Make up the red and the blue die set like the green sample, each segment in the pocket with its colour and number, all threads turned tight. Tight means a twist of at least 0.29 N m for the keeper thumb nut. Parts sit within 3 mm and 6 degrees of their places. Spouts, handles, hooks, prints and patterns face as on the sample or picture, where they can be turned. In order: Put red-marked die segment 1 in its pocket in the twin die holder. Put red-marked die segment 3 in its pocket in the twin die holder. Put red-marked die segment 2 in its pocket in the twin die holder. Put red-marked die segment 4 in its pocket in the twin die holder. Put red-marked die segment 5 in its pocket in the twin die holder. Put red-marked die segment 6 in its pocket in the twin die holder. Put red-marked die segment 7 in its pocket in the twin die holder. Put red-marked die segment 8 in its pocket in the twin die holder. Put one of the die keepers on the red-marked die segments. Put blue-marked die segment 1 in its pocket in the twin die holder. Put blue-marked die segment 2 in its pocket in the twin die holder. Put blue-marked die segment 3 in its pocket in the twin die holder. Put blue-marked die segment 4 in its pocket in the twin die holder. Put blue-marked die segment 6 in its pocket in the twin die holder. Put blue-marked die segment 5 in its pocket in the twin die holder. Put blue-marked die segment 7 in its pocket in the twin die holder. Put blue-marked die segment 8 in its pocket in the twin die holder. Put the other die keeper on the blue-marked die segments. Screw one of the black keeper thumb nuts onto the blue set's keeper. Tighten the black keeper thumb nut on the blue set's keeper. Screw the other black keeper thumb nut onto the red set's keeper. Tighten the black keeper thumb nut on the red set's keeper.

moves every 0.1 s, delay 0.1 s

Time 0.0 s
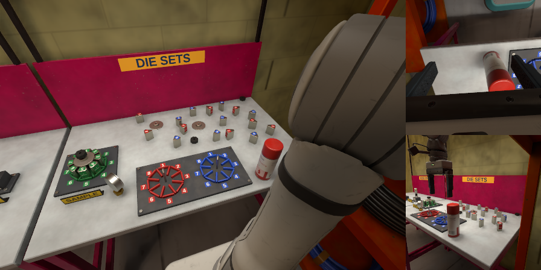C542 R596602350501600500404501470110e535518284

hold
R492500504
R480500509500501500500
R466500516500503500500
R456500521500506500460
R450500524500509500460
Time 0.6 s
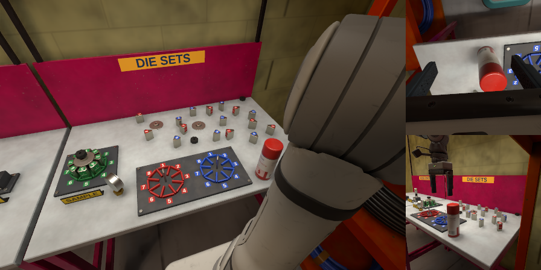C542 R588602354501600500404501472110e533518283

R448499525500511500460
R447499525500511501460
R447500525500511501462
R447500525500512501500
R447500525500512501500
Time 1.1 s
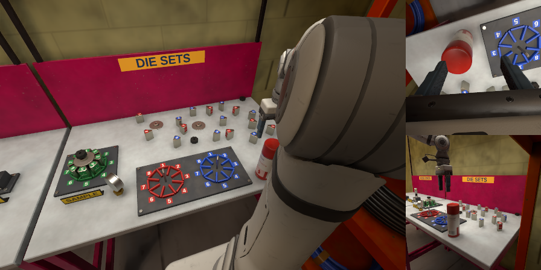C542 R559602368501600500400501492074e531518283

R448500526500512501500
R448500526500512501500
R447500526501512501500
R447500526501511501500
R447500526500511501500
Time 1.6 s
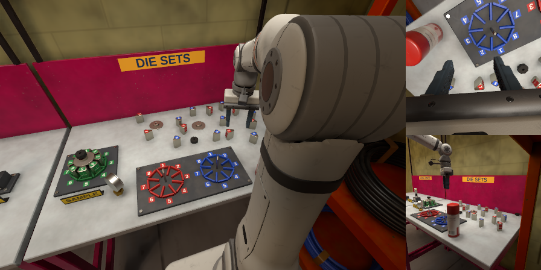C542 R532601381501600500401501513059e530519290

R447501526500512501500
R447501526500512500500
R447500526500512500500
R448500526500512501500
R448501526500512501500
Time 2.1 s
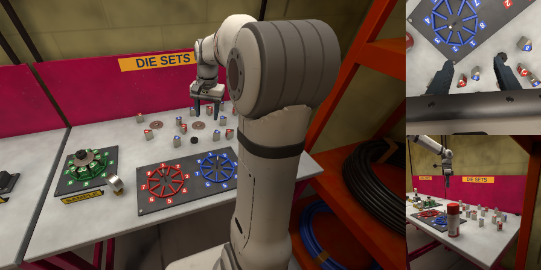C542 R505601394501600500406501533059e524522305

R448502525501511501500
R447502526501511501500
R449502525500509500500
R452503524500506500500
R461505519500503501500
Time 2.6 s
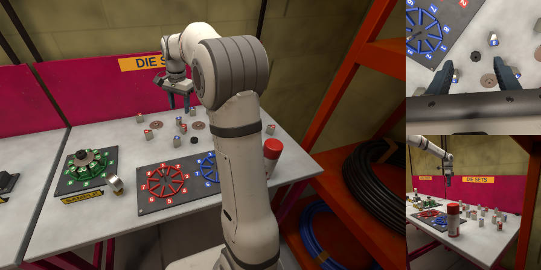C542 R478602407501600500414501550059e513529320

R473505513
R486503507
R495501503501500500500
R499500500
hold
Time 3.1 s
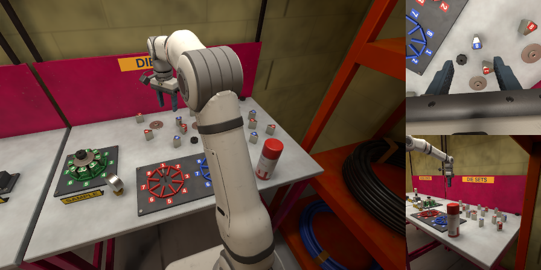C542 R468604412500600500414500552059e506535328

hold
hold
R500501500
R500504500e500505500
R500511500e500512500
R500518500e500519500
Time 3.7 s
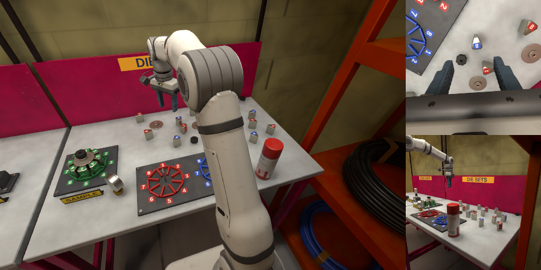C542 R468604412500600500414500552059e506534328

R501524499e500522500
R501528499e500523501
R500527500e500523501
R500523500e500523501
R500522500e500523500
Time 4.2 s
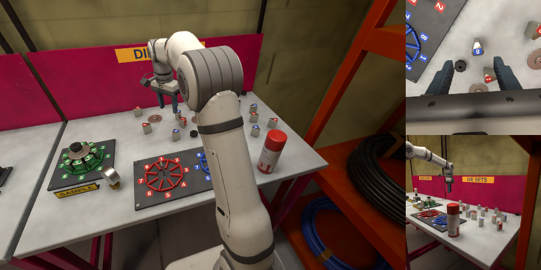C542 R468606412500600500414500552059e506534328

R500522500e500523500
R500522500e500523501
R500522500e500523500
R500521500e500523500
R500518500e500522500
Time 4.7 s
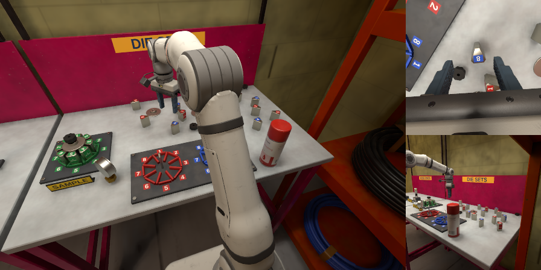C542 R468606412500600500414500552059e506534328

R500513500e500519500
hold
hold
hold
hold
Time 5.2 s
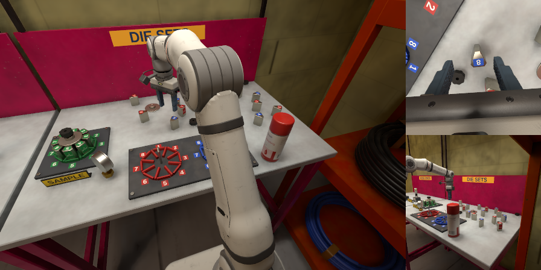C542 R468604412500600500414500552059e506535328

hold
B499500498
B494500489
B486500472
R502499498 B478501450
R502499499500501500500 B472500432
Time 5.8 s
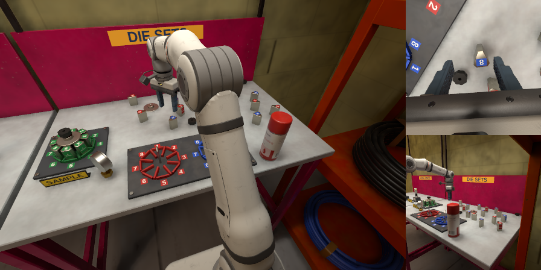C542 R468604412500600500414500552059e506535328

R502500501 B468500419
B467500411
R501500500 B470499411
B477498419
R500501501 B487497432
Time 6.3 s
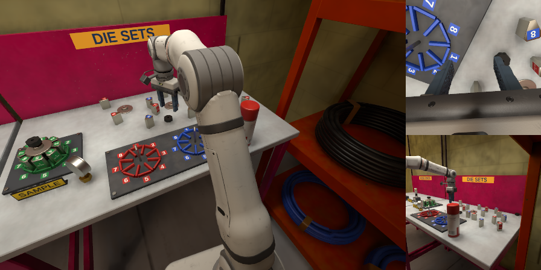C542 R469604413500600500415500553059e506535329

hold
R498500500
hold
R498500499
R499499498
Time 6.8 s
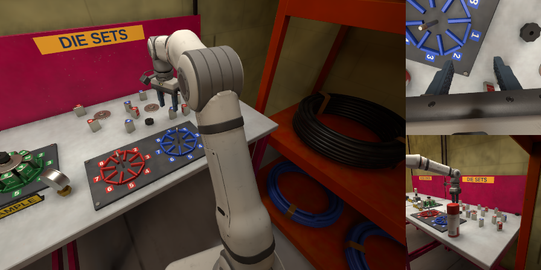C542 R469604412500600500415500553059e506535328

hold
hold
hold
hold
B502500498
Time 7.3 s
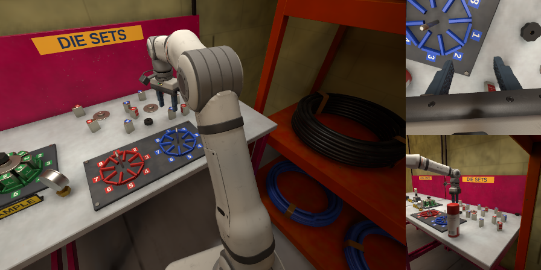C542 R468604412500600500415500553059e506535328

B508500492
B518500480
B529499469
R501501502 B537499461
B542499455
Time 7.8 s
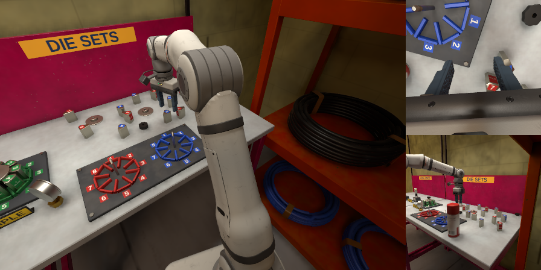C542 R468604412500600500415500553059e506535328

B543498451
B540498452
B534497458
B526495471
B517493488
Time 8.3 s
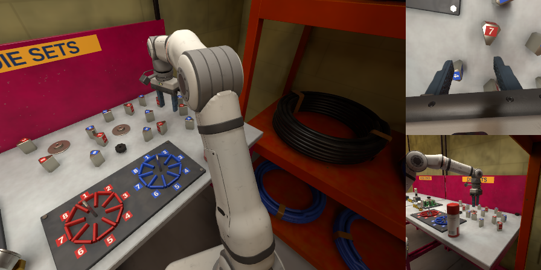C542 R469604412500600500415500553059e506535328

R498499498
hold
R500499498
hold
hold
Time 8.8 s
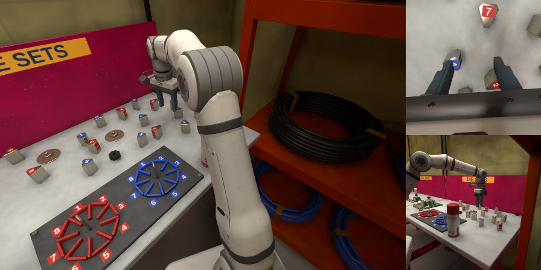C542 R468604412500600500415500553059e506535328

hold
B500500500
B501500505
B506500516
B512500533
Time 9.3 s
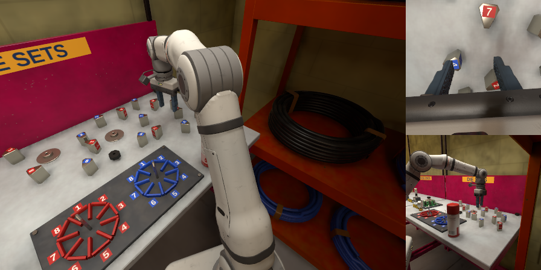C542 R468604412500600500415500553059e506535328

R498502501 B516501554
R498500499 B519502574
B522503590
R498501500 B524505602
B525507610
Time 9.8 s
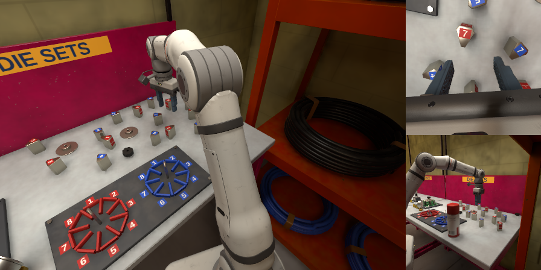C542 R468604412500600500415500553059e506535328

R499499499 B526509608
B525512596
B524515580
B521518562
R500501501 B515519546
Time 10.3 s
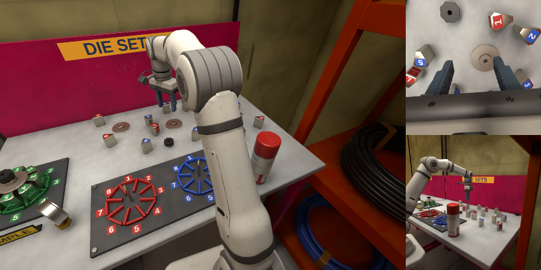C542 R467604412500600500415500552059e505535328

B508520528
R502499500 B501523505
hold
R502499499
hold
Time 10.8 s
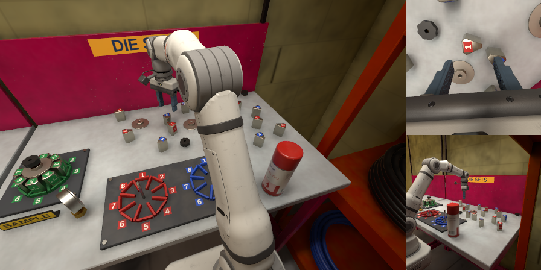C542 R468604412500600500415500553059e506535328

hold
hold
hold
hold
R499509500 B500500500
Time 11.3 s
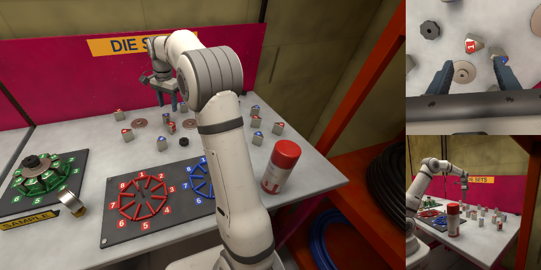C542 R468604412500600500415500553059e506535328

R497519501
R497528500500501500500
R499530500
R500526500
R500518500
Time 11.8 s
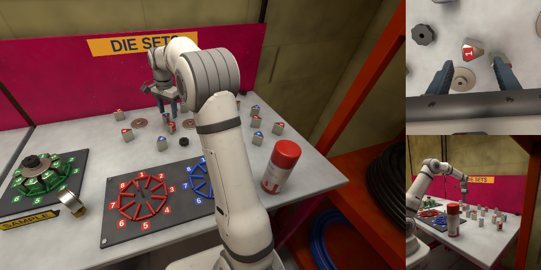C542 R467614412500600500415500553059e505536330

R500508500
hold
hold
hold
hold
R500512499
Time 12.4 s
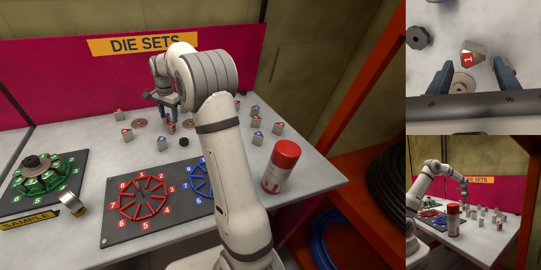C542 R467619413500600500415500553059e504537331

R501524499
R501526499
R501518500500500500473
R500509499
R500504500
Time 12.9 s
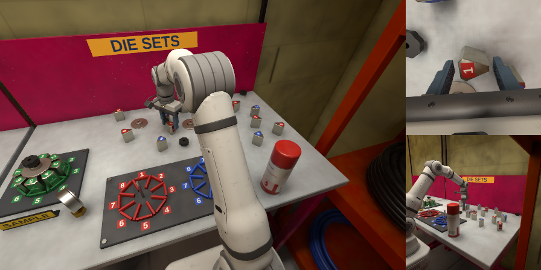C542 R467628412500600500415500553053e504539332

hold
R500500500
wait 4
R500487499
R499472497500498500500
R498459489500491500500
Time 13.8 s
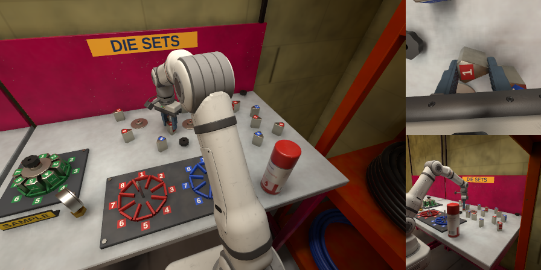C542 R467627412500600500415500553041e504539332

R496457480500481500500
R494467471500471501500
R493481465500463501500
R493493462500460500500
R493497461500460500500
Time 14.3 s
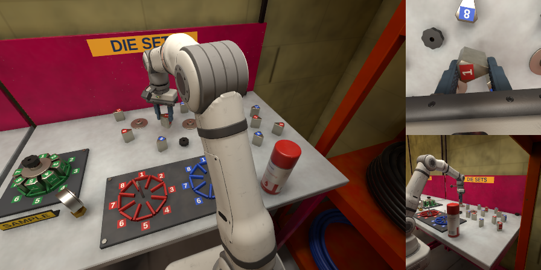C542 R465611401499600500401499517041e506531321

R492499460500459500500
R492498461500459500500
R493498461500459500500
R493499461500460500500
R493499461499460500500
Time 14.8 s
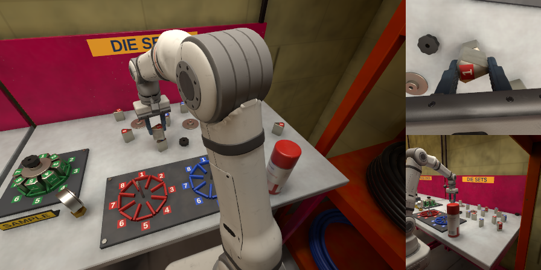C542 R461611383500600500412500453041e510525307

R492499461499459500500
R492499461500459500500
R493500461500459501500
R493501461500459501500
R492503461500460500500
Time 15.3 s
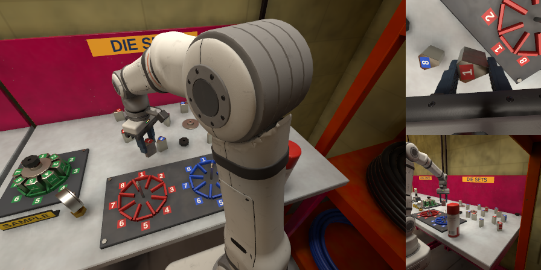C542 R457611361500600500472500404041e514521295

R492506460500464500500
R493510461499470500500
R495512471499482500500
R497512483500493500500
R498508493
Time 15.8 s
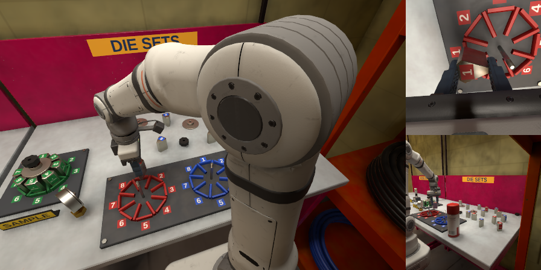C542 R453615343500600500527500404041e517519287

hold
hold
hold
hold
R500506500
R500514501
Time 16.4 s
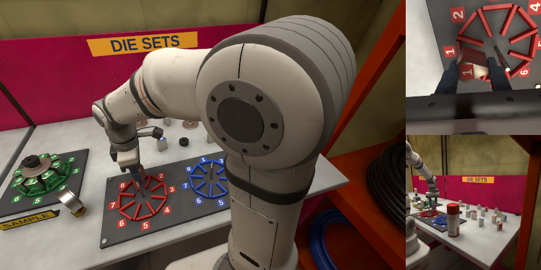C542 R453618340500600500530500404041e517519287

R499518501500499500500
R500515500
R500509499
R500505500500500500510
R501502500500500500507
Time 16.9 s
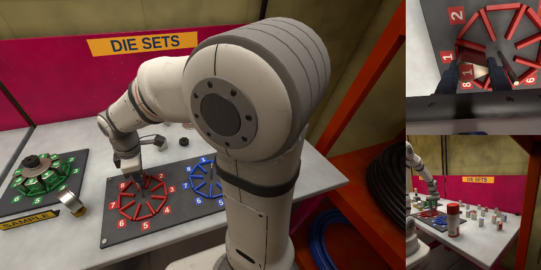C542 R452625340500600500530500405041e514520289

hold
hold
hold
hold
R500487500
R498474502
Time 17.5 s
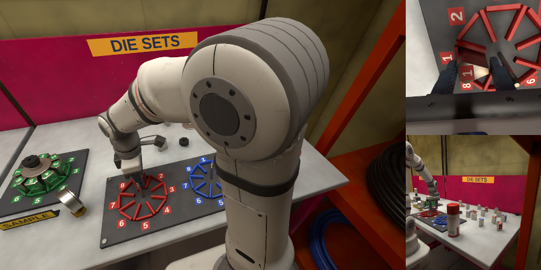C542 R452626340500600500530500405048e514520289

R494467511500501500500
R488469522500502500500
R481477535500506500500
R477484542500511500511
R476491544500514500500
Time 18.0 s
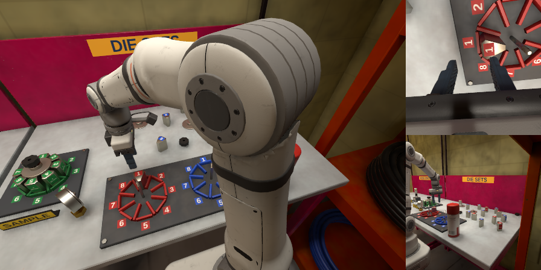C542 R447611351500600500525500403048e513520291

R476494544501515501500
R477496543503516504500
R476497544506517507500
R476498545507516508500
R476498545506516508500
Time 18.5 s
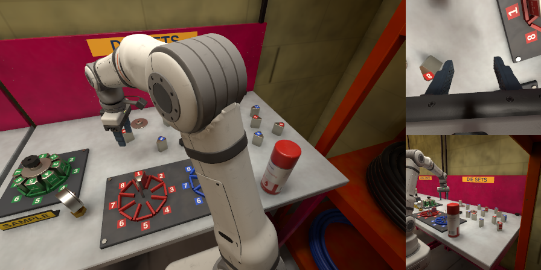C542 R434608374494600505496505400059e501526305

R475499545506516509500
R475499545506516509500
R476500544505516509500
R475500544505516510500
R475501545505515511500
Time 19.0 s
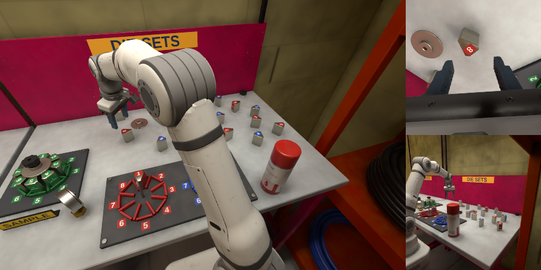C542 R423608395484597516470511405059e493533317

R476501544504515511500
R476503544502515511500
R475504544501515510500
R476506544499515508500
R477508543498515506500
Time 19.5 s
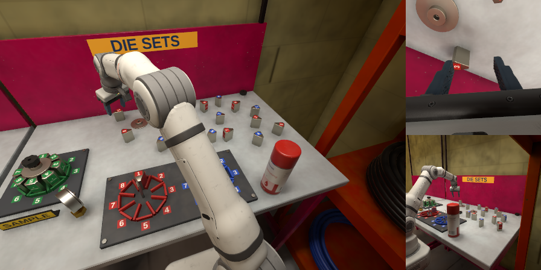C542 R409609420472592528441506419059e485545330

R478513541497512504500
R479516537498508503500
R486518526499504501500
R493516514
R497508505
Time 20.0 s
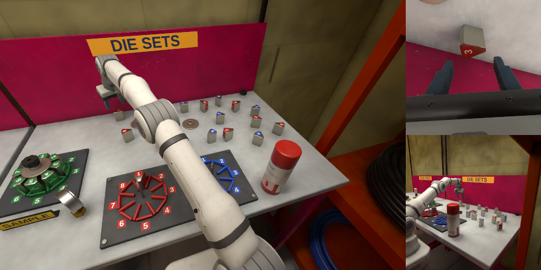C542 R400617437472592528429500429059e474572347

R499502501501500501500
hold
hold
R500511498
R500524497500499500500
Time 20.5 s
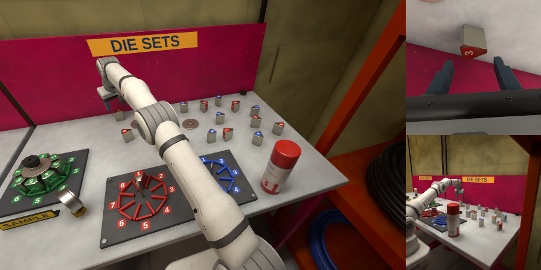C542 R400618438471591529429500430059e473574348

R500525497
R500516499500500500473
R500508500
R500504500
hold
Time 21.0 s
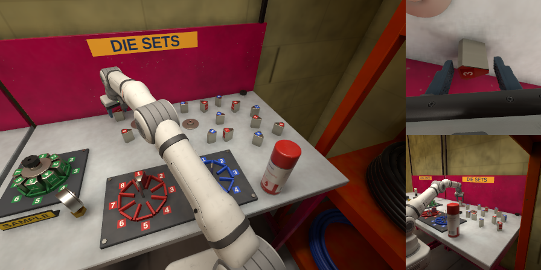C542 R400628437471591529429500429059e474573347

hold
hold
hold
hold
hold
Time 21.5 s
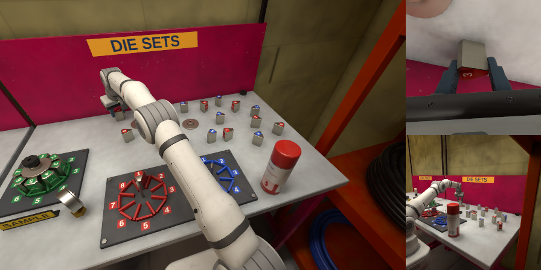C542 R400628437471591529429500429041e474573347

R501487499500500500490
R502473497
R505457492500501501500
R510450485499503501500
R515451476499504501500
R520457468499505502500
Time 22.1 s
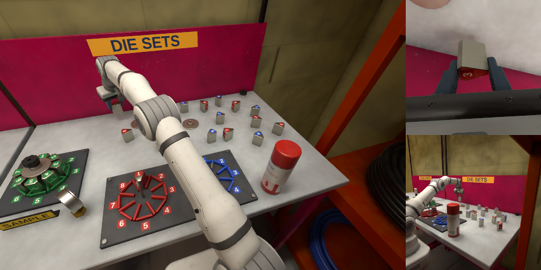C542 R402614434471591528428499431041e476566344

R525466460499506501500
R528473457499506500500
R529480455499506499500
R530484455500506499500
R531488454500506498500
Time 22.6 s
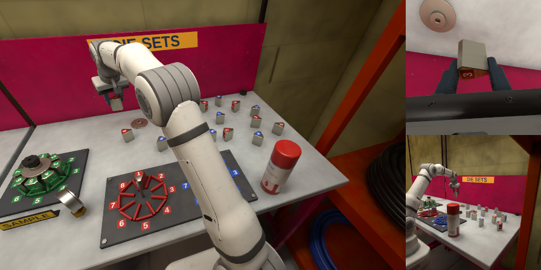C542 R414598415473591530422497438041e489540325

R531491453500506498500
R530494452500506498500
R531495452500506498500
R531496453501507498500
R531498453501507498500
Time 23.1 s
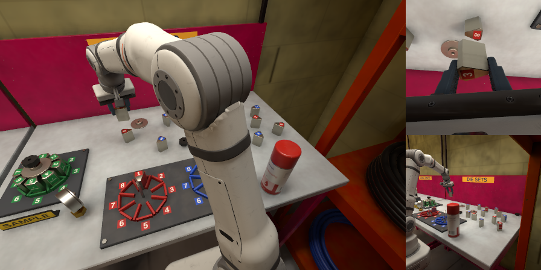C542 R430594390479592533415500447041e504525304

R531499453501506499500
R531498453500506499500
R531498453500506498500
R530499453500506498500
R530499453501506499500
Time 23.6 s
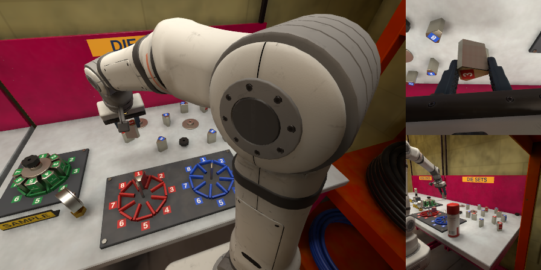C542 R446594366485592537410502457041e522519284

R531499453500506500500
R531502453500506501500
R529507454499506502500
R524517461499505501500
R518528470499504501500
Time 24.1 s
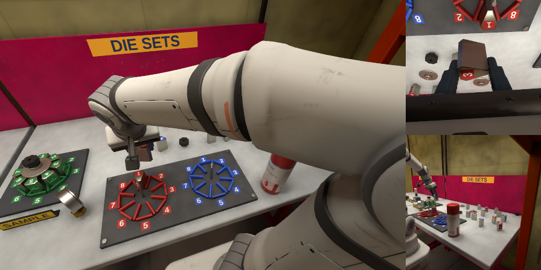C542 R461595342488591539406501467041e543519268

R510538484
R504542494
R501535499
R500524500
R500510499
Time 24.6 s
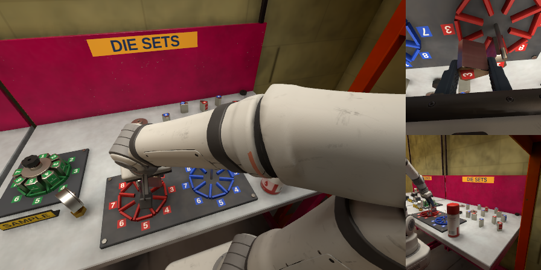C542 R466614334488591539404500470041e545520267

hold
hold
hold
hold
hold
R501507500
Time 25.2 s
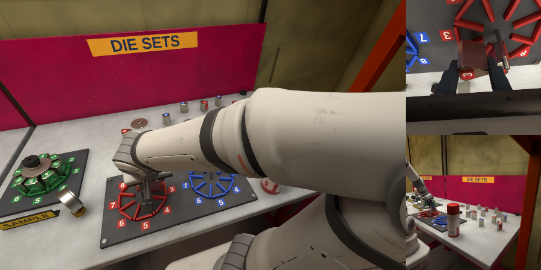C542 R466617334488591539405500470041e543519269

R501516499
R501520499500501500500
R500517499
R500510500
R500506500500500500510
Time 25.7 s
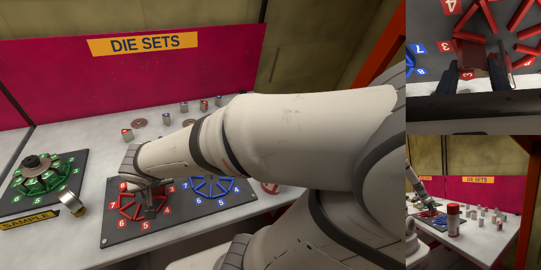C542 R466624334488591539404500471041e539519271

R500502500500500500507
hold
hold
hold
hold
R500487500
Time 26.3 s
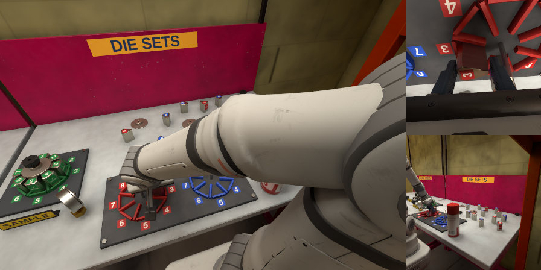C542 R466625334488591539404500471048e538519272

R502473502
R508464507
R516465515
R526475526499503501500
R535487534499506502511
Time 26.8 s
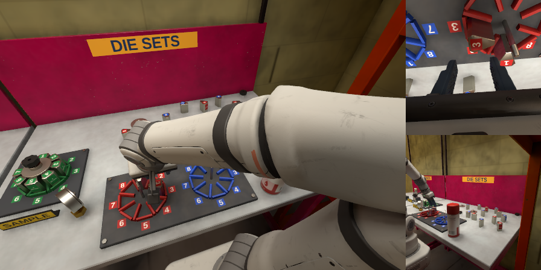C542 R471611338488591539404500471048e545520266

R540496538499509504500
R542499539499511504500
R543500538497512503500
R542501538494512502500
R543501538492512502500
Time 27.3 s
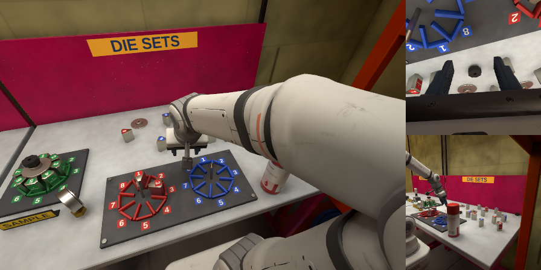C542 R492609357489592536401492488059e540520259

R543502538491512501500
R543502537490512500500
R543502537490513500500
R543501537490513500500
R543501537490513499500
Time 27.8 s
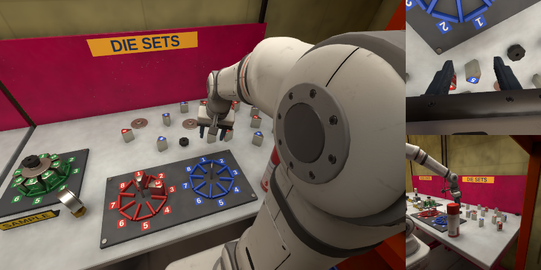C542 R514610376492597522401490511059e529518275

R543502538490512498500
R543503538491512498500
R543503537491513498500
R543502536491513498500
R542503537493513498500
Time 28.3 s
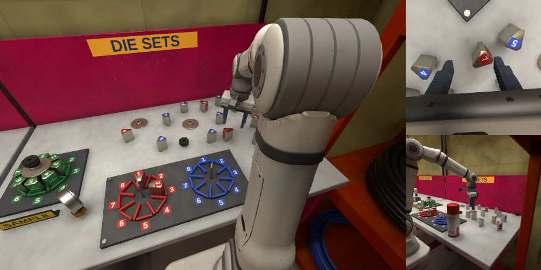C542 R536610395497600506406496534059e530521301

R542504537495512498500
R542506538498512498500
R541508538500511499500
R538511536501509500500
R534513531501506500500
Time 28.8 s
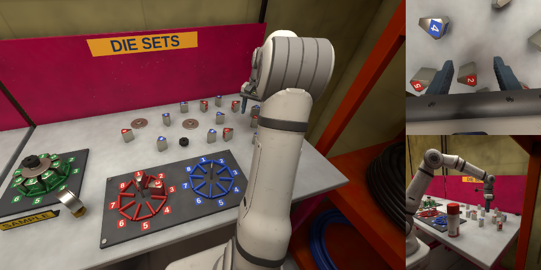C542 R558613414500600500415500553059e538530324

R524514522
R514514512500501499500
R505508505
hold
R500500500
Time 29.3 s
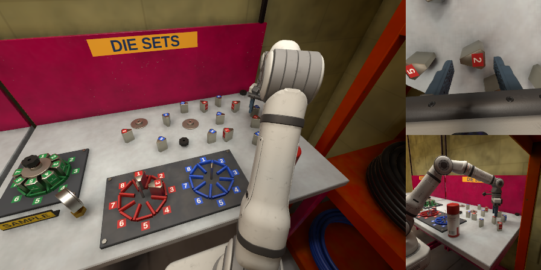C542 R567619422500600499417500556059e544538335

hold
R500502500
R501512499
R501522499
R501523500
R500517500500500500473
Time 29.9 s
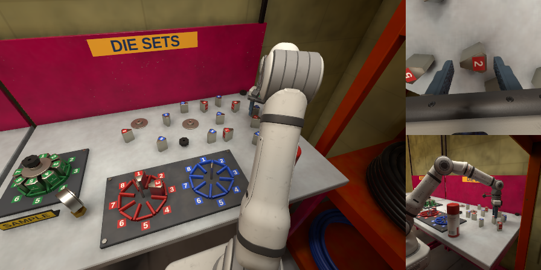C542 R567624422500600500417500556059e544539336

R500509499
hold
hold
R500500500
hold
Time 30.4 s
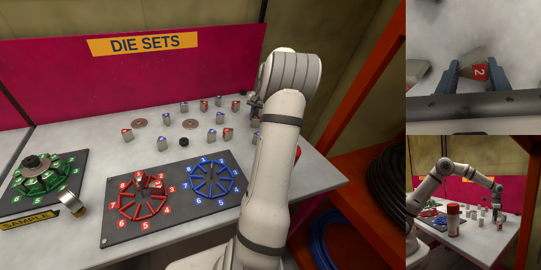C542 R567629422500600500417500556041e545540337

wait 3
R499487499500501500500
R497474497500502500500
R488461491501505500500
R478457483501509500500
R468462475500513500500
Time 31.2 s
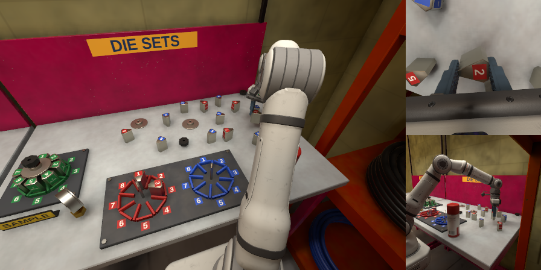C542 R564618419500600500420500561041e543537334

R463470471499516500500
R460479468499518500500
R458483467500518500500
R456488465500518500500
R456491465500518501500
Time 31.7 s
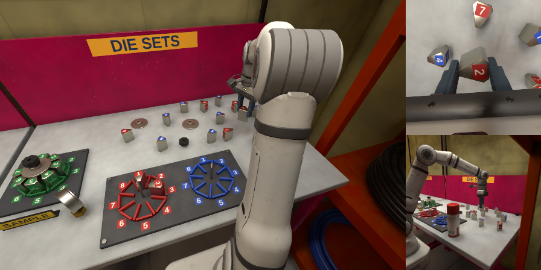C542 R546606406501600500439500579041e534526316

R456493465499518501500
R456494465499518500500
R455496465500518500500
R455498465500519500500
R456498465500519501500
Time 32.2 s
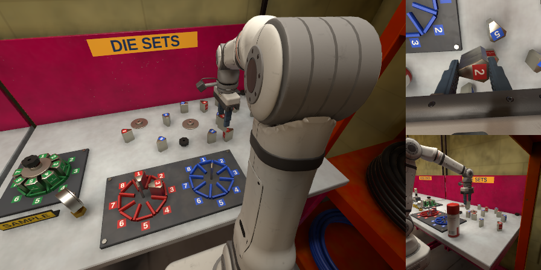C542 R521603386501600500470500596041e528520298

R456499465499518501500
R456499465499518500500
R455499465499518500500
R455499465500518500500
R456499465500518500500
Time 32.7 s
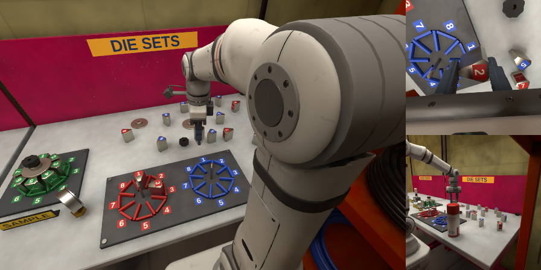C542 R501603370500600500500500600041e527518285

R456499465500518500500
R455499465500518501500
R455499465500518501500
R455500466499518500500
R458506468499515500500
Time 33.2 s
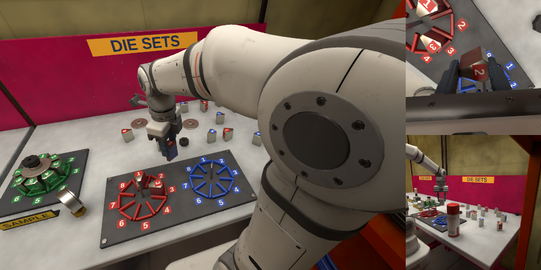C542 R475603350500600501534499594041e528518278

R462513471499511500500
R473525479500506501500
R484533488
R493532495
R498523499
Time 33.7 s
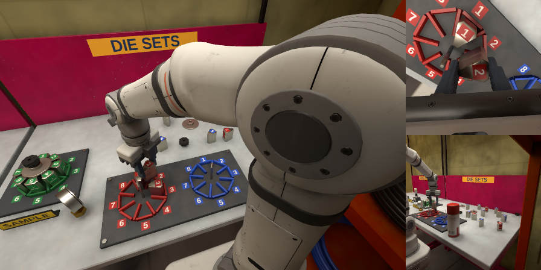C542 R461615339500600500547500588041e524518281

R500511500500500500500
hold
R500499500
hold
R500500500
R500505500
R500512500
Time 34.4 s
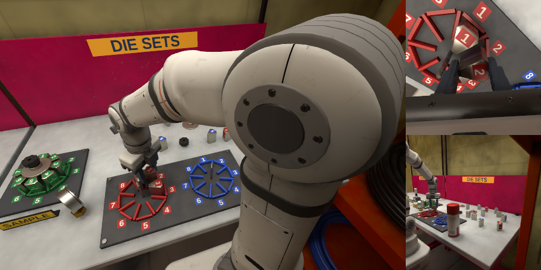C542 R461619339500600500547500588041e522518283

R500515500
R501514500
R501508500
R501504500500500500510
R500501500500500499507
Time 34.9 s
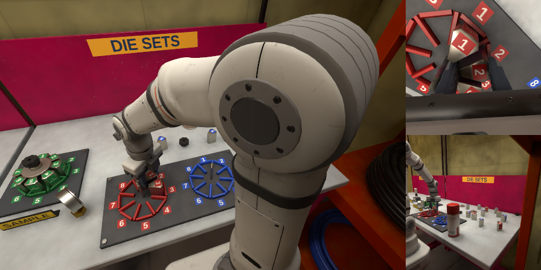C542 R461626339499600500547500588041e520519286

hold
hold
hold
R500500499
hold
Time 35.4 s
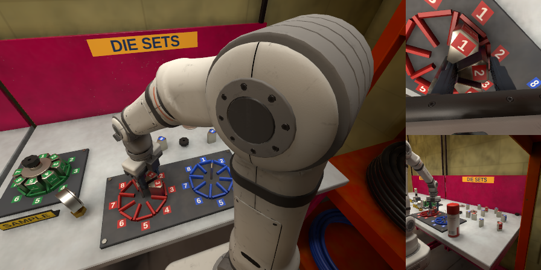C542 R461626339500600500547500588048e519519286

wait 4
R500487500
R501473502
R504464510
R507465520499499500500
R512475535499494500500
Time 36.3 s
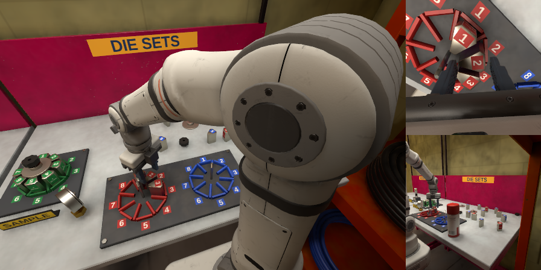C542 R461619340500600500547500588048e522518284

R516487545500489500511
R519496550501485500500
R518499550501482500500
R518500549500481500500
R518500549500481500500
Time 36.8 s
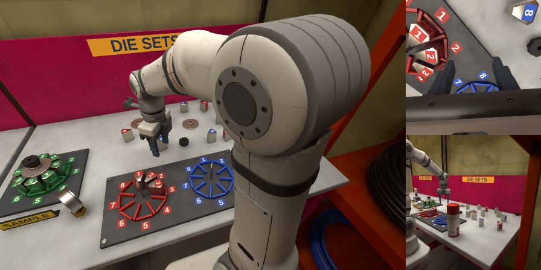C542 R470610363500600500528500596059e519519291

R518501549501481500500
R518500549501480500500
R518500549501480500500
R518500549500481500500
R518501548500481500500
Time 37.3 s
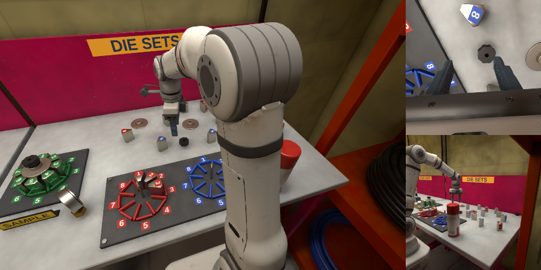C542 R479610388500600500493500600059e515524307

R518501548501481500500
R518501548501481500500
R518500549501481500500
R518502549501481500500
R518502548501481500500
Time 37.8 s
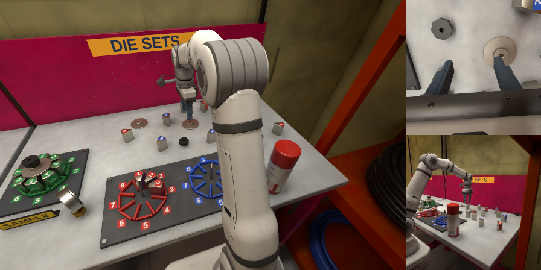C542 R488610413500600500460500592059e514532326

R518503548500480500500
R518504549500480501500
R518506549501481501500
R518507549501482500500
R517509547501485500500
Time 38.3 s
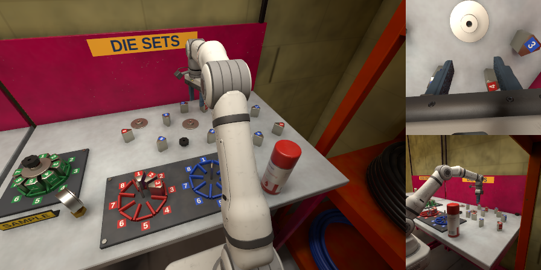C542 R498612438499600499431500573059e515548347

R516513544500490500500
R512515531501495500500
R507515517
R502507506
R500502502
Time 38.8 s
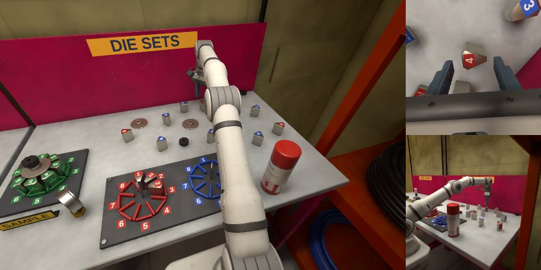C542 R505619456500600500420500561059e517571364

hold
hold
R500511499
R500522499
R500523499
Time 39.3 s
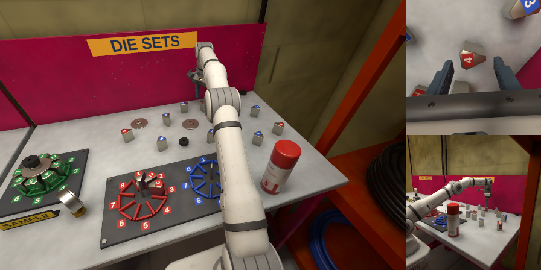C542 R505621457500600500421500561059e517571365

R500515499500500500473
R500508499
hold
hold
hold
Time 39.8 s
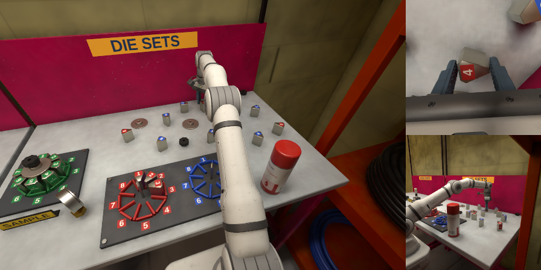C542 R505628456500600500421500561043e517570364

hold
hold
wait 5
R500486499
R499471496
R496457486500499500500
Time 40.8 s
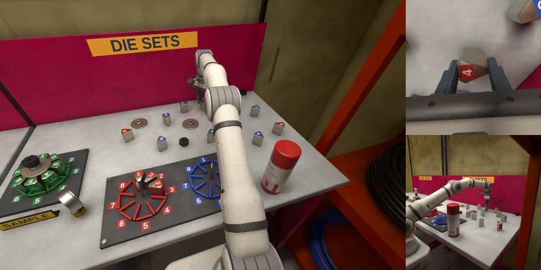C542 R505625456500600500421500561041e517570364

R493453475
R489457463500498500500
R487465454500498500500
R485474448500498500500
R485480446500498500500
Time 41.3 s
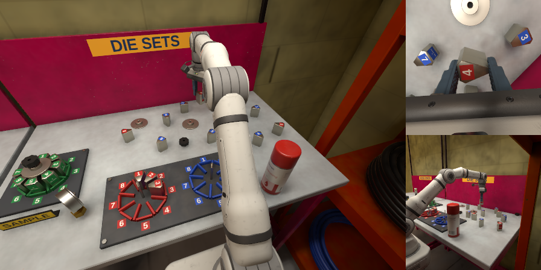C542 R500606440500600500419500559041e516551350

R484485446499498500500
R484488445499498500500
R484492444499498500500
R484494443500498500500
R484495444500498500500
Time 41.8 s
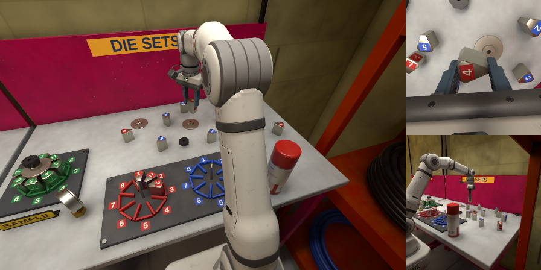C542 R492600411500600500417500556041e516531325

R484496445499498500500
R484498445499498500500
R484498444499498500500
R484498443500498500500
R484499444500498500500
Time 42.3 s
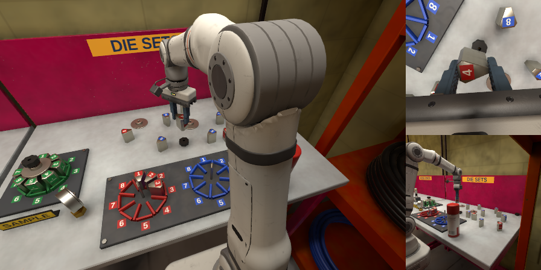C542 R483599383500600500415500553041e519522302

R483500444499498500500
R483500445499498500500
R484501444499498500500
R484502444500498500500
R483503445500498500500
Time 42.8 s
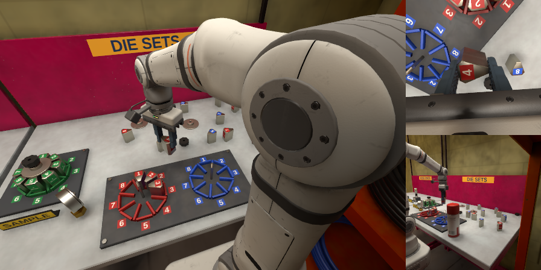C542 R475601354500600500413500549041e526518282

R483505446499498500500
R484510447
R485516451499499500500
R489526465
R494533480
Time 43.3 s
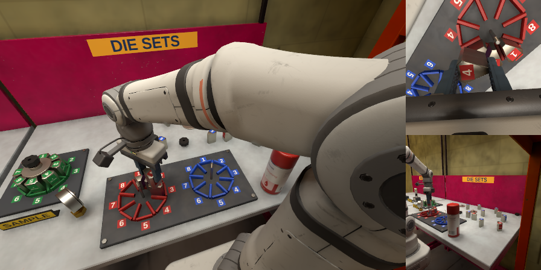C542 R467607327500600500412500547041e535518272

R497531493
R499522498
R500511500
hold
hold
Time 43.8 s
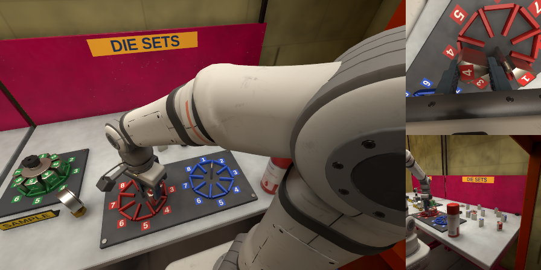C542 R466619324500600500412500547041e532518275

hold
R500505500
R500512500
R500515500
R501513500
R500508500
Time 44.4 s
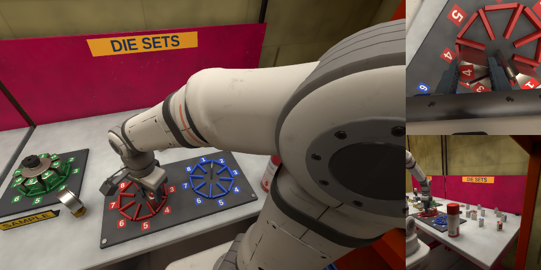C542 R466624324500600500412500547041e530518276

R500505500500500500510
R500501500500500500507
hold
R500500500
hold
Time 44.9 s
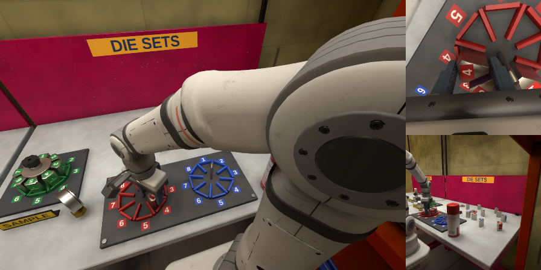C542 R466626324500600500412500547048e529518277

hold
R500487500
R500472500
R501457501
R505452504
R516457512
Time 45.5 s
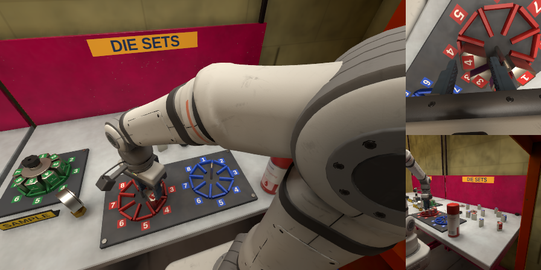C542 R466616324500600500412500547048e533518274

R529468521
R539482528500499500500
R544491532500499500511
R547498533500499500500
R548500534501498500500
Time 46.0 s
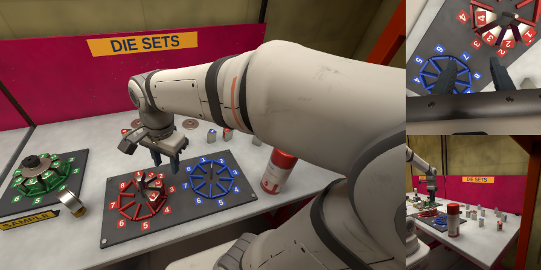C542 R481601335499600500411500546048e538519266

R548501534
R548501534
R548501535500499499500
R548501535500498499500
R548501534
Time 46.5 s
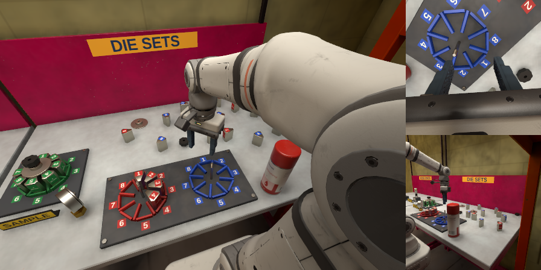C542 R505601352499600500410499544059e532519266

R548501534501498499500
R548501535
R549502535501498499500
R549502535
R548502534
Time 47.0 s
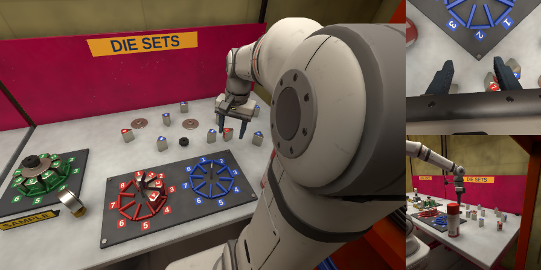C542 R530601369499600500409500541059e529518280

R548502534500499499500
R548503535500498499500
R549504535
R548506534501498500500
R548508534
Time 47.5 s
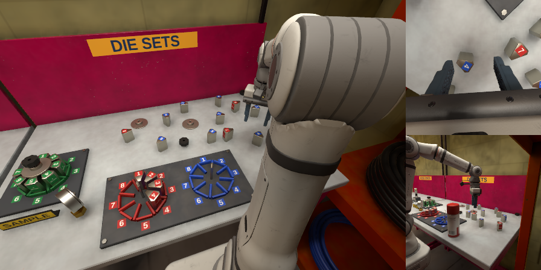C542 R555601386500600499408500539059e534521299

R548510534
R547514534500499499500
R545518532500498499500
R540525528
R533530523
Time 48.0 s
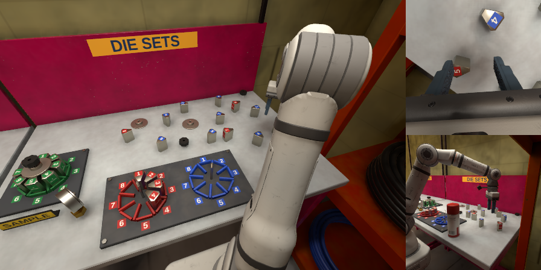C542 R579607403500600499407500537059e545529319

R520528515
R510522507
R503512502
hold
hold
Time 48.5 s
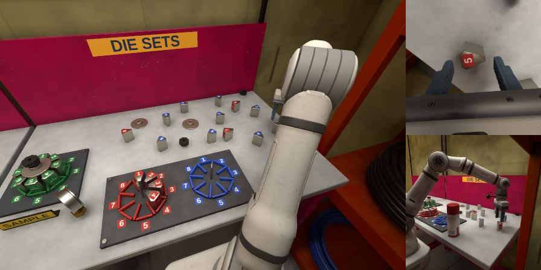C542 R589619410500600500407500536059e552535329

R499500499
hold
R500502500
R500512501500499500500
R501522501
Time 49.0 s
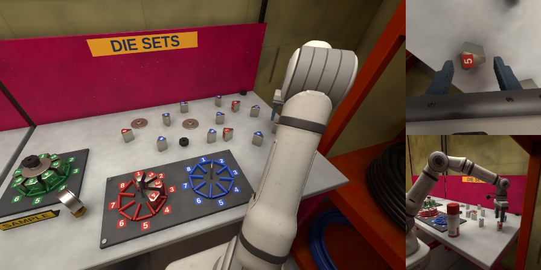C542 R588619410500600500407500536059e552535328

R501523500
R501517499500500500473
R500509499
R500504500
hold
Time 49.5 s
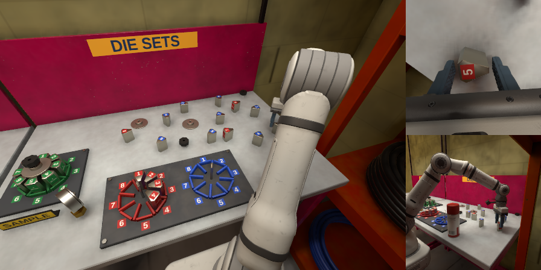C542 R589628410500600500406500535050e553537331

hold
hold
hold
R499486500
R497471498
R490456493501502500500
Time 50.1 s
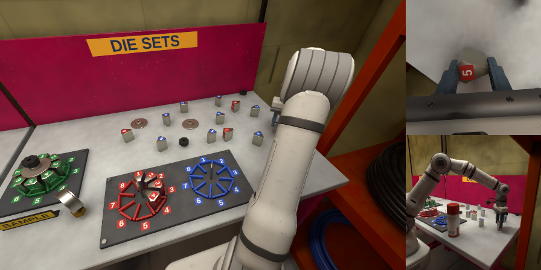C542 R588625410500600500406500535041e553537330

R481451487500504500500
R471453480500507500500
R464461474500509500500
R459470470500509500500
R456477468499509500500
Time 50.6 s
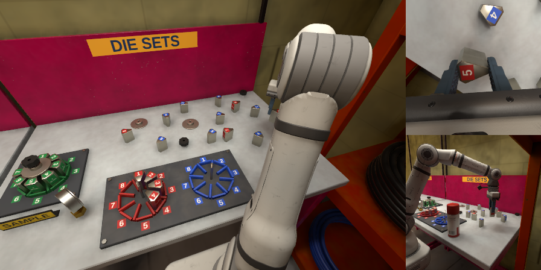C542 R575604400500600500411500545041e544528317

R453483467499510500500
R452487466500510500500
R452490466500510501500
R452493466500510501500
R451496466499510500500
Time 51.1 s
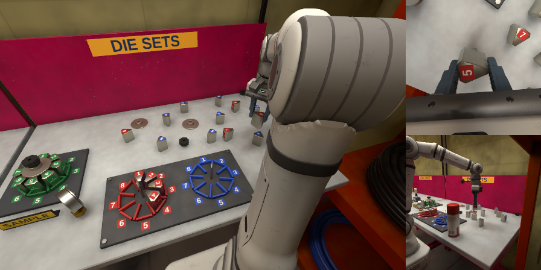C542 R554597385501600500419500559041e533520297

R451497465499510500500
R451498465500510501500
R451499465500510501500
R451499465499510500500
R451499465499509500500
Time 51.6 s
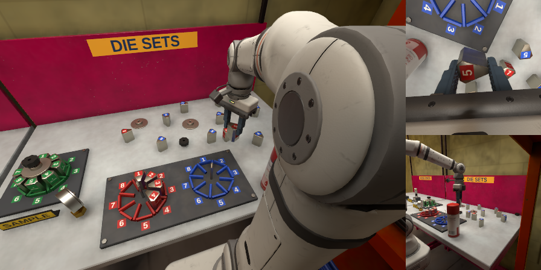C542 R526596366500600500432500573041e529518277

R451499465500509500500
R451499465500510501500
R451499465499510501500
R451499466499510501500
R451499466499510500500
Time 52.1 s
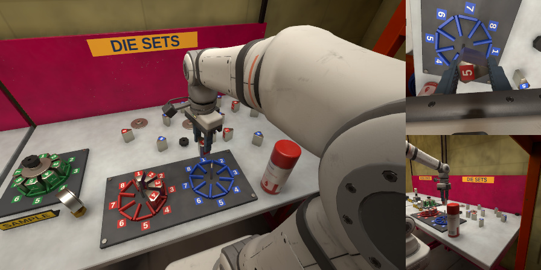C542 R501596348500600500445500584041e534519264

R451499465500510500500
R451500465500510500500
R451500465500510501500
R450502466499510501500
R451505467499509500500
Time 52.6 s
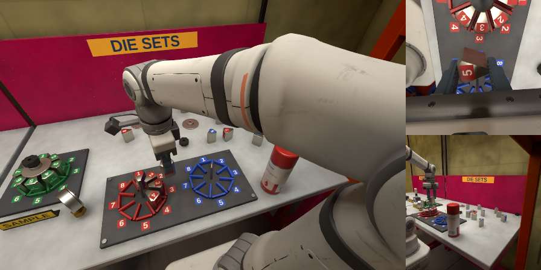C542 R476596330500600501461499592041e540519265

R457515470499507500500
R465526475500505501500
R479539485500503501500
R491545494
R498539499499501500500
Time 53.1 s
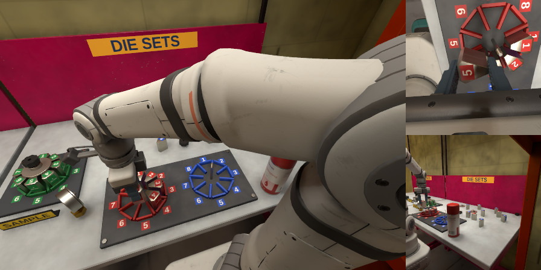C542 R460607319500600501470499595041e535518274

R500527500
R500513500
hold
hold
hold
R500505500501500500500
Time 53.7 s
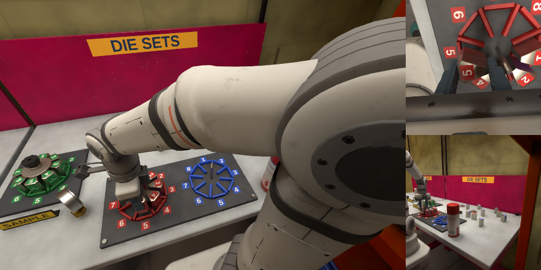C542 R459619318500600500471500596041e530518277

R500511501501499501500
R500514500501499501500
R500512500
R500508500
R500505500500500500510
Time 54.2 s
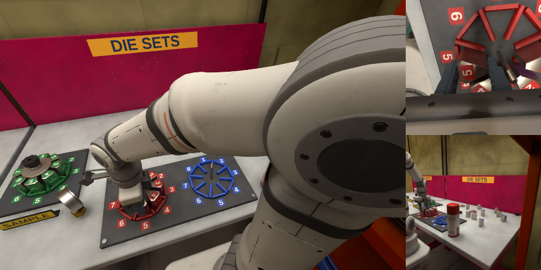C542 R459625319499600501470499595041e528518278

R500501500500500500507
hold
hold
hold
hold
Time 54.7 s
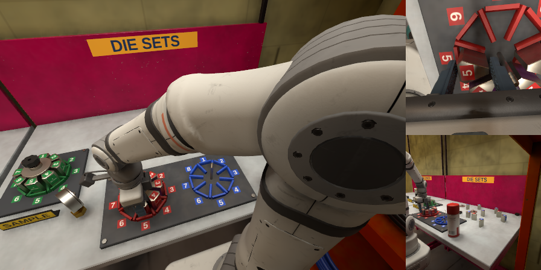C542 R459626319499600501470499595048e527518278

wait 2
R500486500
R500472500
R502457502
R504452506
R511459518500498500500
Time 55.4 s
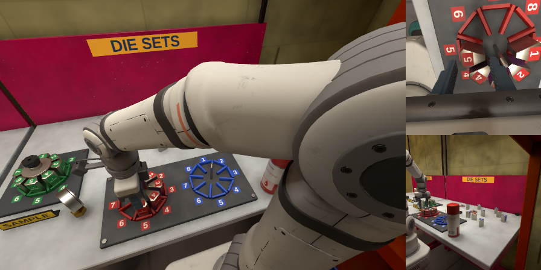C542 R459613319499600501470498595048e532518275

R519471530500494499500
R526485541500489499500
R529495547500486500511
R531500549500483500500
R531501550501481500500
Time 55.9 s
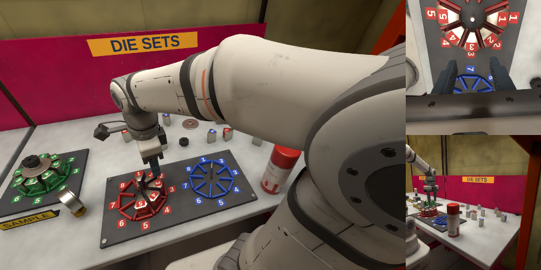C542 R471602337499600501455499589050e534518272

R532501550502481500500
R532501550503481500500
R532501550503481500500
R532501551503480500500
R532501551503480500500
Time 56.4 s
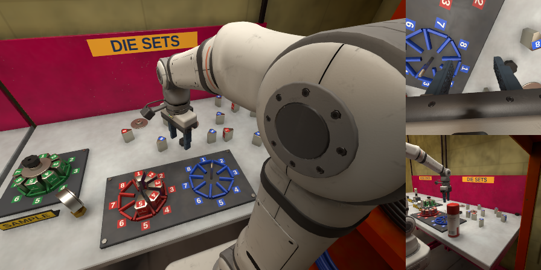C542 R487602362498600503428497569059e528518279

R532501551504481499500
R531501550504481499500
R531501550503481499500
R532501551503481500500
R532501551504481500500
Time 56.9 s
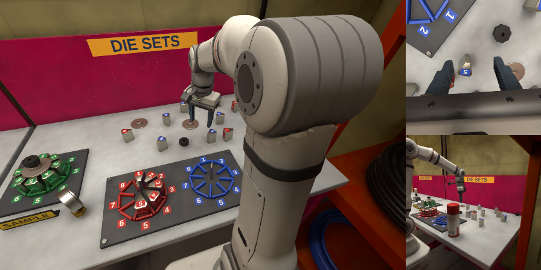C542 R504602388497600506409494541059e525520295

R531501550504481499500
R531501550504481498500
R531502551504481499500
R532503551504481499500
R532503550504481498500
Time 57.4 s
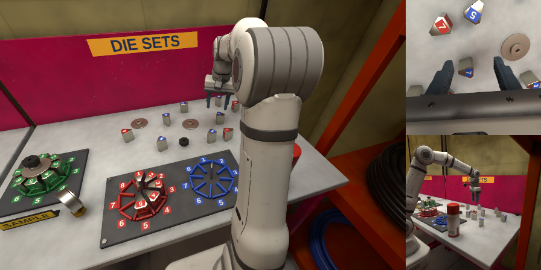C542 R518603411495599510401494511059e527525314

R531504550503481498500
R531506549503481498500
R531508549502481498500
R531511548502482498500
R530515547502484498500
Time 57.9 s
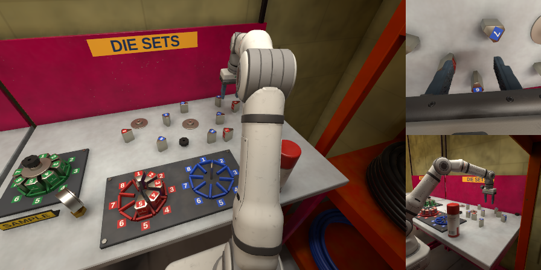C542 R536605439494599512404497473059e532538337

R527521542501488498500
R523525535501493499500
R514525523501497499500
R507521511
R502511503
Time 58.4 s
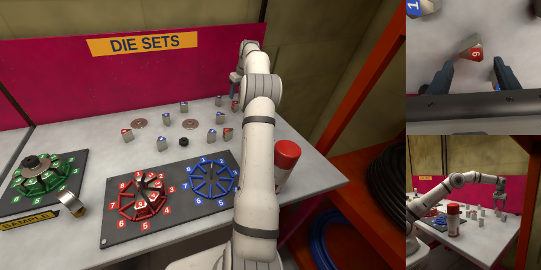C542 R547616455494599512409499459059e539558356

hold
hold
hold
R500512499
R500523499
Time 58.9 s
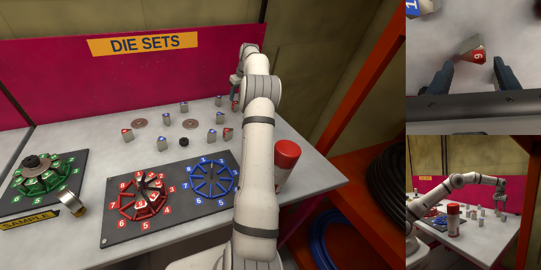C542 R548619457495599513409500459059e539559357

R500525499
R500517499500499500473
R500509499
R500504500
hold
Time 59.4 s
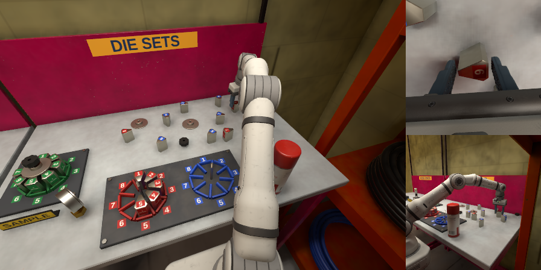C542 R548628456494599512409500458047e539559358

hold
hold
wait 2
R499486499
R498471497
R493455491501499500500
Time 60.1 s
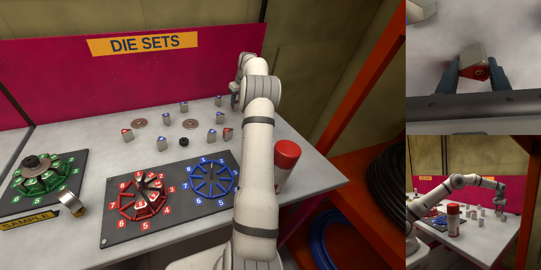C542 R548626456494599512409500458041e539559357

R488449482501497500500
R481452472500496500500
R475460464500495499500
R470469459500494499500
R469475455500493499500
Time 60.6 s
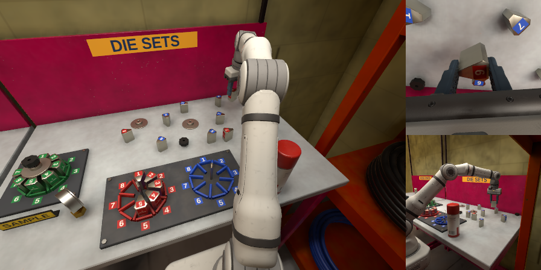C542 R539604444495599513412501453041e535546346

R468481453500493500500
R467486452500493500500
R466490452499494501500
R466492452499494501500
R466495452499493501500
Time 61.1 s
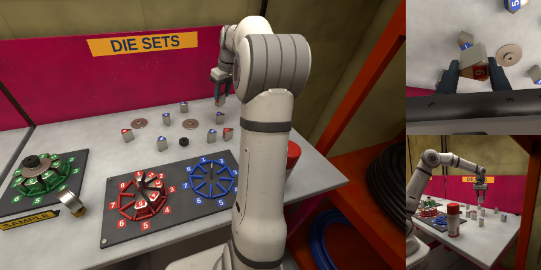C542 R522596420493599512418501443041e528529323

R465496451499493500500
R465497451499493500500
R466498451499494500500
R466499451499494501500
R466499452499493501500
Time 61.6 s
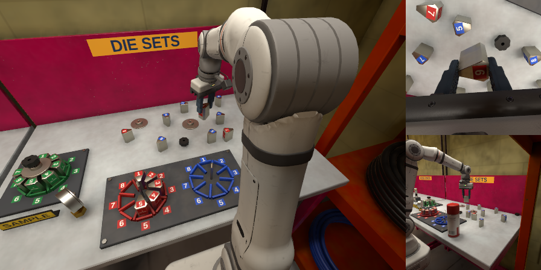C542 R504596395492599510425501433041e525521301

R466498452499493501500
R466498452499493501500
R465498451499493501500
R465499452499493501500
R466499452499494501500
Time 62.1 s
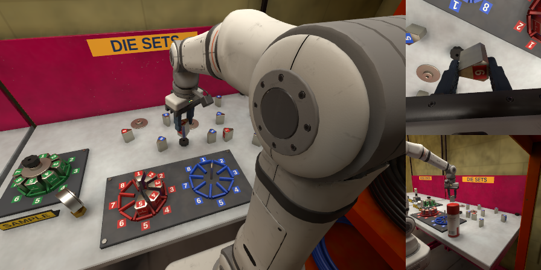C542 R486596370490599508434500424041e527518283

R466498452499494501500
R465498452500493501500
R465498452500493500500
R465499452500493500500
R465499452499494500500
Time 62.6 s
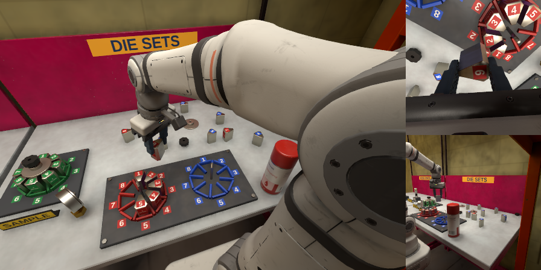C542 R468596345488599507444500417041e533518272

R465500452500494500500
R467503453500494500500
R472514460500495500500
R478526470500497500500
R486539483
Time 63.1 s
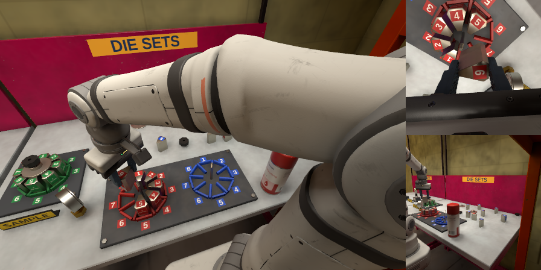C542 R452600322488599507452501412041e537518272

R494545493
R499539499
R500526501
R500512500
R500503500500499500500
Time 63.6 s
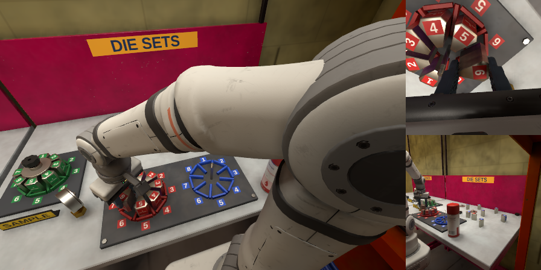C542 R450617319488599507453500412041e531518276

hold
hold
R500506501499500501500
R500513501498499501500
R501516501
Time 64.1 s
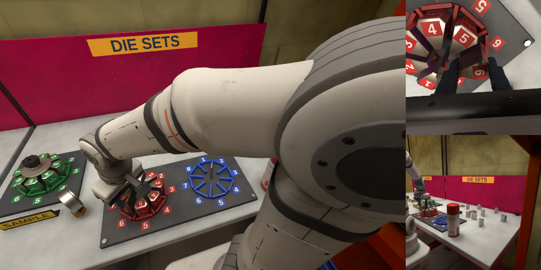C542 R450620319487599506454499411041e529518277

R501513500
R501508499
R500505500500500500510
R500502500500500500507
hold
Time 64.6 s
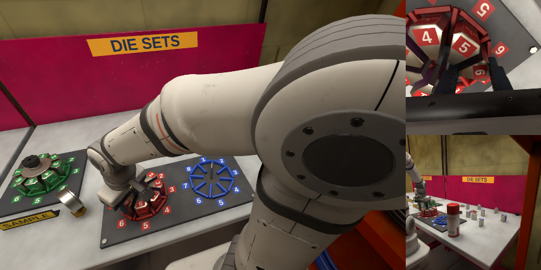C542 R450626320487599505454498411047e526518279

hold
hold
hold
R500486500
R500471501
R501457501
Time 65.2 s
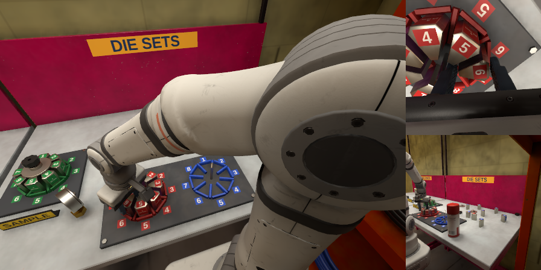C542 R450624319487599505454498411048e527518278

R504452505
R514458515500502500500
R525469526499505500511
R534482535499509500500
R538491540499511500500
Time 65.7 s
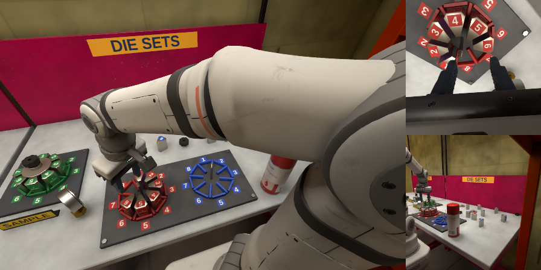C542 R456604325487599505451498413050e536518272

R541497541498512500500
R542500542498513498500
R542501543498513497500
R542502542498512497500
R542501542498512497500
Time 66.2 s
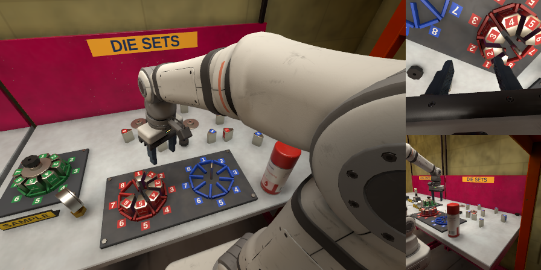C542 R476601346489599504434495425059e534518270

R542501542498513496500
R542502542498513496500
R542503542499513496500
R542504542499512496500
R542505542499512496500
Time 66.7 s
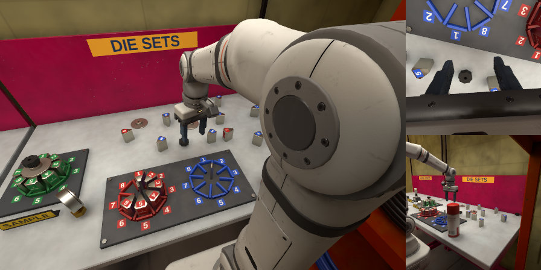C542 R496601365494600501420496440059e528518281

R542507543499513496500
R542510542499513497500
R540514541500513498500
R539519540500512499500
R534525535500509499500
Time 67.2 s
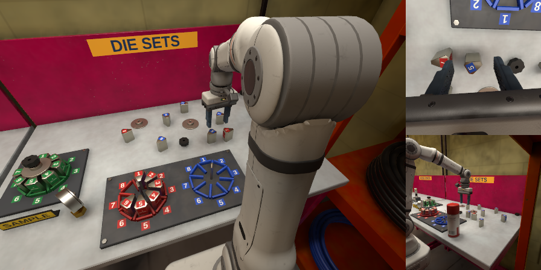C542 R519605388499600500408499461059e527521299

R528530529500506499500
R517529518501504499500
R508523508
R502513502
hold
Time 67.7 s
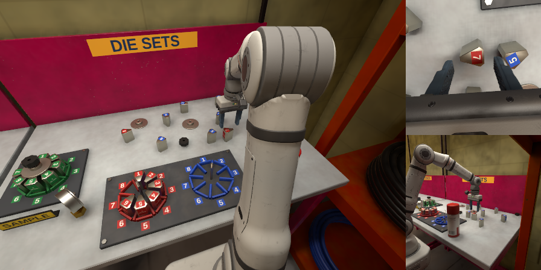C542 R531618400500600500404500471059e530525314

hold
hold
R500512500
R501523500500499500500
R501525500
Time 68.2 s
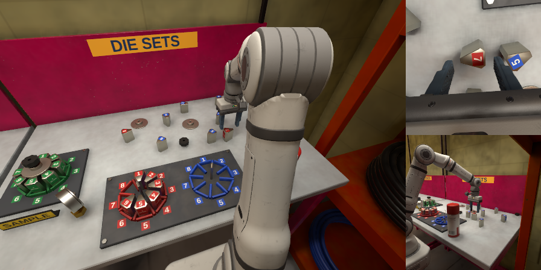C542 R531621401500600500404500471059e530526315

R500517500500500500473
R500509500
hold
R500501500
hold
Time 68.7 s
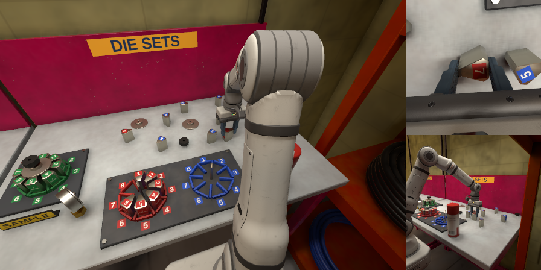C542 R532629401500600500405500470041e530527318

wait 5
R500501500
hold
hold
R500488500
R498473498
R493457494
R486449488
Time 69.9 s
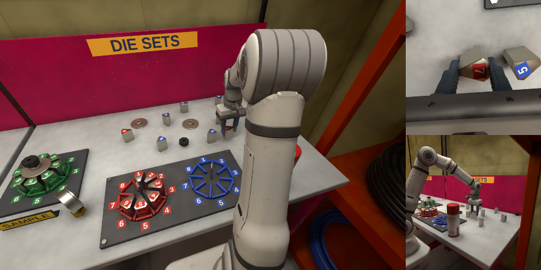C542 R531624400500600500405500470041e530526316

R477451481
R470457475
R464466469
R461473466
R459481464
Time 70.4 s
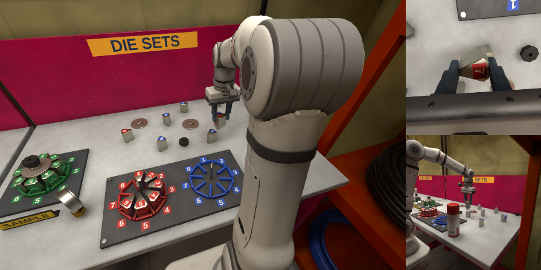C542 R519602390500600500404501471041e527521300

R458486463
R456490462
R456492462
R456496461
R456498461
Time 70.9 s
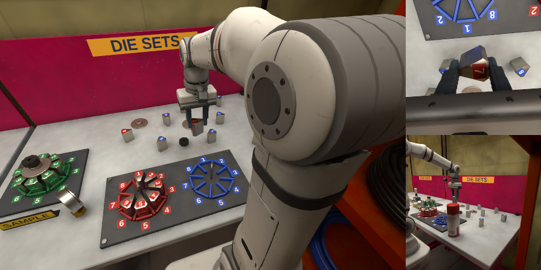C542 R497595371501600501404501470041e526518285

R455499461
R455499462499500500500
R455499462
R456500462
R456500461
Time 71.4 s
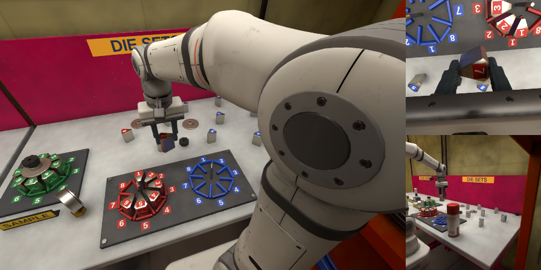C542 R474594352501600501404501471041e528518278

R456501461
R455504462
R457509464
R464520470
R474532477
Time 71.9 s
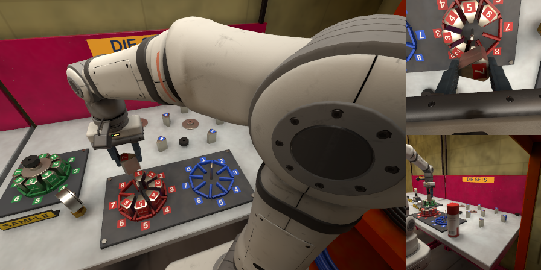C542 R452596332501600501404501470041e526518279

R486543487
R495546495
R500539500
R500526500
R500512500
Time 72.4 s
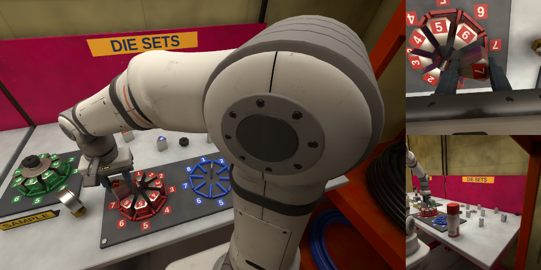C542 R445616326500600500404500470041e518519284

hold
hold
hold
R500505500
R501511500
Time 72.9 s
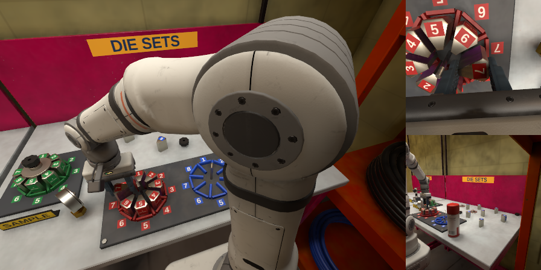C542 R445620326500600500405500470041e516519284

R501514500
R501512500
R500508500
R500505500500501500510
R500501500500500500507
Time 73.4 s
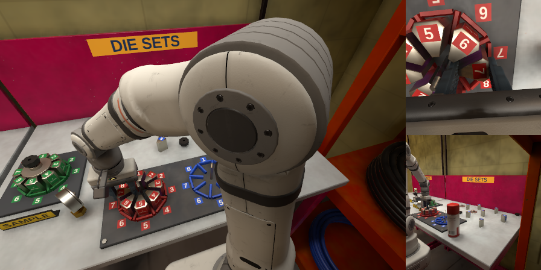C542 R445626326500600500404500470041e514520286

R500500500500500500500
R500500500
hold
hold
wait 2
R500486500
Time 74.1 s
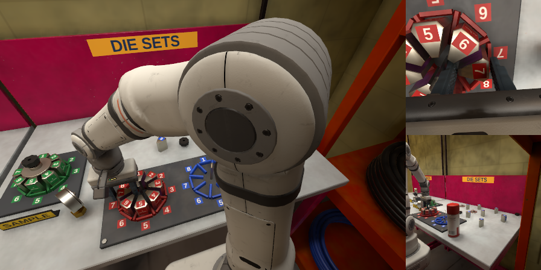C542 R445626326500600500404500471048e514520286

R500471500
R500456502
R498451506
R494457519
R490469533500499500511
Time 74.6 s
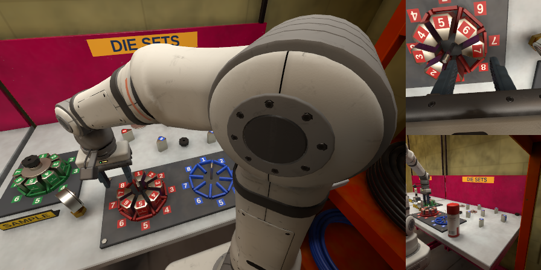C542 R444608328500600500404500471048e519519283

R485484546
R483494553500498500500
R483500556
R483501557500498500500
R483501557
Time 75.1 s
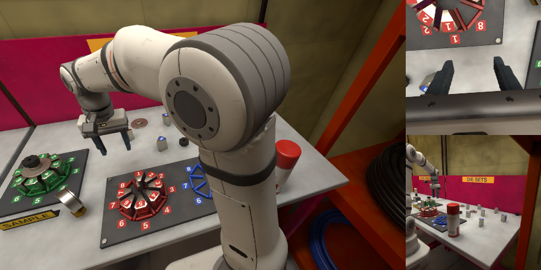C542 R437601353500600499405500469059e508522293

R483502557501498500500
R483504557
R484506556501498500500
R484512554
R484518552
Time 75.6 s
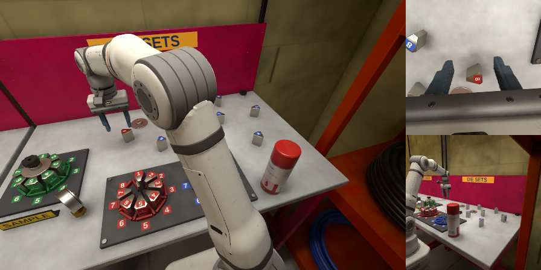C542 R428603382500600500406500466059e493532313

R486527544500499500500
R490533534
R494531519
R498523508
R499512502
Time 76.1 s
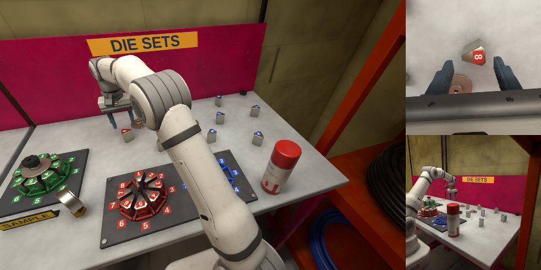C542 R423617399501600499406500465059e483546330

R500504500
hold
hold
hold
hold
R500511499
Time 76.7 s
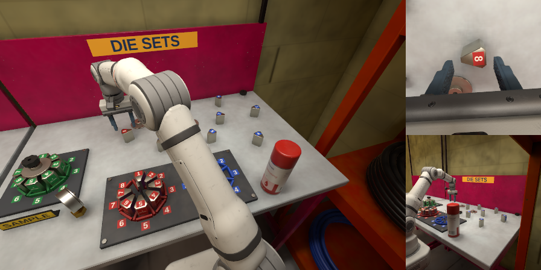C542 R423619400500600500407500465059e483547330

R501522498
R501523499500499500500
R500516499500499500473
R500508500
R500504500
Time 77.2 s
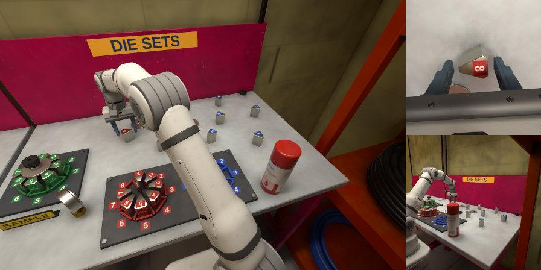C542 R423627399500600500407500464059e482548331

hold
hold
hold
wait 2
R500486499501501500500
R501471496501503500500
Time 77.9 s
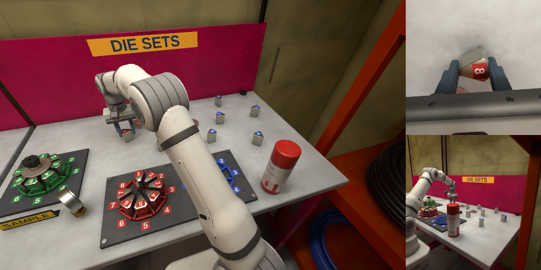C542 R423628399500600500407500464041e482548331

R504455487500509501500
R508450477500515501500
R513456464500518500500
R516467454500519499500
R518478448499520499500
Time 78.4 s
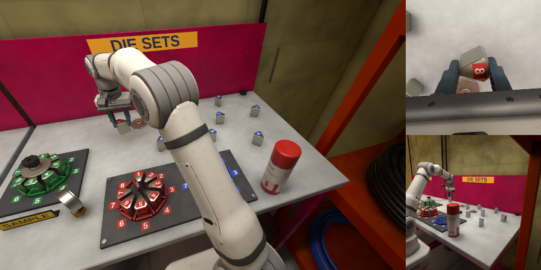C542 R426609391500600500402500482041e488539322

R520486445499520500500
R520493443500520500500
R520496443500520500500
R520498443499520500500
R520499444499520500500
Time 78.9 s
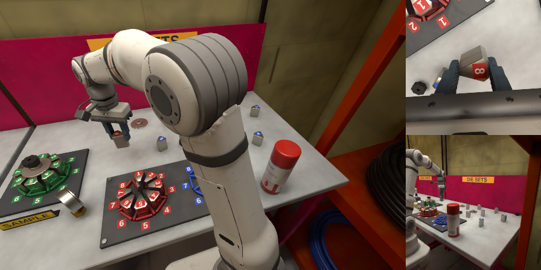C542 R436603363500600501402500517041e503525301

R520503445500519499500
R518510450500517499500
R513524463499511500500
R508534478499505500500
R503533491
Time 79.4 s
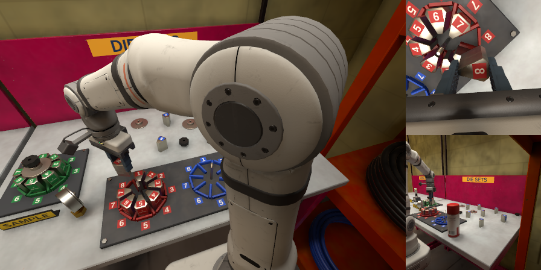C542 R445608337500600501411500546041e516519286

R501524497
R500512500
hold
hold
hold
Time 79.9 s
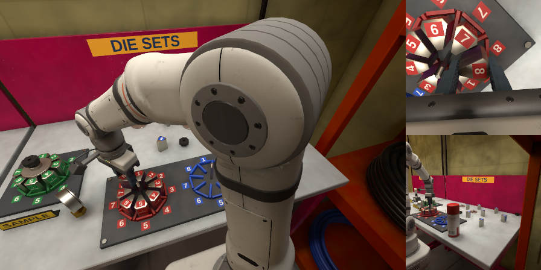C542 R445619335500600500412500547041e514520287

hold
R501505500
R501511500
R501515500
R500513500
R501508500
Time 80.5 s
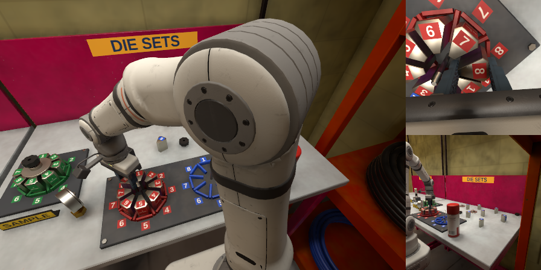C542 R446623335500600500412500547041e512520288

R501505500500500500510
R501501500500500500507
hold
hold
R500500500
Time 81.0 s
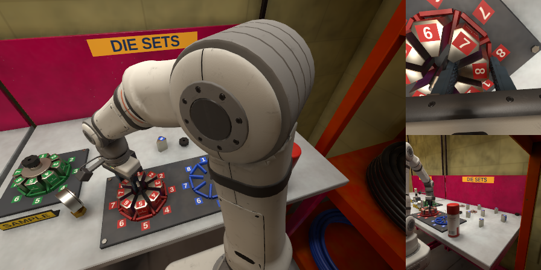C542 R446626335500600500412500547048e512520289

hold
hold
R500486500
R499472502
R498463510
R495465522
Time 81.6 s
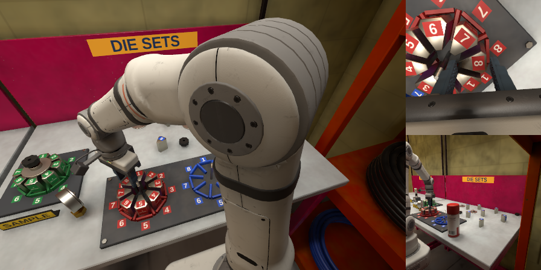C542 R445619335500600500412500547048e513520288

R492475538
R489488549500500500504
R488497556
R488500557
R488500557501499500500
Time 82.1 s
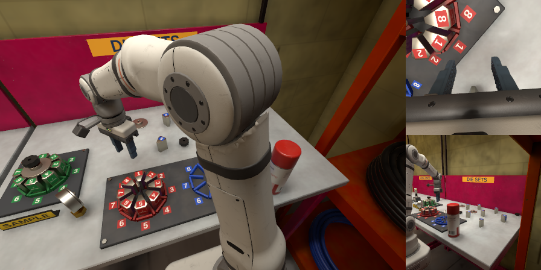C542 R441610358500600499412500547052e507522296

R488500557
R488500557
R488501557
R488502557
R488504557
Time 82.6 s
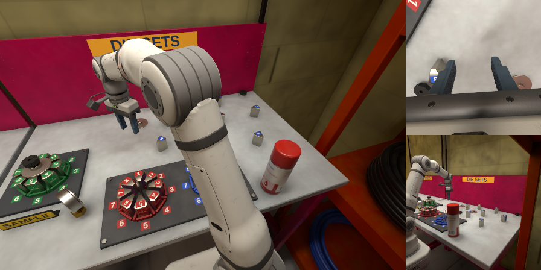C542 R436610384500600500411500546052e495532316

R488506556
R488509556
R488513555
R489519553
R490527545
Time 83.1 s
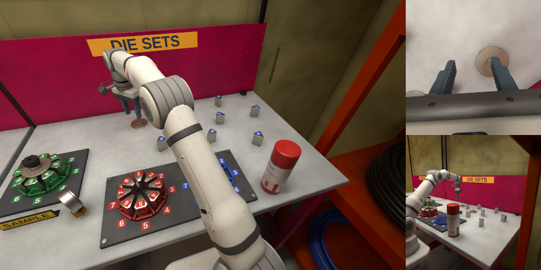C542 R429614416501600500411501546052e484553338

R492532535501499501500
R495529521
R498521509
R500510502
hold
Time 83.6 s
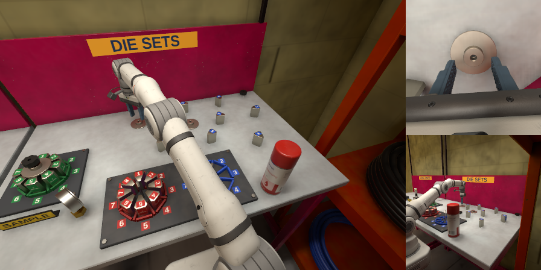C542 R426628428500600500411500545052e478574351

R500500500
hold
R500501499
R500508499
R499515498
R499515499
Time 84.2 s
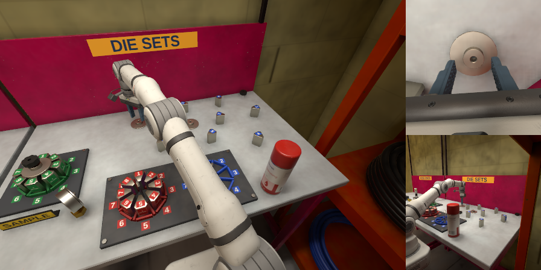C542 R426630428500600500411500545052e478573351

R500510499500500500473
R501505500
hold
hold
hold
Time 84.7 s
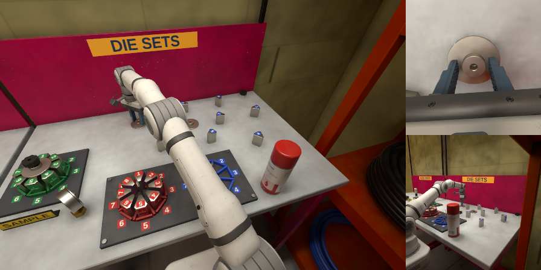C542 R426635428500600500411500545040e478573351

hold
hold
hold
R500487499
R500474498
R502460492
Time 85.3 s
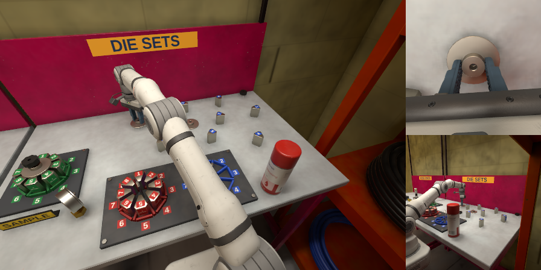C542 R426632428500600500411500545033e479573351

R505454484
R508454474
R511459465
R512467457
R514474452
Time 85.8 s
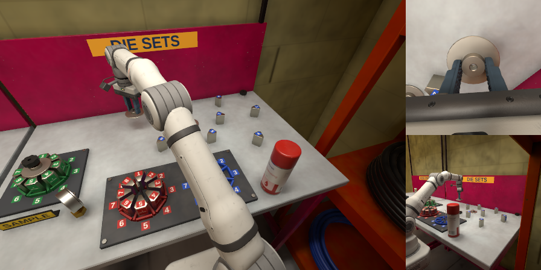C542 R429612418500600501411499545033e483557342

R515481450
R516486449
R516490448
R516493447
R516496447499500499500
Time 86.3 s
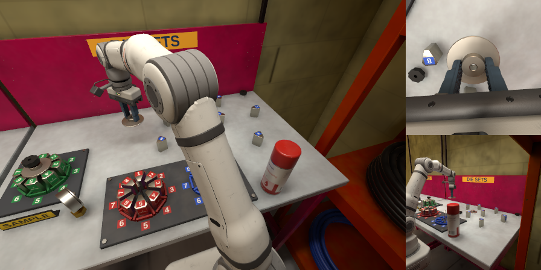C542 R437603393499600501411499545033e494535320

R516498447
R516499447
R516499447
R516500447
R516501447
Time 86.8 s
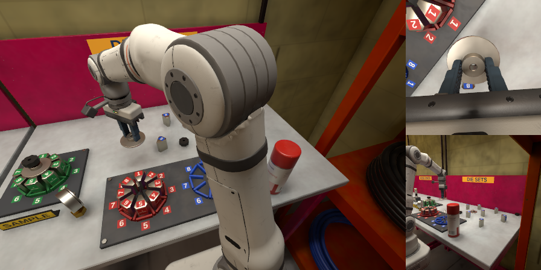C542 R446602363500600501411500545033e507523300

R516502447
R515503448
R515505451
R513507457
R510509469
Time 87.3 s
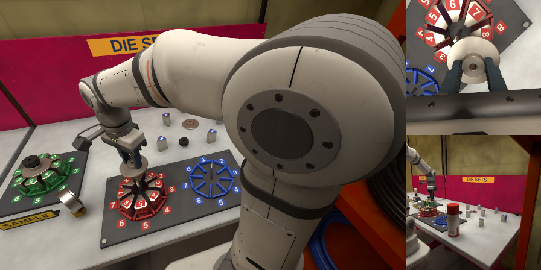C542 R453604336500600501411500545033e522518283

R506509481
R502506492
hold
R500500500
hold
hold
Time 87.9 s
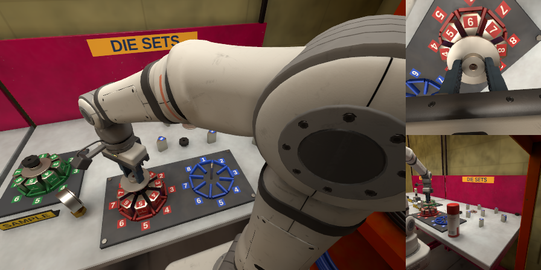C542 R456608329500600500411500545033e527518279

R501503500
R501507501
R501510501
R500511500
R500513500
R500515500
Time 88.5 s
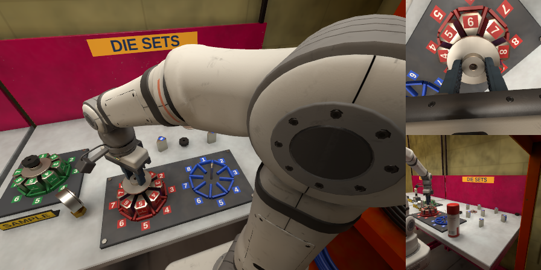C542 R456611329500600500411500545033e526518279

R500515500
R501513500
R501508500
R500504500500501500512
hold
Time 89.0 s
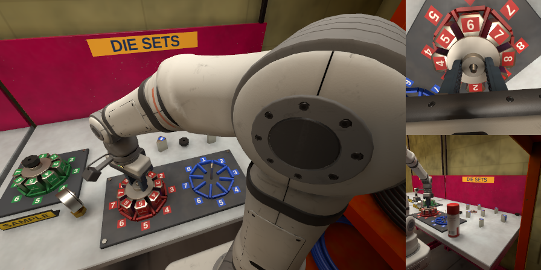C542 R456618329500600500411500545033e524518281

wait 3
R500500500
hold
hold
R500486500
R502472502
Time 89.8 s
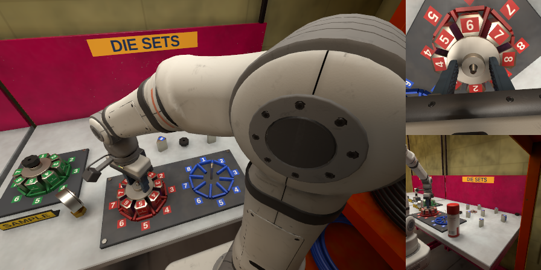C542 R456619329500600500411500546045e523518281

R508463508500499500500
R516465517500498500500
R527475528500497500500
R536487537500495500511
R541496541500494500500
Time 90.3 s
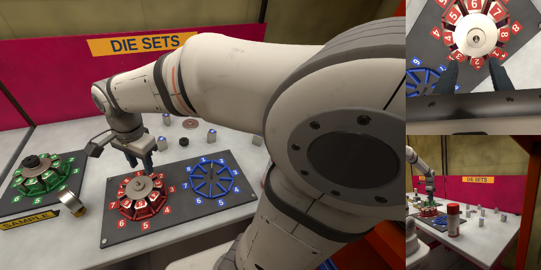C542 R462603336500600500410500544045e529518277

R541499543501493500500
R542501543501492500500
R542501543501492500500
R542501543501492500500
R542500543502492499500
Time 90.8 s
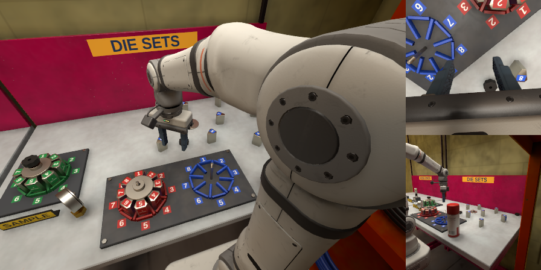C542 R484602357499600500405499532056e528518280

R542501543502492499500
R542501543502492500500
R542501544502493500500
R542501544502493499500
R541501544502492499500
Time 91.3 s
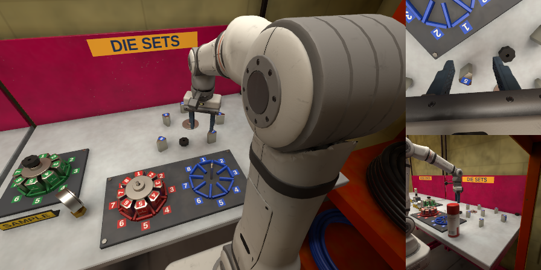C542 R505602379499600502402498519056e526519291

R542501543502492500500
R542501543503492500500
R542501543503492499500
R541502544502492499500
R542502544502492499500
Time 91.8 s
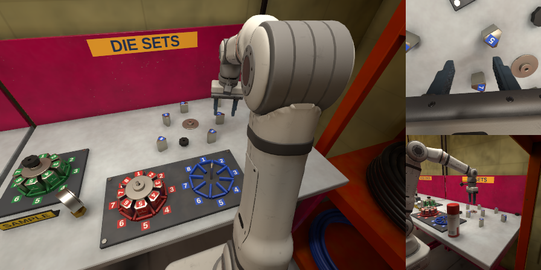C542 R527602401498600505400498505056e529523308

R542504544502492500500
R541504543502493500500
R541506542501493499500
R541508542501492499500
R541512541501492499500
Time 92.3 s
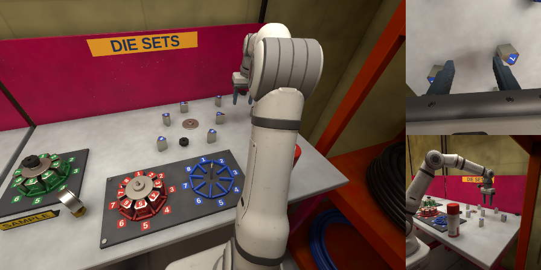C542 R548604423498600506400499491056e536532328

R540516540501494499500
R536522537501495499500
R530526531
R519526519
R509521509
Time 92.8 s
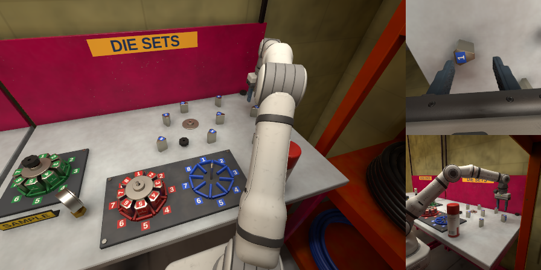C542 R568613442498600506402500481056e546550348

R502511502
R501504500
R500500500500499500500
hold
R500500500500500500500
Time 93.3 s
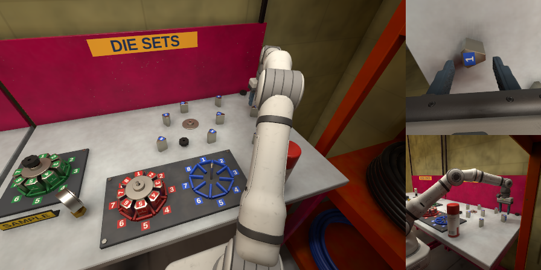C542 R570619445499600507402500480056e548553351

R500502500
R500512500
R500522499500499500500
R500524499
R500517500500500500474
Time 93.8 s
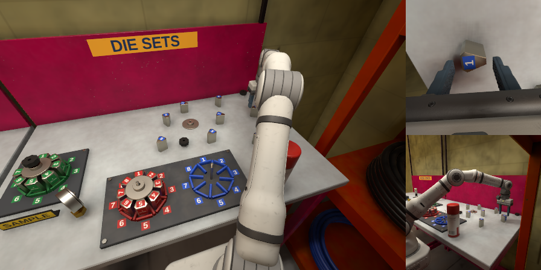C542 R570624445499600507402500480056e548554351

R500509500500500500500
hold
hold
hold
hold
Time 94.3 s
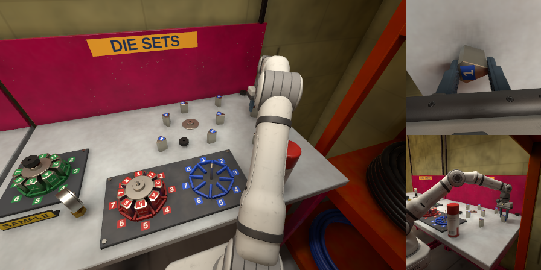C542 R570629445499600507402500479038e548554352

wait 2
R500500500500500500490
R499497499
R498487497500499500500
R495474492500497500500
R486467480501490499500
R476469467501482499500
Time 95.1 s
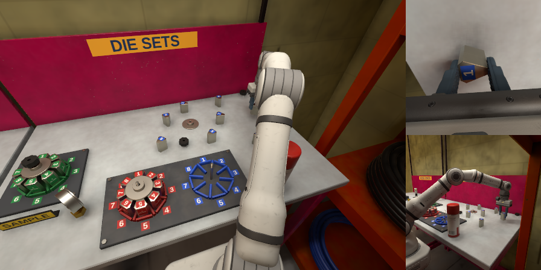C542 R569622442498600507403500476038e547552350

R470476458500476499500
R468483455499474499500
R468490454499473499500
R467492454499472500500
R467494453498472500500
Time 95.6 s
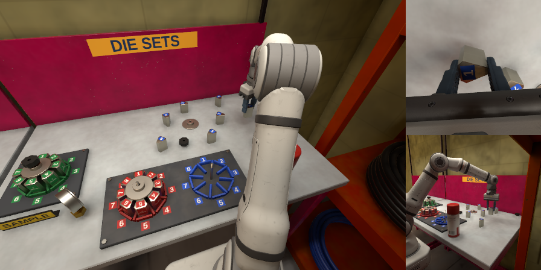C542 R553614421498600506422502437038e539534331

R467495454498473500500
R467497454498473501500
R467498453499472501500
R467499453499472501500
R467499453499473501500
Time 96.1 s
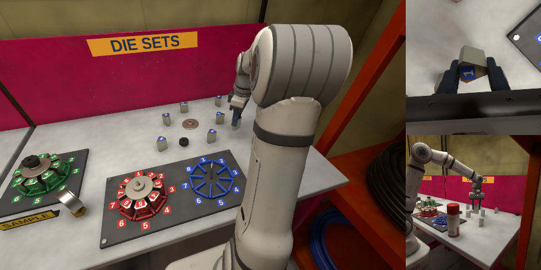C542 R536612397496600502462500408038e532524311

R467499454499473502500
R467500454499472502500
R467501454500472502500
R468502455501474501500
R469504456501478501500
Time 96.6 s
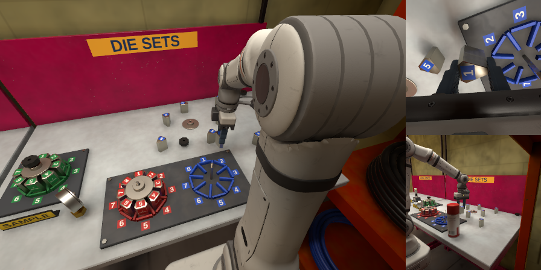C542 R519613373493600498510499400038e528519291

R471506459500484500500
R478508470500491500500
R486509482
R494506492
hold
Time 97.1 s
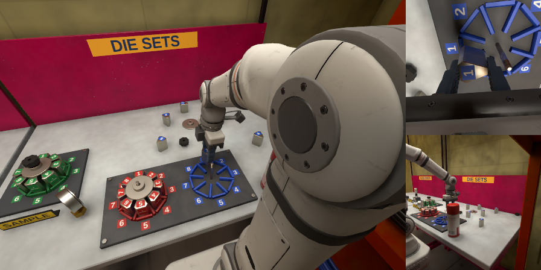C542 R507618358494600498530500404038e529518278

hold
hold
R500507501
R500515502
R500519501
R500517501
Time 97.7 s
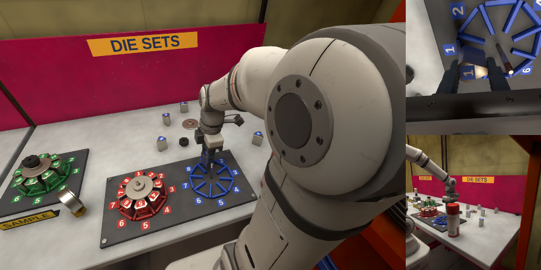C542 R507621358494600498529500404038e529518279

R500511500
R500507501500500500510
R500501501500500500507
hold
hold
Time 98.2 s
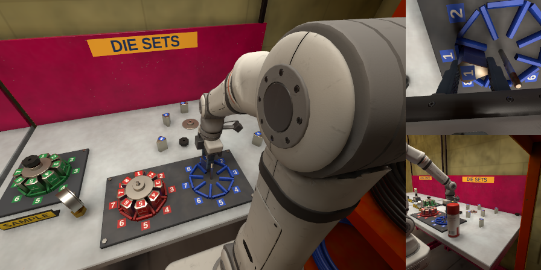C542 R507626358494600498529500404039e528518283

hold
hold
R500487500
R499474501
R495465507
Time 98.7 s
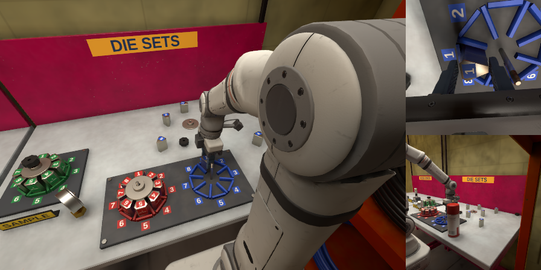C542 R507623358494600498529500404045e528518282

R489465516
R481474529500499500500
R474486538500498500511
R470495544500498500500
R469499546500498499500
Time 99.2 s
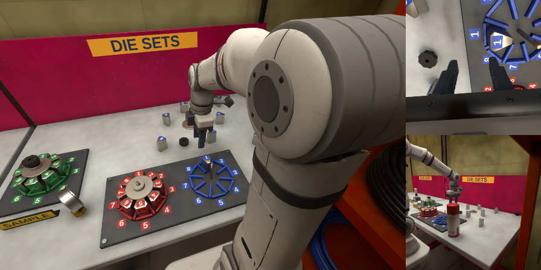C542 R499610371494600498531500405045e526518286

R469501546501498499500
R469501546501498498500
R470501547501498498500
R470501546501498498500
R470502546502498498500
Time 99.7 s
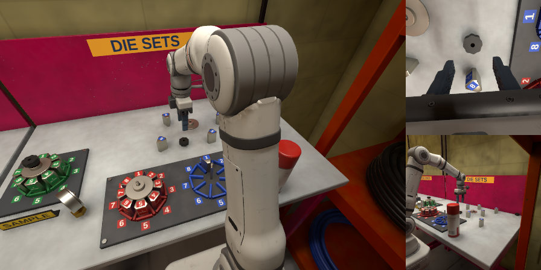C542 R484610392497600498534499406056e517524310

R469503546
R469505546501499499500
R470507545501498499500
R472511541
R476515536
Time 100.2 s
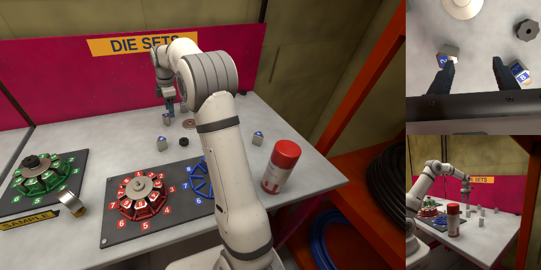C542 R467613418500600500537500407056e505538332

R484517524
R491515513
R497508504
hold
hold
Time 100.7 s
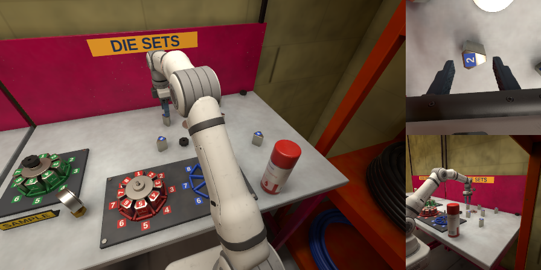C542 R461619427500600500537500407056e499549343

hold
R500499500500499500500
hold
R500506499
R500518498
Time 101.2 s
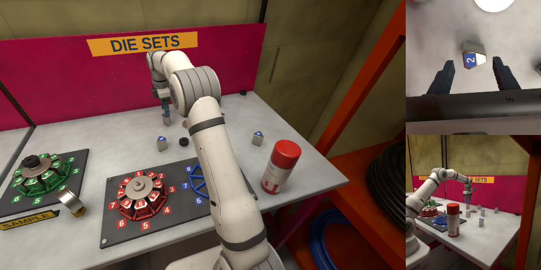C542 R461619427500600500538500407056e499549343

R500524498
R500521499
R501512499500500500474
R500506500
R500502500
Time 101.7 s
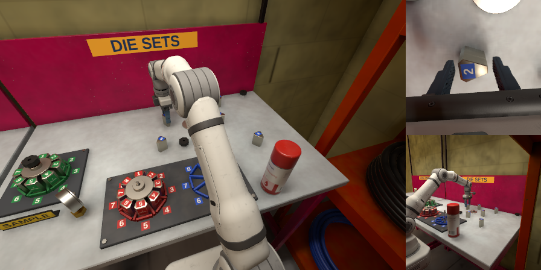C542 R461628427500600500538500407051e498550344

hold
hold
hold
hold
R501486499
R503471497500502500500
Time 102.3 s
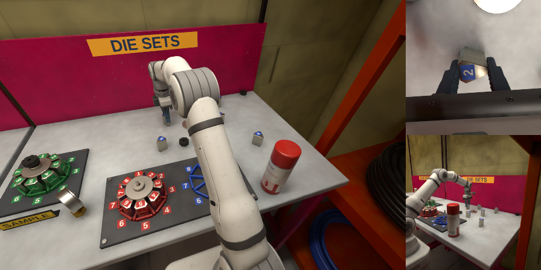C542 R461629427500600500538500407038e498550344

R508456490500506500500
R515451481500510500500
R523456471500513500500
R529465463500515500500
R533475457500516500500
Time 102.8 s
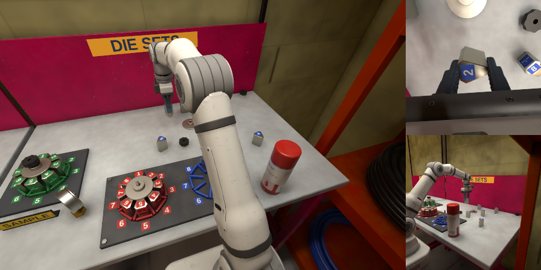C542 R468608418500600500523500403038e504541335

R535482455500516500500
R536488454500516500500
R537492454499516500500
R537496454499516499500
R537498454499516499500
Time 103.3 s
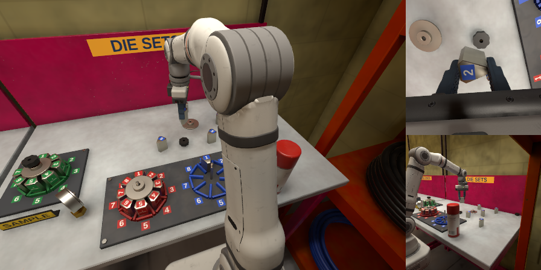C542 R486602395499600500495500400038e516525311

R537499453500516500500
R537498453500516500500
R537498453499516499500
R536500455499515499500
R534507457500514500500
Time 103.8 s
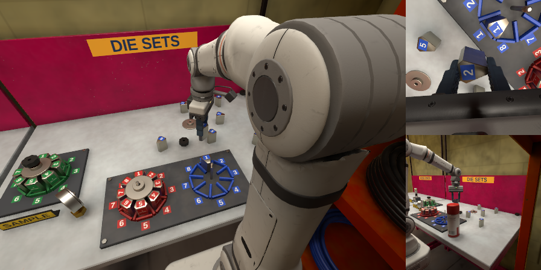C542 R505601371500600500467500406038e527518286

R530515462500512500500
R521528474499508499500
R511537486499504499500
R504535495
R501524498
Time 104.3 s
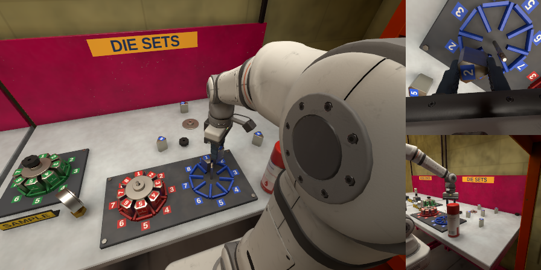C542 R516615356500600500453500412038e530518272

R500511500
hold
hold
hold
R501506501
R502513501500499500500
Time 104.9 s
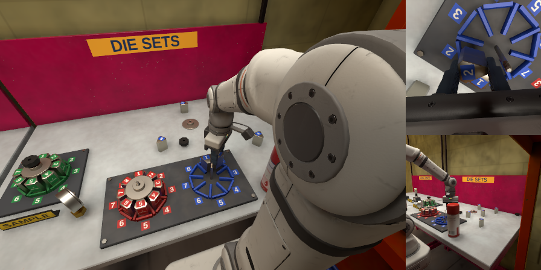C542 R516619357500600500453500412038e529518275

R502516501
R501512500
R500508499
R500505500500500500510
R500501500500500500507
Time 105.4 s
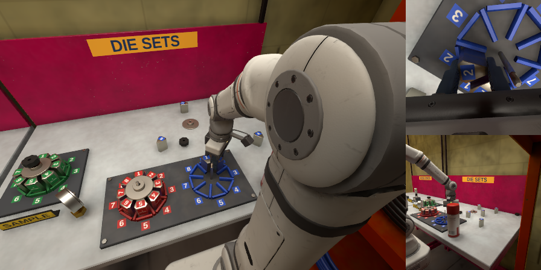C542 R517626357500600500454500411038e529518279

hold
R500500500
hold
hold
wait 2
R500486500
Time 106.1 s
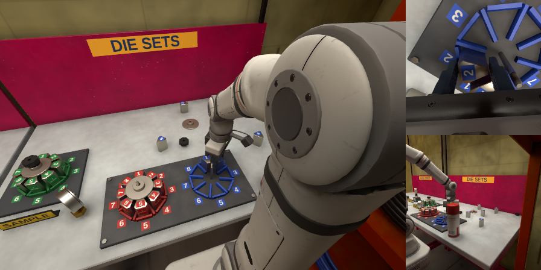C542 R517626357500600500454500411045e529518280

R500473503
R496466512
R491468525500502500500
R485476538500508500500
R482484546500514500511
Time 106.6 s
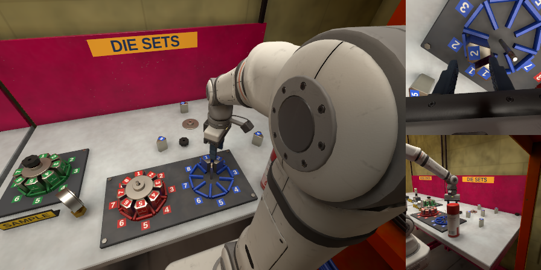C542 R515614362500600500453500412045e529518278

R481491549500518500500
R481494549500519500500
R482496548501519500500
R482497548502519500500
R482499549503520500500
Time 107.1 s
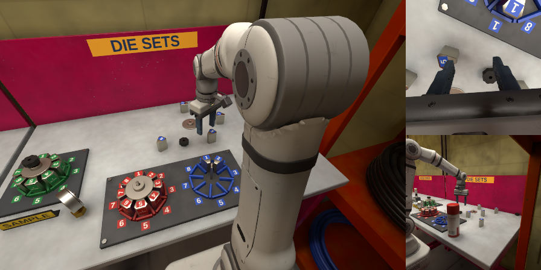C542 R506609386500600500429500430056e524521300

R481499549503520500500
R481500549502519501500
R481501549502519501500
R482502548502520501500
R482502548503520501500
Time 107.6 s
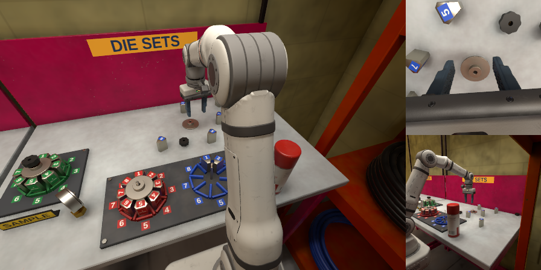C542 R496608411500600503409502459056e518529322

R482502548503519501500
R482504549502519501500
R482506548501519501500
R482509548501519501500
R482512546501516501500
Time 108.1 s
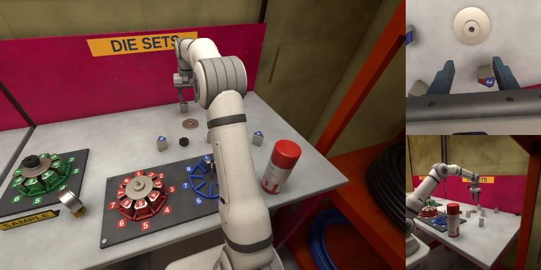C542 R487610436501600506400501493056e511545343

R484517542501511501500
R489519530501506501500
R494517516
R498508505
hold
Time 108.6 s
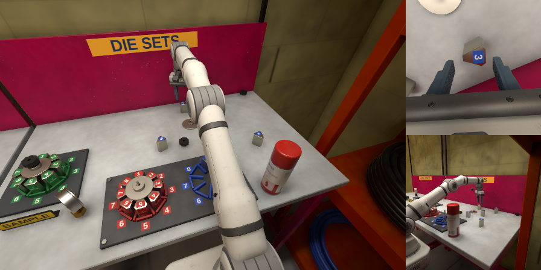C542 R480618454501600507401500511056e505569361

hold
hold
R500500500
R500502500
R500512499
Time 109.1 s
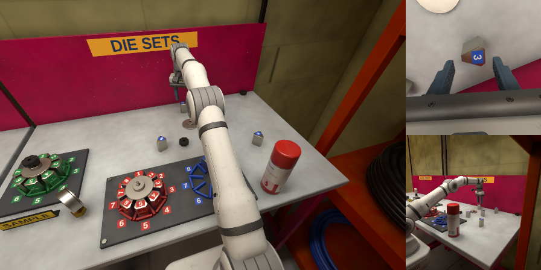C542 R480619454500600507401500511056e505569361

R500522498500501500500
R500523499
R500517499500500500474
R500509499
R500504500
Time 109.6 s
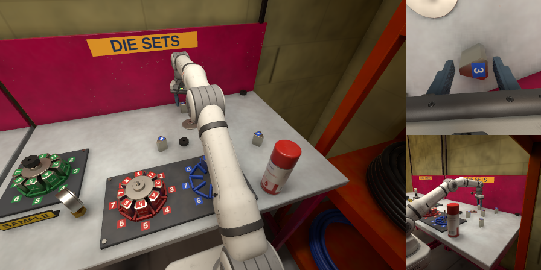C542 R480628454501600507401500511056e505568360

hold
hold
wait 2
R501487499500501500500
R502473496500504500490
R505458487500513501500
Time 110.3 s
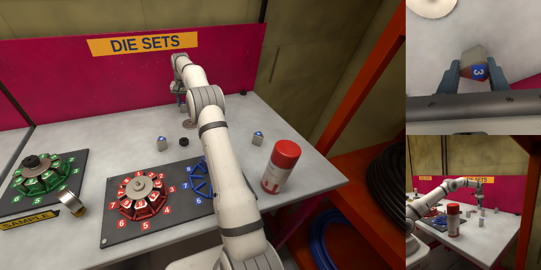C542 R480628454501600507401500512038e505568360

R510453476500523502500
R515457465500532502500
R518466457500537502500
R519476451499539502500
R520481449498540502500
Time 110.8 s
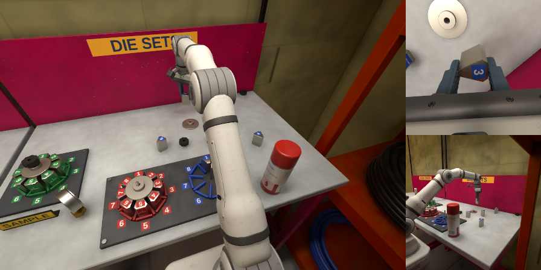C542 R486608441501600507415497552038e510549347

R521486447497540501500
R522490446496540501500
R522493446496540501500
R522494447497540500500
R521496447497540499500
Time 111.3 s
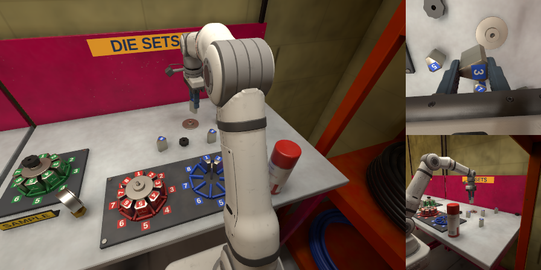C542 R496602413501600502470498595038e518530323

R521498446497540499500
R522498446497540499500
R522498446497540498500
R521498447497540498500
R521499447497540498500
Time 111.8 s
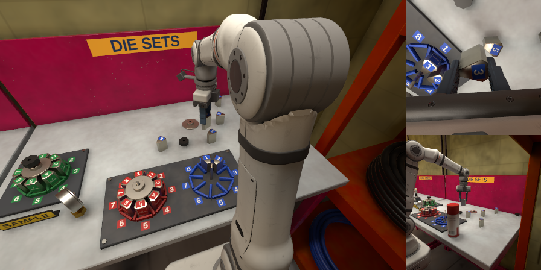C542 R508601386502600497540502592038e524521299

R522499447498540498500
R522501448499539497500
R520507450500535497500
R518516455500529498500
R513527468500518499500
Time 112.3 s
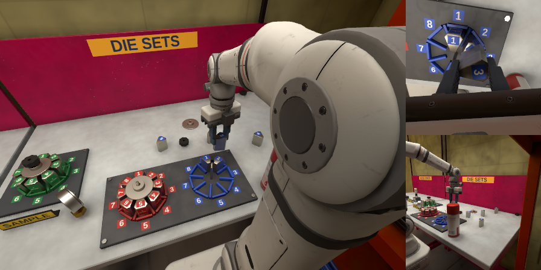C542 R518603359502600494589501545038e529518274

R507534483499508499500
R503532494499502499500
R501523499
R500511499
hold
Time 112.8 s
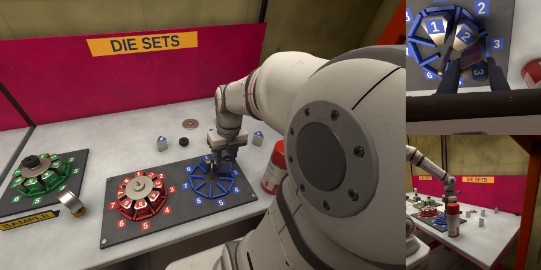C542 R522618349502600493596500529038e530518271

hold
hold
hold
R501506501500501500500
R502512501
R502515501
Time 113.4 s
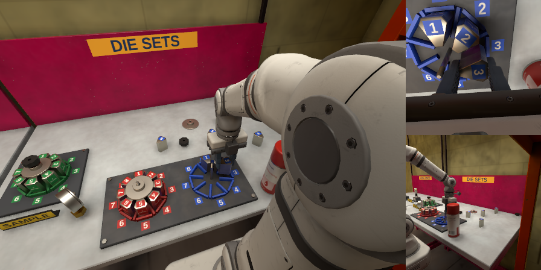C542 R522620350502600493596500529038e530518272

R501513500
R500509500
R500505500500500500510
R500502500500500500507
hold
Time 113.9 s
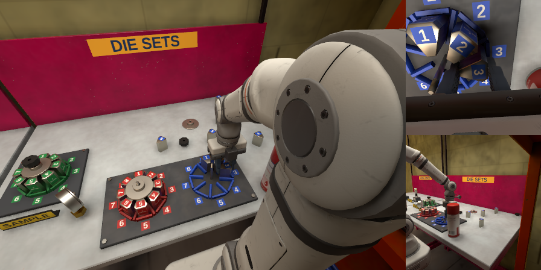C542 R523626350502600493596500529038e529518276

hold
hold
hold
hold
R500486500
R501472502
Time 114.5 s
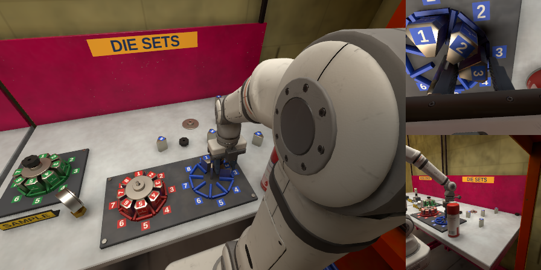C542 R523626350502600493596500529045e529518276

R508463509500496500500
R516465517500490501511
R523476526500478502500
R527488529500466502500
R528497531500460502500
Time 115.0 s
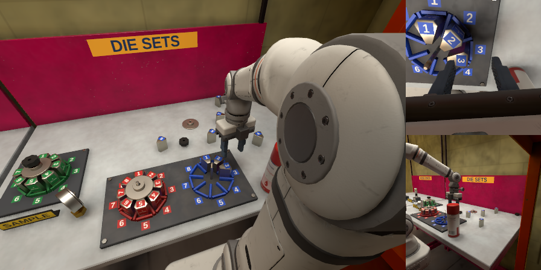C542 R530611358502600494587502549056e529518274

R528500530501458503500
R528500530502458503500
R528500530503458503500
R527501531503458502500
R527502531503458501500
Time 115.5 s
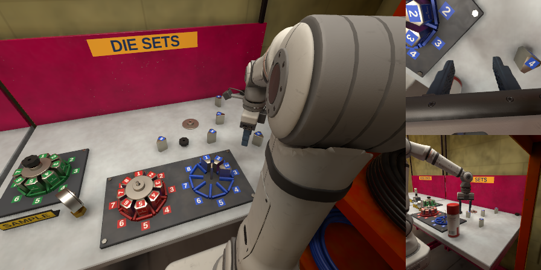C542 R544610373500600497531503595056e531519288

R528504530503458501500
R528506530502459501500
R527510529502461501500
R525515527501466500500
R518518519501479499500
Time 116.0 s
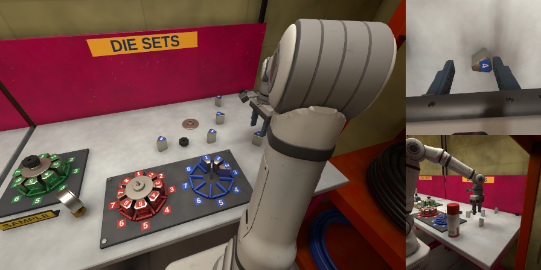C542 R558614388499600500461500592056e536522303

R510517511500491499500
R503510503
R501503501
hold
hold
R500512499
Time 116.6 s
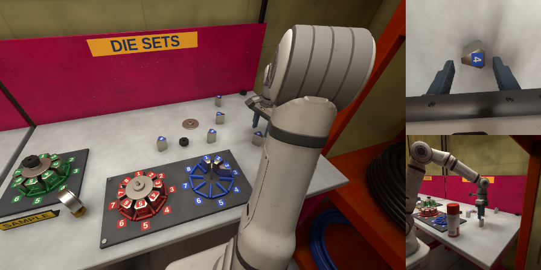C542 R562619393500600500449500586056e539524311

R500523499500501500500
R500524499
R500516500501500500474
R500508499
R501504500
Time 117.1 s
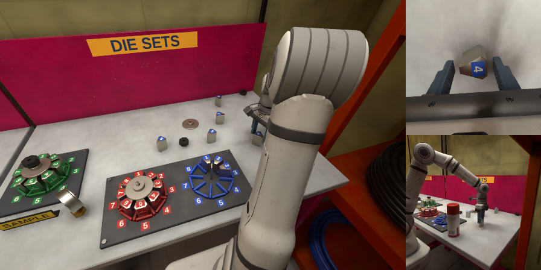C542 R562628392500600500450500586056e539526314

hold
R500500500
hold
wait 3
R499486499500497500500
R499472498500491500500
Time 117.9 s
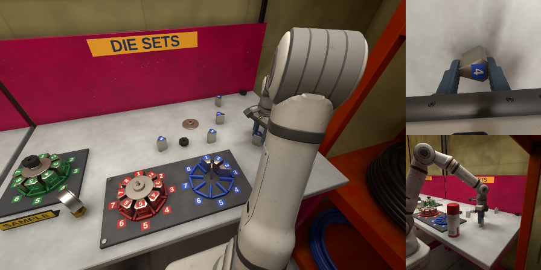C542 R563629393500600500449500586038e540526314

R497464496500478500500
R495464493500466501500
R492469491500460501500
R490473488500459500500
R488478485501459500500
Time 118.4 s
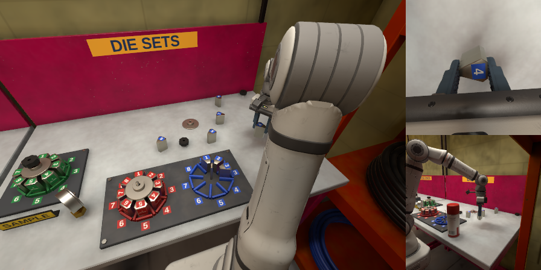C542 R560613390499600500418500557038e537523306

R486480483501459500500
R485483480500458500500
R484486479500458500500
R483490479500459500500
R483492478500459500500
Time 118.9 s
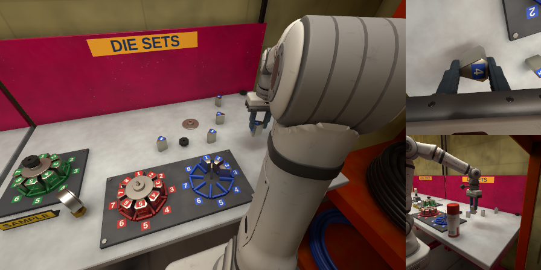C542 R553604381500600500401500486038e533520294

R482493477500459500500
R482495477500459501500
R482496477500459501500
R482498478500458500500
R482498478500458500500
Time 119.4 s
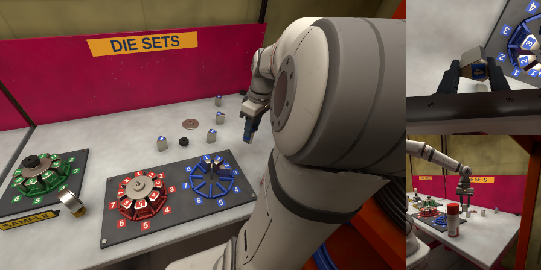C542 R545602370500600500430500428038e530518281

R482499477500459500500
R483499477500459501500
R482499477501459501500
R482498477501459500500
R482498477500459500500
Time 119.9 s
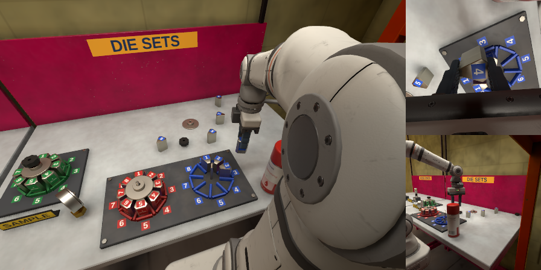C542 R535602358500600500504500400038e528518268

R482499477500458500500
R482502478500458501500
R482507477500459501500
R483514478500461500500
R487527483500471500500
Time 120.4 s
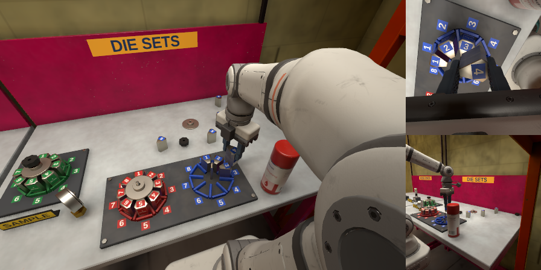C542 R525603346500600500571500430038e530520256

R492536489500483500500
R497534495
R499524498500498500500
R500511499
R500503500
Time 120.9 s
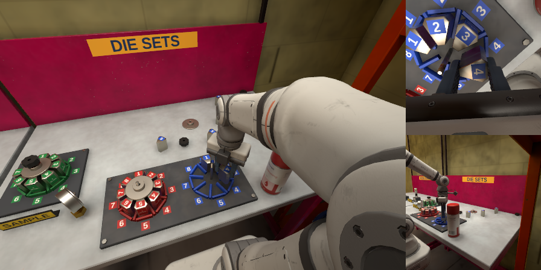C542 R521618341500600500588500453038e532520257

hold
hold
R501505500
R502511501
R502515501
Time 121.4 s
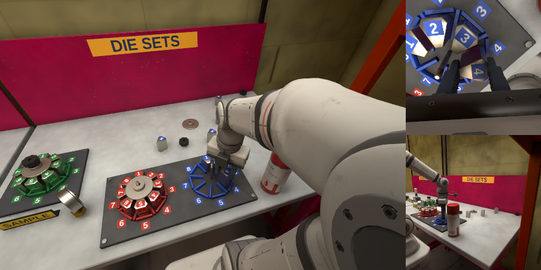C542 R521621341500600500588500453038e531520258

R501513501
R500508500
R500504499500500500510
R500501500500500500507
hold
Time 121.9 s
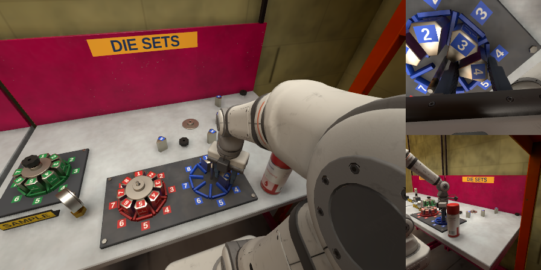C542 R522626341500600500588500453046e531519262

hold
hold
hold
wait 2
R500486500
R500471500
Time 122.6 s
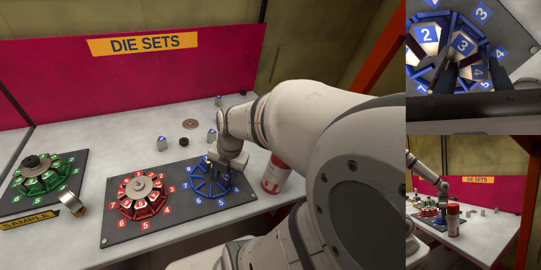C542 R522626341500600500588500453045e531519262

R500457502
R500452507500501500500
R500459522500507500500
R501471537499515500500
R501486550499525500500
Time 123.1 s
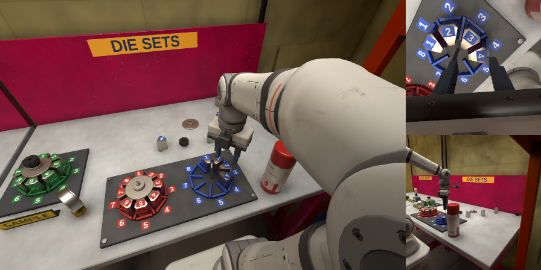C542 R522605347500600501585500448045e531520257

R501495557500533500507
R502500558501538500500
R502500559502540500500
R502501560504540500500
R502500560505540500500
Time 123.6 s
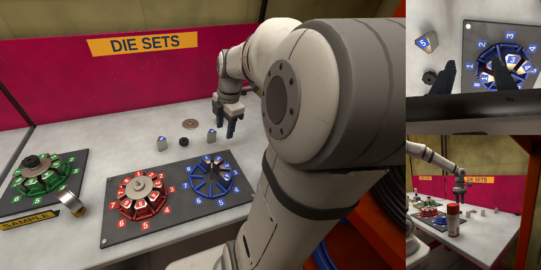C542 R523603376500600501539501408052e529518283

R502500560505540501500
R501500560505539502500
R501501560506539503500
R502501559506540503500
R502501559506540504500
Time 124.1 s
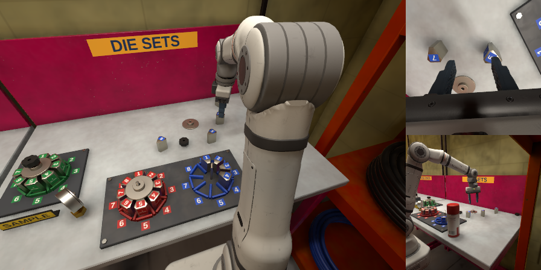C542 R524603407501599510469510405052e527523308

R501501560506539504500
R501502560506539505500
R502503560505539506500
R502505560505539507500
R502508559504539507500
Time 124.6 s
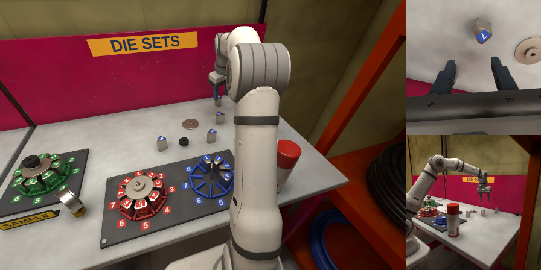C542 R525604437502598518415511449052e527534332

R501511558503538507500
R501514557502536507500
R501521551501528506500
R502526543501519504500
R501525527501510502500
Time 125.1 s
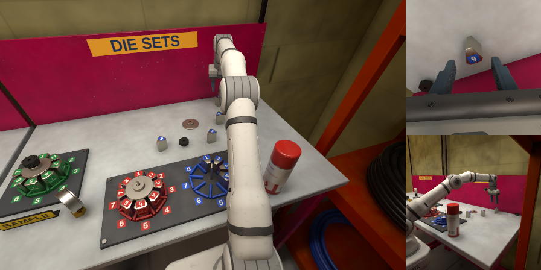C542 R525612465502598520400501506052e526560359

R501520513
R500509504
R500503501
hold
hold
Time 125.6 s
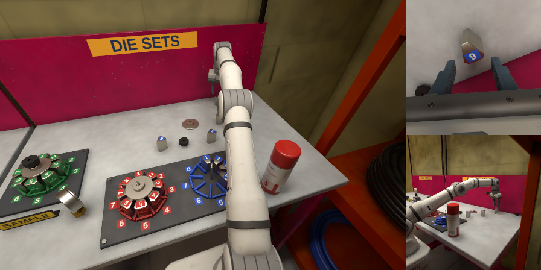C542 R526619471502598520401500512052e526573367

hold
hold
R500512499
R500523497
R500524498
R500517499500500500473
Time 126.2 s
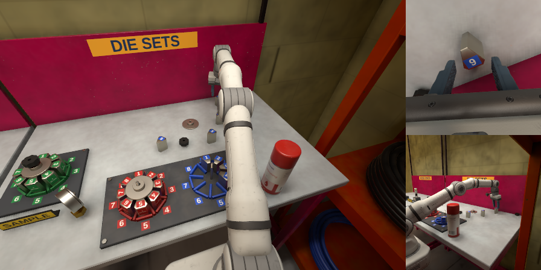C542 R526623470502598520401500512052e526571366

R500510500
hold
hold
R500500499
hold
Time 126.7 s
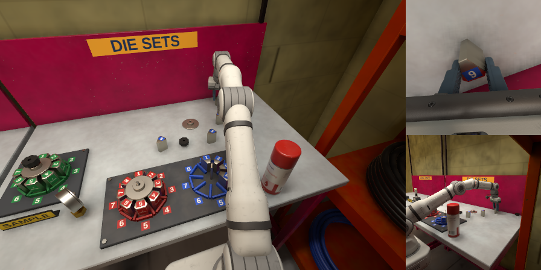C542 R525628470502598521401500512034e526571365

hold
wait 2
R500486499
R499471497500498499500
R499454490501492498500
R497448480500486497500
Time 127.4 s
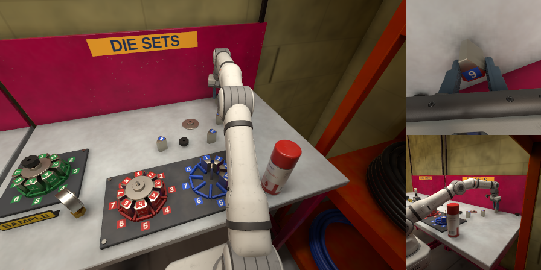C542 R525623470502598520401500511034e526570365

R496450469500480496500
R494459461499476495500
R494468454499474495500
R493474450498474496500
R492480447496474498500
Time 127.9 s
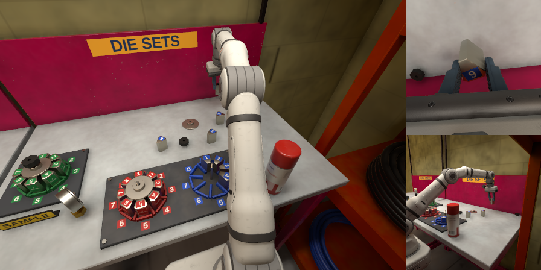C542 R523602454502598521403508475034e526549349

R491484446494473498500
R492488445494473499500
R492491444494473500500
R492493443494473501500
R491495444494473501500
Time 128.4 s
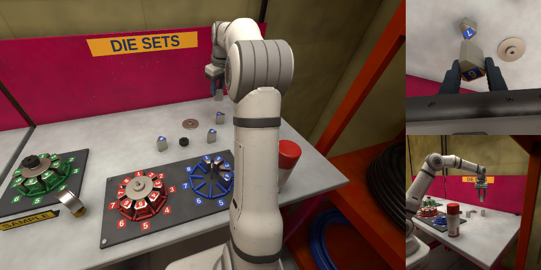C542 R519595426497599512426506433034e526531326

R491497444495474501500
R492498444495474502500
R492498443496473503500
R491498444496473504500
R491499444496473504500
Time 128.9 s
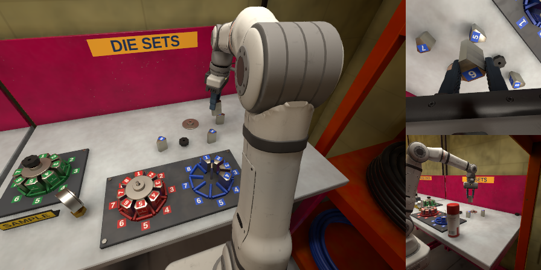C542 R514594397491600501466498406034e527522305

R492499444496473504500
R492500444497473505500
R491500444498474506500
R491502445499474506500
R492503446500473505500
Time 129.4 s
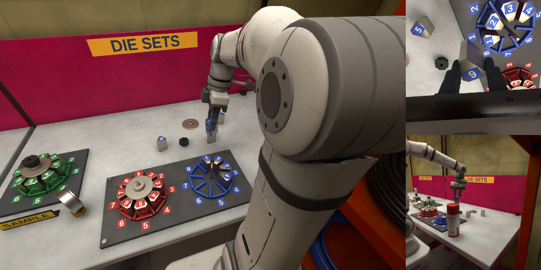C542 R510594368485598490513492401034e528518283

R492505446502473504500
R492508447503475504500
R493515451503479503500
R495523458503483502500
R497535475502490501500
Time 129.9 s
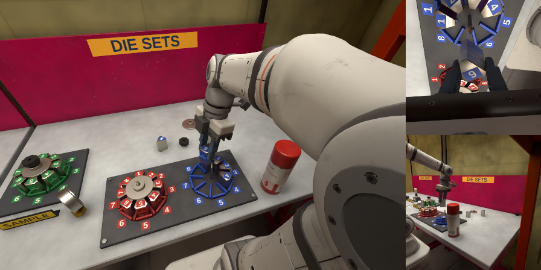C542 R506599341484598487555498417034e532520260

R499542490500495501500
R500537500
R500526501
R500512499
hold
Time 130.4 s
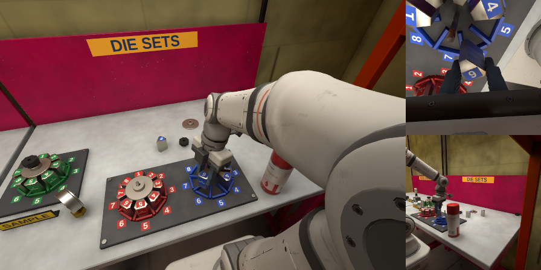C542 R505617334484598486564500423034e533519260

hold
hold
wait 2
R501506501500499499500
R502513502
R502516502500499499500
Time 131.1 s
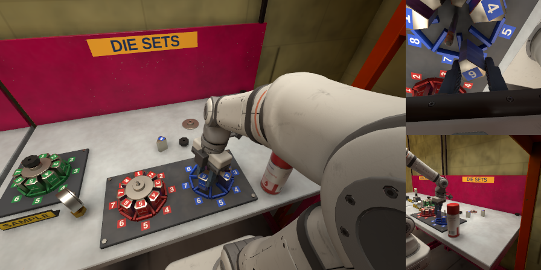C542 R505619334484598487564500423034e533519262

R501514501
R500509499
R500506500500500500510
R500502500500500500507
hold
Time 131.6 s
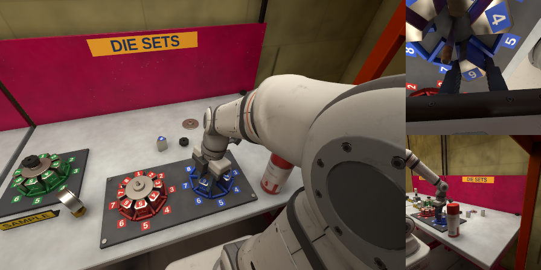C542 R505626335485598486565499424036e532519266

hold
hold
hold
R500487500
R500473501
R500459502
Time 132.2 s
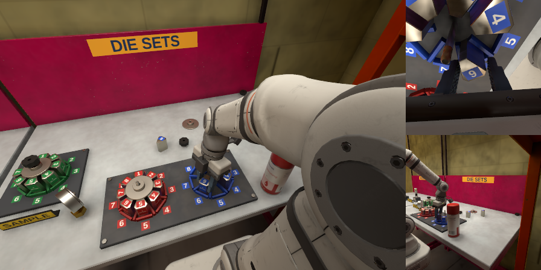C542 R505624334485598486565499424041e532519265

R501453505500502500500
R502458517498510499500
R503468531497518497516
R504482543497525495500
R505491547498530494500
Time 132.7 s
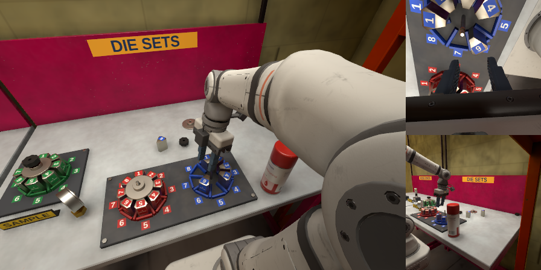C542 R506604341485598487554497416041e532519262

R506497547499532493500
R506499548500532492500
R506501549502532492500
R506502549503532492500
R506504548503532493500
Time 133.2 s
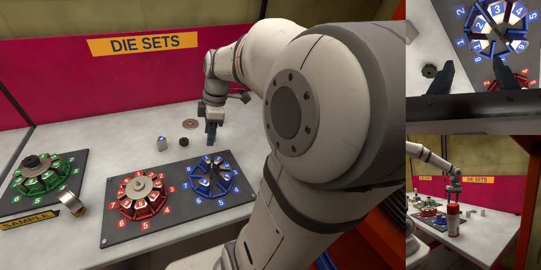C542 R509601366492599492501492400057e528518282

R506508547503532494500
R506513545503532495500
R505519542502531496500
R504527535502527498500
R503533527501522499500
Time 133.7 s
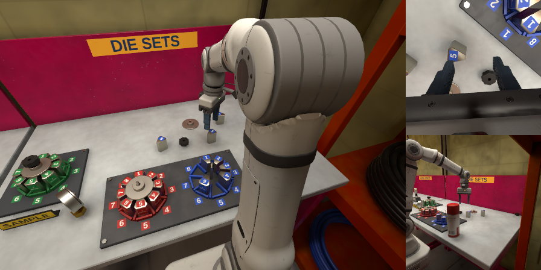C542 R512607389499600499446499416057e525521302

R502529515501513500500
R500521506500505500500
R500511500
hold
hold
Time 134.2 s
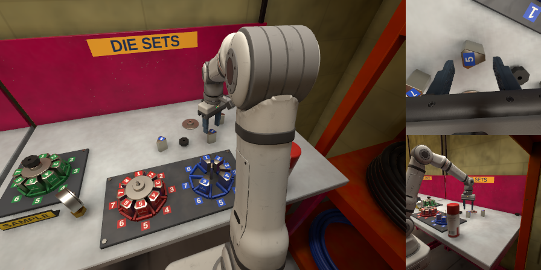C542 R513619397500600500430500429057e524525313

hold
hold
R500512500
R500523500
R500524500
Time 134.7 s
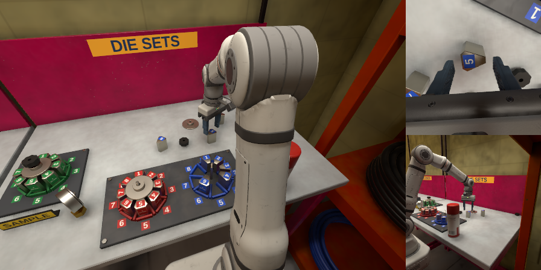C542 R513622397500600500430500429057e524525313

R500516500500501500473
R500509499
hold
R500501500
hold
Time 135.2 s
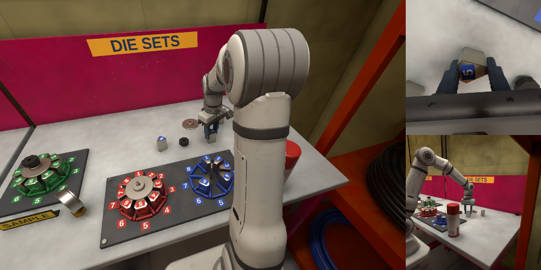C542 R513629397500600500429500429039e524526316

hold
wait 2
R500486500500501500500
R500471498500505500500
R500455494501517500500
R500447488501529500500
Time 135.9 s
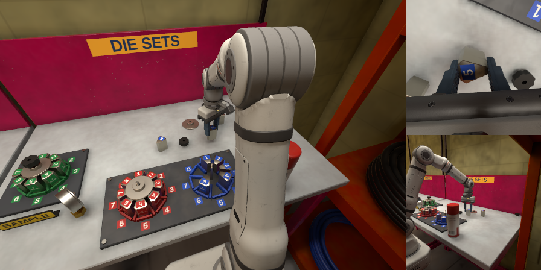C542 R513622396500600500426500433038e524525314

R500446480500537500500
R501452470499540500500
R501462460499541500500
R501471452499541500500
R501482447500542500500
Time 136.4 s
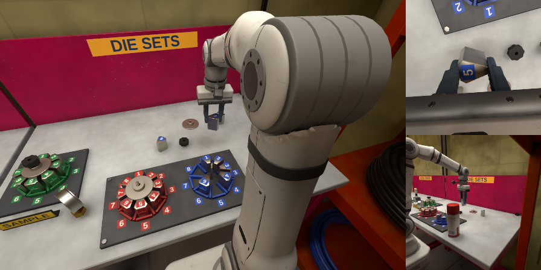C542 R513598382500600500400500495038e526520295

R502490444500542500500
R502496443499541500500
R502499443499541500500
R501503443499542500500
R501508445499541500500
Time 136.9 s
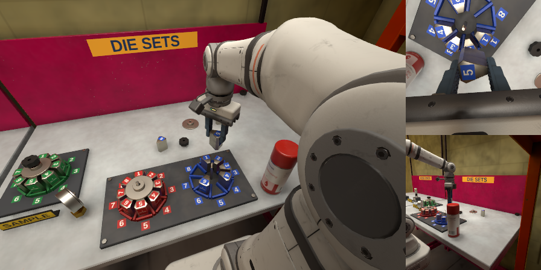C542 R514595353500600501423499564038e531519266

R501519453499538500500
R501532464499534500500
R501543480499524500500
R501546492499513500500
R501538499
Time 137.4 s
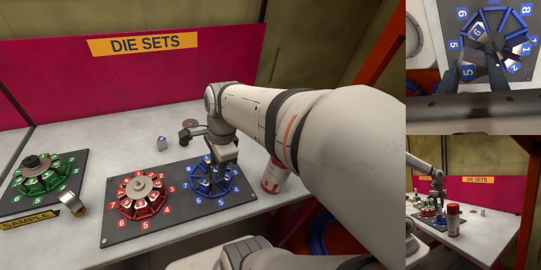C542 R514610335500600500469500595038e536522249

R500525500
R500511500
hold
R500499500
hold
R500500500
R501506500
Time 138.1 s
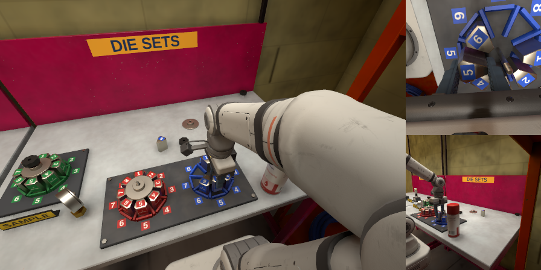C542 R514619335500600500471500596038e535521254

R502512500500501500500
R502514500
R501512500
R500508499
R500504500500500499510
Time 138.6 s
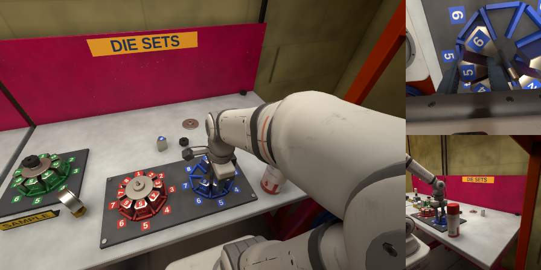C542 R515625335499600500471500596038e534520257

R500501500500500499507
R500501500500500500500
hold
hold
hold
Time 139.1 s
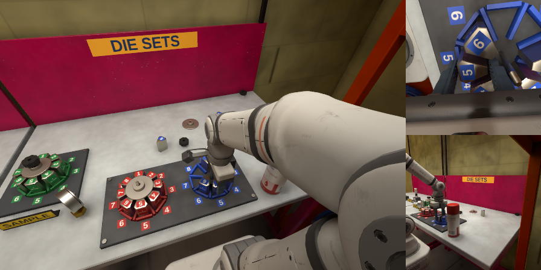C542 R515626335500600500471500596045e534520258

R500487500
R500473500
R500459501
R500454505500499500500
R502458518500496500500
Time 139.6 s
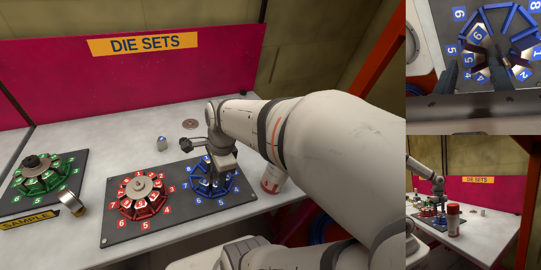C542 R515614336500600500471500596045e535521253

R503467532500493500511
R504480545499488500500
R505490552500484500500
R506497555500482500500
R507499556501482500500
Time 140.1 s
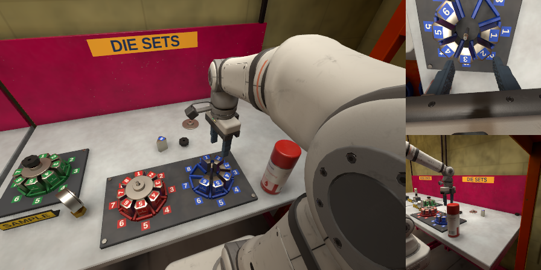C542 R517602352500600500456500590056e531519264

R506500556501482500500
R506500556501482500500
R506501555501482500500
R506501556501483500500
R506502555501483500500
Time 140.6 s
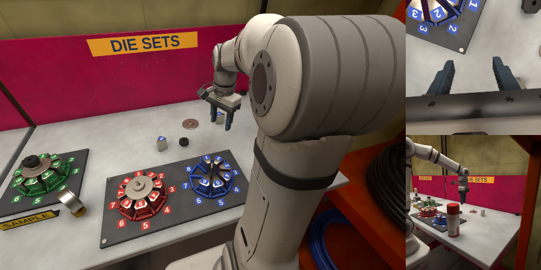C542 R520602384500600500428500569056e528519292

R506504555500482500500
R506506555500482500500
R506509555501482500500
R506513553501482500500
R505518550501483500500
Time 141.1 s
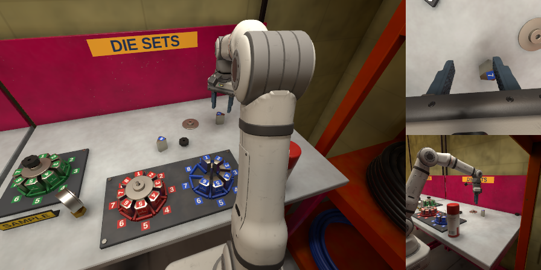C542 R523604412500600499410500543056e527527319

R504526543501487500500
R504530533501491500500
R503527519501495500500
R501520508
R500511501
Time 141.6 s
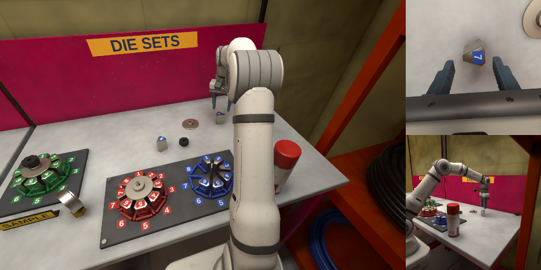C542 R525617429500600500403500526056e527539338

hold
R500500500
hold
R500501500
R500511500
R500522500500501500500
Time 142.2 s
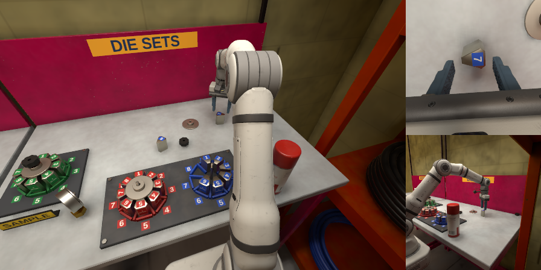C542 R525620430500600500403500526056e527540339

R500523500
R500517500500500500474
R500508499
R500504499
hold
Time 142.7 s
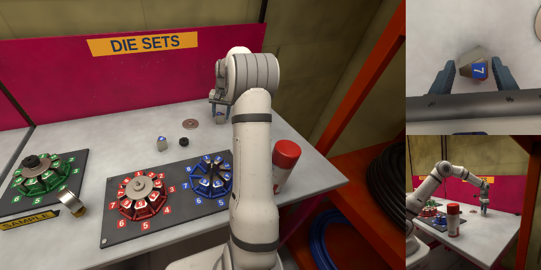C542 R525628430500600500403500526049e527541341

hold
hold
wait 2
R500486500
R499472498500499500500
R497456491500497500500
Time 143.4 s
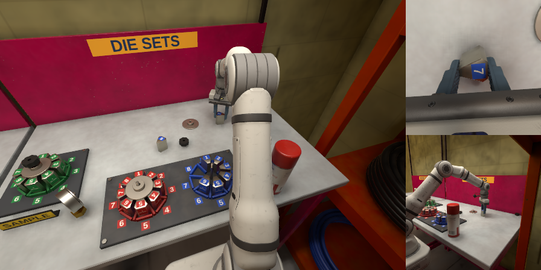C542 R525627429500600500403500526038e527541341

R495449483500495500500
R492450473500493500500
R490457463500491500500
R487467454500491500500
R485475450500491500500
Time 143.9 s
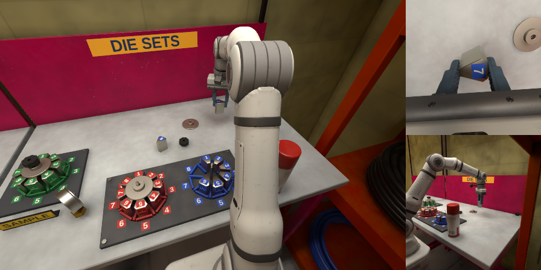C542 R522605419500600500401500516038e526532327

R484483447500491500500
R484488445500491500500
R484493444499491500500
R484496444499490500500
R484498444499490500500
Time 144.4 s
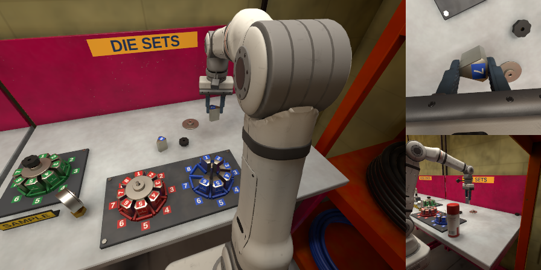C542 R514597392500600501400500500038e526521301

R483498444500491501500
R483499443500491501500
R483500444499491500500
R484501444499491500500
R484504446499491500500
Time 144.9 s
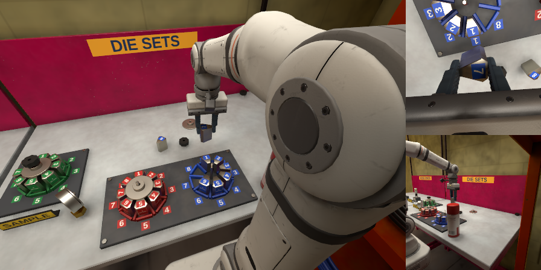C542 R506596363500600501401500483038e529518276

R487516455500492500500
R490529467500494500500
R495541482499496501500
R498544493
R500537499
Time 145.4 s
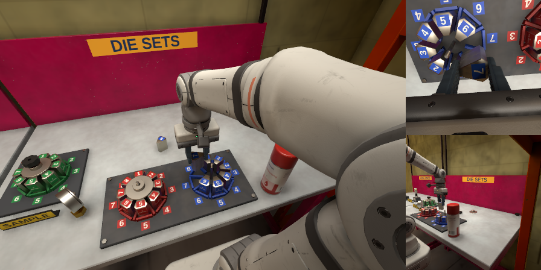C542 R500608343500600501404500471038e535519263

R500524500
R500511499
hold
hold
hold
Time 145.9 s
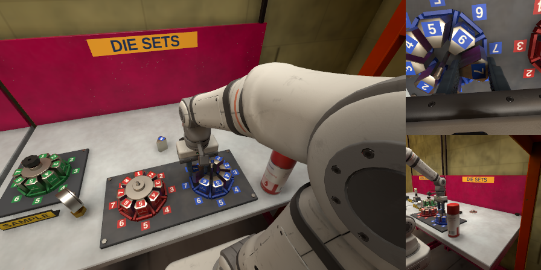C542 R500620343500600500404500471038e533519267

hold
R502505501
R503512501
R502515501
R501513500
R500508500
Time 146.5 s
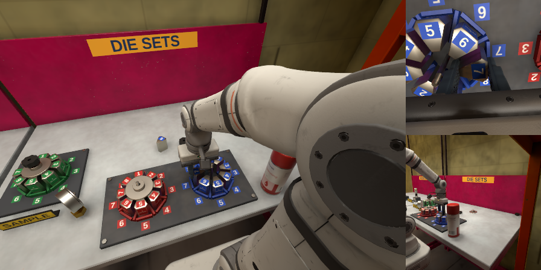C542 R500624343499600500404499471038e532518270

R500505500501500499510
R500501501501500499507
R500501501500500500500
hold
hold
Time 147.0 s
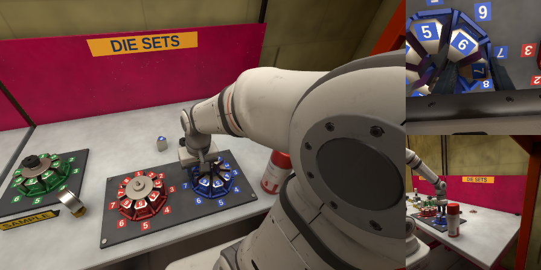C542 R500626343500600500404500471045e532518271

hold
hold
hold
R500486499
R500471500
R499457501500499500500
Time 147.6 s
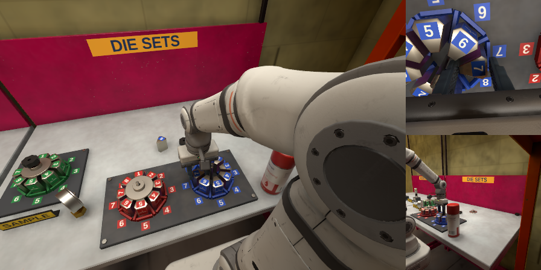C542 R500623343500600500404500471045e532518270

R496451504500498500500
R488456513500494500500
R479467523500489500511
R470483533499484500500
R466494538500481500500
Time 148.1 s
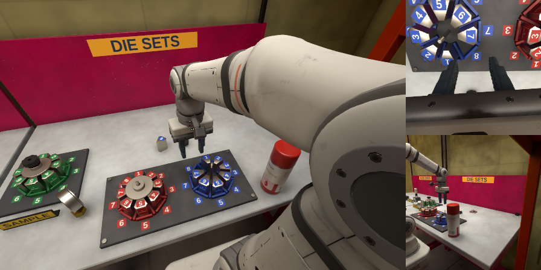C542 R494602350500600500408500460046e534519267

R464500539500480500500
R464501540500480500500
R464503540500480501500
R465506539501481501500
R466511537501481501500
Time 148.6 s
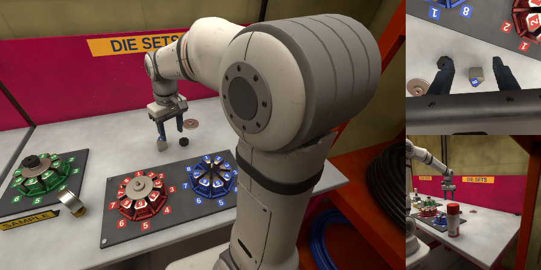C542 R476602370500600499428500431056e522519290

R468518535501481500500
R474528529500483500500
R480534521500486501500
R489531512501492501500
R496523505
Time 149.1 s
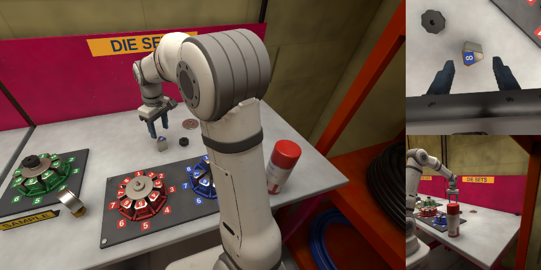C542 R462615385500600499451500413056e509526309

R499512500
R500504500500500500500
R500500500
hold
hold
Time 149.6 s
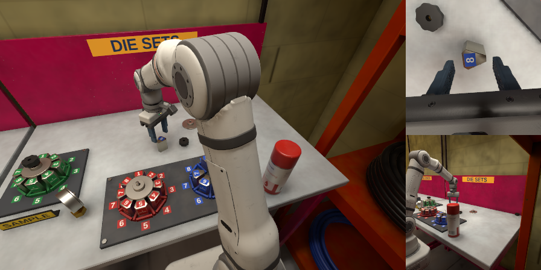C542 R462619386500600500452500412056e507527312

hold
R500512499
R500523499
R500524499
R500516500500501500474
R500509499
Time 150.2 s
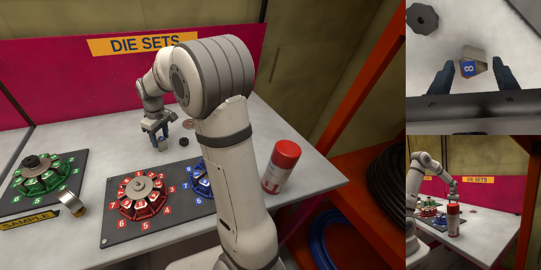C542 R462626385500600500452500412056e506528314

hold
R500501500
hold
hold
hold
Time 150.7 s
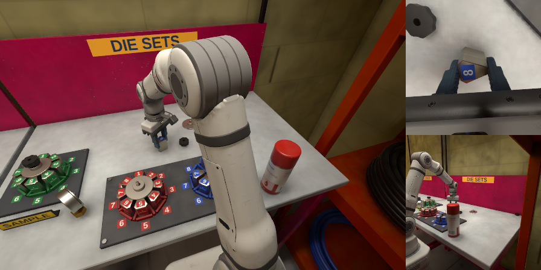C542 R461629385500600500451500413038e505529315

hold
R501488500500498500490
R502475499500494500500
R505461496500484501500
R510455491500473501500
R517456485501466500500
R524464478501463500500
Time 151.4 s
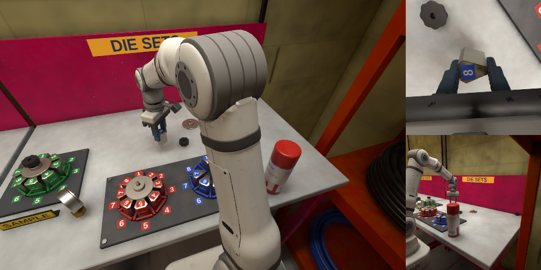C542 R463618384500600500465500406038e509525309

R531474473500462500500
R535483470500462500500
R537491469500463500500
R537495468500463500500
R538498468500462500500
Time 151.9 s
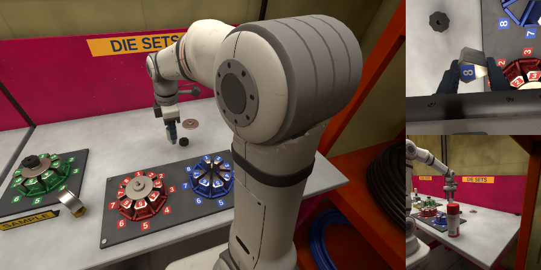C542 R479604370500600501537501407038e521519291

R538500468500462500500
R535507469500465500500
R531515473500470500500
R522526482500481499500
R512533491500491499500
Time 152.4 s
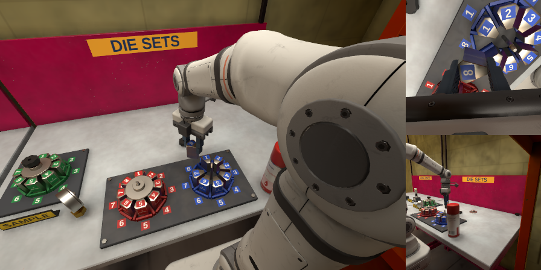C542 R496606356499600500582501442038e531518273

R504530497
R501520499
R500509499
hold
hold
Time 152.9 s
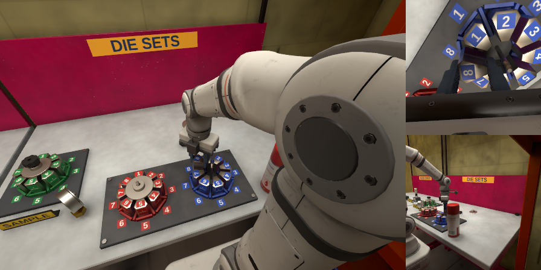C542 R501619352500600500588500453038e530518275

hold
hold
R500505501
R500512501
R500515501
R500513500
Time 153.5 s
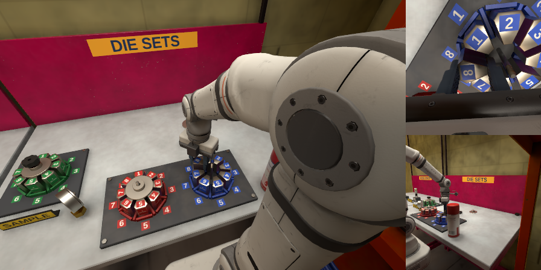C542 R501623352500600500588500453038e529518276

R500508500
R500504500500500500510
R500501500500500500508
hold
hold
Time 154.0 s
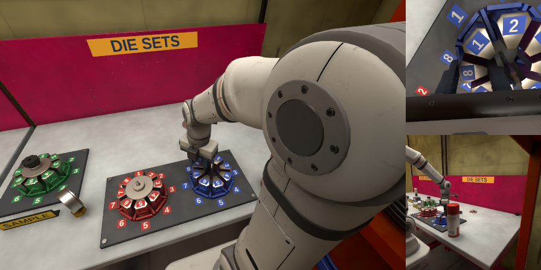C542 R501626352500600500588500453045e528518279

hold
hold
R500488500
R499475501
R498465508
R497464518
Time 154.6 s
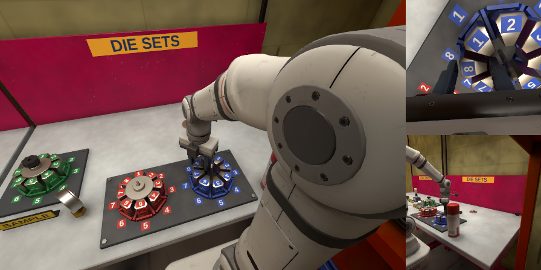C542 R501621352500600500588500453046e529518276

R495474534500502500500
R493486545500504500505
R492495552500506500500
R492499554500506500500
R491500554500506500500
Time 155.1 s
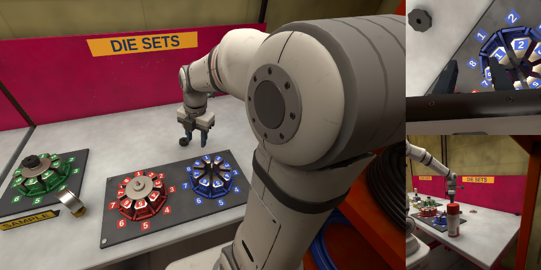C542 R498610370500600500586500449050e526519287

R491500555500506500500
R492501554500507500500
R492503554501507501500
R491505553501506501500
R491508553501506500500
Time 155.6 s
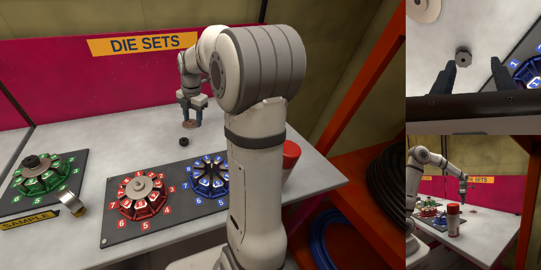C542 R494610398500600499579500439051e518525313

R492514552500507500500
R493521549500507500500
R494529539501505500500
R496532528501503500500
R498528515501502500500
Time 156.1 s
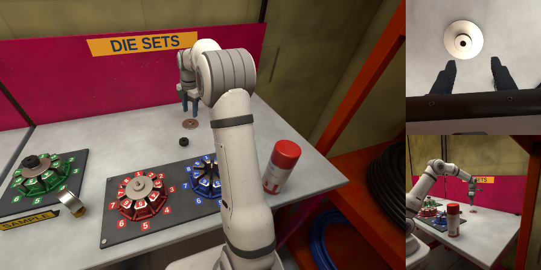C542 R490619423500600499572500431051e513539336

R499521507
R499511501
hold
hold
hold
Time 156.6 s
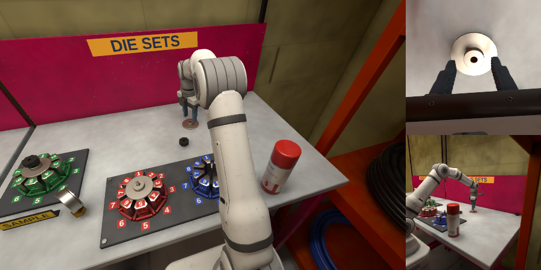C542 R489628427500600500571500429051e512543341

R500508499
R501516499
R501517499
R500511499500500500473
R500505500
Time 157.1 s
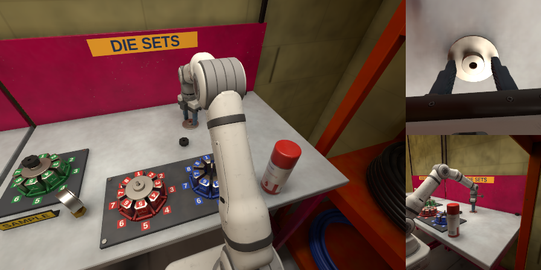C542 R489634427500600500571500429051e511544342

R500502500
R500501500
hold
hold
hold
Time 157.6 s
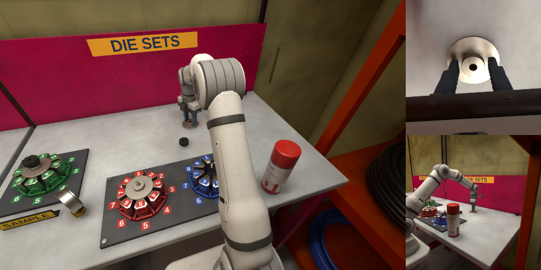C542 R489635427500600500571500429038e511545343

hold
hold
R500486499500500500490
R501472498
R502457492
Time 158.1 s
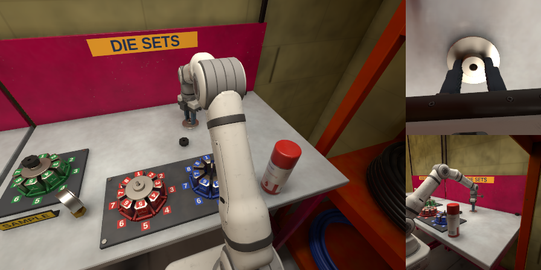C542 R489631427500600500571500429031e511544342

R504451485
R507451474
R510457465
R513467456
R514475451
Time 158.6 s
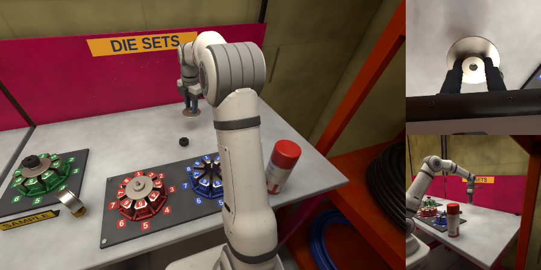C542 R492609415500600501571501429031e515534329

R514483447
R515489445
R515494445
R516497445
R516499444
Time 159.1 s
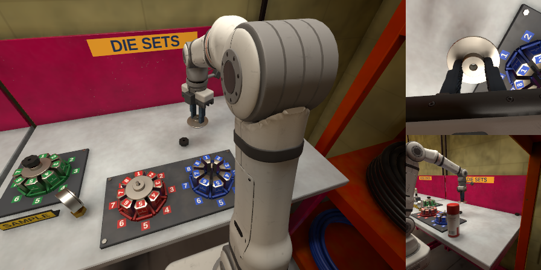C542 R500602388500600501571501429031e522522303

R515500444
R515502444
R515503445
R515505448
R513507454
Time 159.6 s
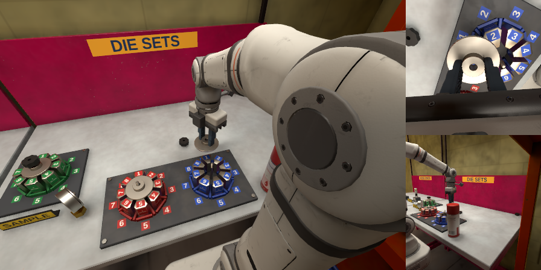C542 R508603359500600501571501429031e530518275

R509510467
R505511480
R502507492
R501502498
hold
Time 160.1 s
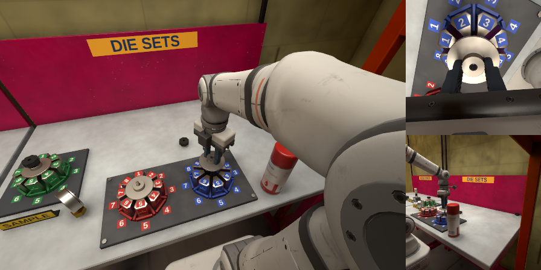C542 R511608346500600500571500429031e533519261

hold
R500503500
R500507501
R500510501
R500511500
R500513500
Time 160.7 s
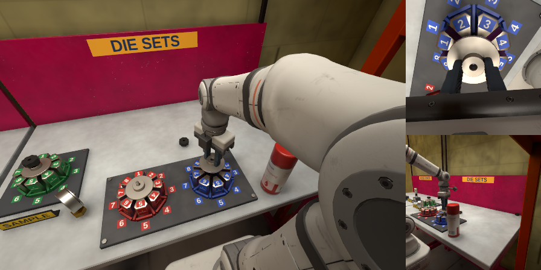C542 R511611346500600500571500429031e533519262

R500515500
R500515500
R500513500
R500509499
R500505500500500500512
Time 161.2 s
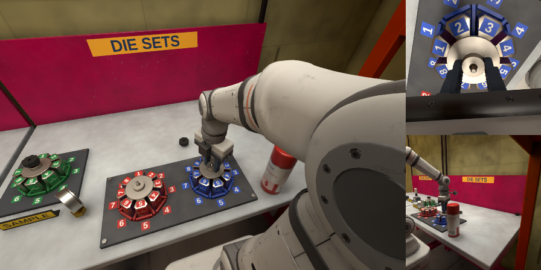C542 R511618347500600500571500430031e532519266

hold
hold
hold
hold
hold
R500488500
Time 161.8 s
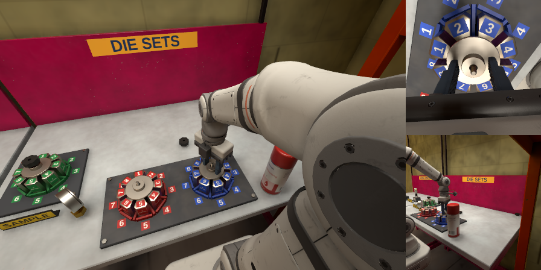C542 R511619347500600500571500430043e532519266

R500475501
R496465507500498500500
R491465515500496500515
R484474527500490500500
R479485536500485500500
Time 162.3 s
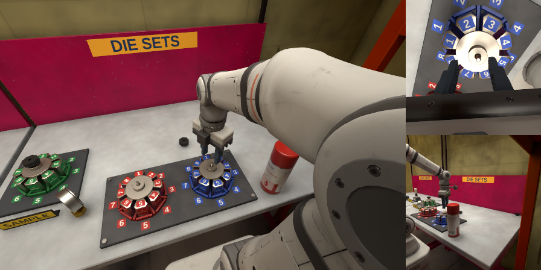C542 R509606349500600500573500431043e532519264

R475494542500483500500
R474499544500482500500
R474502543500482500500
R474504543500482501500
R475509542501482501500
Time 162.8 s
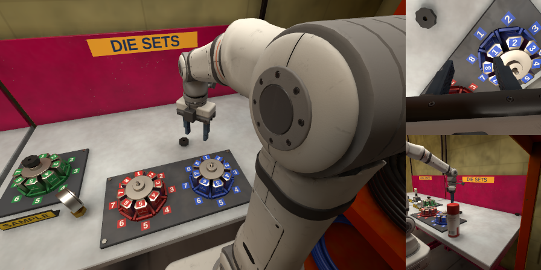C542 R497603370501600500590499456058e526518286

R476516540501482501500
R479526535501482500500
R483534529500483500500
R489539520500485500500
R493539512501489501500
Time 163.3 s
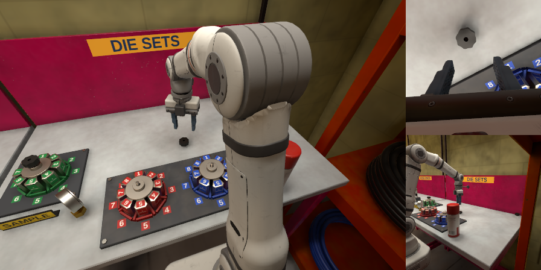C542 R486613389501600499599499486058e517524308

R497531505501494501500
R499521501
R500510500
hold
hold
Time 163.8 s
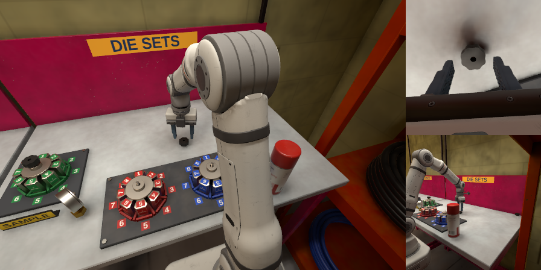C542 R484627392500600500600500497058e514527315

hold
R501510500
R501520499
R501521499
R500513500500500500473
R500506500
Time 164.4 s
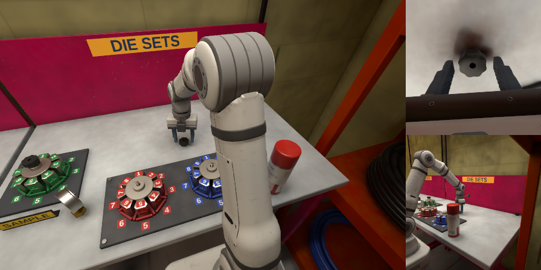C542 R484633392500600500600500497058e513528317

R500503500
hold
hold
hold
hold
R500487500500500500490
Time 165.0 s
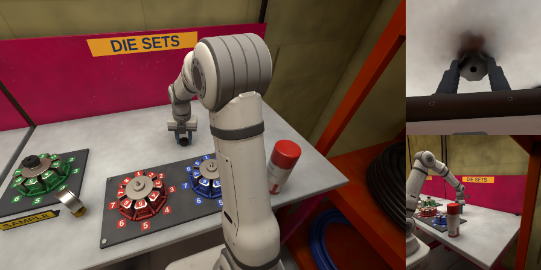C542 R484635392500600500600500497039e513528318

R500473499
R502459495500499500500
R505452491
R510450484500498500500
R514453477500498500500
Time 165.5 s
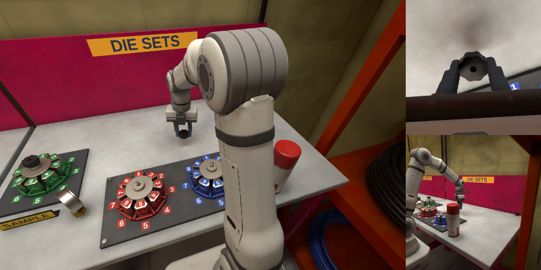C542 R485620390500600500600500498039e516525311

R519463468500497500500
R523473461
R526484456499498500500
R528491453499498500500
R528498452500498499500
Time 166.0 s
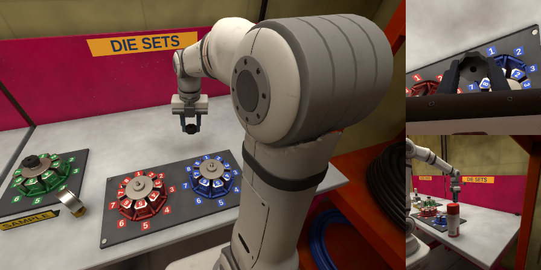C542 R495603374499600501600501501039e525519289

R528502453500498499500
R527506456
R523509461499498500500
R516511473
R509511485
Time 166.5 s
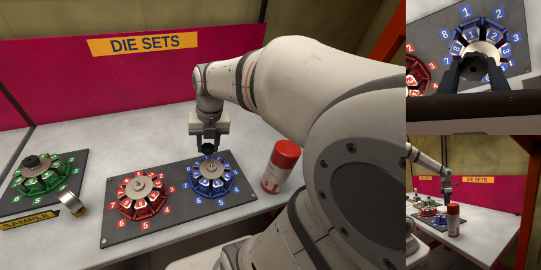C542 R509604350500600500600500505039e532519265

R504508494
hold
hold
hold
hold
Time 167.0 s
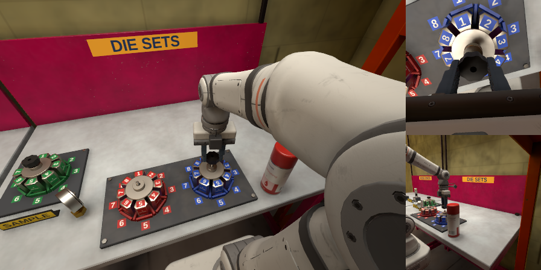C542 R511608346500600500600500505039e533519261

hold
R500503501
R500506501
R500508501
R500508500
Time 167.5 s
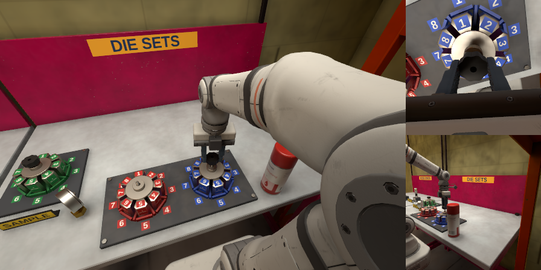C542 R511609346500600500600500505039e533519262

R500508500
R500507500
R500505500
R500503500500504500500
R500502500500524500500
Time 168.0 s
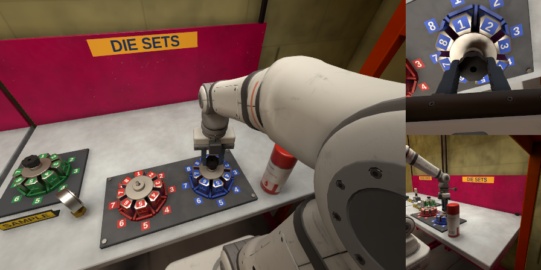C542 R511613346500600500600500505039e533519263

R500501500500545500500
R500501500500557500500
R500501500500559500500
R500501500500560500500
R500501500499560500500
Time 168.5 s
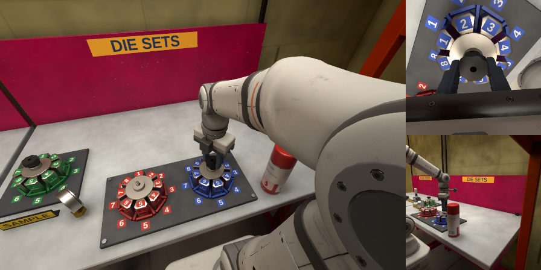C542 R511613346500600500571500430039e533519263

R500501500499560500500
R500501500499559499500
R500501500499559499500
R500501501499560500500
R500501501499560500500
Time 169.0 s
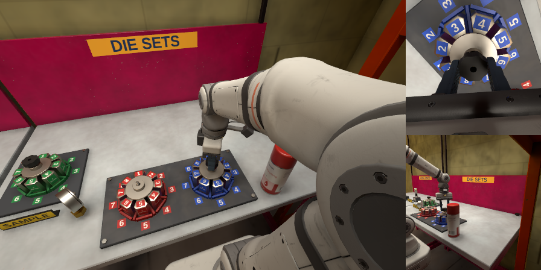C542 R511613347500600501485501401039e533519263

R500501501499559500500
R500501501499559500500
R500501501499559500500
R500501501499560500500
R500501501499560500500
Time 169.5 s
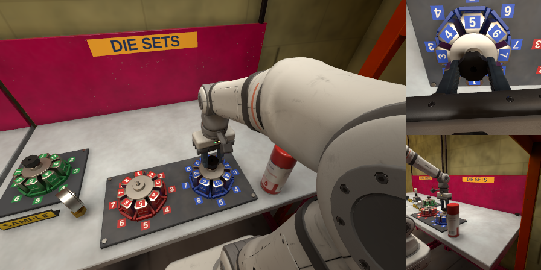C542 R511613347500600501403501474039e533519263

R500501501499559501500
R500501501499559501500
R500501501499559501500
R500501501499559501500
R500501501499559501500
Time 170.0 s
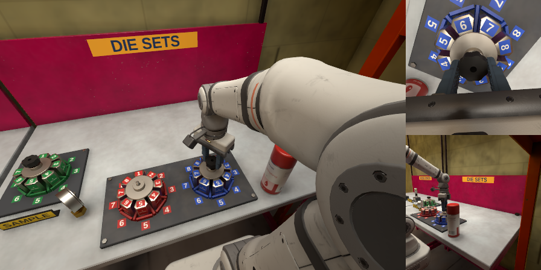C542 R511613347501600501430500571039e533519263

R500501501499560501500
R500501500499560501500
R500500500499559501500
R500500500499559501500
R500500500499559501500
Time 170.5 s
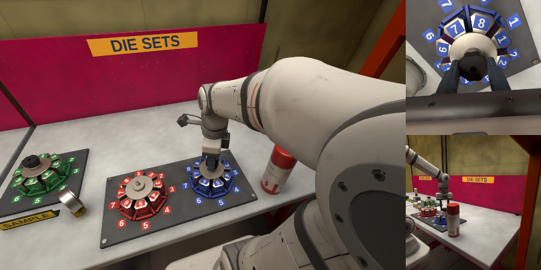C542 R511613346501600501527499596039e533519263

R500500500499559501500
R500500500500555501500
R500500500500536501500
R500500500499515501500
hold
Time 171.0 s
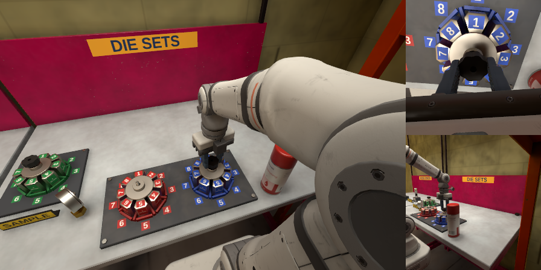C542 R511613346501600500590499544039e533519263

hold
R500500500500500501511
hold
hold
hold
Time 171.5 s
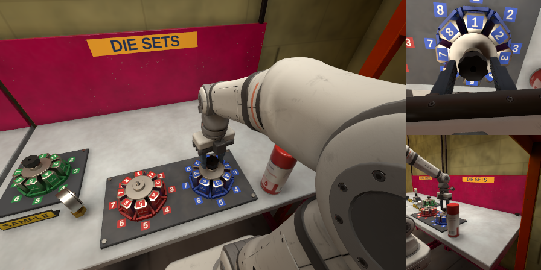C542 R511613346500600501590500543050e533519263

R500500500500496500500
R500500500500476500500
R500500500500454500500
R500500500500442500500
R500500500500440500500
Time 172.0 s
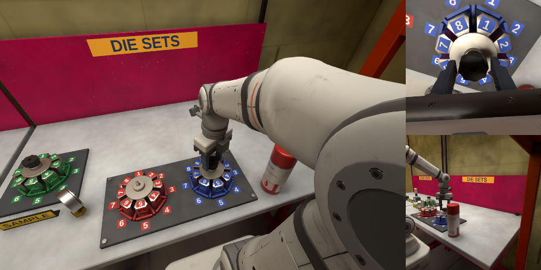C542 R511613346500600500564500577050e533519263

R500500500500440500500
R500500501500440501500
R500500501500440501500
R500500500500440501500
R500500500501440500500
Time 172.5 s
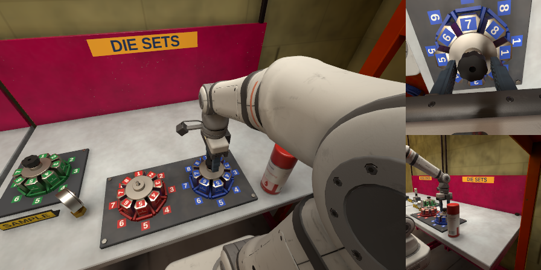C542 R511613347500600500463500593050e532519264

R500500500501440500500
R500500500500439500500
R500500500500439500500
R500500500500440500500
R500499499500440501500
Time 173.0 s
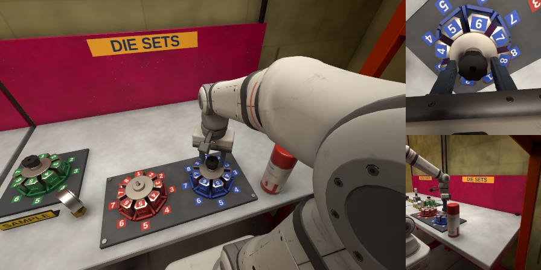C542 R511613347500600500401500512050e533519264

R500499500500440501500
R500500500500440500500
R500500500501440500500
R500500500501440500500
R500500500500440500500
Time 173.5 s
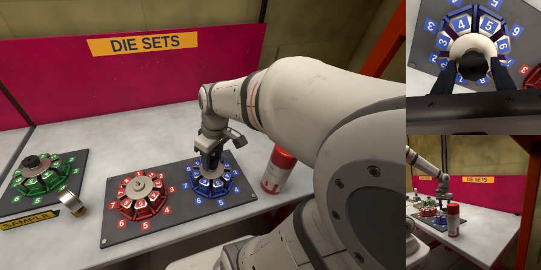C542 R511613347500600500442500419050e533519263

R500500500500440500500
R500500500500440501500
R500500500500444501482
R500500500500463500500
hold
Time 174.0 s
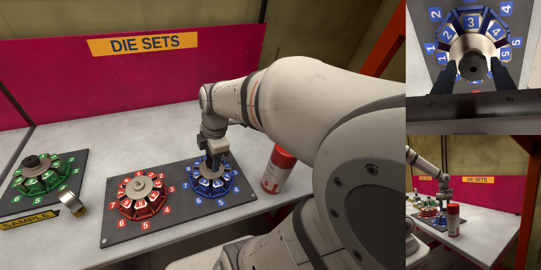C542 R511613347500600500539500408050e532519264

hold
hold
hold
R500499501501504500500
R500500501501524500500
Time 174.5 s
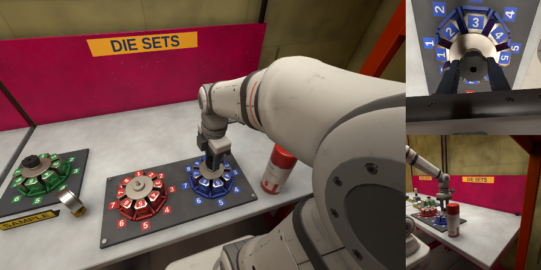C542 R511613346500600500543500410039e532519264

R500500501500546500490
R500500501500558500500
R500500501500560500500
R500500501500560499500
R500500501500560499500
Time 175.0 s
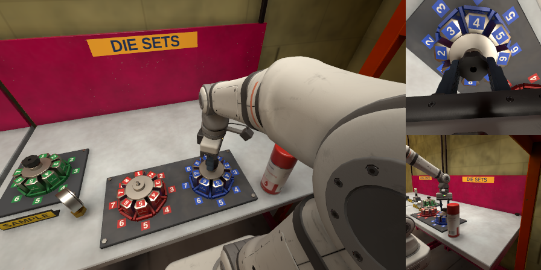C542 R511613347500600500461500408039e532519264

R500500501499560499500
R500500501499560499500
R500500500499561499500
R500500500499561499500
R500500500499560500500
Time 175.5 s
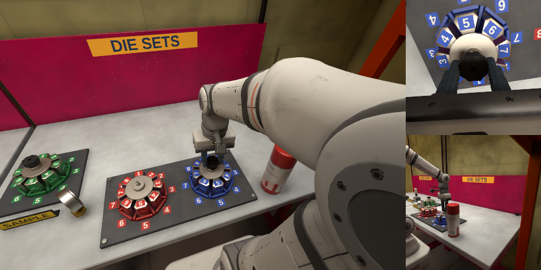C542 R511613347500600501400500491039e533519263

R500500500499560500500
R500500500498560500500
R500500500498561500500
R500500500499561500500
R500500500499560500500
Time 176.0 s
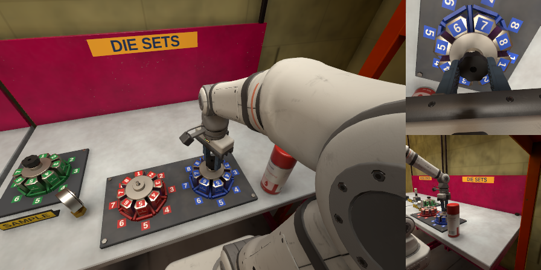C542 R511613347500600501444499583039e533519263

R500500500499560500500
R500500500499560500500
R500500500499561500500
R500500500499561501500
R500500500499560501500
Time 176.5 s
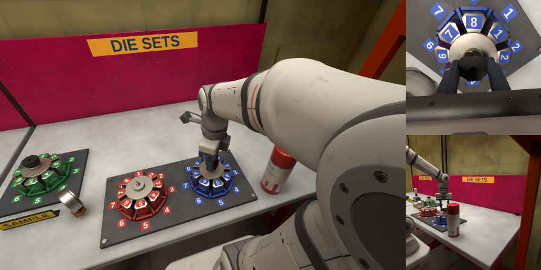C542 R511613346501600501546499589039e533519263

R500500500499556501500
R500500501499537501500
hold
hold
hold
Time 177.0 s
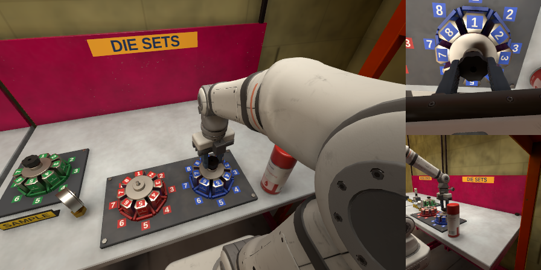C542 R511613347501600501590499543039e533519263

R500499501499500501511
hold
hold
hold
R500500499500487500500
R500500499500464500500
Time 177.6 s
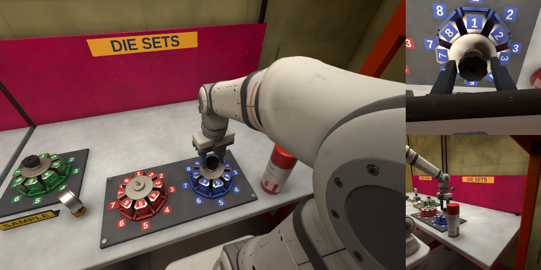C542 R511613347500600500590500544050e533519264

R500500500500447501500
R500500500500441501500
R500500500500440500500
R500500500501440500500
R500500500500440501500
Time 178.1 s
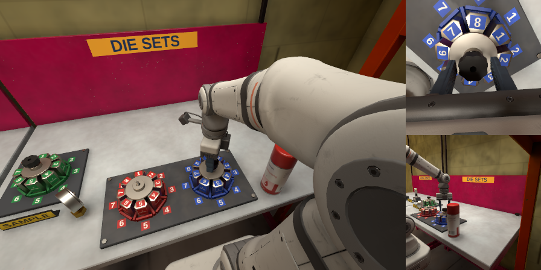C542 R511613346500600500517500599050e533519264

R500500500500440501500
R500500500500440500500
R500500500501440500500
R500500500500440500500
R500500500500440500500
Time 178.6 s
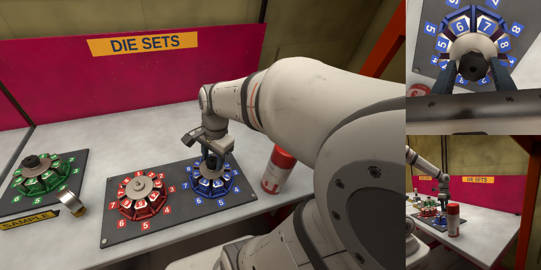C542 R511613346500600500422500562050e533519263

R500500500500440500500
R500500500500440501500
R500499500500440501500
R500500500500440500500
R500500500501440500500
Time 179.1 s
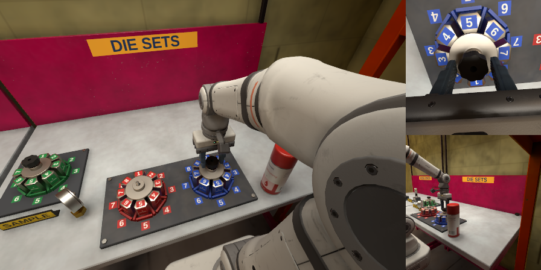C542 R511613346500600500408500462050e532519264

R500500500501440500500
R500500500500440501500
R500500500500440500500
R500500500500440500500
R500499500501440500500
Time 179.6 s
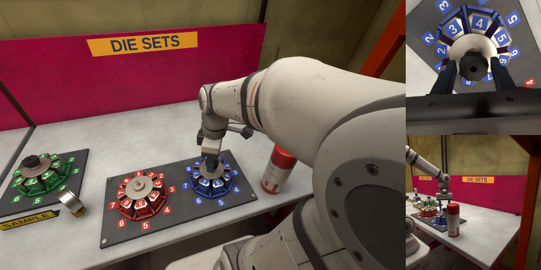C542 R511613346500600500489500401050e533519264

R500499500500453501482
R500500500500475500500
hold
hold
hold
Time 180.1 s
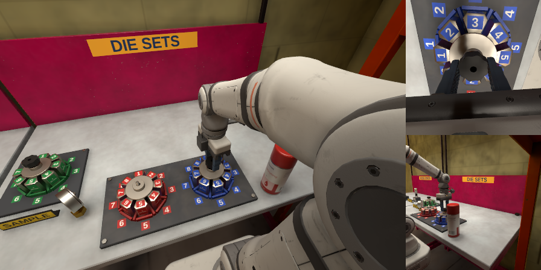C542 R511613346500600500542500409039e533519264

hold
R500500500500513500490
R500500500500536500500
R500500500500553500500
R500500500500559500500
R500500500500560499500
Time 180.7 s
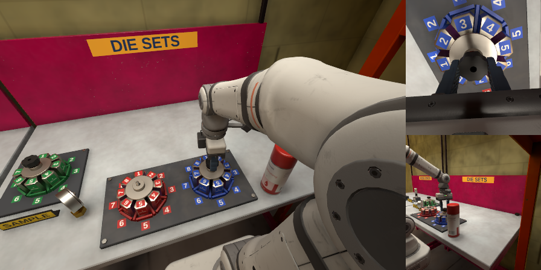C542 R511613346500600500501500400039e533519263

R500500500499560499500
R500500500499560500500
R500500500499560499500
R500500500499560499500
R500500500499560500500
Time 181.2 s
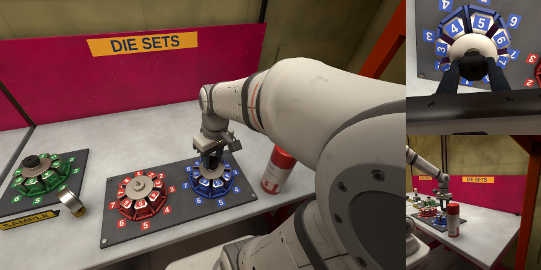C542 R511613347500600501413500451039e533519263

R500500500499560500500
R500500500498560500500
R500500500498560500500
R500500500498560500500
R500500500499560500500
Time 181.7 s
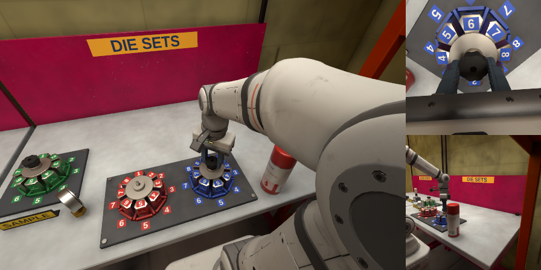C542 R511613347500600501415500553039e533519263

R500500500499560500500
R500500500498560500500
R500500500499560501500
R500500500499561501500
R500500500499561501500
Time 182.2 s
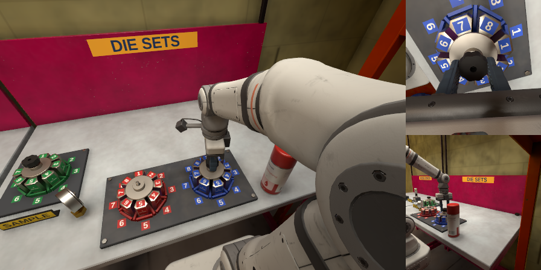C542 R511613347501600501505499600039e533519263

R500500500499560501500
R500500500499560501500
R500500500499547501500
R500500500499525501500
hold
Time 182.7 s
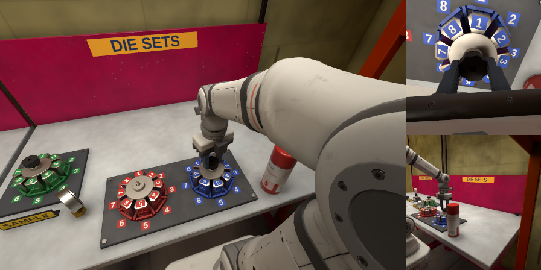C542 R511614346501600501587499548039e533519263

hold
hold
R500500500499500501511
hold
hold
hold
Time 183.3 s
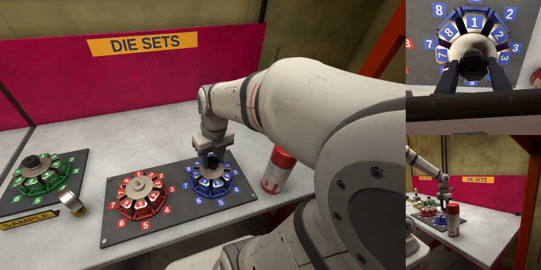C542 R511614346501600500591499542047e533519263

hold
hold
R500500500500487501500
R500500500500464501500
R500500500501447500500
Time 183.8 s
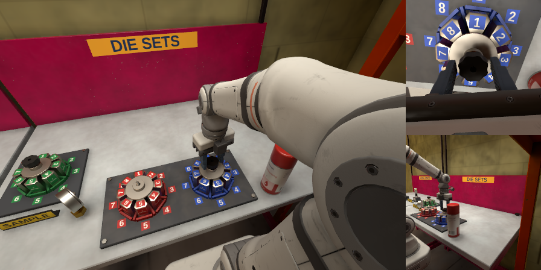C542 R511614346500600500584500554050e533519264

R500500500501441500500
R500500500500440500500
R500500500500440500500
R500500501500440501500
R500499500500440501500
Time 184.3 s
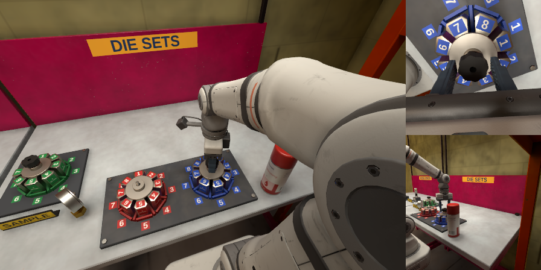C542 R511614346500600500496500600050e533519263

R500500500500440500500
R500500500501440500500
R500500500500440500500
R500499500500440500500
R500500500500440500500
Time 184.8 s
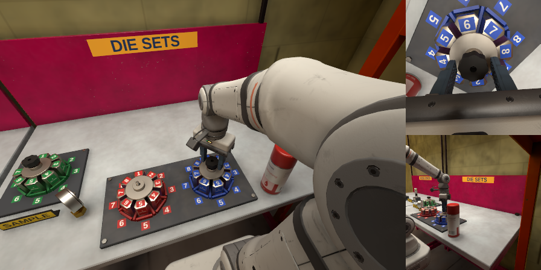C542 R511614347500600500410500544050e533519264

R500500500500440501500
R500500500500440501500
R500500500500440500500
R500500500501440500500
R500500500501440500500
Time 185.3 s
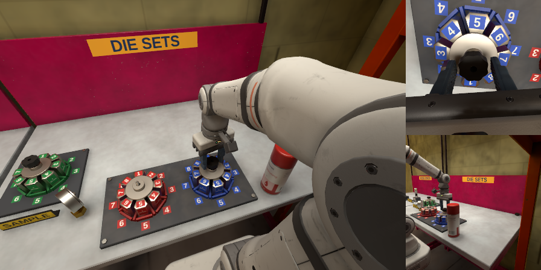C542 R511614346500600500418500443050e533519264

R500500500500440500500
R500500500500440500500
R500500500500440501500
R500499500500440501500
R500499500500453500482
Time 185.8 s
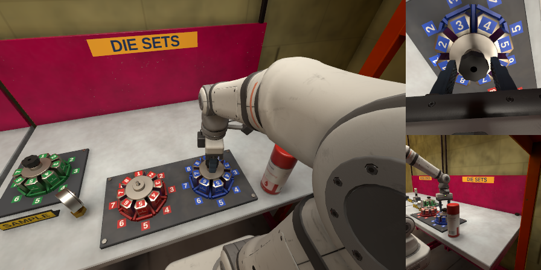C542 R511614346500600500511500401050e532519264

R500500500501475500500
hold
hold
hold
hold
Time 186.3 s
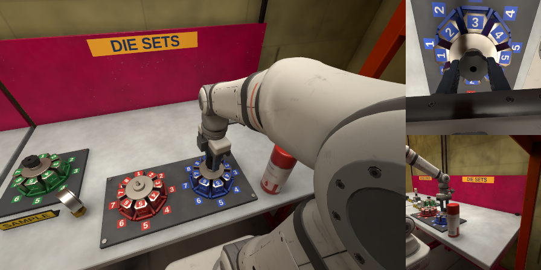C542 R511614346500600500542500409039e533519263

R500500501500513500490
R500500501500536500500
R500500501500553500500
R500500500499559500500
R500500500499560499500
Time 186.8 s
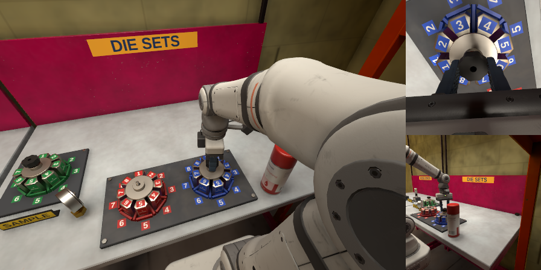C542 R511614347500600501491501400039e533519263

R500500500499560499500
R500500500499560500500
R500500500499560500500
R500500500499560500500
R500500500498560500500
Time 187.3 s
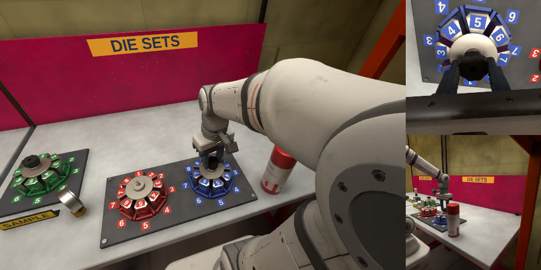C542 R511614347500600501408501460039e533519263

R500500500498560500500
R500500500499561500500
R500500500499561500500
R500500500499560500500
R500500500499560500500
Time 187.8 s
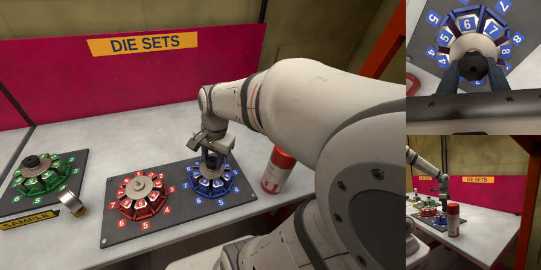C542 R511614347500600501421500562039e533519263

R500500500499560501500
R500500500499560501500
R500500500499560501500
R500500500499560501500
R500500500499560501500
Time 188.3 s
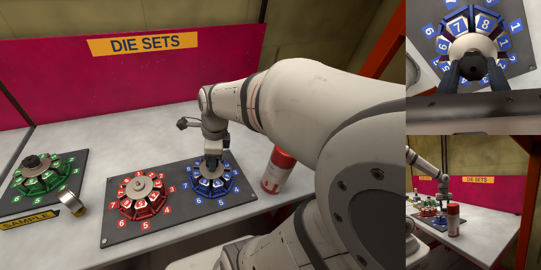C542 R511614346501600501516499599039e533519263

R500500500499560501500
R500500500499560501500
R500500500499548501500
R500500501499525501500
hold
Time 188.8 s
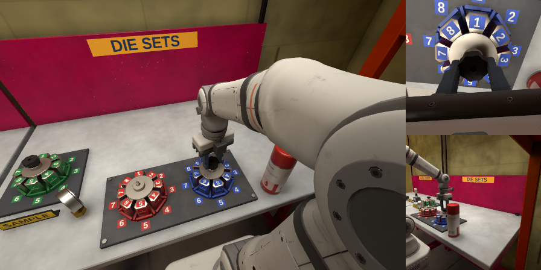C542 R511614346501600501590499545039e533519264

hold
R500500501500500501511
hold
hold
R500500500
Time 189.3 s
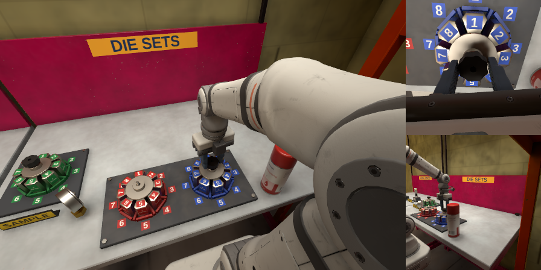C542 R511614347501600501591499542048e533519264

R500500499500496501500
R500500500500476501500
R500500500500454500500
R500500500500442500500
R500499500500440500500
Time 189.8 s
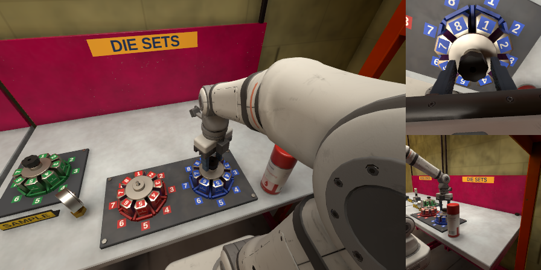C542 R511614346500600500565500576050e533519264

R500499500500440501500
R500500500500440501500
R500500500500440500500
R500500500501440500500
R500500500501440500500
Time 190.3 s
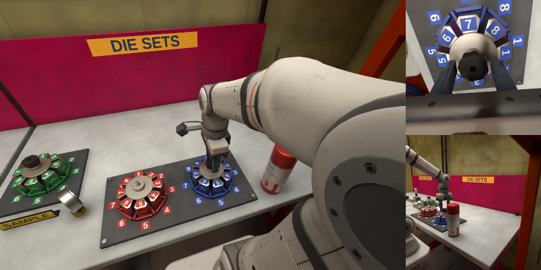C542 R511614347500600500464500593050e532519264

R500500500500440501500
R500500500500440500500
R500500500500440500500
R500500500500440500500
R500500500500440500500
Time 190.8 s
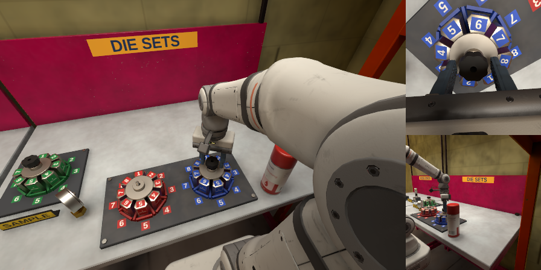C542 R511614346500600500401500514050e533519264

R500500500500440500500
R500499500500440501500
R500499500500440501500
R500500500501440500500
R500500500501440500500
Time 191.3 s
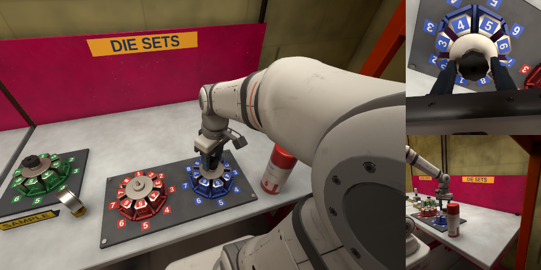C542 R511614346500600500440500420050e532519264

R500500500500440500500
R500500500500440500500
R500500500500444501482
R500500500500464501500
R500500500500486500500
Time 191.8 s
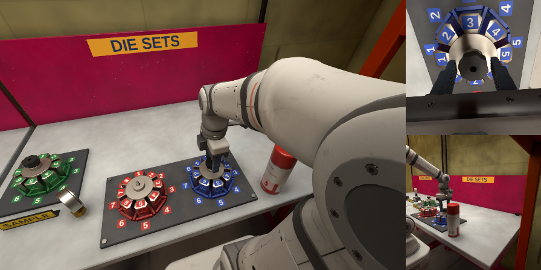C542 R511614347500600500537500407050e532519264

R500500500
hold
hold
R500499500500504500500
R500500500500523500500
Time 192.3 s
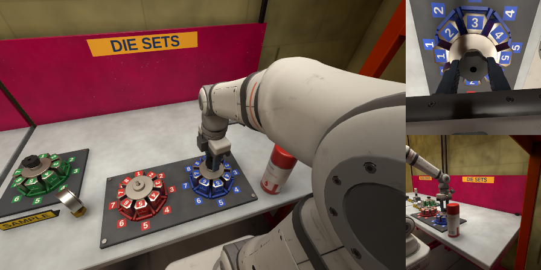C542 R511614346500600500542500409039e532519264

R500500500500544500490
R500500500500556500500
R500500500500558499500
R500500500500558499500
R500500500499555499500
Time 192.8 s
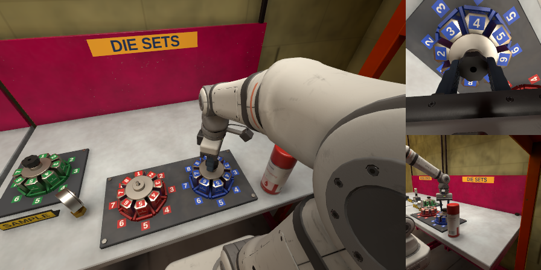C542 R511614346500600500461500408039e532519264

R500499500499536499500
hold
hold
hold
R500499500499523499500
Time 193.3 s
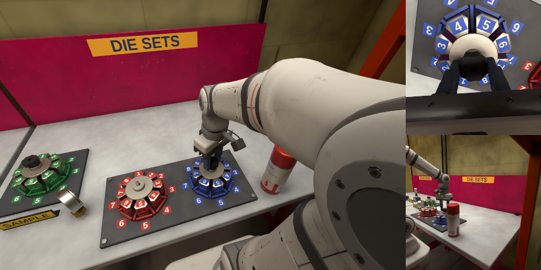C542 R511614346500600501427500431039e533519263

R500500500499547499500
R500500500499558499500
R500500500499558499500
R500500500498558500500
R500499500498555500500
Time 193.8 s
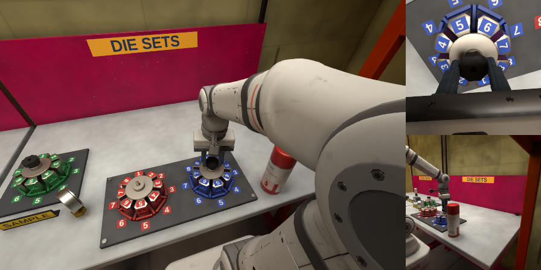C542 R511614347500600501400500508039e533519263

R500499500498536500500
R500499500499515500500
hold
hold
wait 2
R500500500499518500500
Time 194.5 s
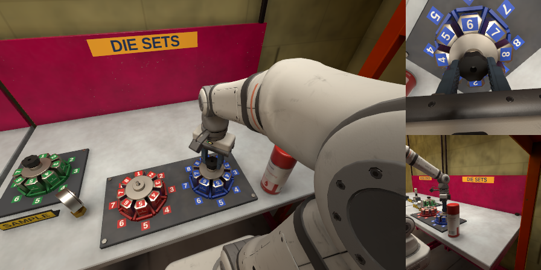C542 R511614346500600501411500546039e533519263

R500500500499532500500
R500500500499527500500
hold
hold
hold
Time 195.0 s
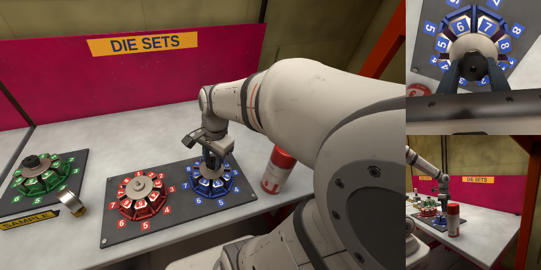C542 R511614346500600501428500569039e533519264

R500500500499504500520
hold
hold
hold
hold
hold
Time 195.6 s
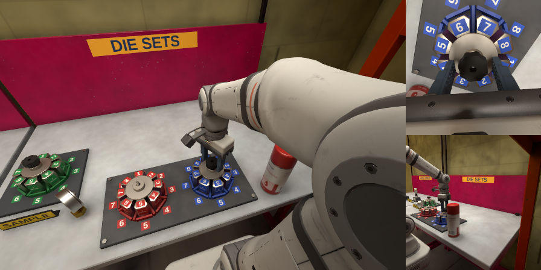C542 R511614346500600500430500571058e532519264

R500499500500500500500
hold
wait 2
R500499500
R500494500e500494500
R500488500e500487500
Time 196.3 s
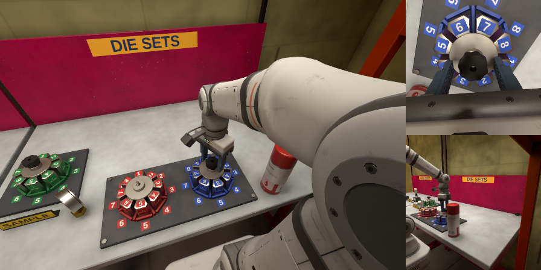C542 R511614346500600500430500572059e532519264

R500481500e500481500
R500477500e500479499
R500473500e501478498
R500474500e500478498
R500476500e500478499
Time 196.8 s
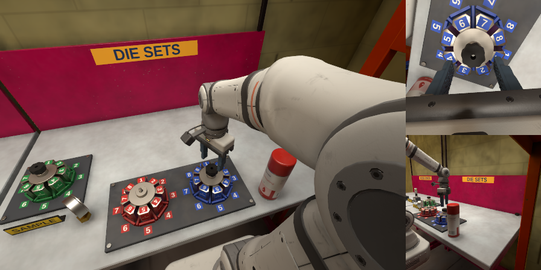C542 R511612346500600500430500572059e533520263

R500478500e500478500
R500478500e500478500
R500480500e500478501
R500480500e500478501
R500478500e500478500
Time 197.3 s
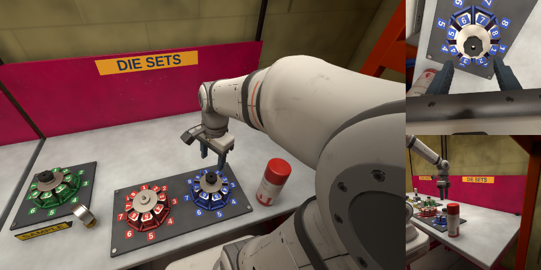C542 R511612346500600500430500572059e533520263

R500478500e500478499
R501478500e500478500
R501478500e500478500
R500479500e500478500
R500480500e500478501
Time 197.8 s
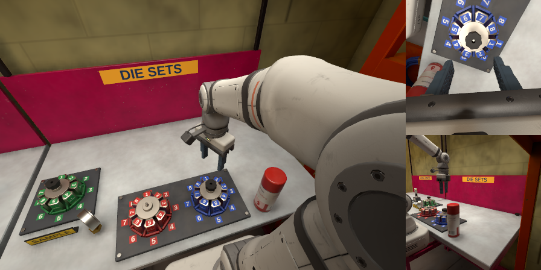C542 R511612346500600500430500572059e533520263

R500484500e500478502
R500489500e499483502
Re500491501
hold
hold
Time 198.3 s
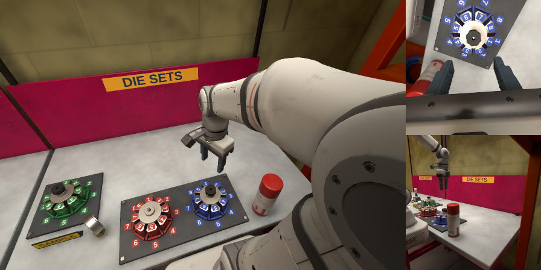C542 R511614346500600500430500572059e532519264

hold
R501499503
R505499513500501500500
R509499526500502500500
R514500540500506500500
R518500550500511500500
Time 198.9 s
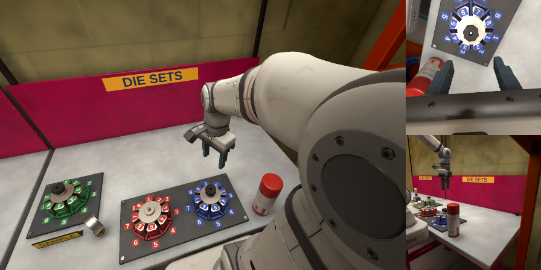C542 R513614352500600500431500572059e531518269

R520500554500516500500
R520500555501520500500
R520500555501522499500
R520500555502522500500
R520500557506522501500
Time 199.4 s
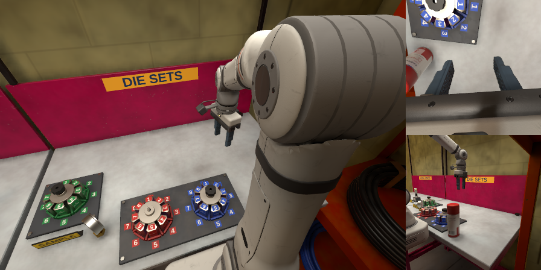C542 R522614375499600500451500587059e528519293

R519499558510522502500
R519499557513523504500
R519499558513523505500
R520499558513522506500
R519498559513522506500
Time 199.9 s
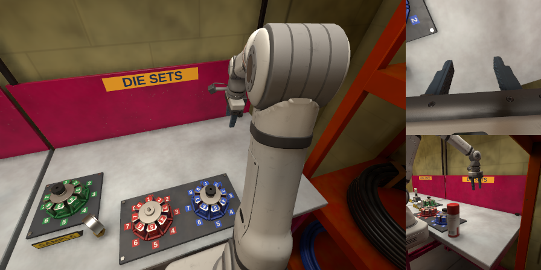C542 R533614408497599516493484598059e531524311

R519498558513522508500
R519498558513521509500
R520499559513521510500
R519499559512521510500
R519500558512521512500
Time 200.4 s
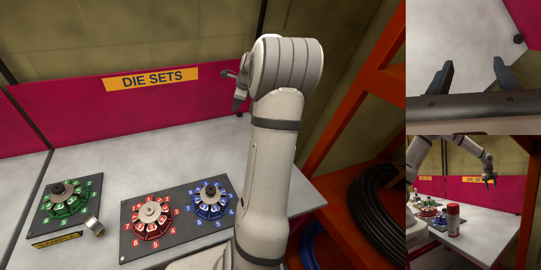C542 R543614437493592538533466588059e535532327

R519502558512520513500
R519506557512519514500
R518509557512519514500
R518514555512518515500
R518519553511518516500
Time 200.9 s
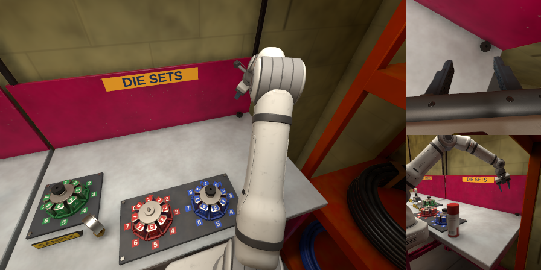C542 R553616467490581558568463563059e542545344

R517526549509517516500
R515532546506517516500
R512539540503516516500
R511544534500516516500
R509549526499515515500
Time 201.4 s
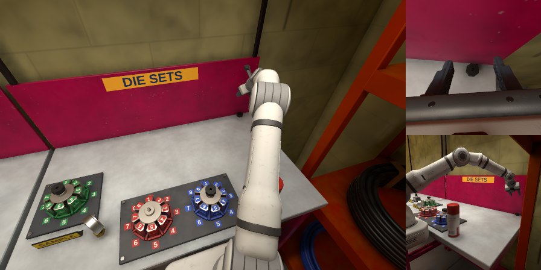C542 R562631491488570570591480536059e548568362

R506552520499513513500
R503553513499509509500
R502549508500506506500
R501538504500503503500
R501525501
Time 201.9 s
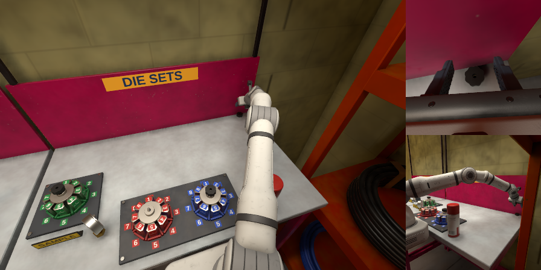C542 R565655500488570571598498518059e551592371

R500512500
hold
hold
hold
hold
R499513499500499500500
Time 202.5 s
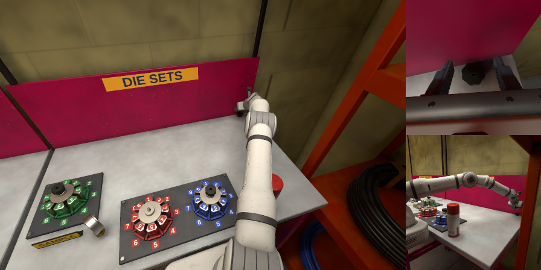C542 R565664501488569571599500516059e551597373

R498525498500498500500
R498527499
R499517500500499500473
R500508499
R500504499
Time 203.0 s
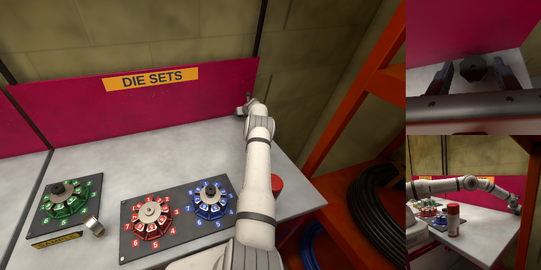C542 R565673501487569571598500518059e552602373

hold
R500500500
hold
hold
hold
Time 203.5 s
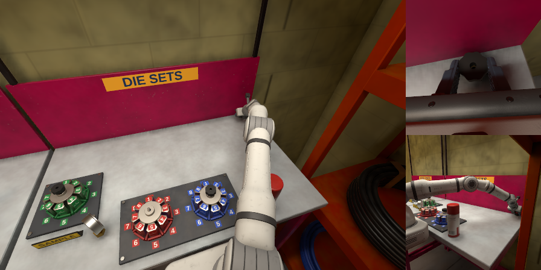C542 R565674501487570571598500519039e552603374

R500499500500500500490
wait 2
R499486499
R498472497501499499500
R493457490501497497500
R488453481501495494500
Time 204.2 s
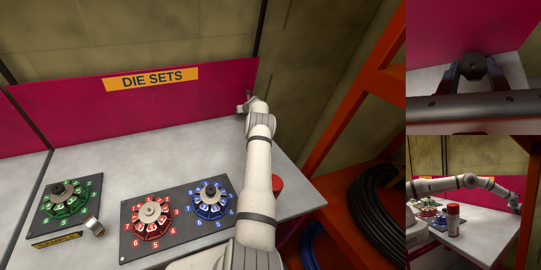C542 R564667500487569571598499519039e552599373

R482455472501492491500
R478463464501489489500
R475472460502487487500
R473479458501486487500
R471485456499486488500
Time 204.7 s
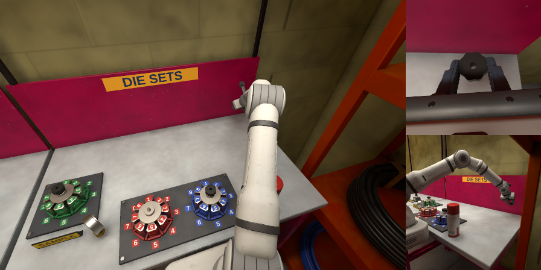C542 R553647484487569571591480536039e546568362

R471489455496485489500
R470493453491484490500
R469496452487482492500
R469499451485481494500
R469500451484481495500
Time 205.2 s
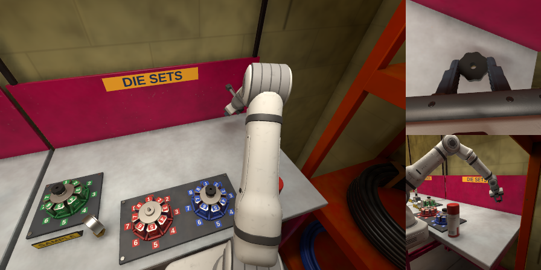C542 R538643460481580557573472562039e539549349

R469501451484480496500
R469501451485479497500
R469502450486479498500
R469501450486479499500
R468501450486479501500
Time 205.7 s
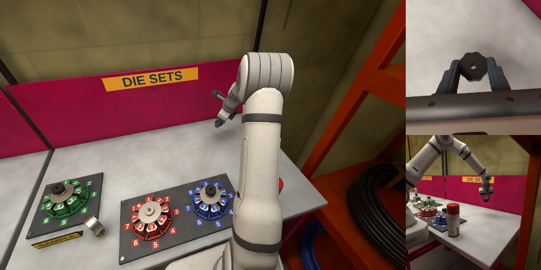C542 R524643437473591530547485587039e534541340

R469501451486479502500
R469500451487478504500
R469499450487478505500
R469499450487479507500
R470499450488479508500
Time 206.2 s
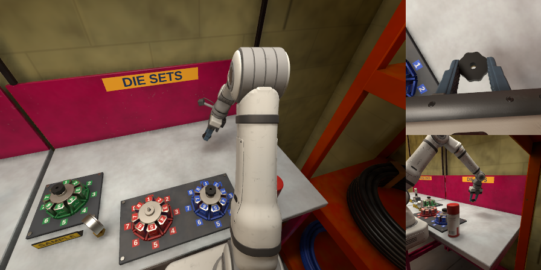C542 R506643409463593494508510599039e529537336

R470499451488479509500
R469498451489480510500
R469498451489480511500
R470498451489481513500
R470498451489482514500
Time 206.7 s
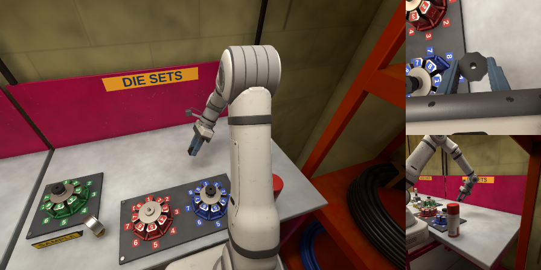C542 R490643383456582462470526592039e524536334

R470498451491483514500
R470498453497484513500
R470500454504485512500
R471501455508486511500
R471501455509487510500
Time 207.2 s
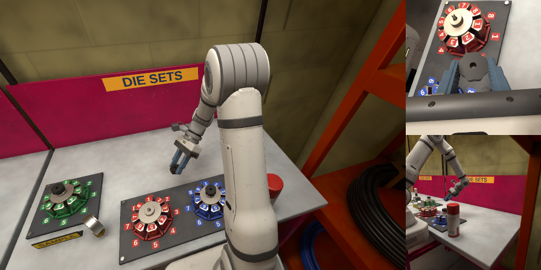C542 R476642361453570445442522578039e517534330

R470502454508488509500
R470503453507490508500
R471505454505493506500
R473507459503495504500
R480509470
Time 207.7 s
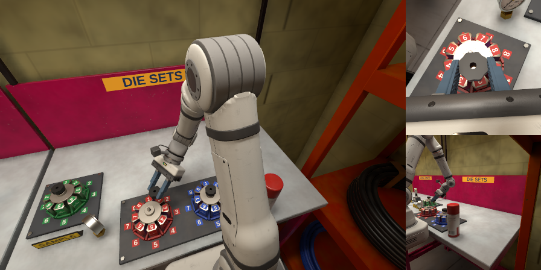C542 R459644335453570446425501566039e511529318

R487510481
R494506492
R499502498
R500500500
hold
R500500500500501500500
R500503500500505500500
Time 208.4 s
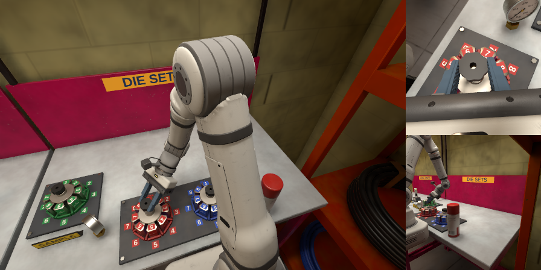C542 R454647328453570445424500565039e507529316

R501506500500509500500
R501508500500508500500
R501508500
R500508501
R500507500
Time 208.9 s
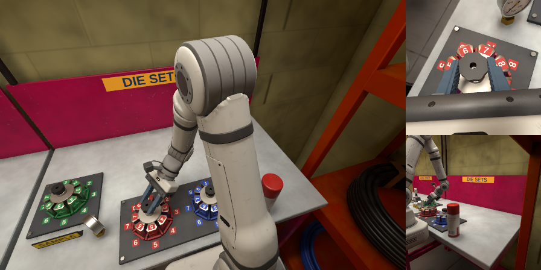C542 R455650328448569450431500572039e507529317

R500505500
R500504500500500500518
R500502500
hold
hold
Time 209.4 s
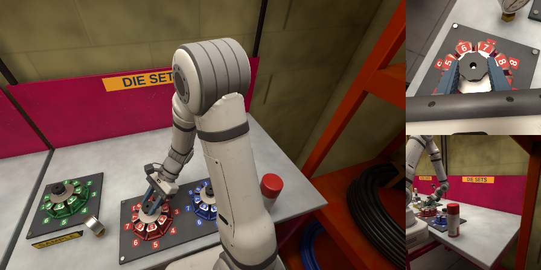C542 R455653328448570450431500572044e506530319

hold
hold
hold
hold
R501500500503494497500
R501500500507488494500
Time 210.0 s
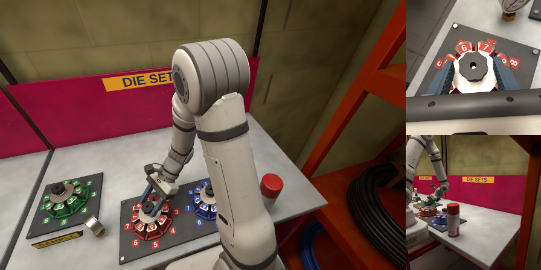C542 R455653328449570450430500572057e506530319

R501500500512479491500
R502500499515471490500
R502500500519462491500
R502501501521454493500
R502501501522448497500
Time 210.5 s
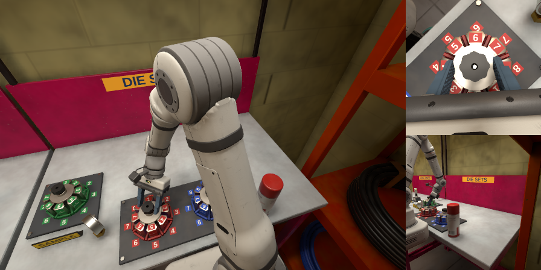C542 R456653328485588455404499529057e501528312

R502501501522444501500
R502501501521442505500
R501500501518442508500
R500500502513442510500
R500500502509442510500
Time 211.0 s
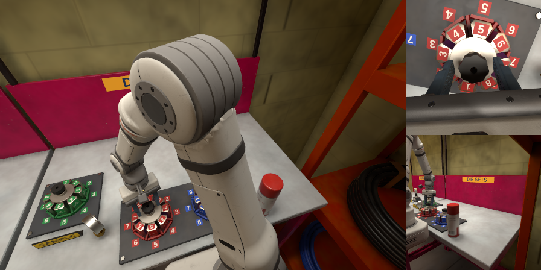C542 R456654329508599490425500434057e499525300

R501500501505442509500
R500500500502442506500
R500500500500442503500
R500500500500441501500
R500500500500441501500
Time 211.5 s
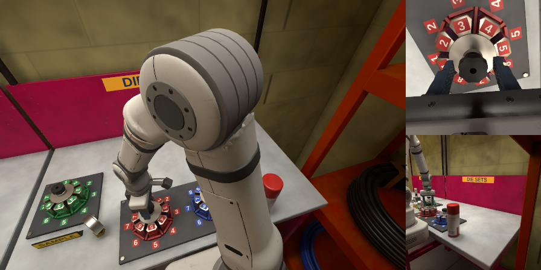C542 R456654329500600500519500402057e503523295

R500500500500441500500
R500500500500442500500
R500500500500442500500
R500500500500441501500
R500500500500441501500
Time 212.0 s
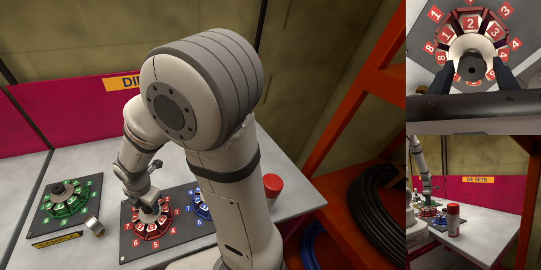C542 R456654329500600500590500457057e503523295

R500500500500441500500
R500499500500443500500
R500499500500451500500
R500500500500462500500
R500500500500478500500
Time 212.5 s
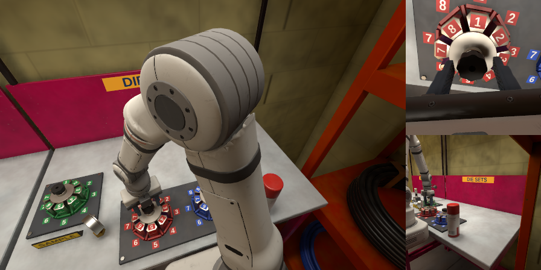C542 R456654329500600500581500559057e503523295

R500500500500491500500
hold
hold
R499500500500501500475
R498499500500504500500
R498500500500522500500
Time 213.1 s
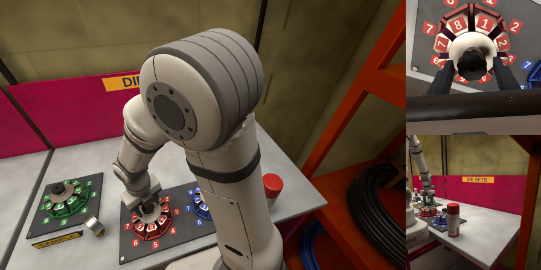C542 R456654329500600500573499569057e503523295

R499501500500542500500
R500501500500552500500
R500500500500555500500
R500500500500555500500
R500500500500555500500
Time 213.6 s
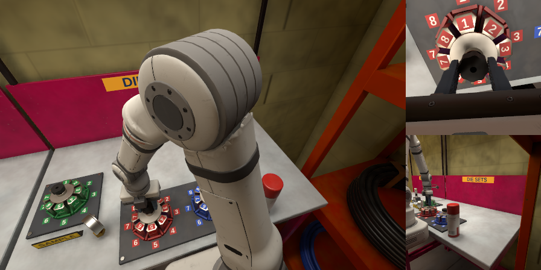C542 R455654329500600500600500508041e503523295

R500500500500555500500
R500500500500555499500
R500500500500555499500
R500500500500555499500
R500500500500555499500
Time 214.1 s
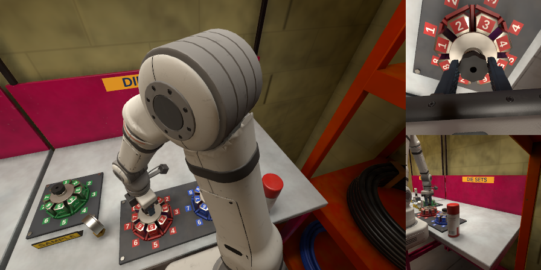C542 R455654329500600500562500421041e503523295

R500500500500555499500
R500500500500555499500
R500500500500555500500
R500500500500555500500
R500500500500556499500
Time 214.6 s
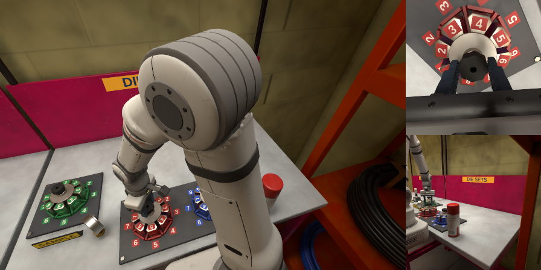C542 R455654329500600500479500402041e503523295

R500500500500556500500
R500500500500555500500
R500500500500555499500
R500500500500555499500
R500500500500555499500
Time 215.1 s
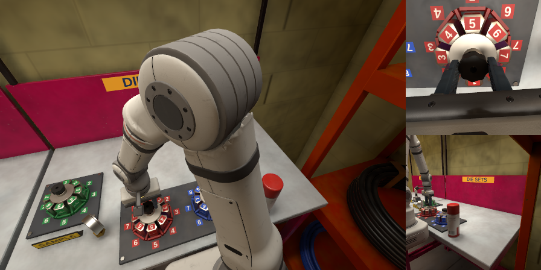C542 R455654329500600500404500473041e503523295

R500500500500555499500
R500500500500555499500
R500500500500555499500
R500500500499555499500
R500500500499555499500
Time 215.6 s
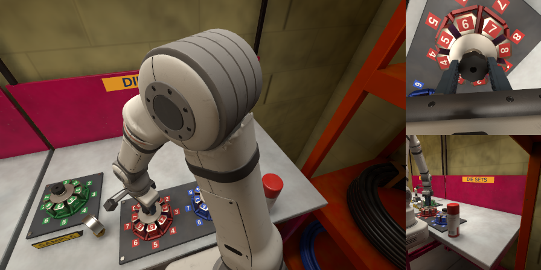C542 R455654329500600501424499565041e503523295

R500499500499555499500
R500499500499555500500
R500499500499555500500
R500499500499552499500
R500499500499534500500
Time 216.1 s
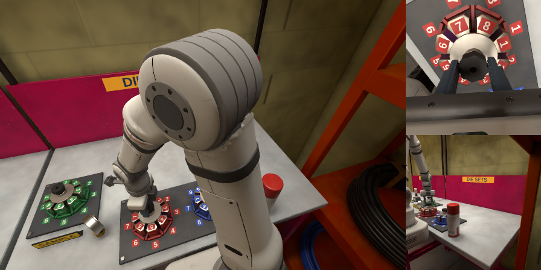C542 R455654329500600501511499599041e503523295

hold
R500499500500502500500
hold
hold
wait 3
R500498500
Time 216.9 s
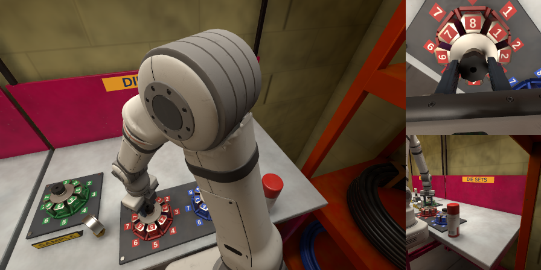C542 R455654329500600500540500592041e503523295

hold
hold
R500498500500500500510
R500498500500500500509
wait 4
R500500500500487500500
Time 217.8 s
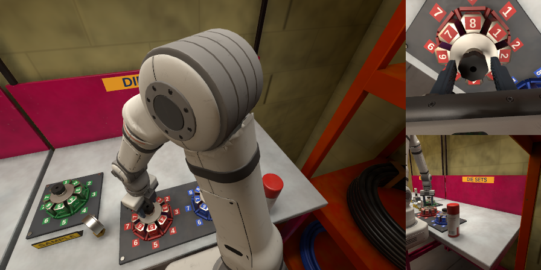C542 R455654329500600500540500592050e503523295

R500500500500463500500
R500500500500445500500
R500500500499438500500
R500500500499437501500
R500500500499437501500
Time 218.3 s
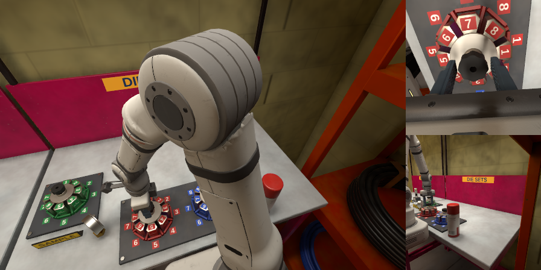C542 R455654329500600500464500593050e503523295

R501500499500437500500
R500500500500437500500
R500500500500437501500
R500500500500438501500
R501500500500438500500
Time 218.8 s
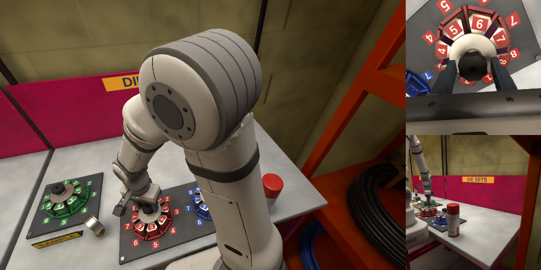C542 R455654329500600500400500509050e503523295

R500499500500437500500
R499500500500437500500
R500500500500437500500
R500500500500437500500
R500499500499437501500
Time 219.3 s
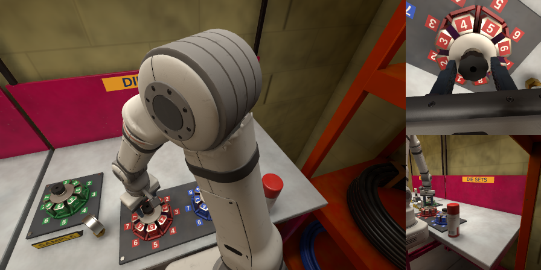C542 R455654329500600500449500414050e503523295

R500500500499438501500
R500500500500438500500
R500500500501437500500
R500500500500437500500
R501500500500437501500
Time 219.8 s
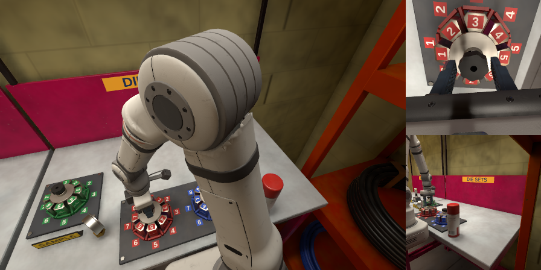C542 R455654329500600500554500416050e503523295

R500500500500437501500
R500499500500451500482
R500499500500474500500
hold
hold
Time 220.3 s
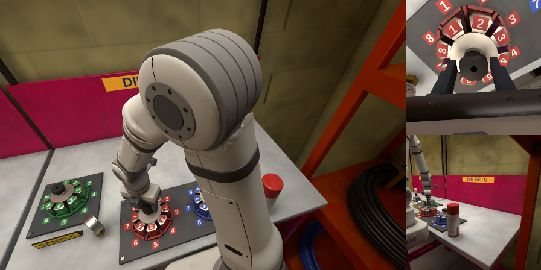C542 R455654329500600500598500480044e503523295

hold
hold
R500500500500514500500
R500500500500537500490
R500500500500555499500
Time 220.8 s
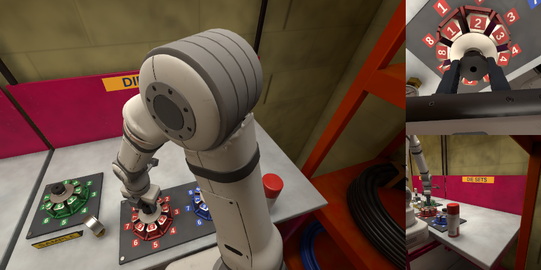C542 R455654329500600500594500466039e503523295

R500500500500562499500
R500500500500563499500
R500500500500563499500
R500500500500563499500
R500500500500563499500
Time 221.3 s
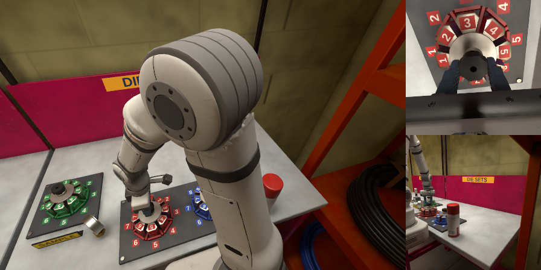C542 R455654329499600500513500401039e503523295

R500500500500563499500
R500500500499563499500
R500500500499563499500
R500500500499563499500
R500500500499563499500
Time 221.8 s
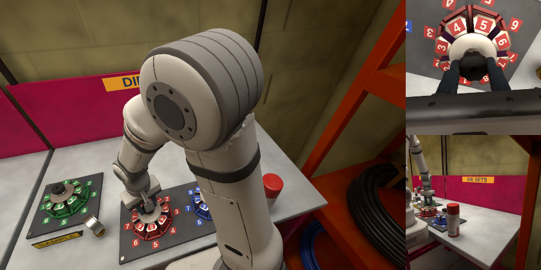C542 R455654329499600501417500445039e503523295

R500500500499563499500
R500500500499563499500
R500500500499563499500
R500500500499563499500
R500500500499563500500
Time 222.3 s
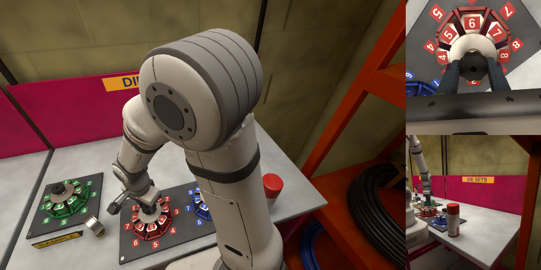C542 R455654329500600501414499551039e503523295

R500500500499563500500
R500500500499564500500
R500500500499563500500
R500500500499563500500
R500500500499550500500
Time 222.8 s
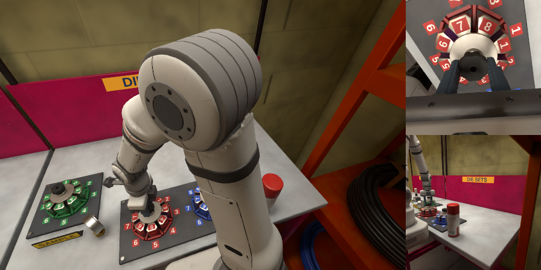C542 R455654329500600501508499600039e503523295

R500500500499526500500
hold
hold
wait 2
R500500500499500500511
hold
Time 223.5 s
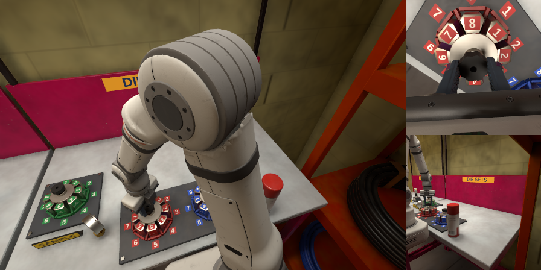C542 R455654329500600501541499591039e503523295

hold
hold
R500500499500496500500
R500500500500476501500
R500500500500454501500
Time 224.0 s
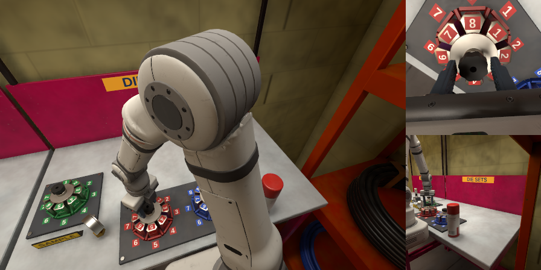C542 R455654329500600500540500592050e503523295

R500500500500443500500
R500500500500440500500
R500499500500440500500
R500499500500440500500
R500500500500440500500
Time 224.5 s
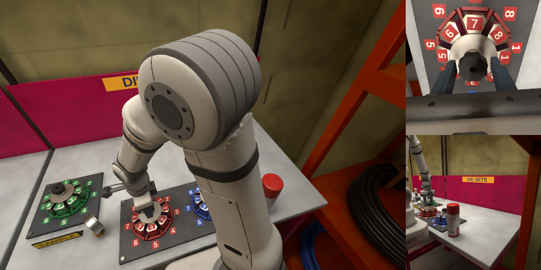C542 R455654329500600500449500586050e503523295

R500500500499439500500
R500500500499439500500
R500500500499440501500
R500500500500440501500
R500500500500440500500
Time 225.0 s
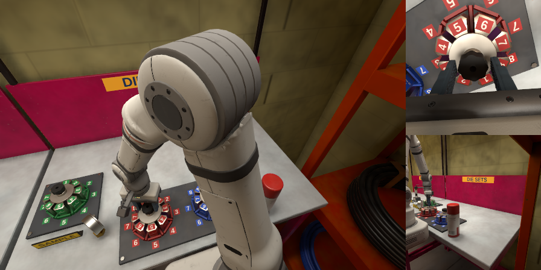C542 R455654329500600500400500507050e503523295

R500500500500440500500
R500500500500440500500
R501500500500440501500
R500499500500439501500
R500499500500439500500
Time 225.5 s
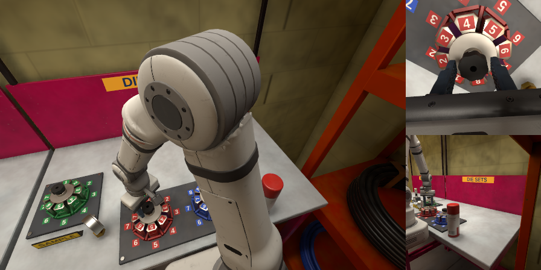C542 R455654329500600500455500410050e503523295

R500500500500440500500
R500500500500440500500
R500500500500440500500
R500500500500440500500
R500500499500444501482
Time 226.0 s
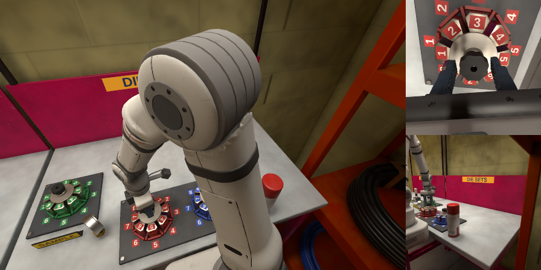C542 R455654329500600500558500418050e503523295

R500500500500463501500
R500500500500485500500
R500500500
hold
hold
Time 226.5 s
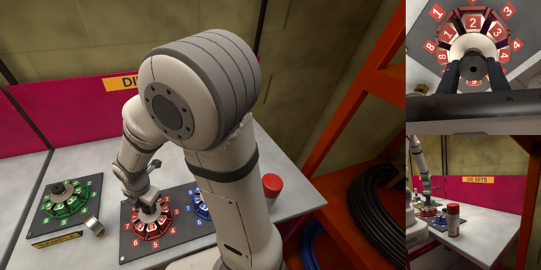C542 R455654329500600500592500460039e503523295

R500500500500504500500
R500500500500524500490
R500500500500546500500
R500500500500558499500
R500500500500560499500
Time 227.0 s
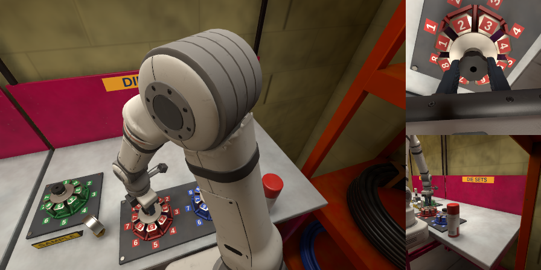C542 R455654329500600500567500425039e503523295

R500500500500560499500
R500500500500560499500
R500500500499560499500
R500500500499560499500
R500500500499561499500
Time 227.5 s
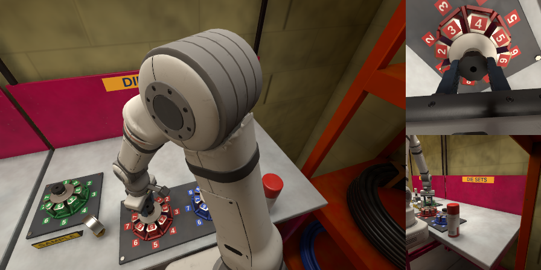C542 R455654329499600500467500406039e503523295

R500500500499561499500
R500500500499560499500
R500500500499560499500
R500500500499561499500
R500500500499561500500
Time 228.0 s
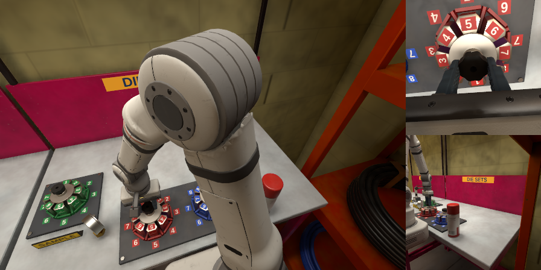C542 R455654329500600501401500484039e503523295

R500500500499560500500
R500500500499560500500
R500500500499560500500
R500500500499561500500
R500500500499561500500
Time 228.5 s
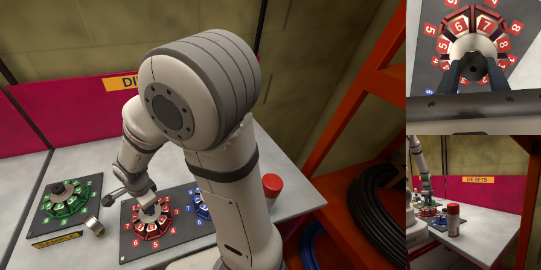C542 R455654329500600501439499579039e503523295

R500500500499560500500
R500500500500560500500
R500500500500557500500
R500500500500537500500
hold
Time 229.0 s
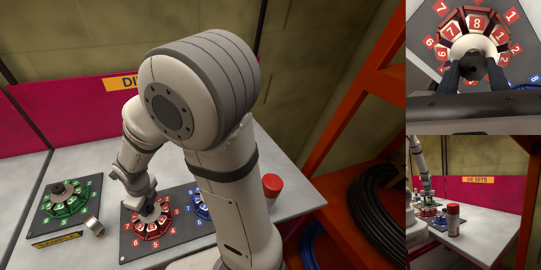C542 R455654329500600500537500593039e503523295

R500500500500502500500
hold
R500500500500500500511
hold
hold
hold
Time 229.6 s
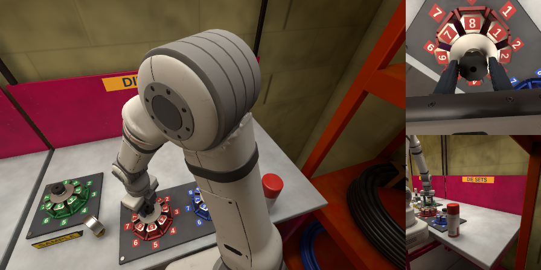C542 R455654329500600500541500591044e503523295

R500499500500496500500
R500499500500476500500
R500500500499455500500
R500500500499443500500
R500500500500440501500
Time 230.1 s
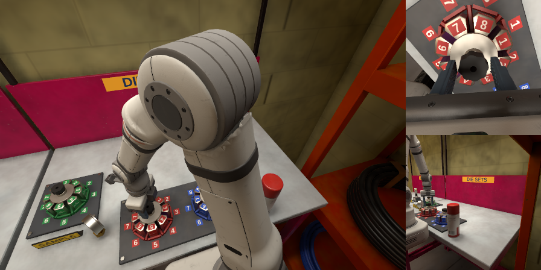C542 R455654329500600500500500600050e503523296

R500500500500440501500
R500500500500440500500
R500500500500440500500
R500500500500440500500
R500500500500440501500
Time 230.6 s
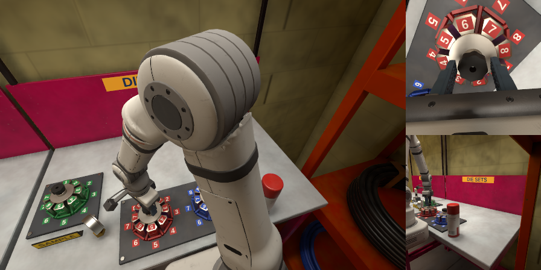C542 R455654329500600500412500548050e503523295

R500500500499440500500
R500500500499440500500
R500499500500440500500
R500499500500440501500
R500500500500440501500
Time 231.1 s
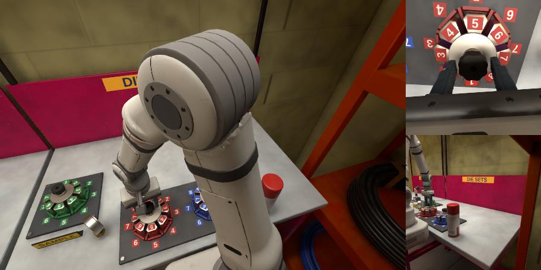C542 R455654329500600500416500446050e503523296

R500500500500440500500
R500500500500440500500
R500500500500440500500
R501500500500440500500
R500500500500440501500
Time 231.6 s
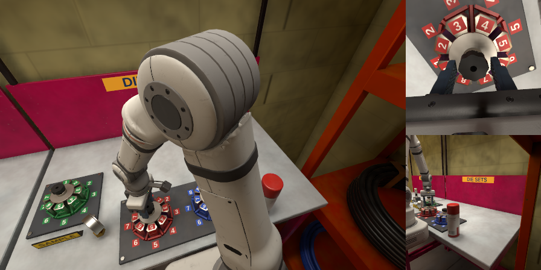C542 R455654330500600500506500400050e503523296

R500500500500440501500
R500500500500440500500
R500500500500444500482
R500500500500464500500
R500499500500486500500
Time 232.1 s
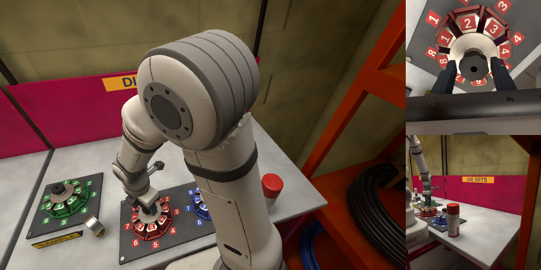C542 R455654329500600500588500453050e503523296

hold
hold
hold
R500500500500504500500
R500500500500524500490
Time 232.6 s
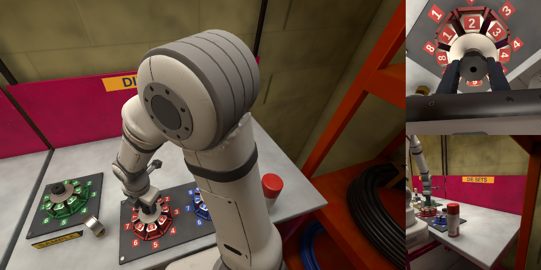C542 R455654329500600500590500457039e502523296

R500500500500546500500
R500500500500557500500
R500500500500559500500
R500500500500560500500
R500500500500560499500
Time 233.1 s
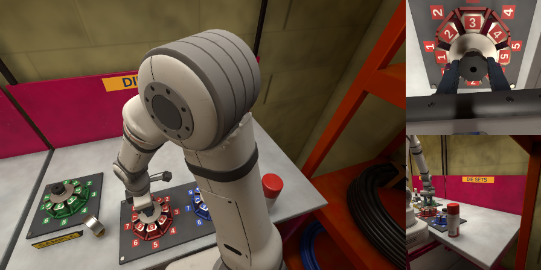C542 R455654329500600500528500404039e503523296

R500500500500560499500
R500500500500560499500
R500500500500560499500
R500500500500560499500
R500500500500560499500
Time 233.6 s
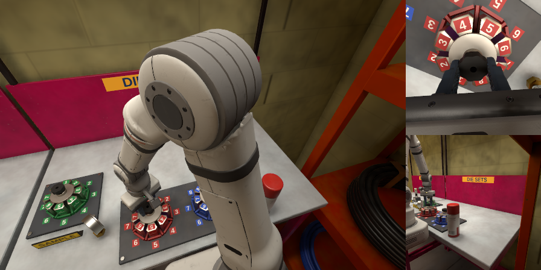C542 R455654329499600500429499429039e503523296

R500500500499560499500
R500500500499560499500
R500500500499560499500
R500500500499560499500
R500500500499560499500
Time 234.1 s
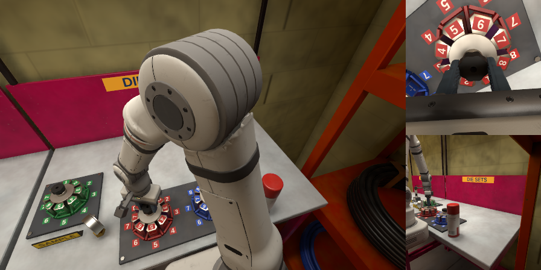C542 R455654329499600501404499528039e503523295

R500500500499560499500
R500500500499560499500
R500500500498561499500
R500500500498561499500
R500500500498560500500
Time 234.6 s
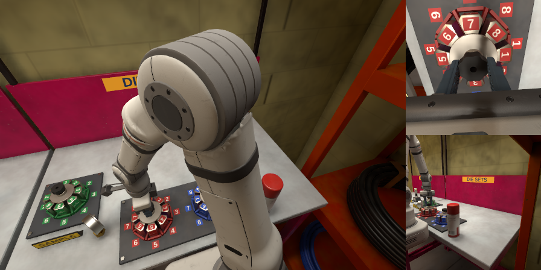C542 R455654330500600501478499598039e503523295

R500500500499556500500
R500500500499536500500
R500499500499515500500
hold
hold
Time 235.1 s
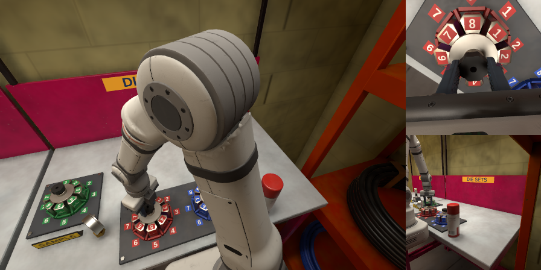C542 R455654329500600501541499591039e503523295

R500499500499500500511
hold
hold
hold
R500500500499496500500
R500501499499475500500
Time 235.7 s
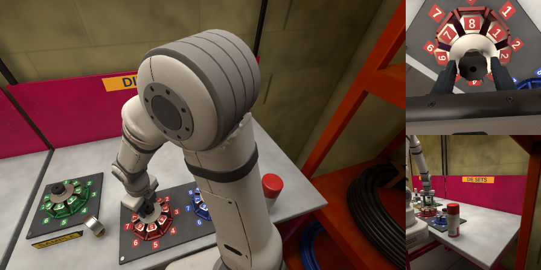C542 R455654329500600501541499591050e503523295

R500500499499453501500
R500500500500441501500
R500500500500439501500
R500500500500439500500
R500500500500439500500
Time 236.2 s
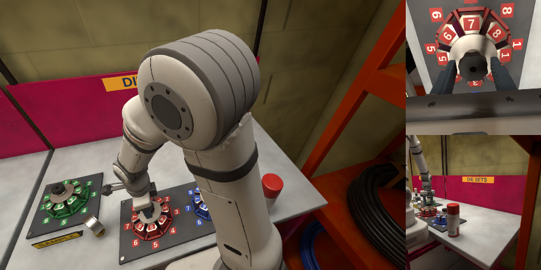C542 R455654329500600500467500594050e503523296

R500500500500438500500
R500500500500438500500
R500499500500438500500
R500499500500439500500
R500500500499439500500
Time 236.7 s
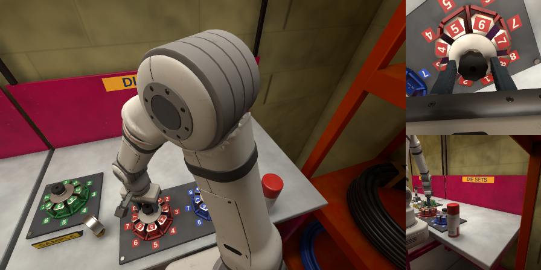C542 R455654329500600500400500503050e503523296

R500500500499438500500
R500500500500438501500
R501500500500439501500
R501500500500439500500
R500500500500438500500
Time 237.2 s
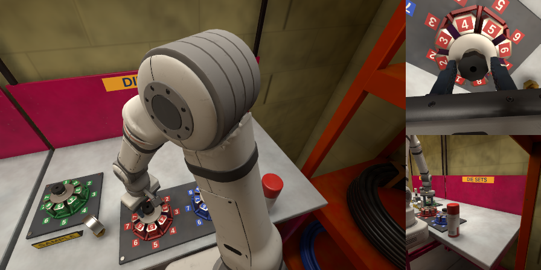C542 R455654329500600500451500413050e503523296

R499500500500438500500
R500500500500443500482
R500500500500463500500
R500500500500485500500
hold
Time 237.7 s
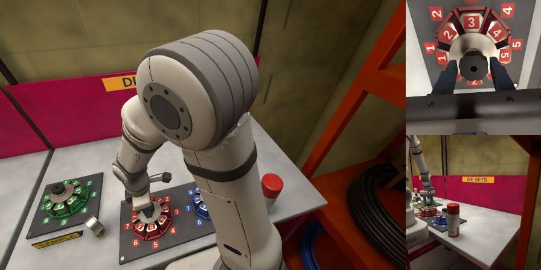C542 R455655329500600500536500407043e502523296

hold
hold
R500499500500504500500
R500499500500522500490
R500499500500542500500
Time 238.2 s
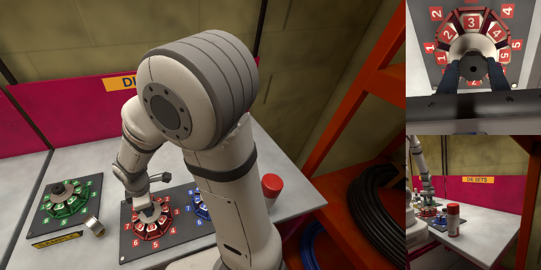C542 R455655329500600500532500405039e502523296

R500499500500552500500
R500499500500554500500
R500499500500555500500
R500499500500555500500
R500499500500555499500
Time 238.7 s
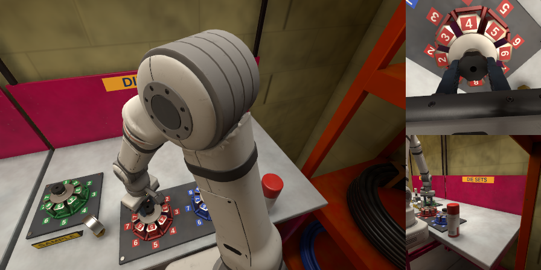C542 R455655329500600500444500417039e503523296

R500499500500555499500
R500499500500555499500
R500499500500555499500
R500499500500555499500
R500499500500555499500
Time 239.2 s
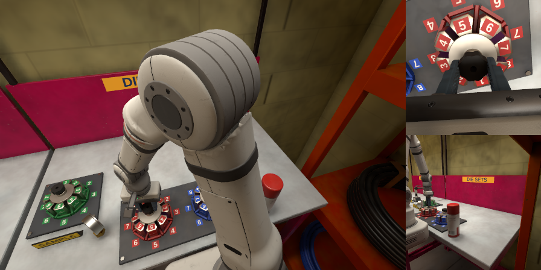C542 R455655329499600500400499501039e503523296

R500499500500555499500
R500499500499551499500
R500499500499534499500
hold
hold
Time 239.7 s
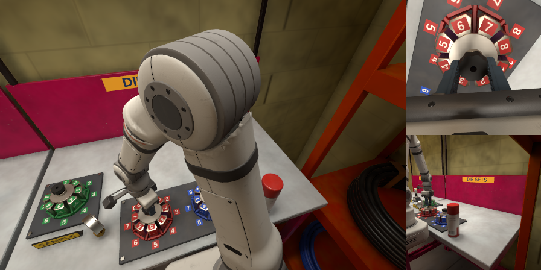C542 R455655329499600500427499569039e503523296

hold
R500499500500504499514
hold
hold
hold
hold
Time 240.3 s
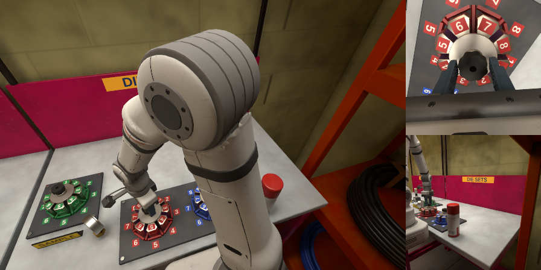C542 R455654329500600500429500570050e503523296

hold
R500495499
R500485499
R500470500
R500458500
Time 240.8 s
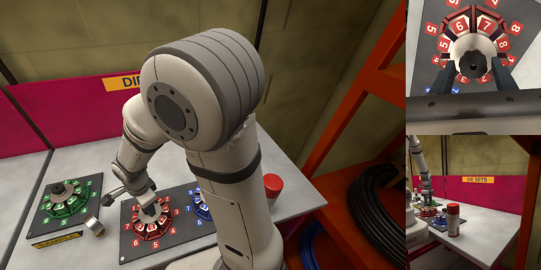C542 R455653329500600500430500571053e505523294

R499451500
R499451500
R500458500499499500500
R500470500
R500483500
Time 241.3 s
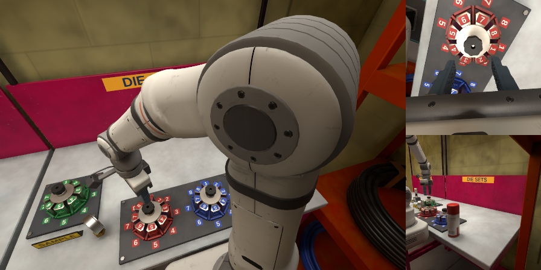C542 R455629329500600500430500571053e518519285

R499493500500500500500
R500499500
hold
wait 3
R500501500
hold
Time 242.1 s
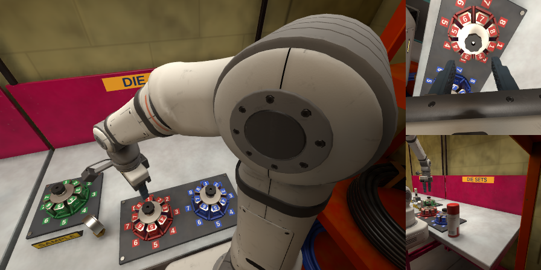C542 R455624329500600500429500571053e520519283

hold
hold
R500500500
hold
hold
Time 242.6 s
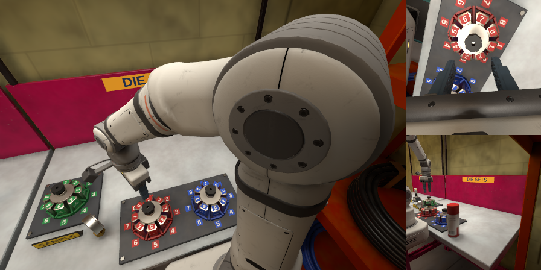C542 R455625329500600500429500571053e520519283

hold
hold
hold
hold
hold
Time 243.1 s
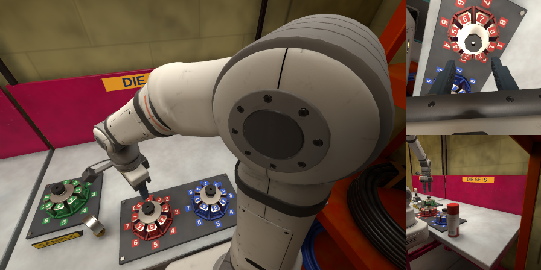C542 R455625329500600500429500571053e520519283

done
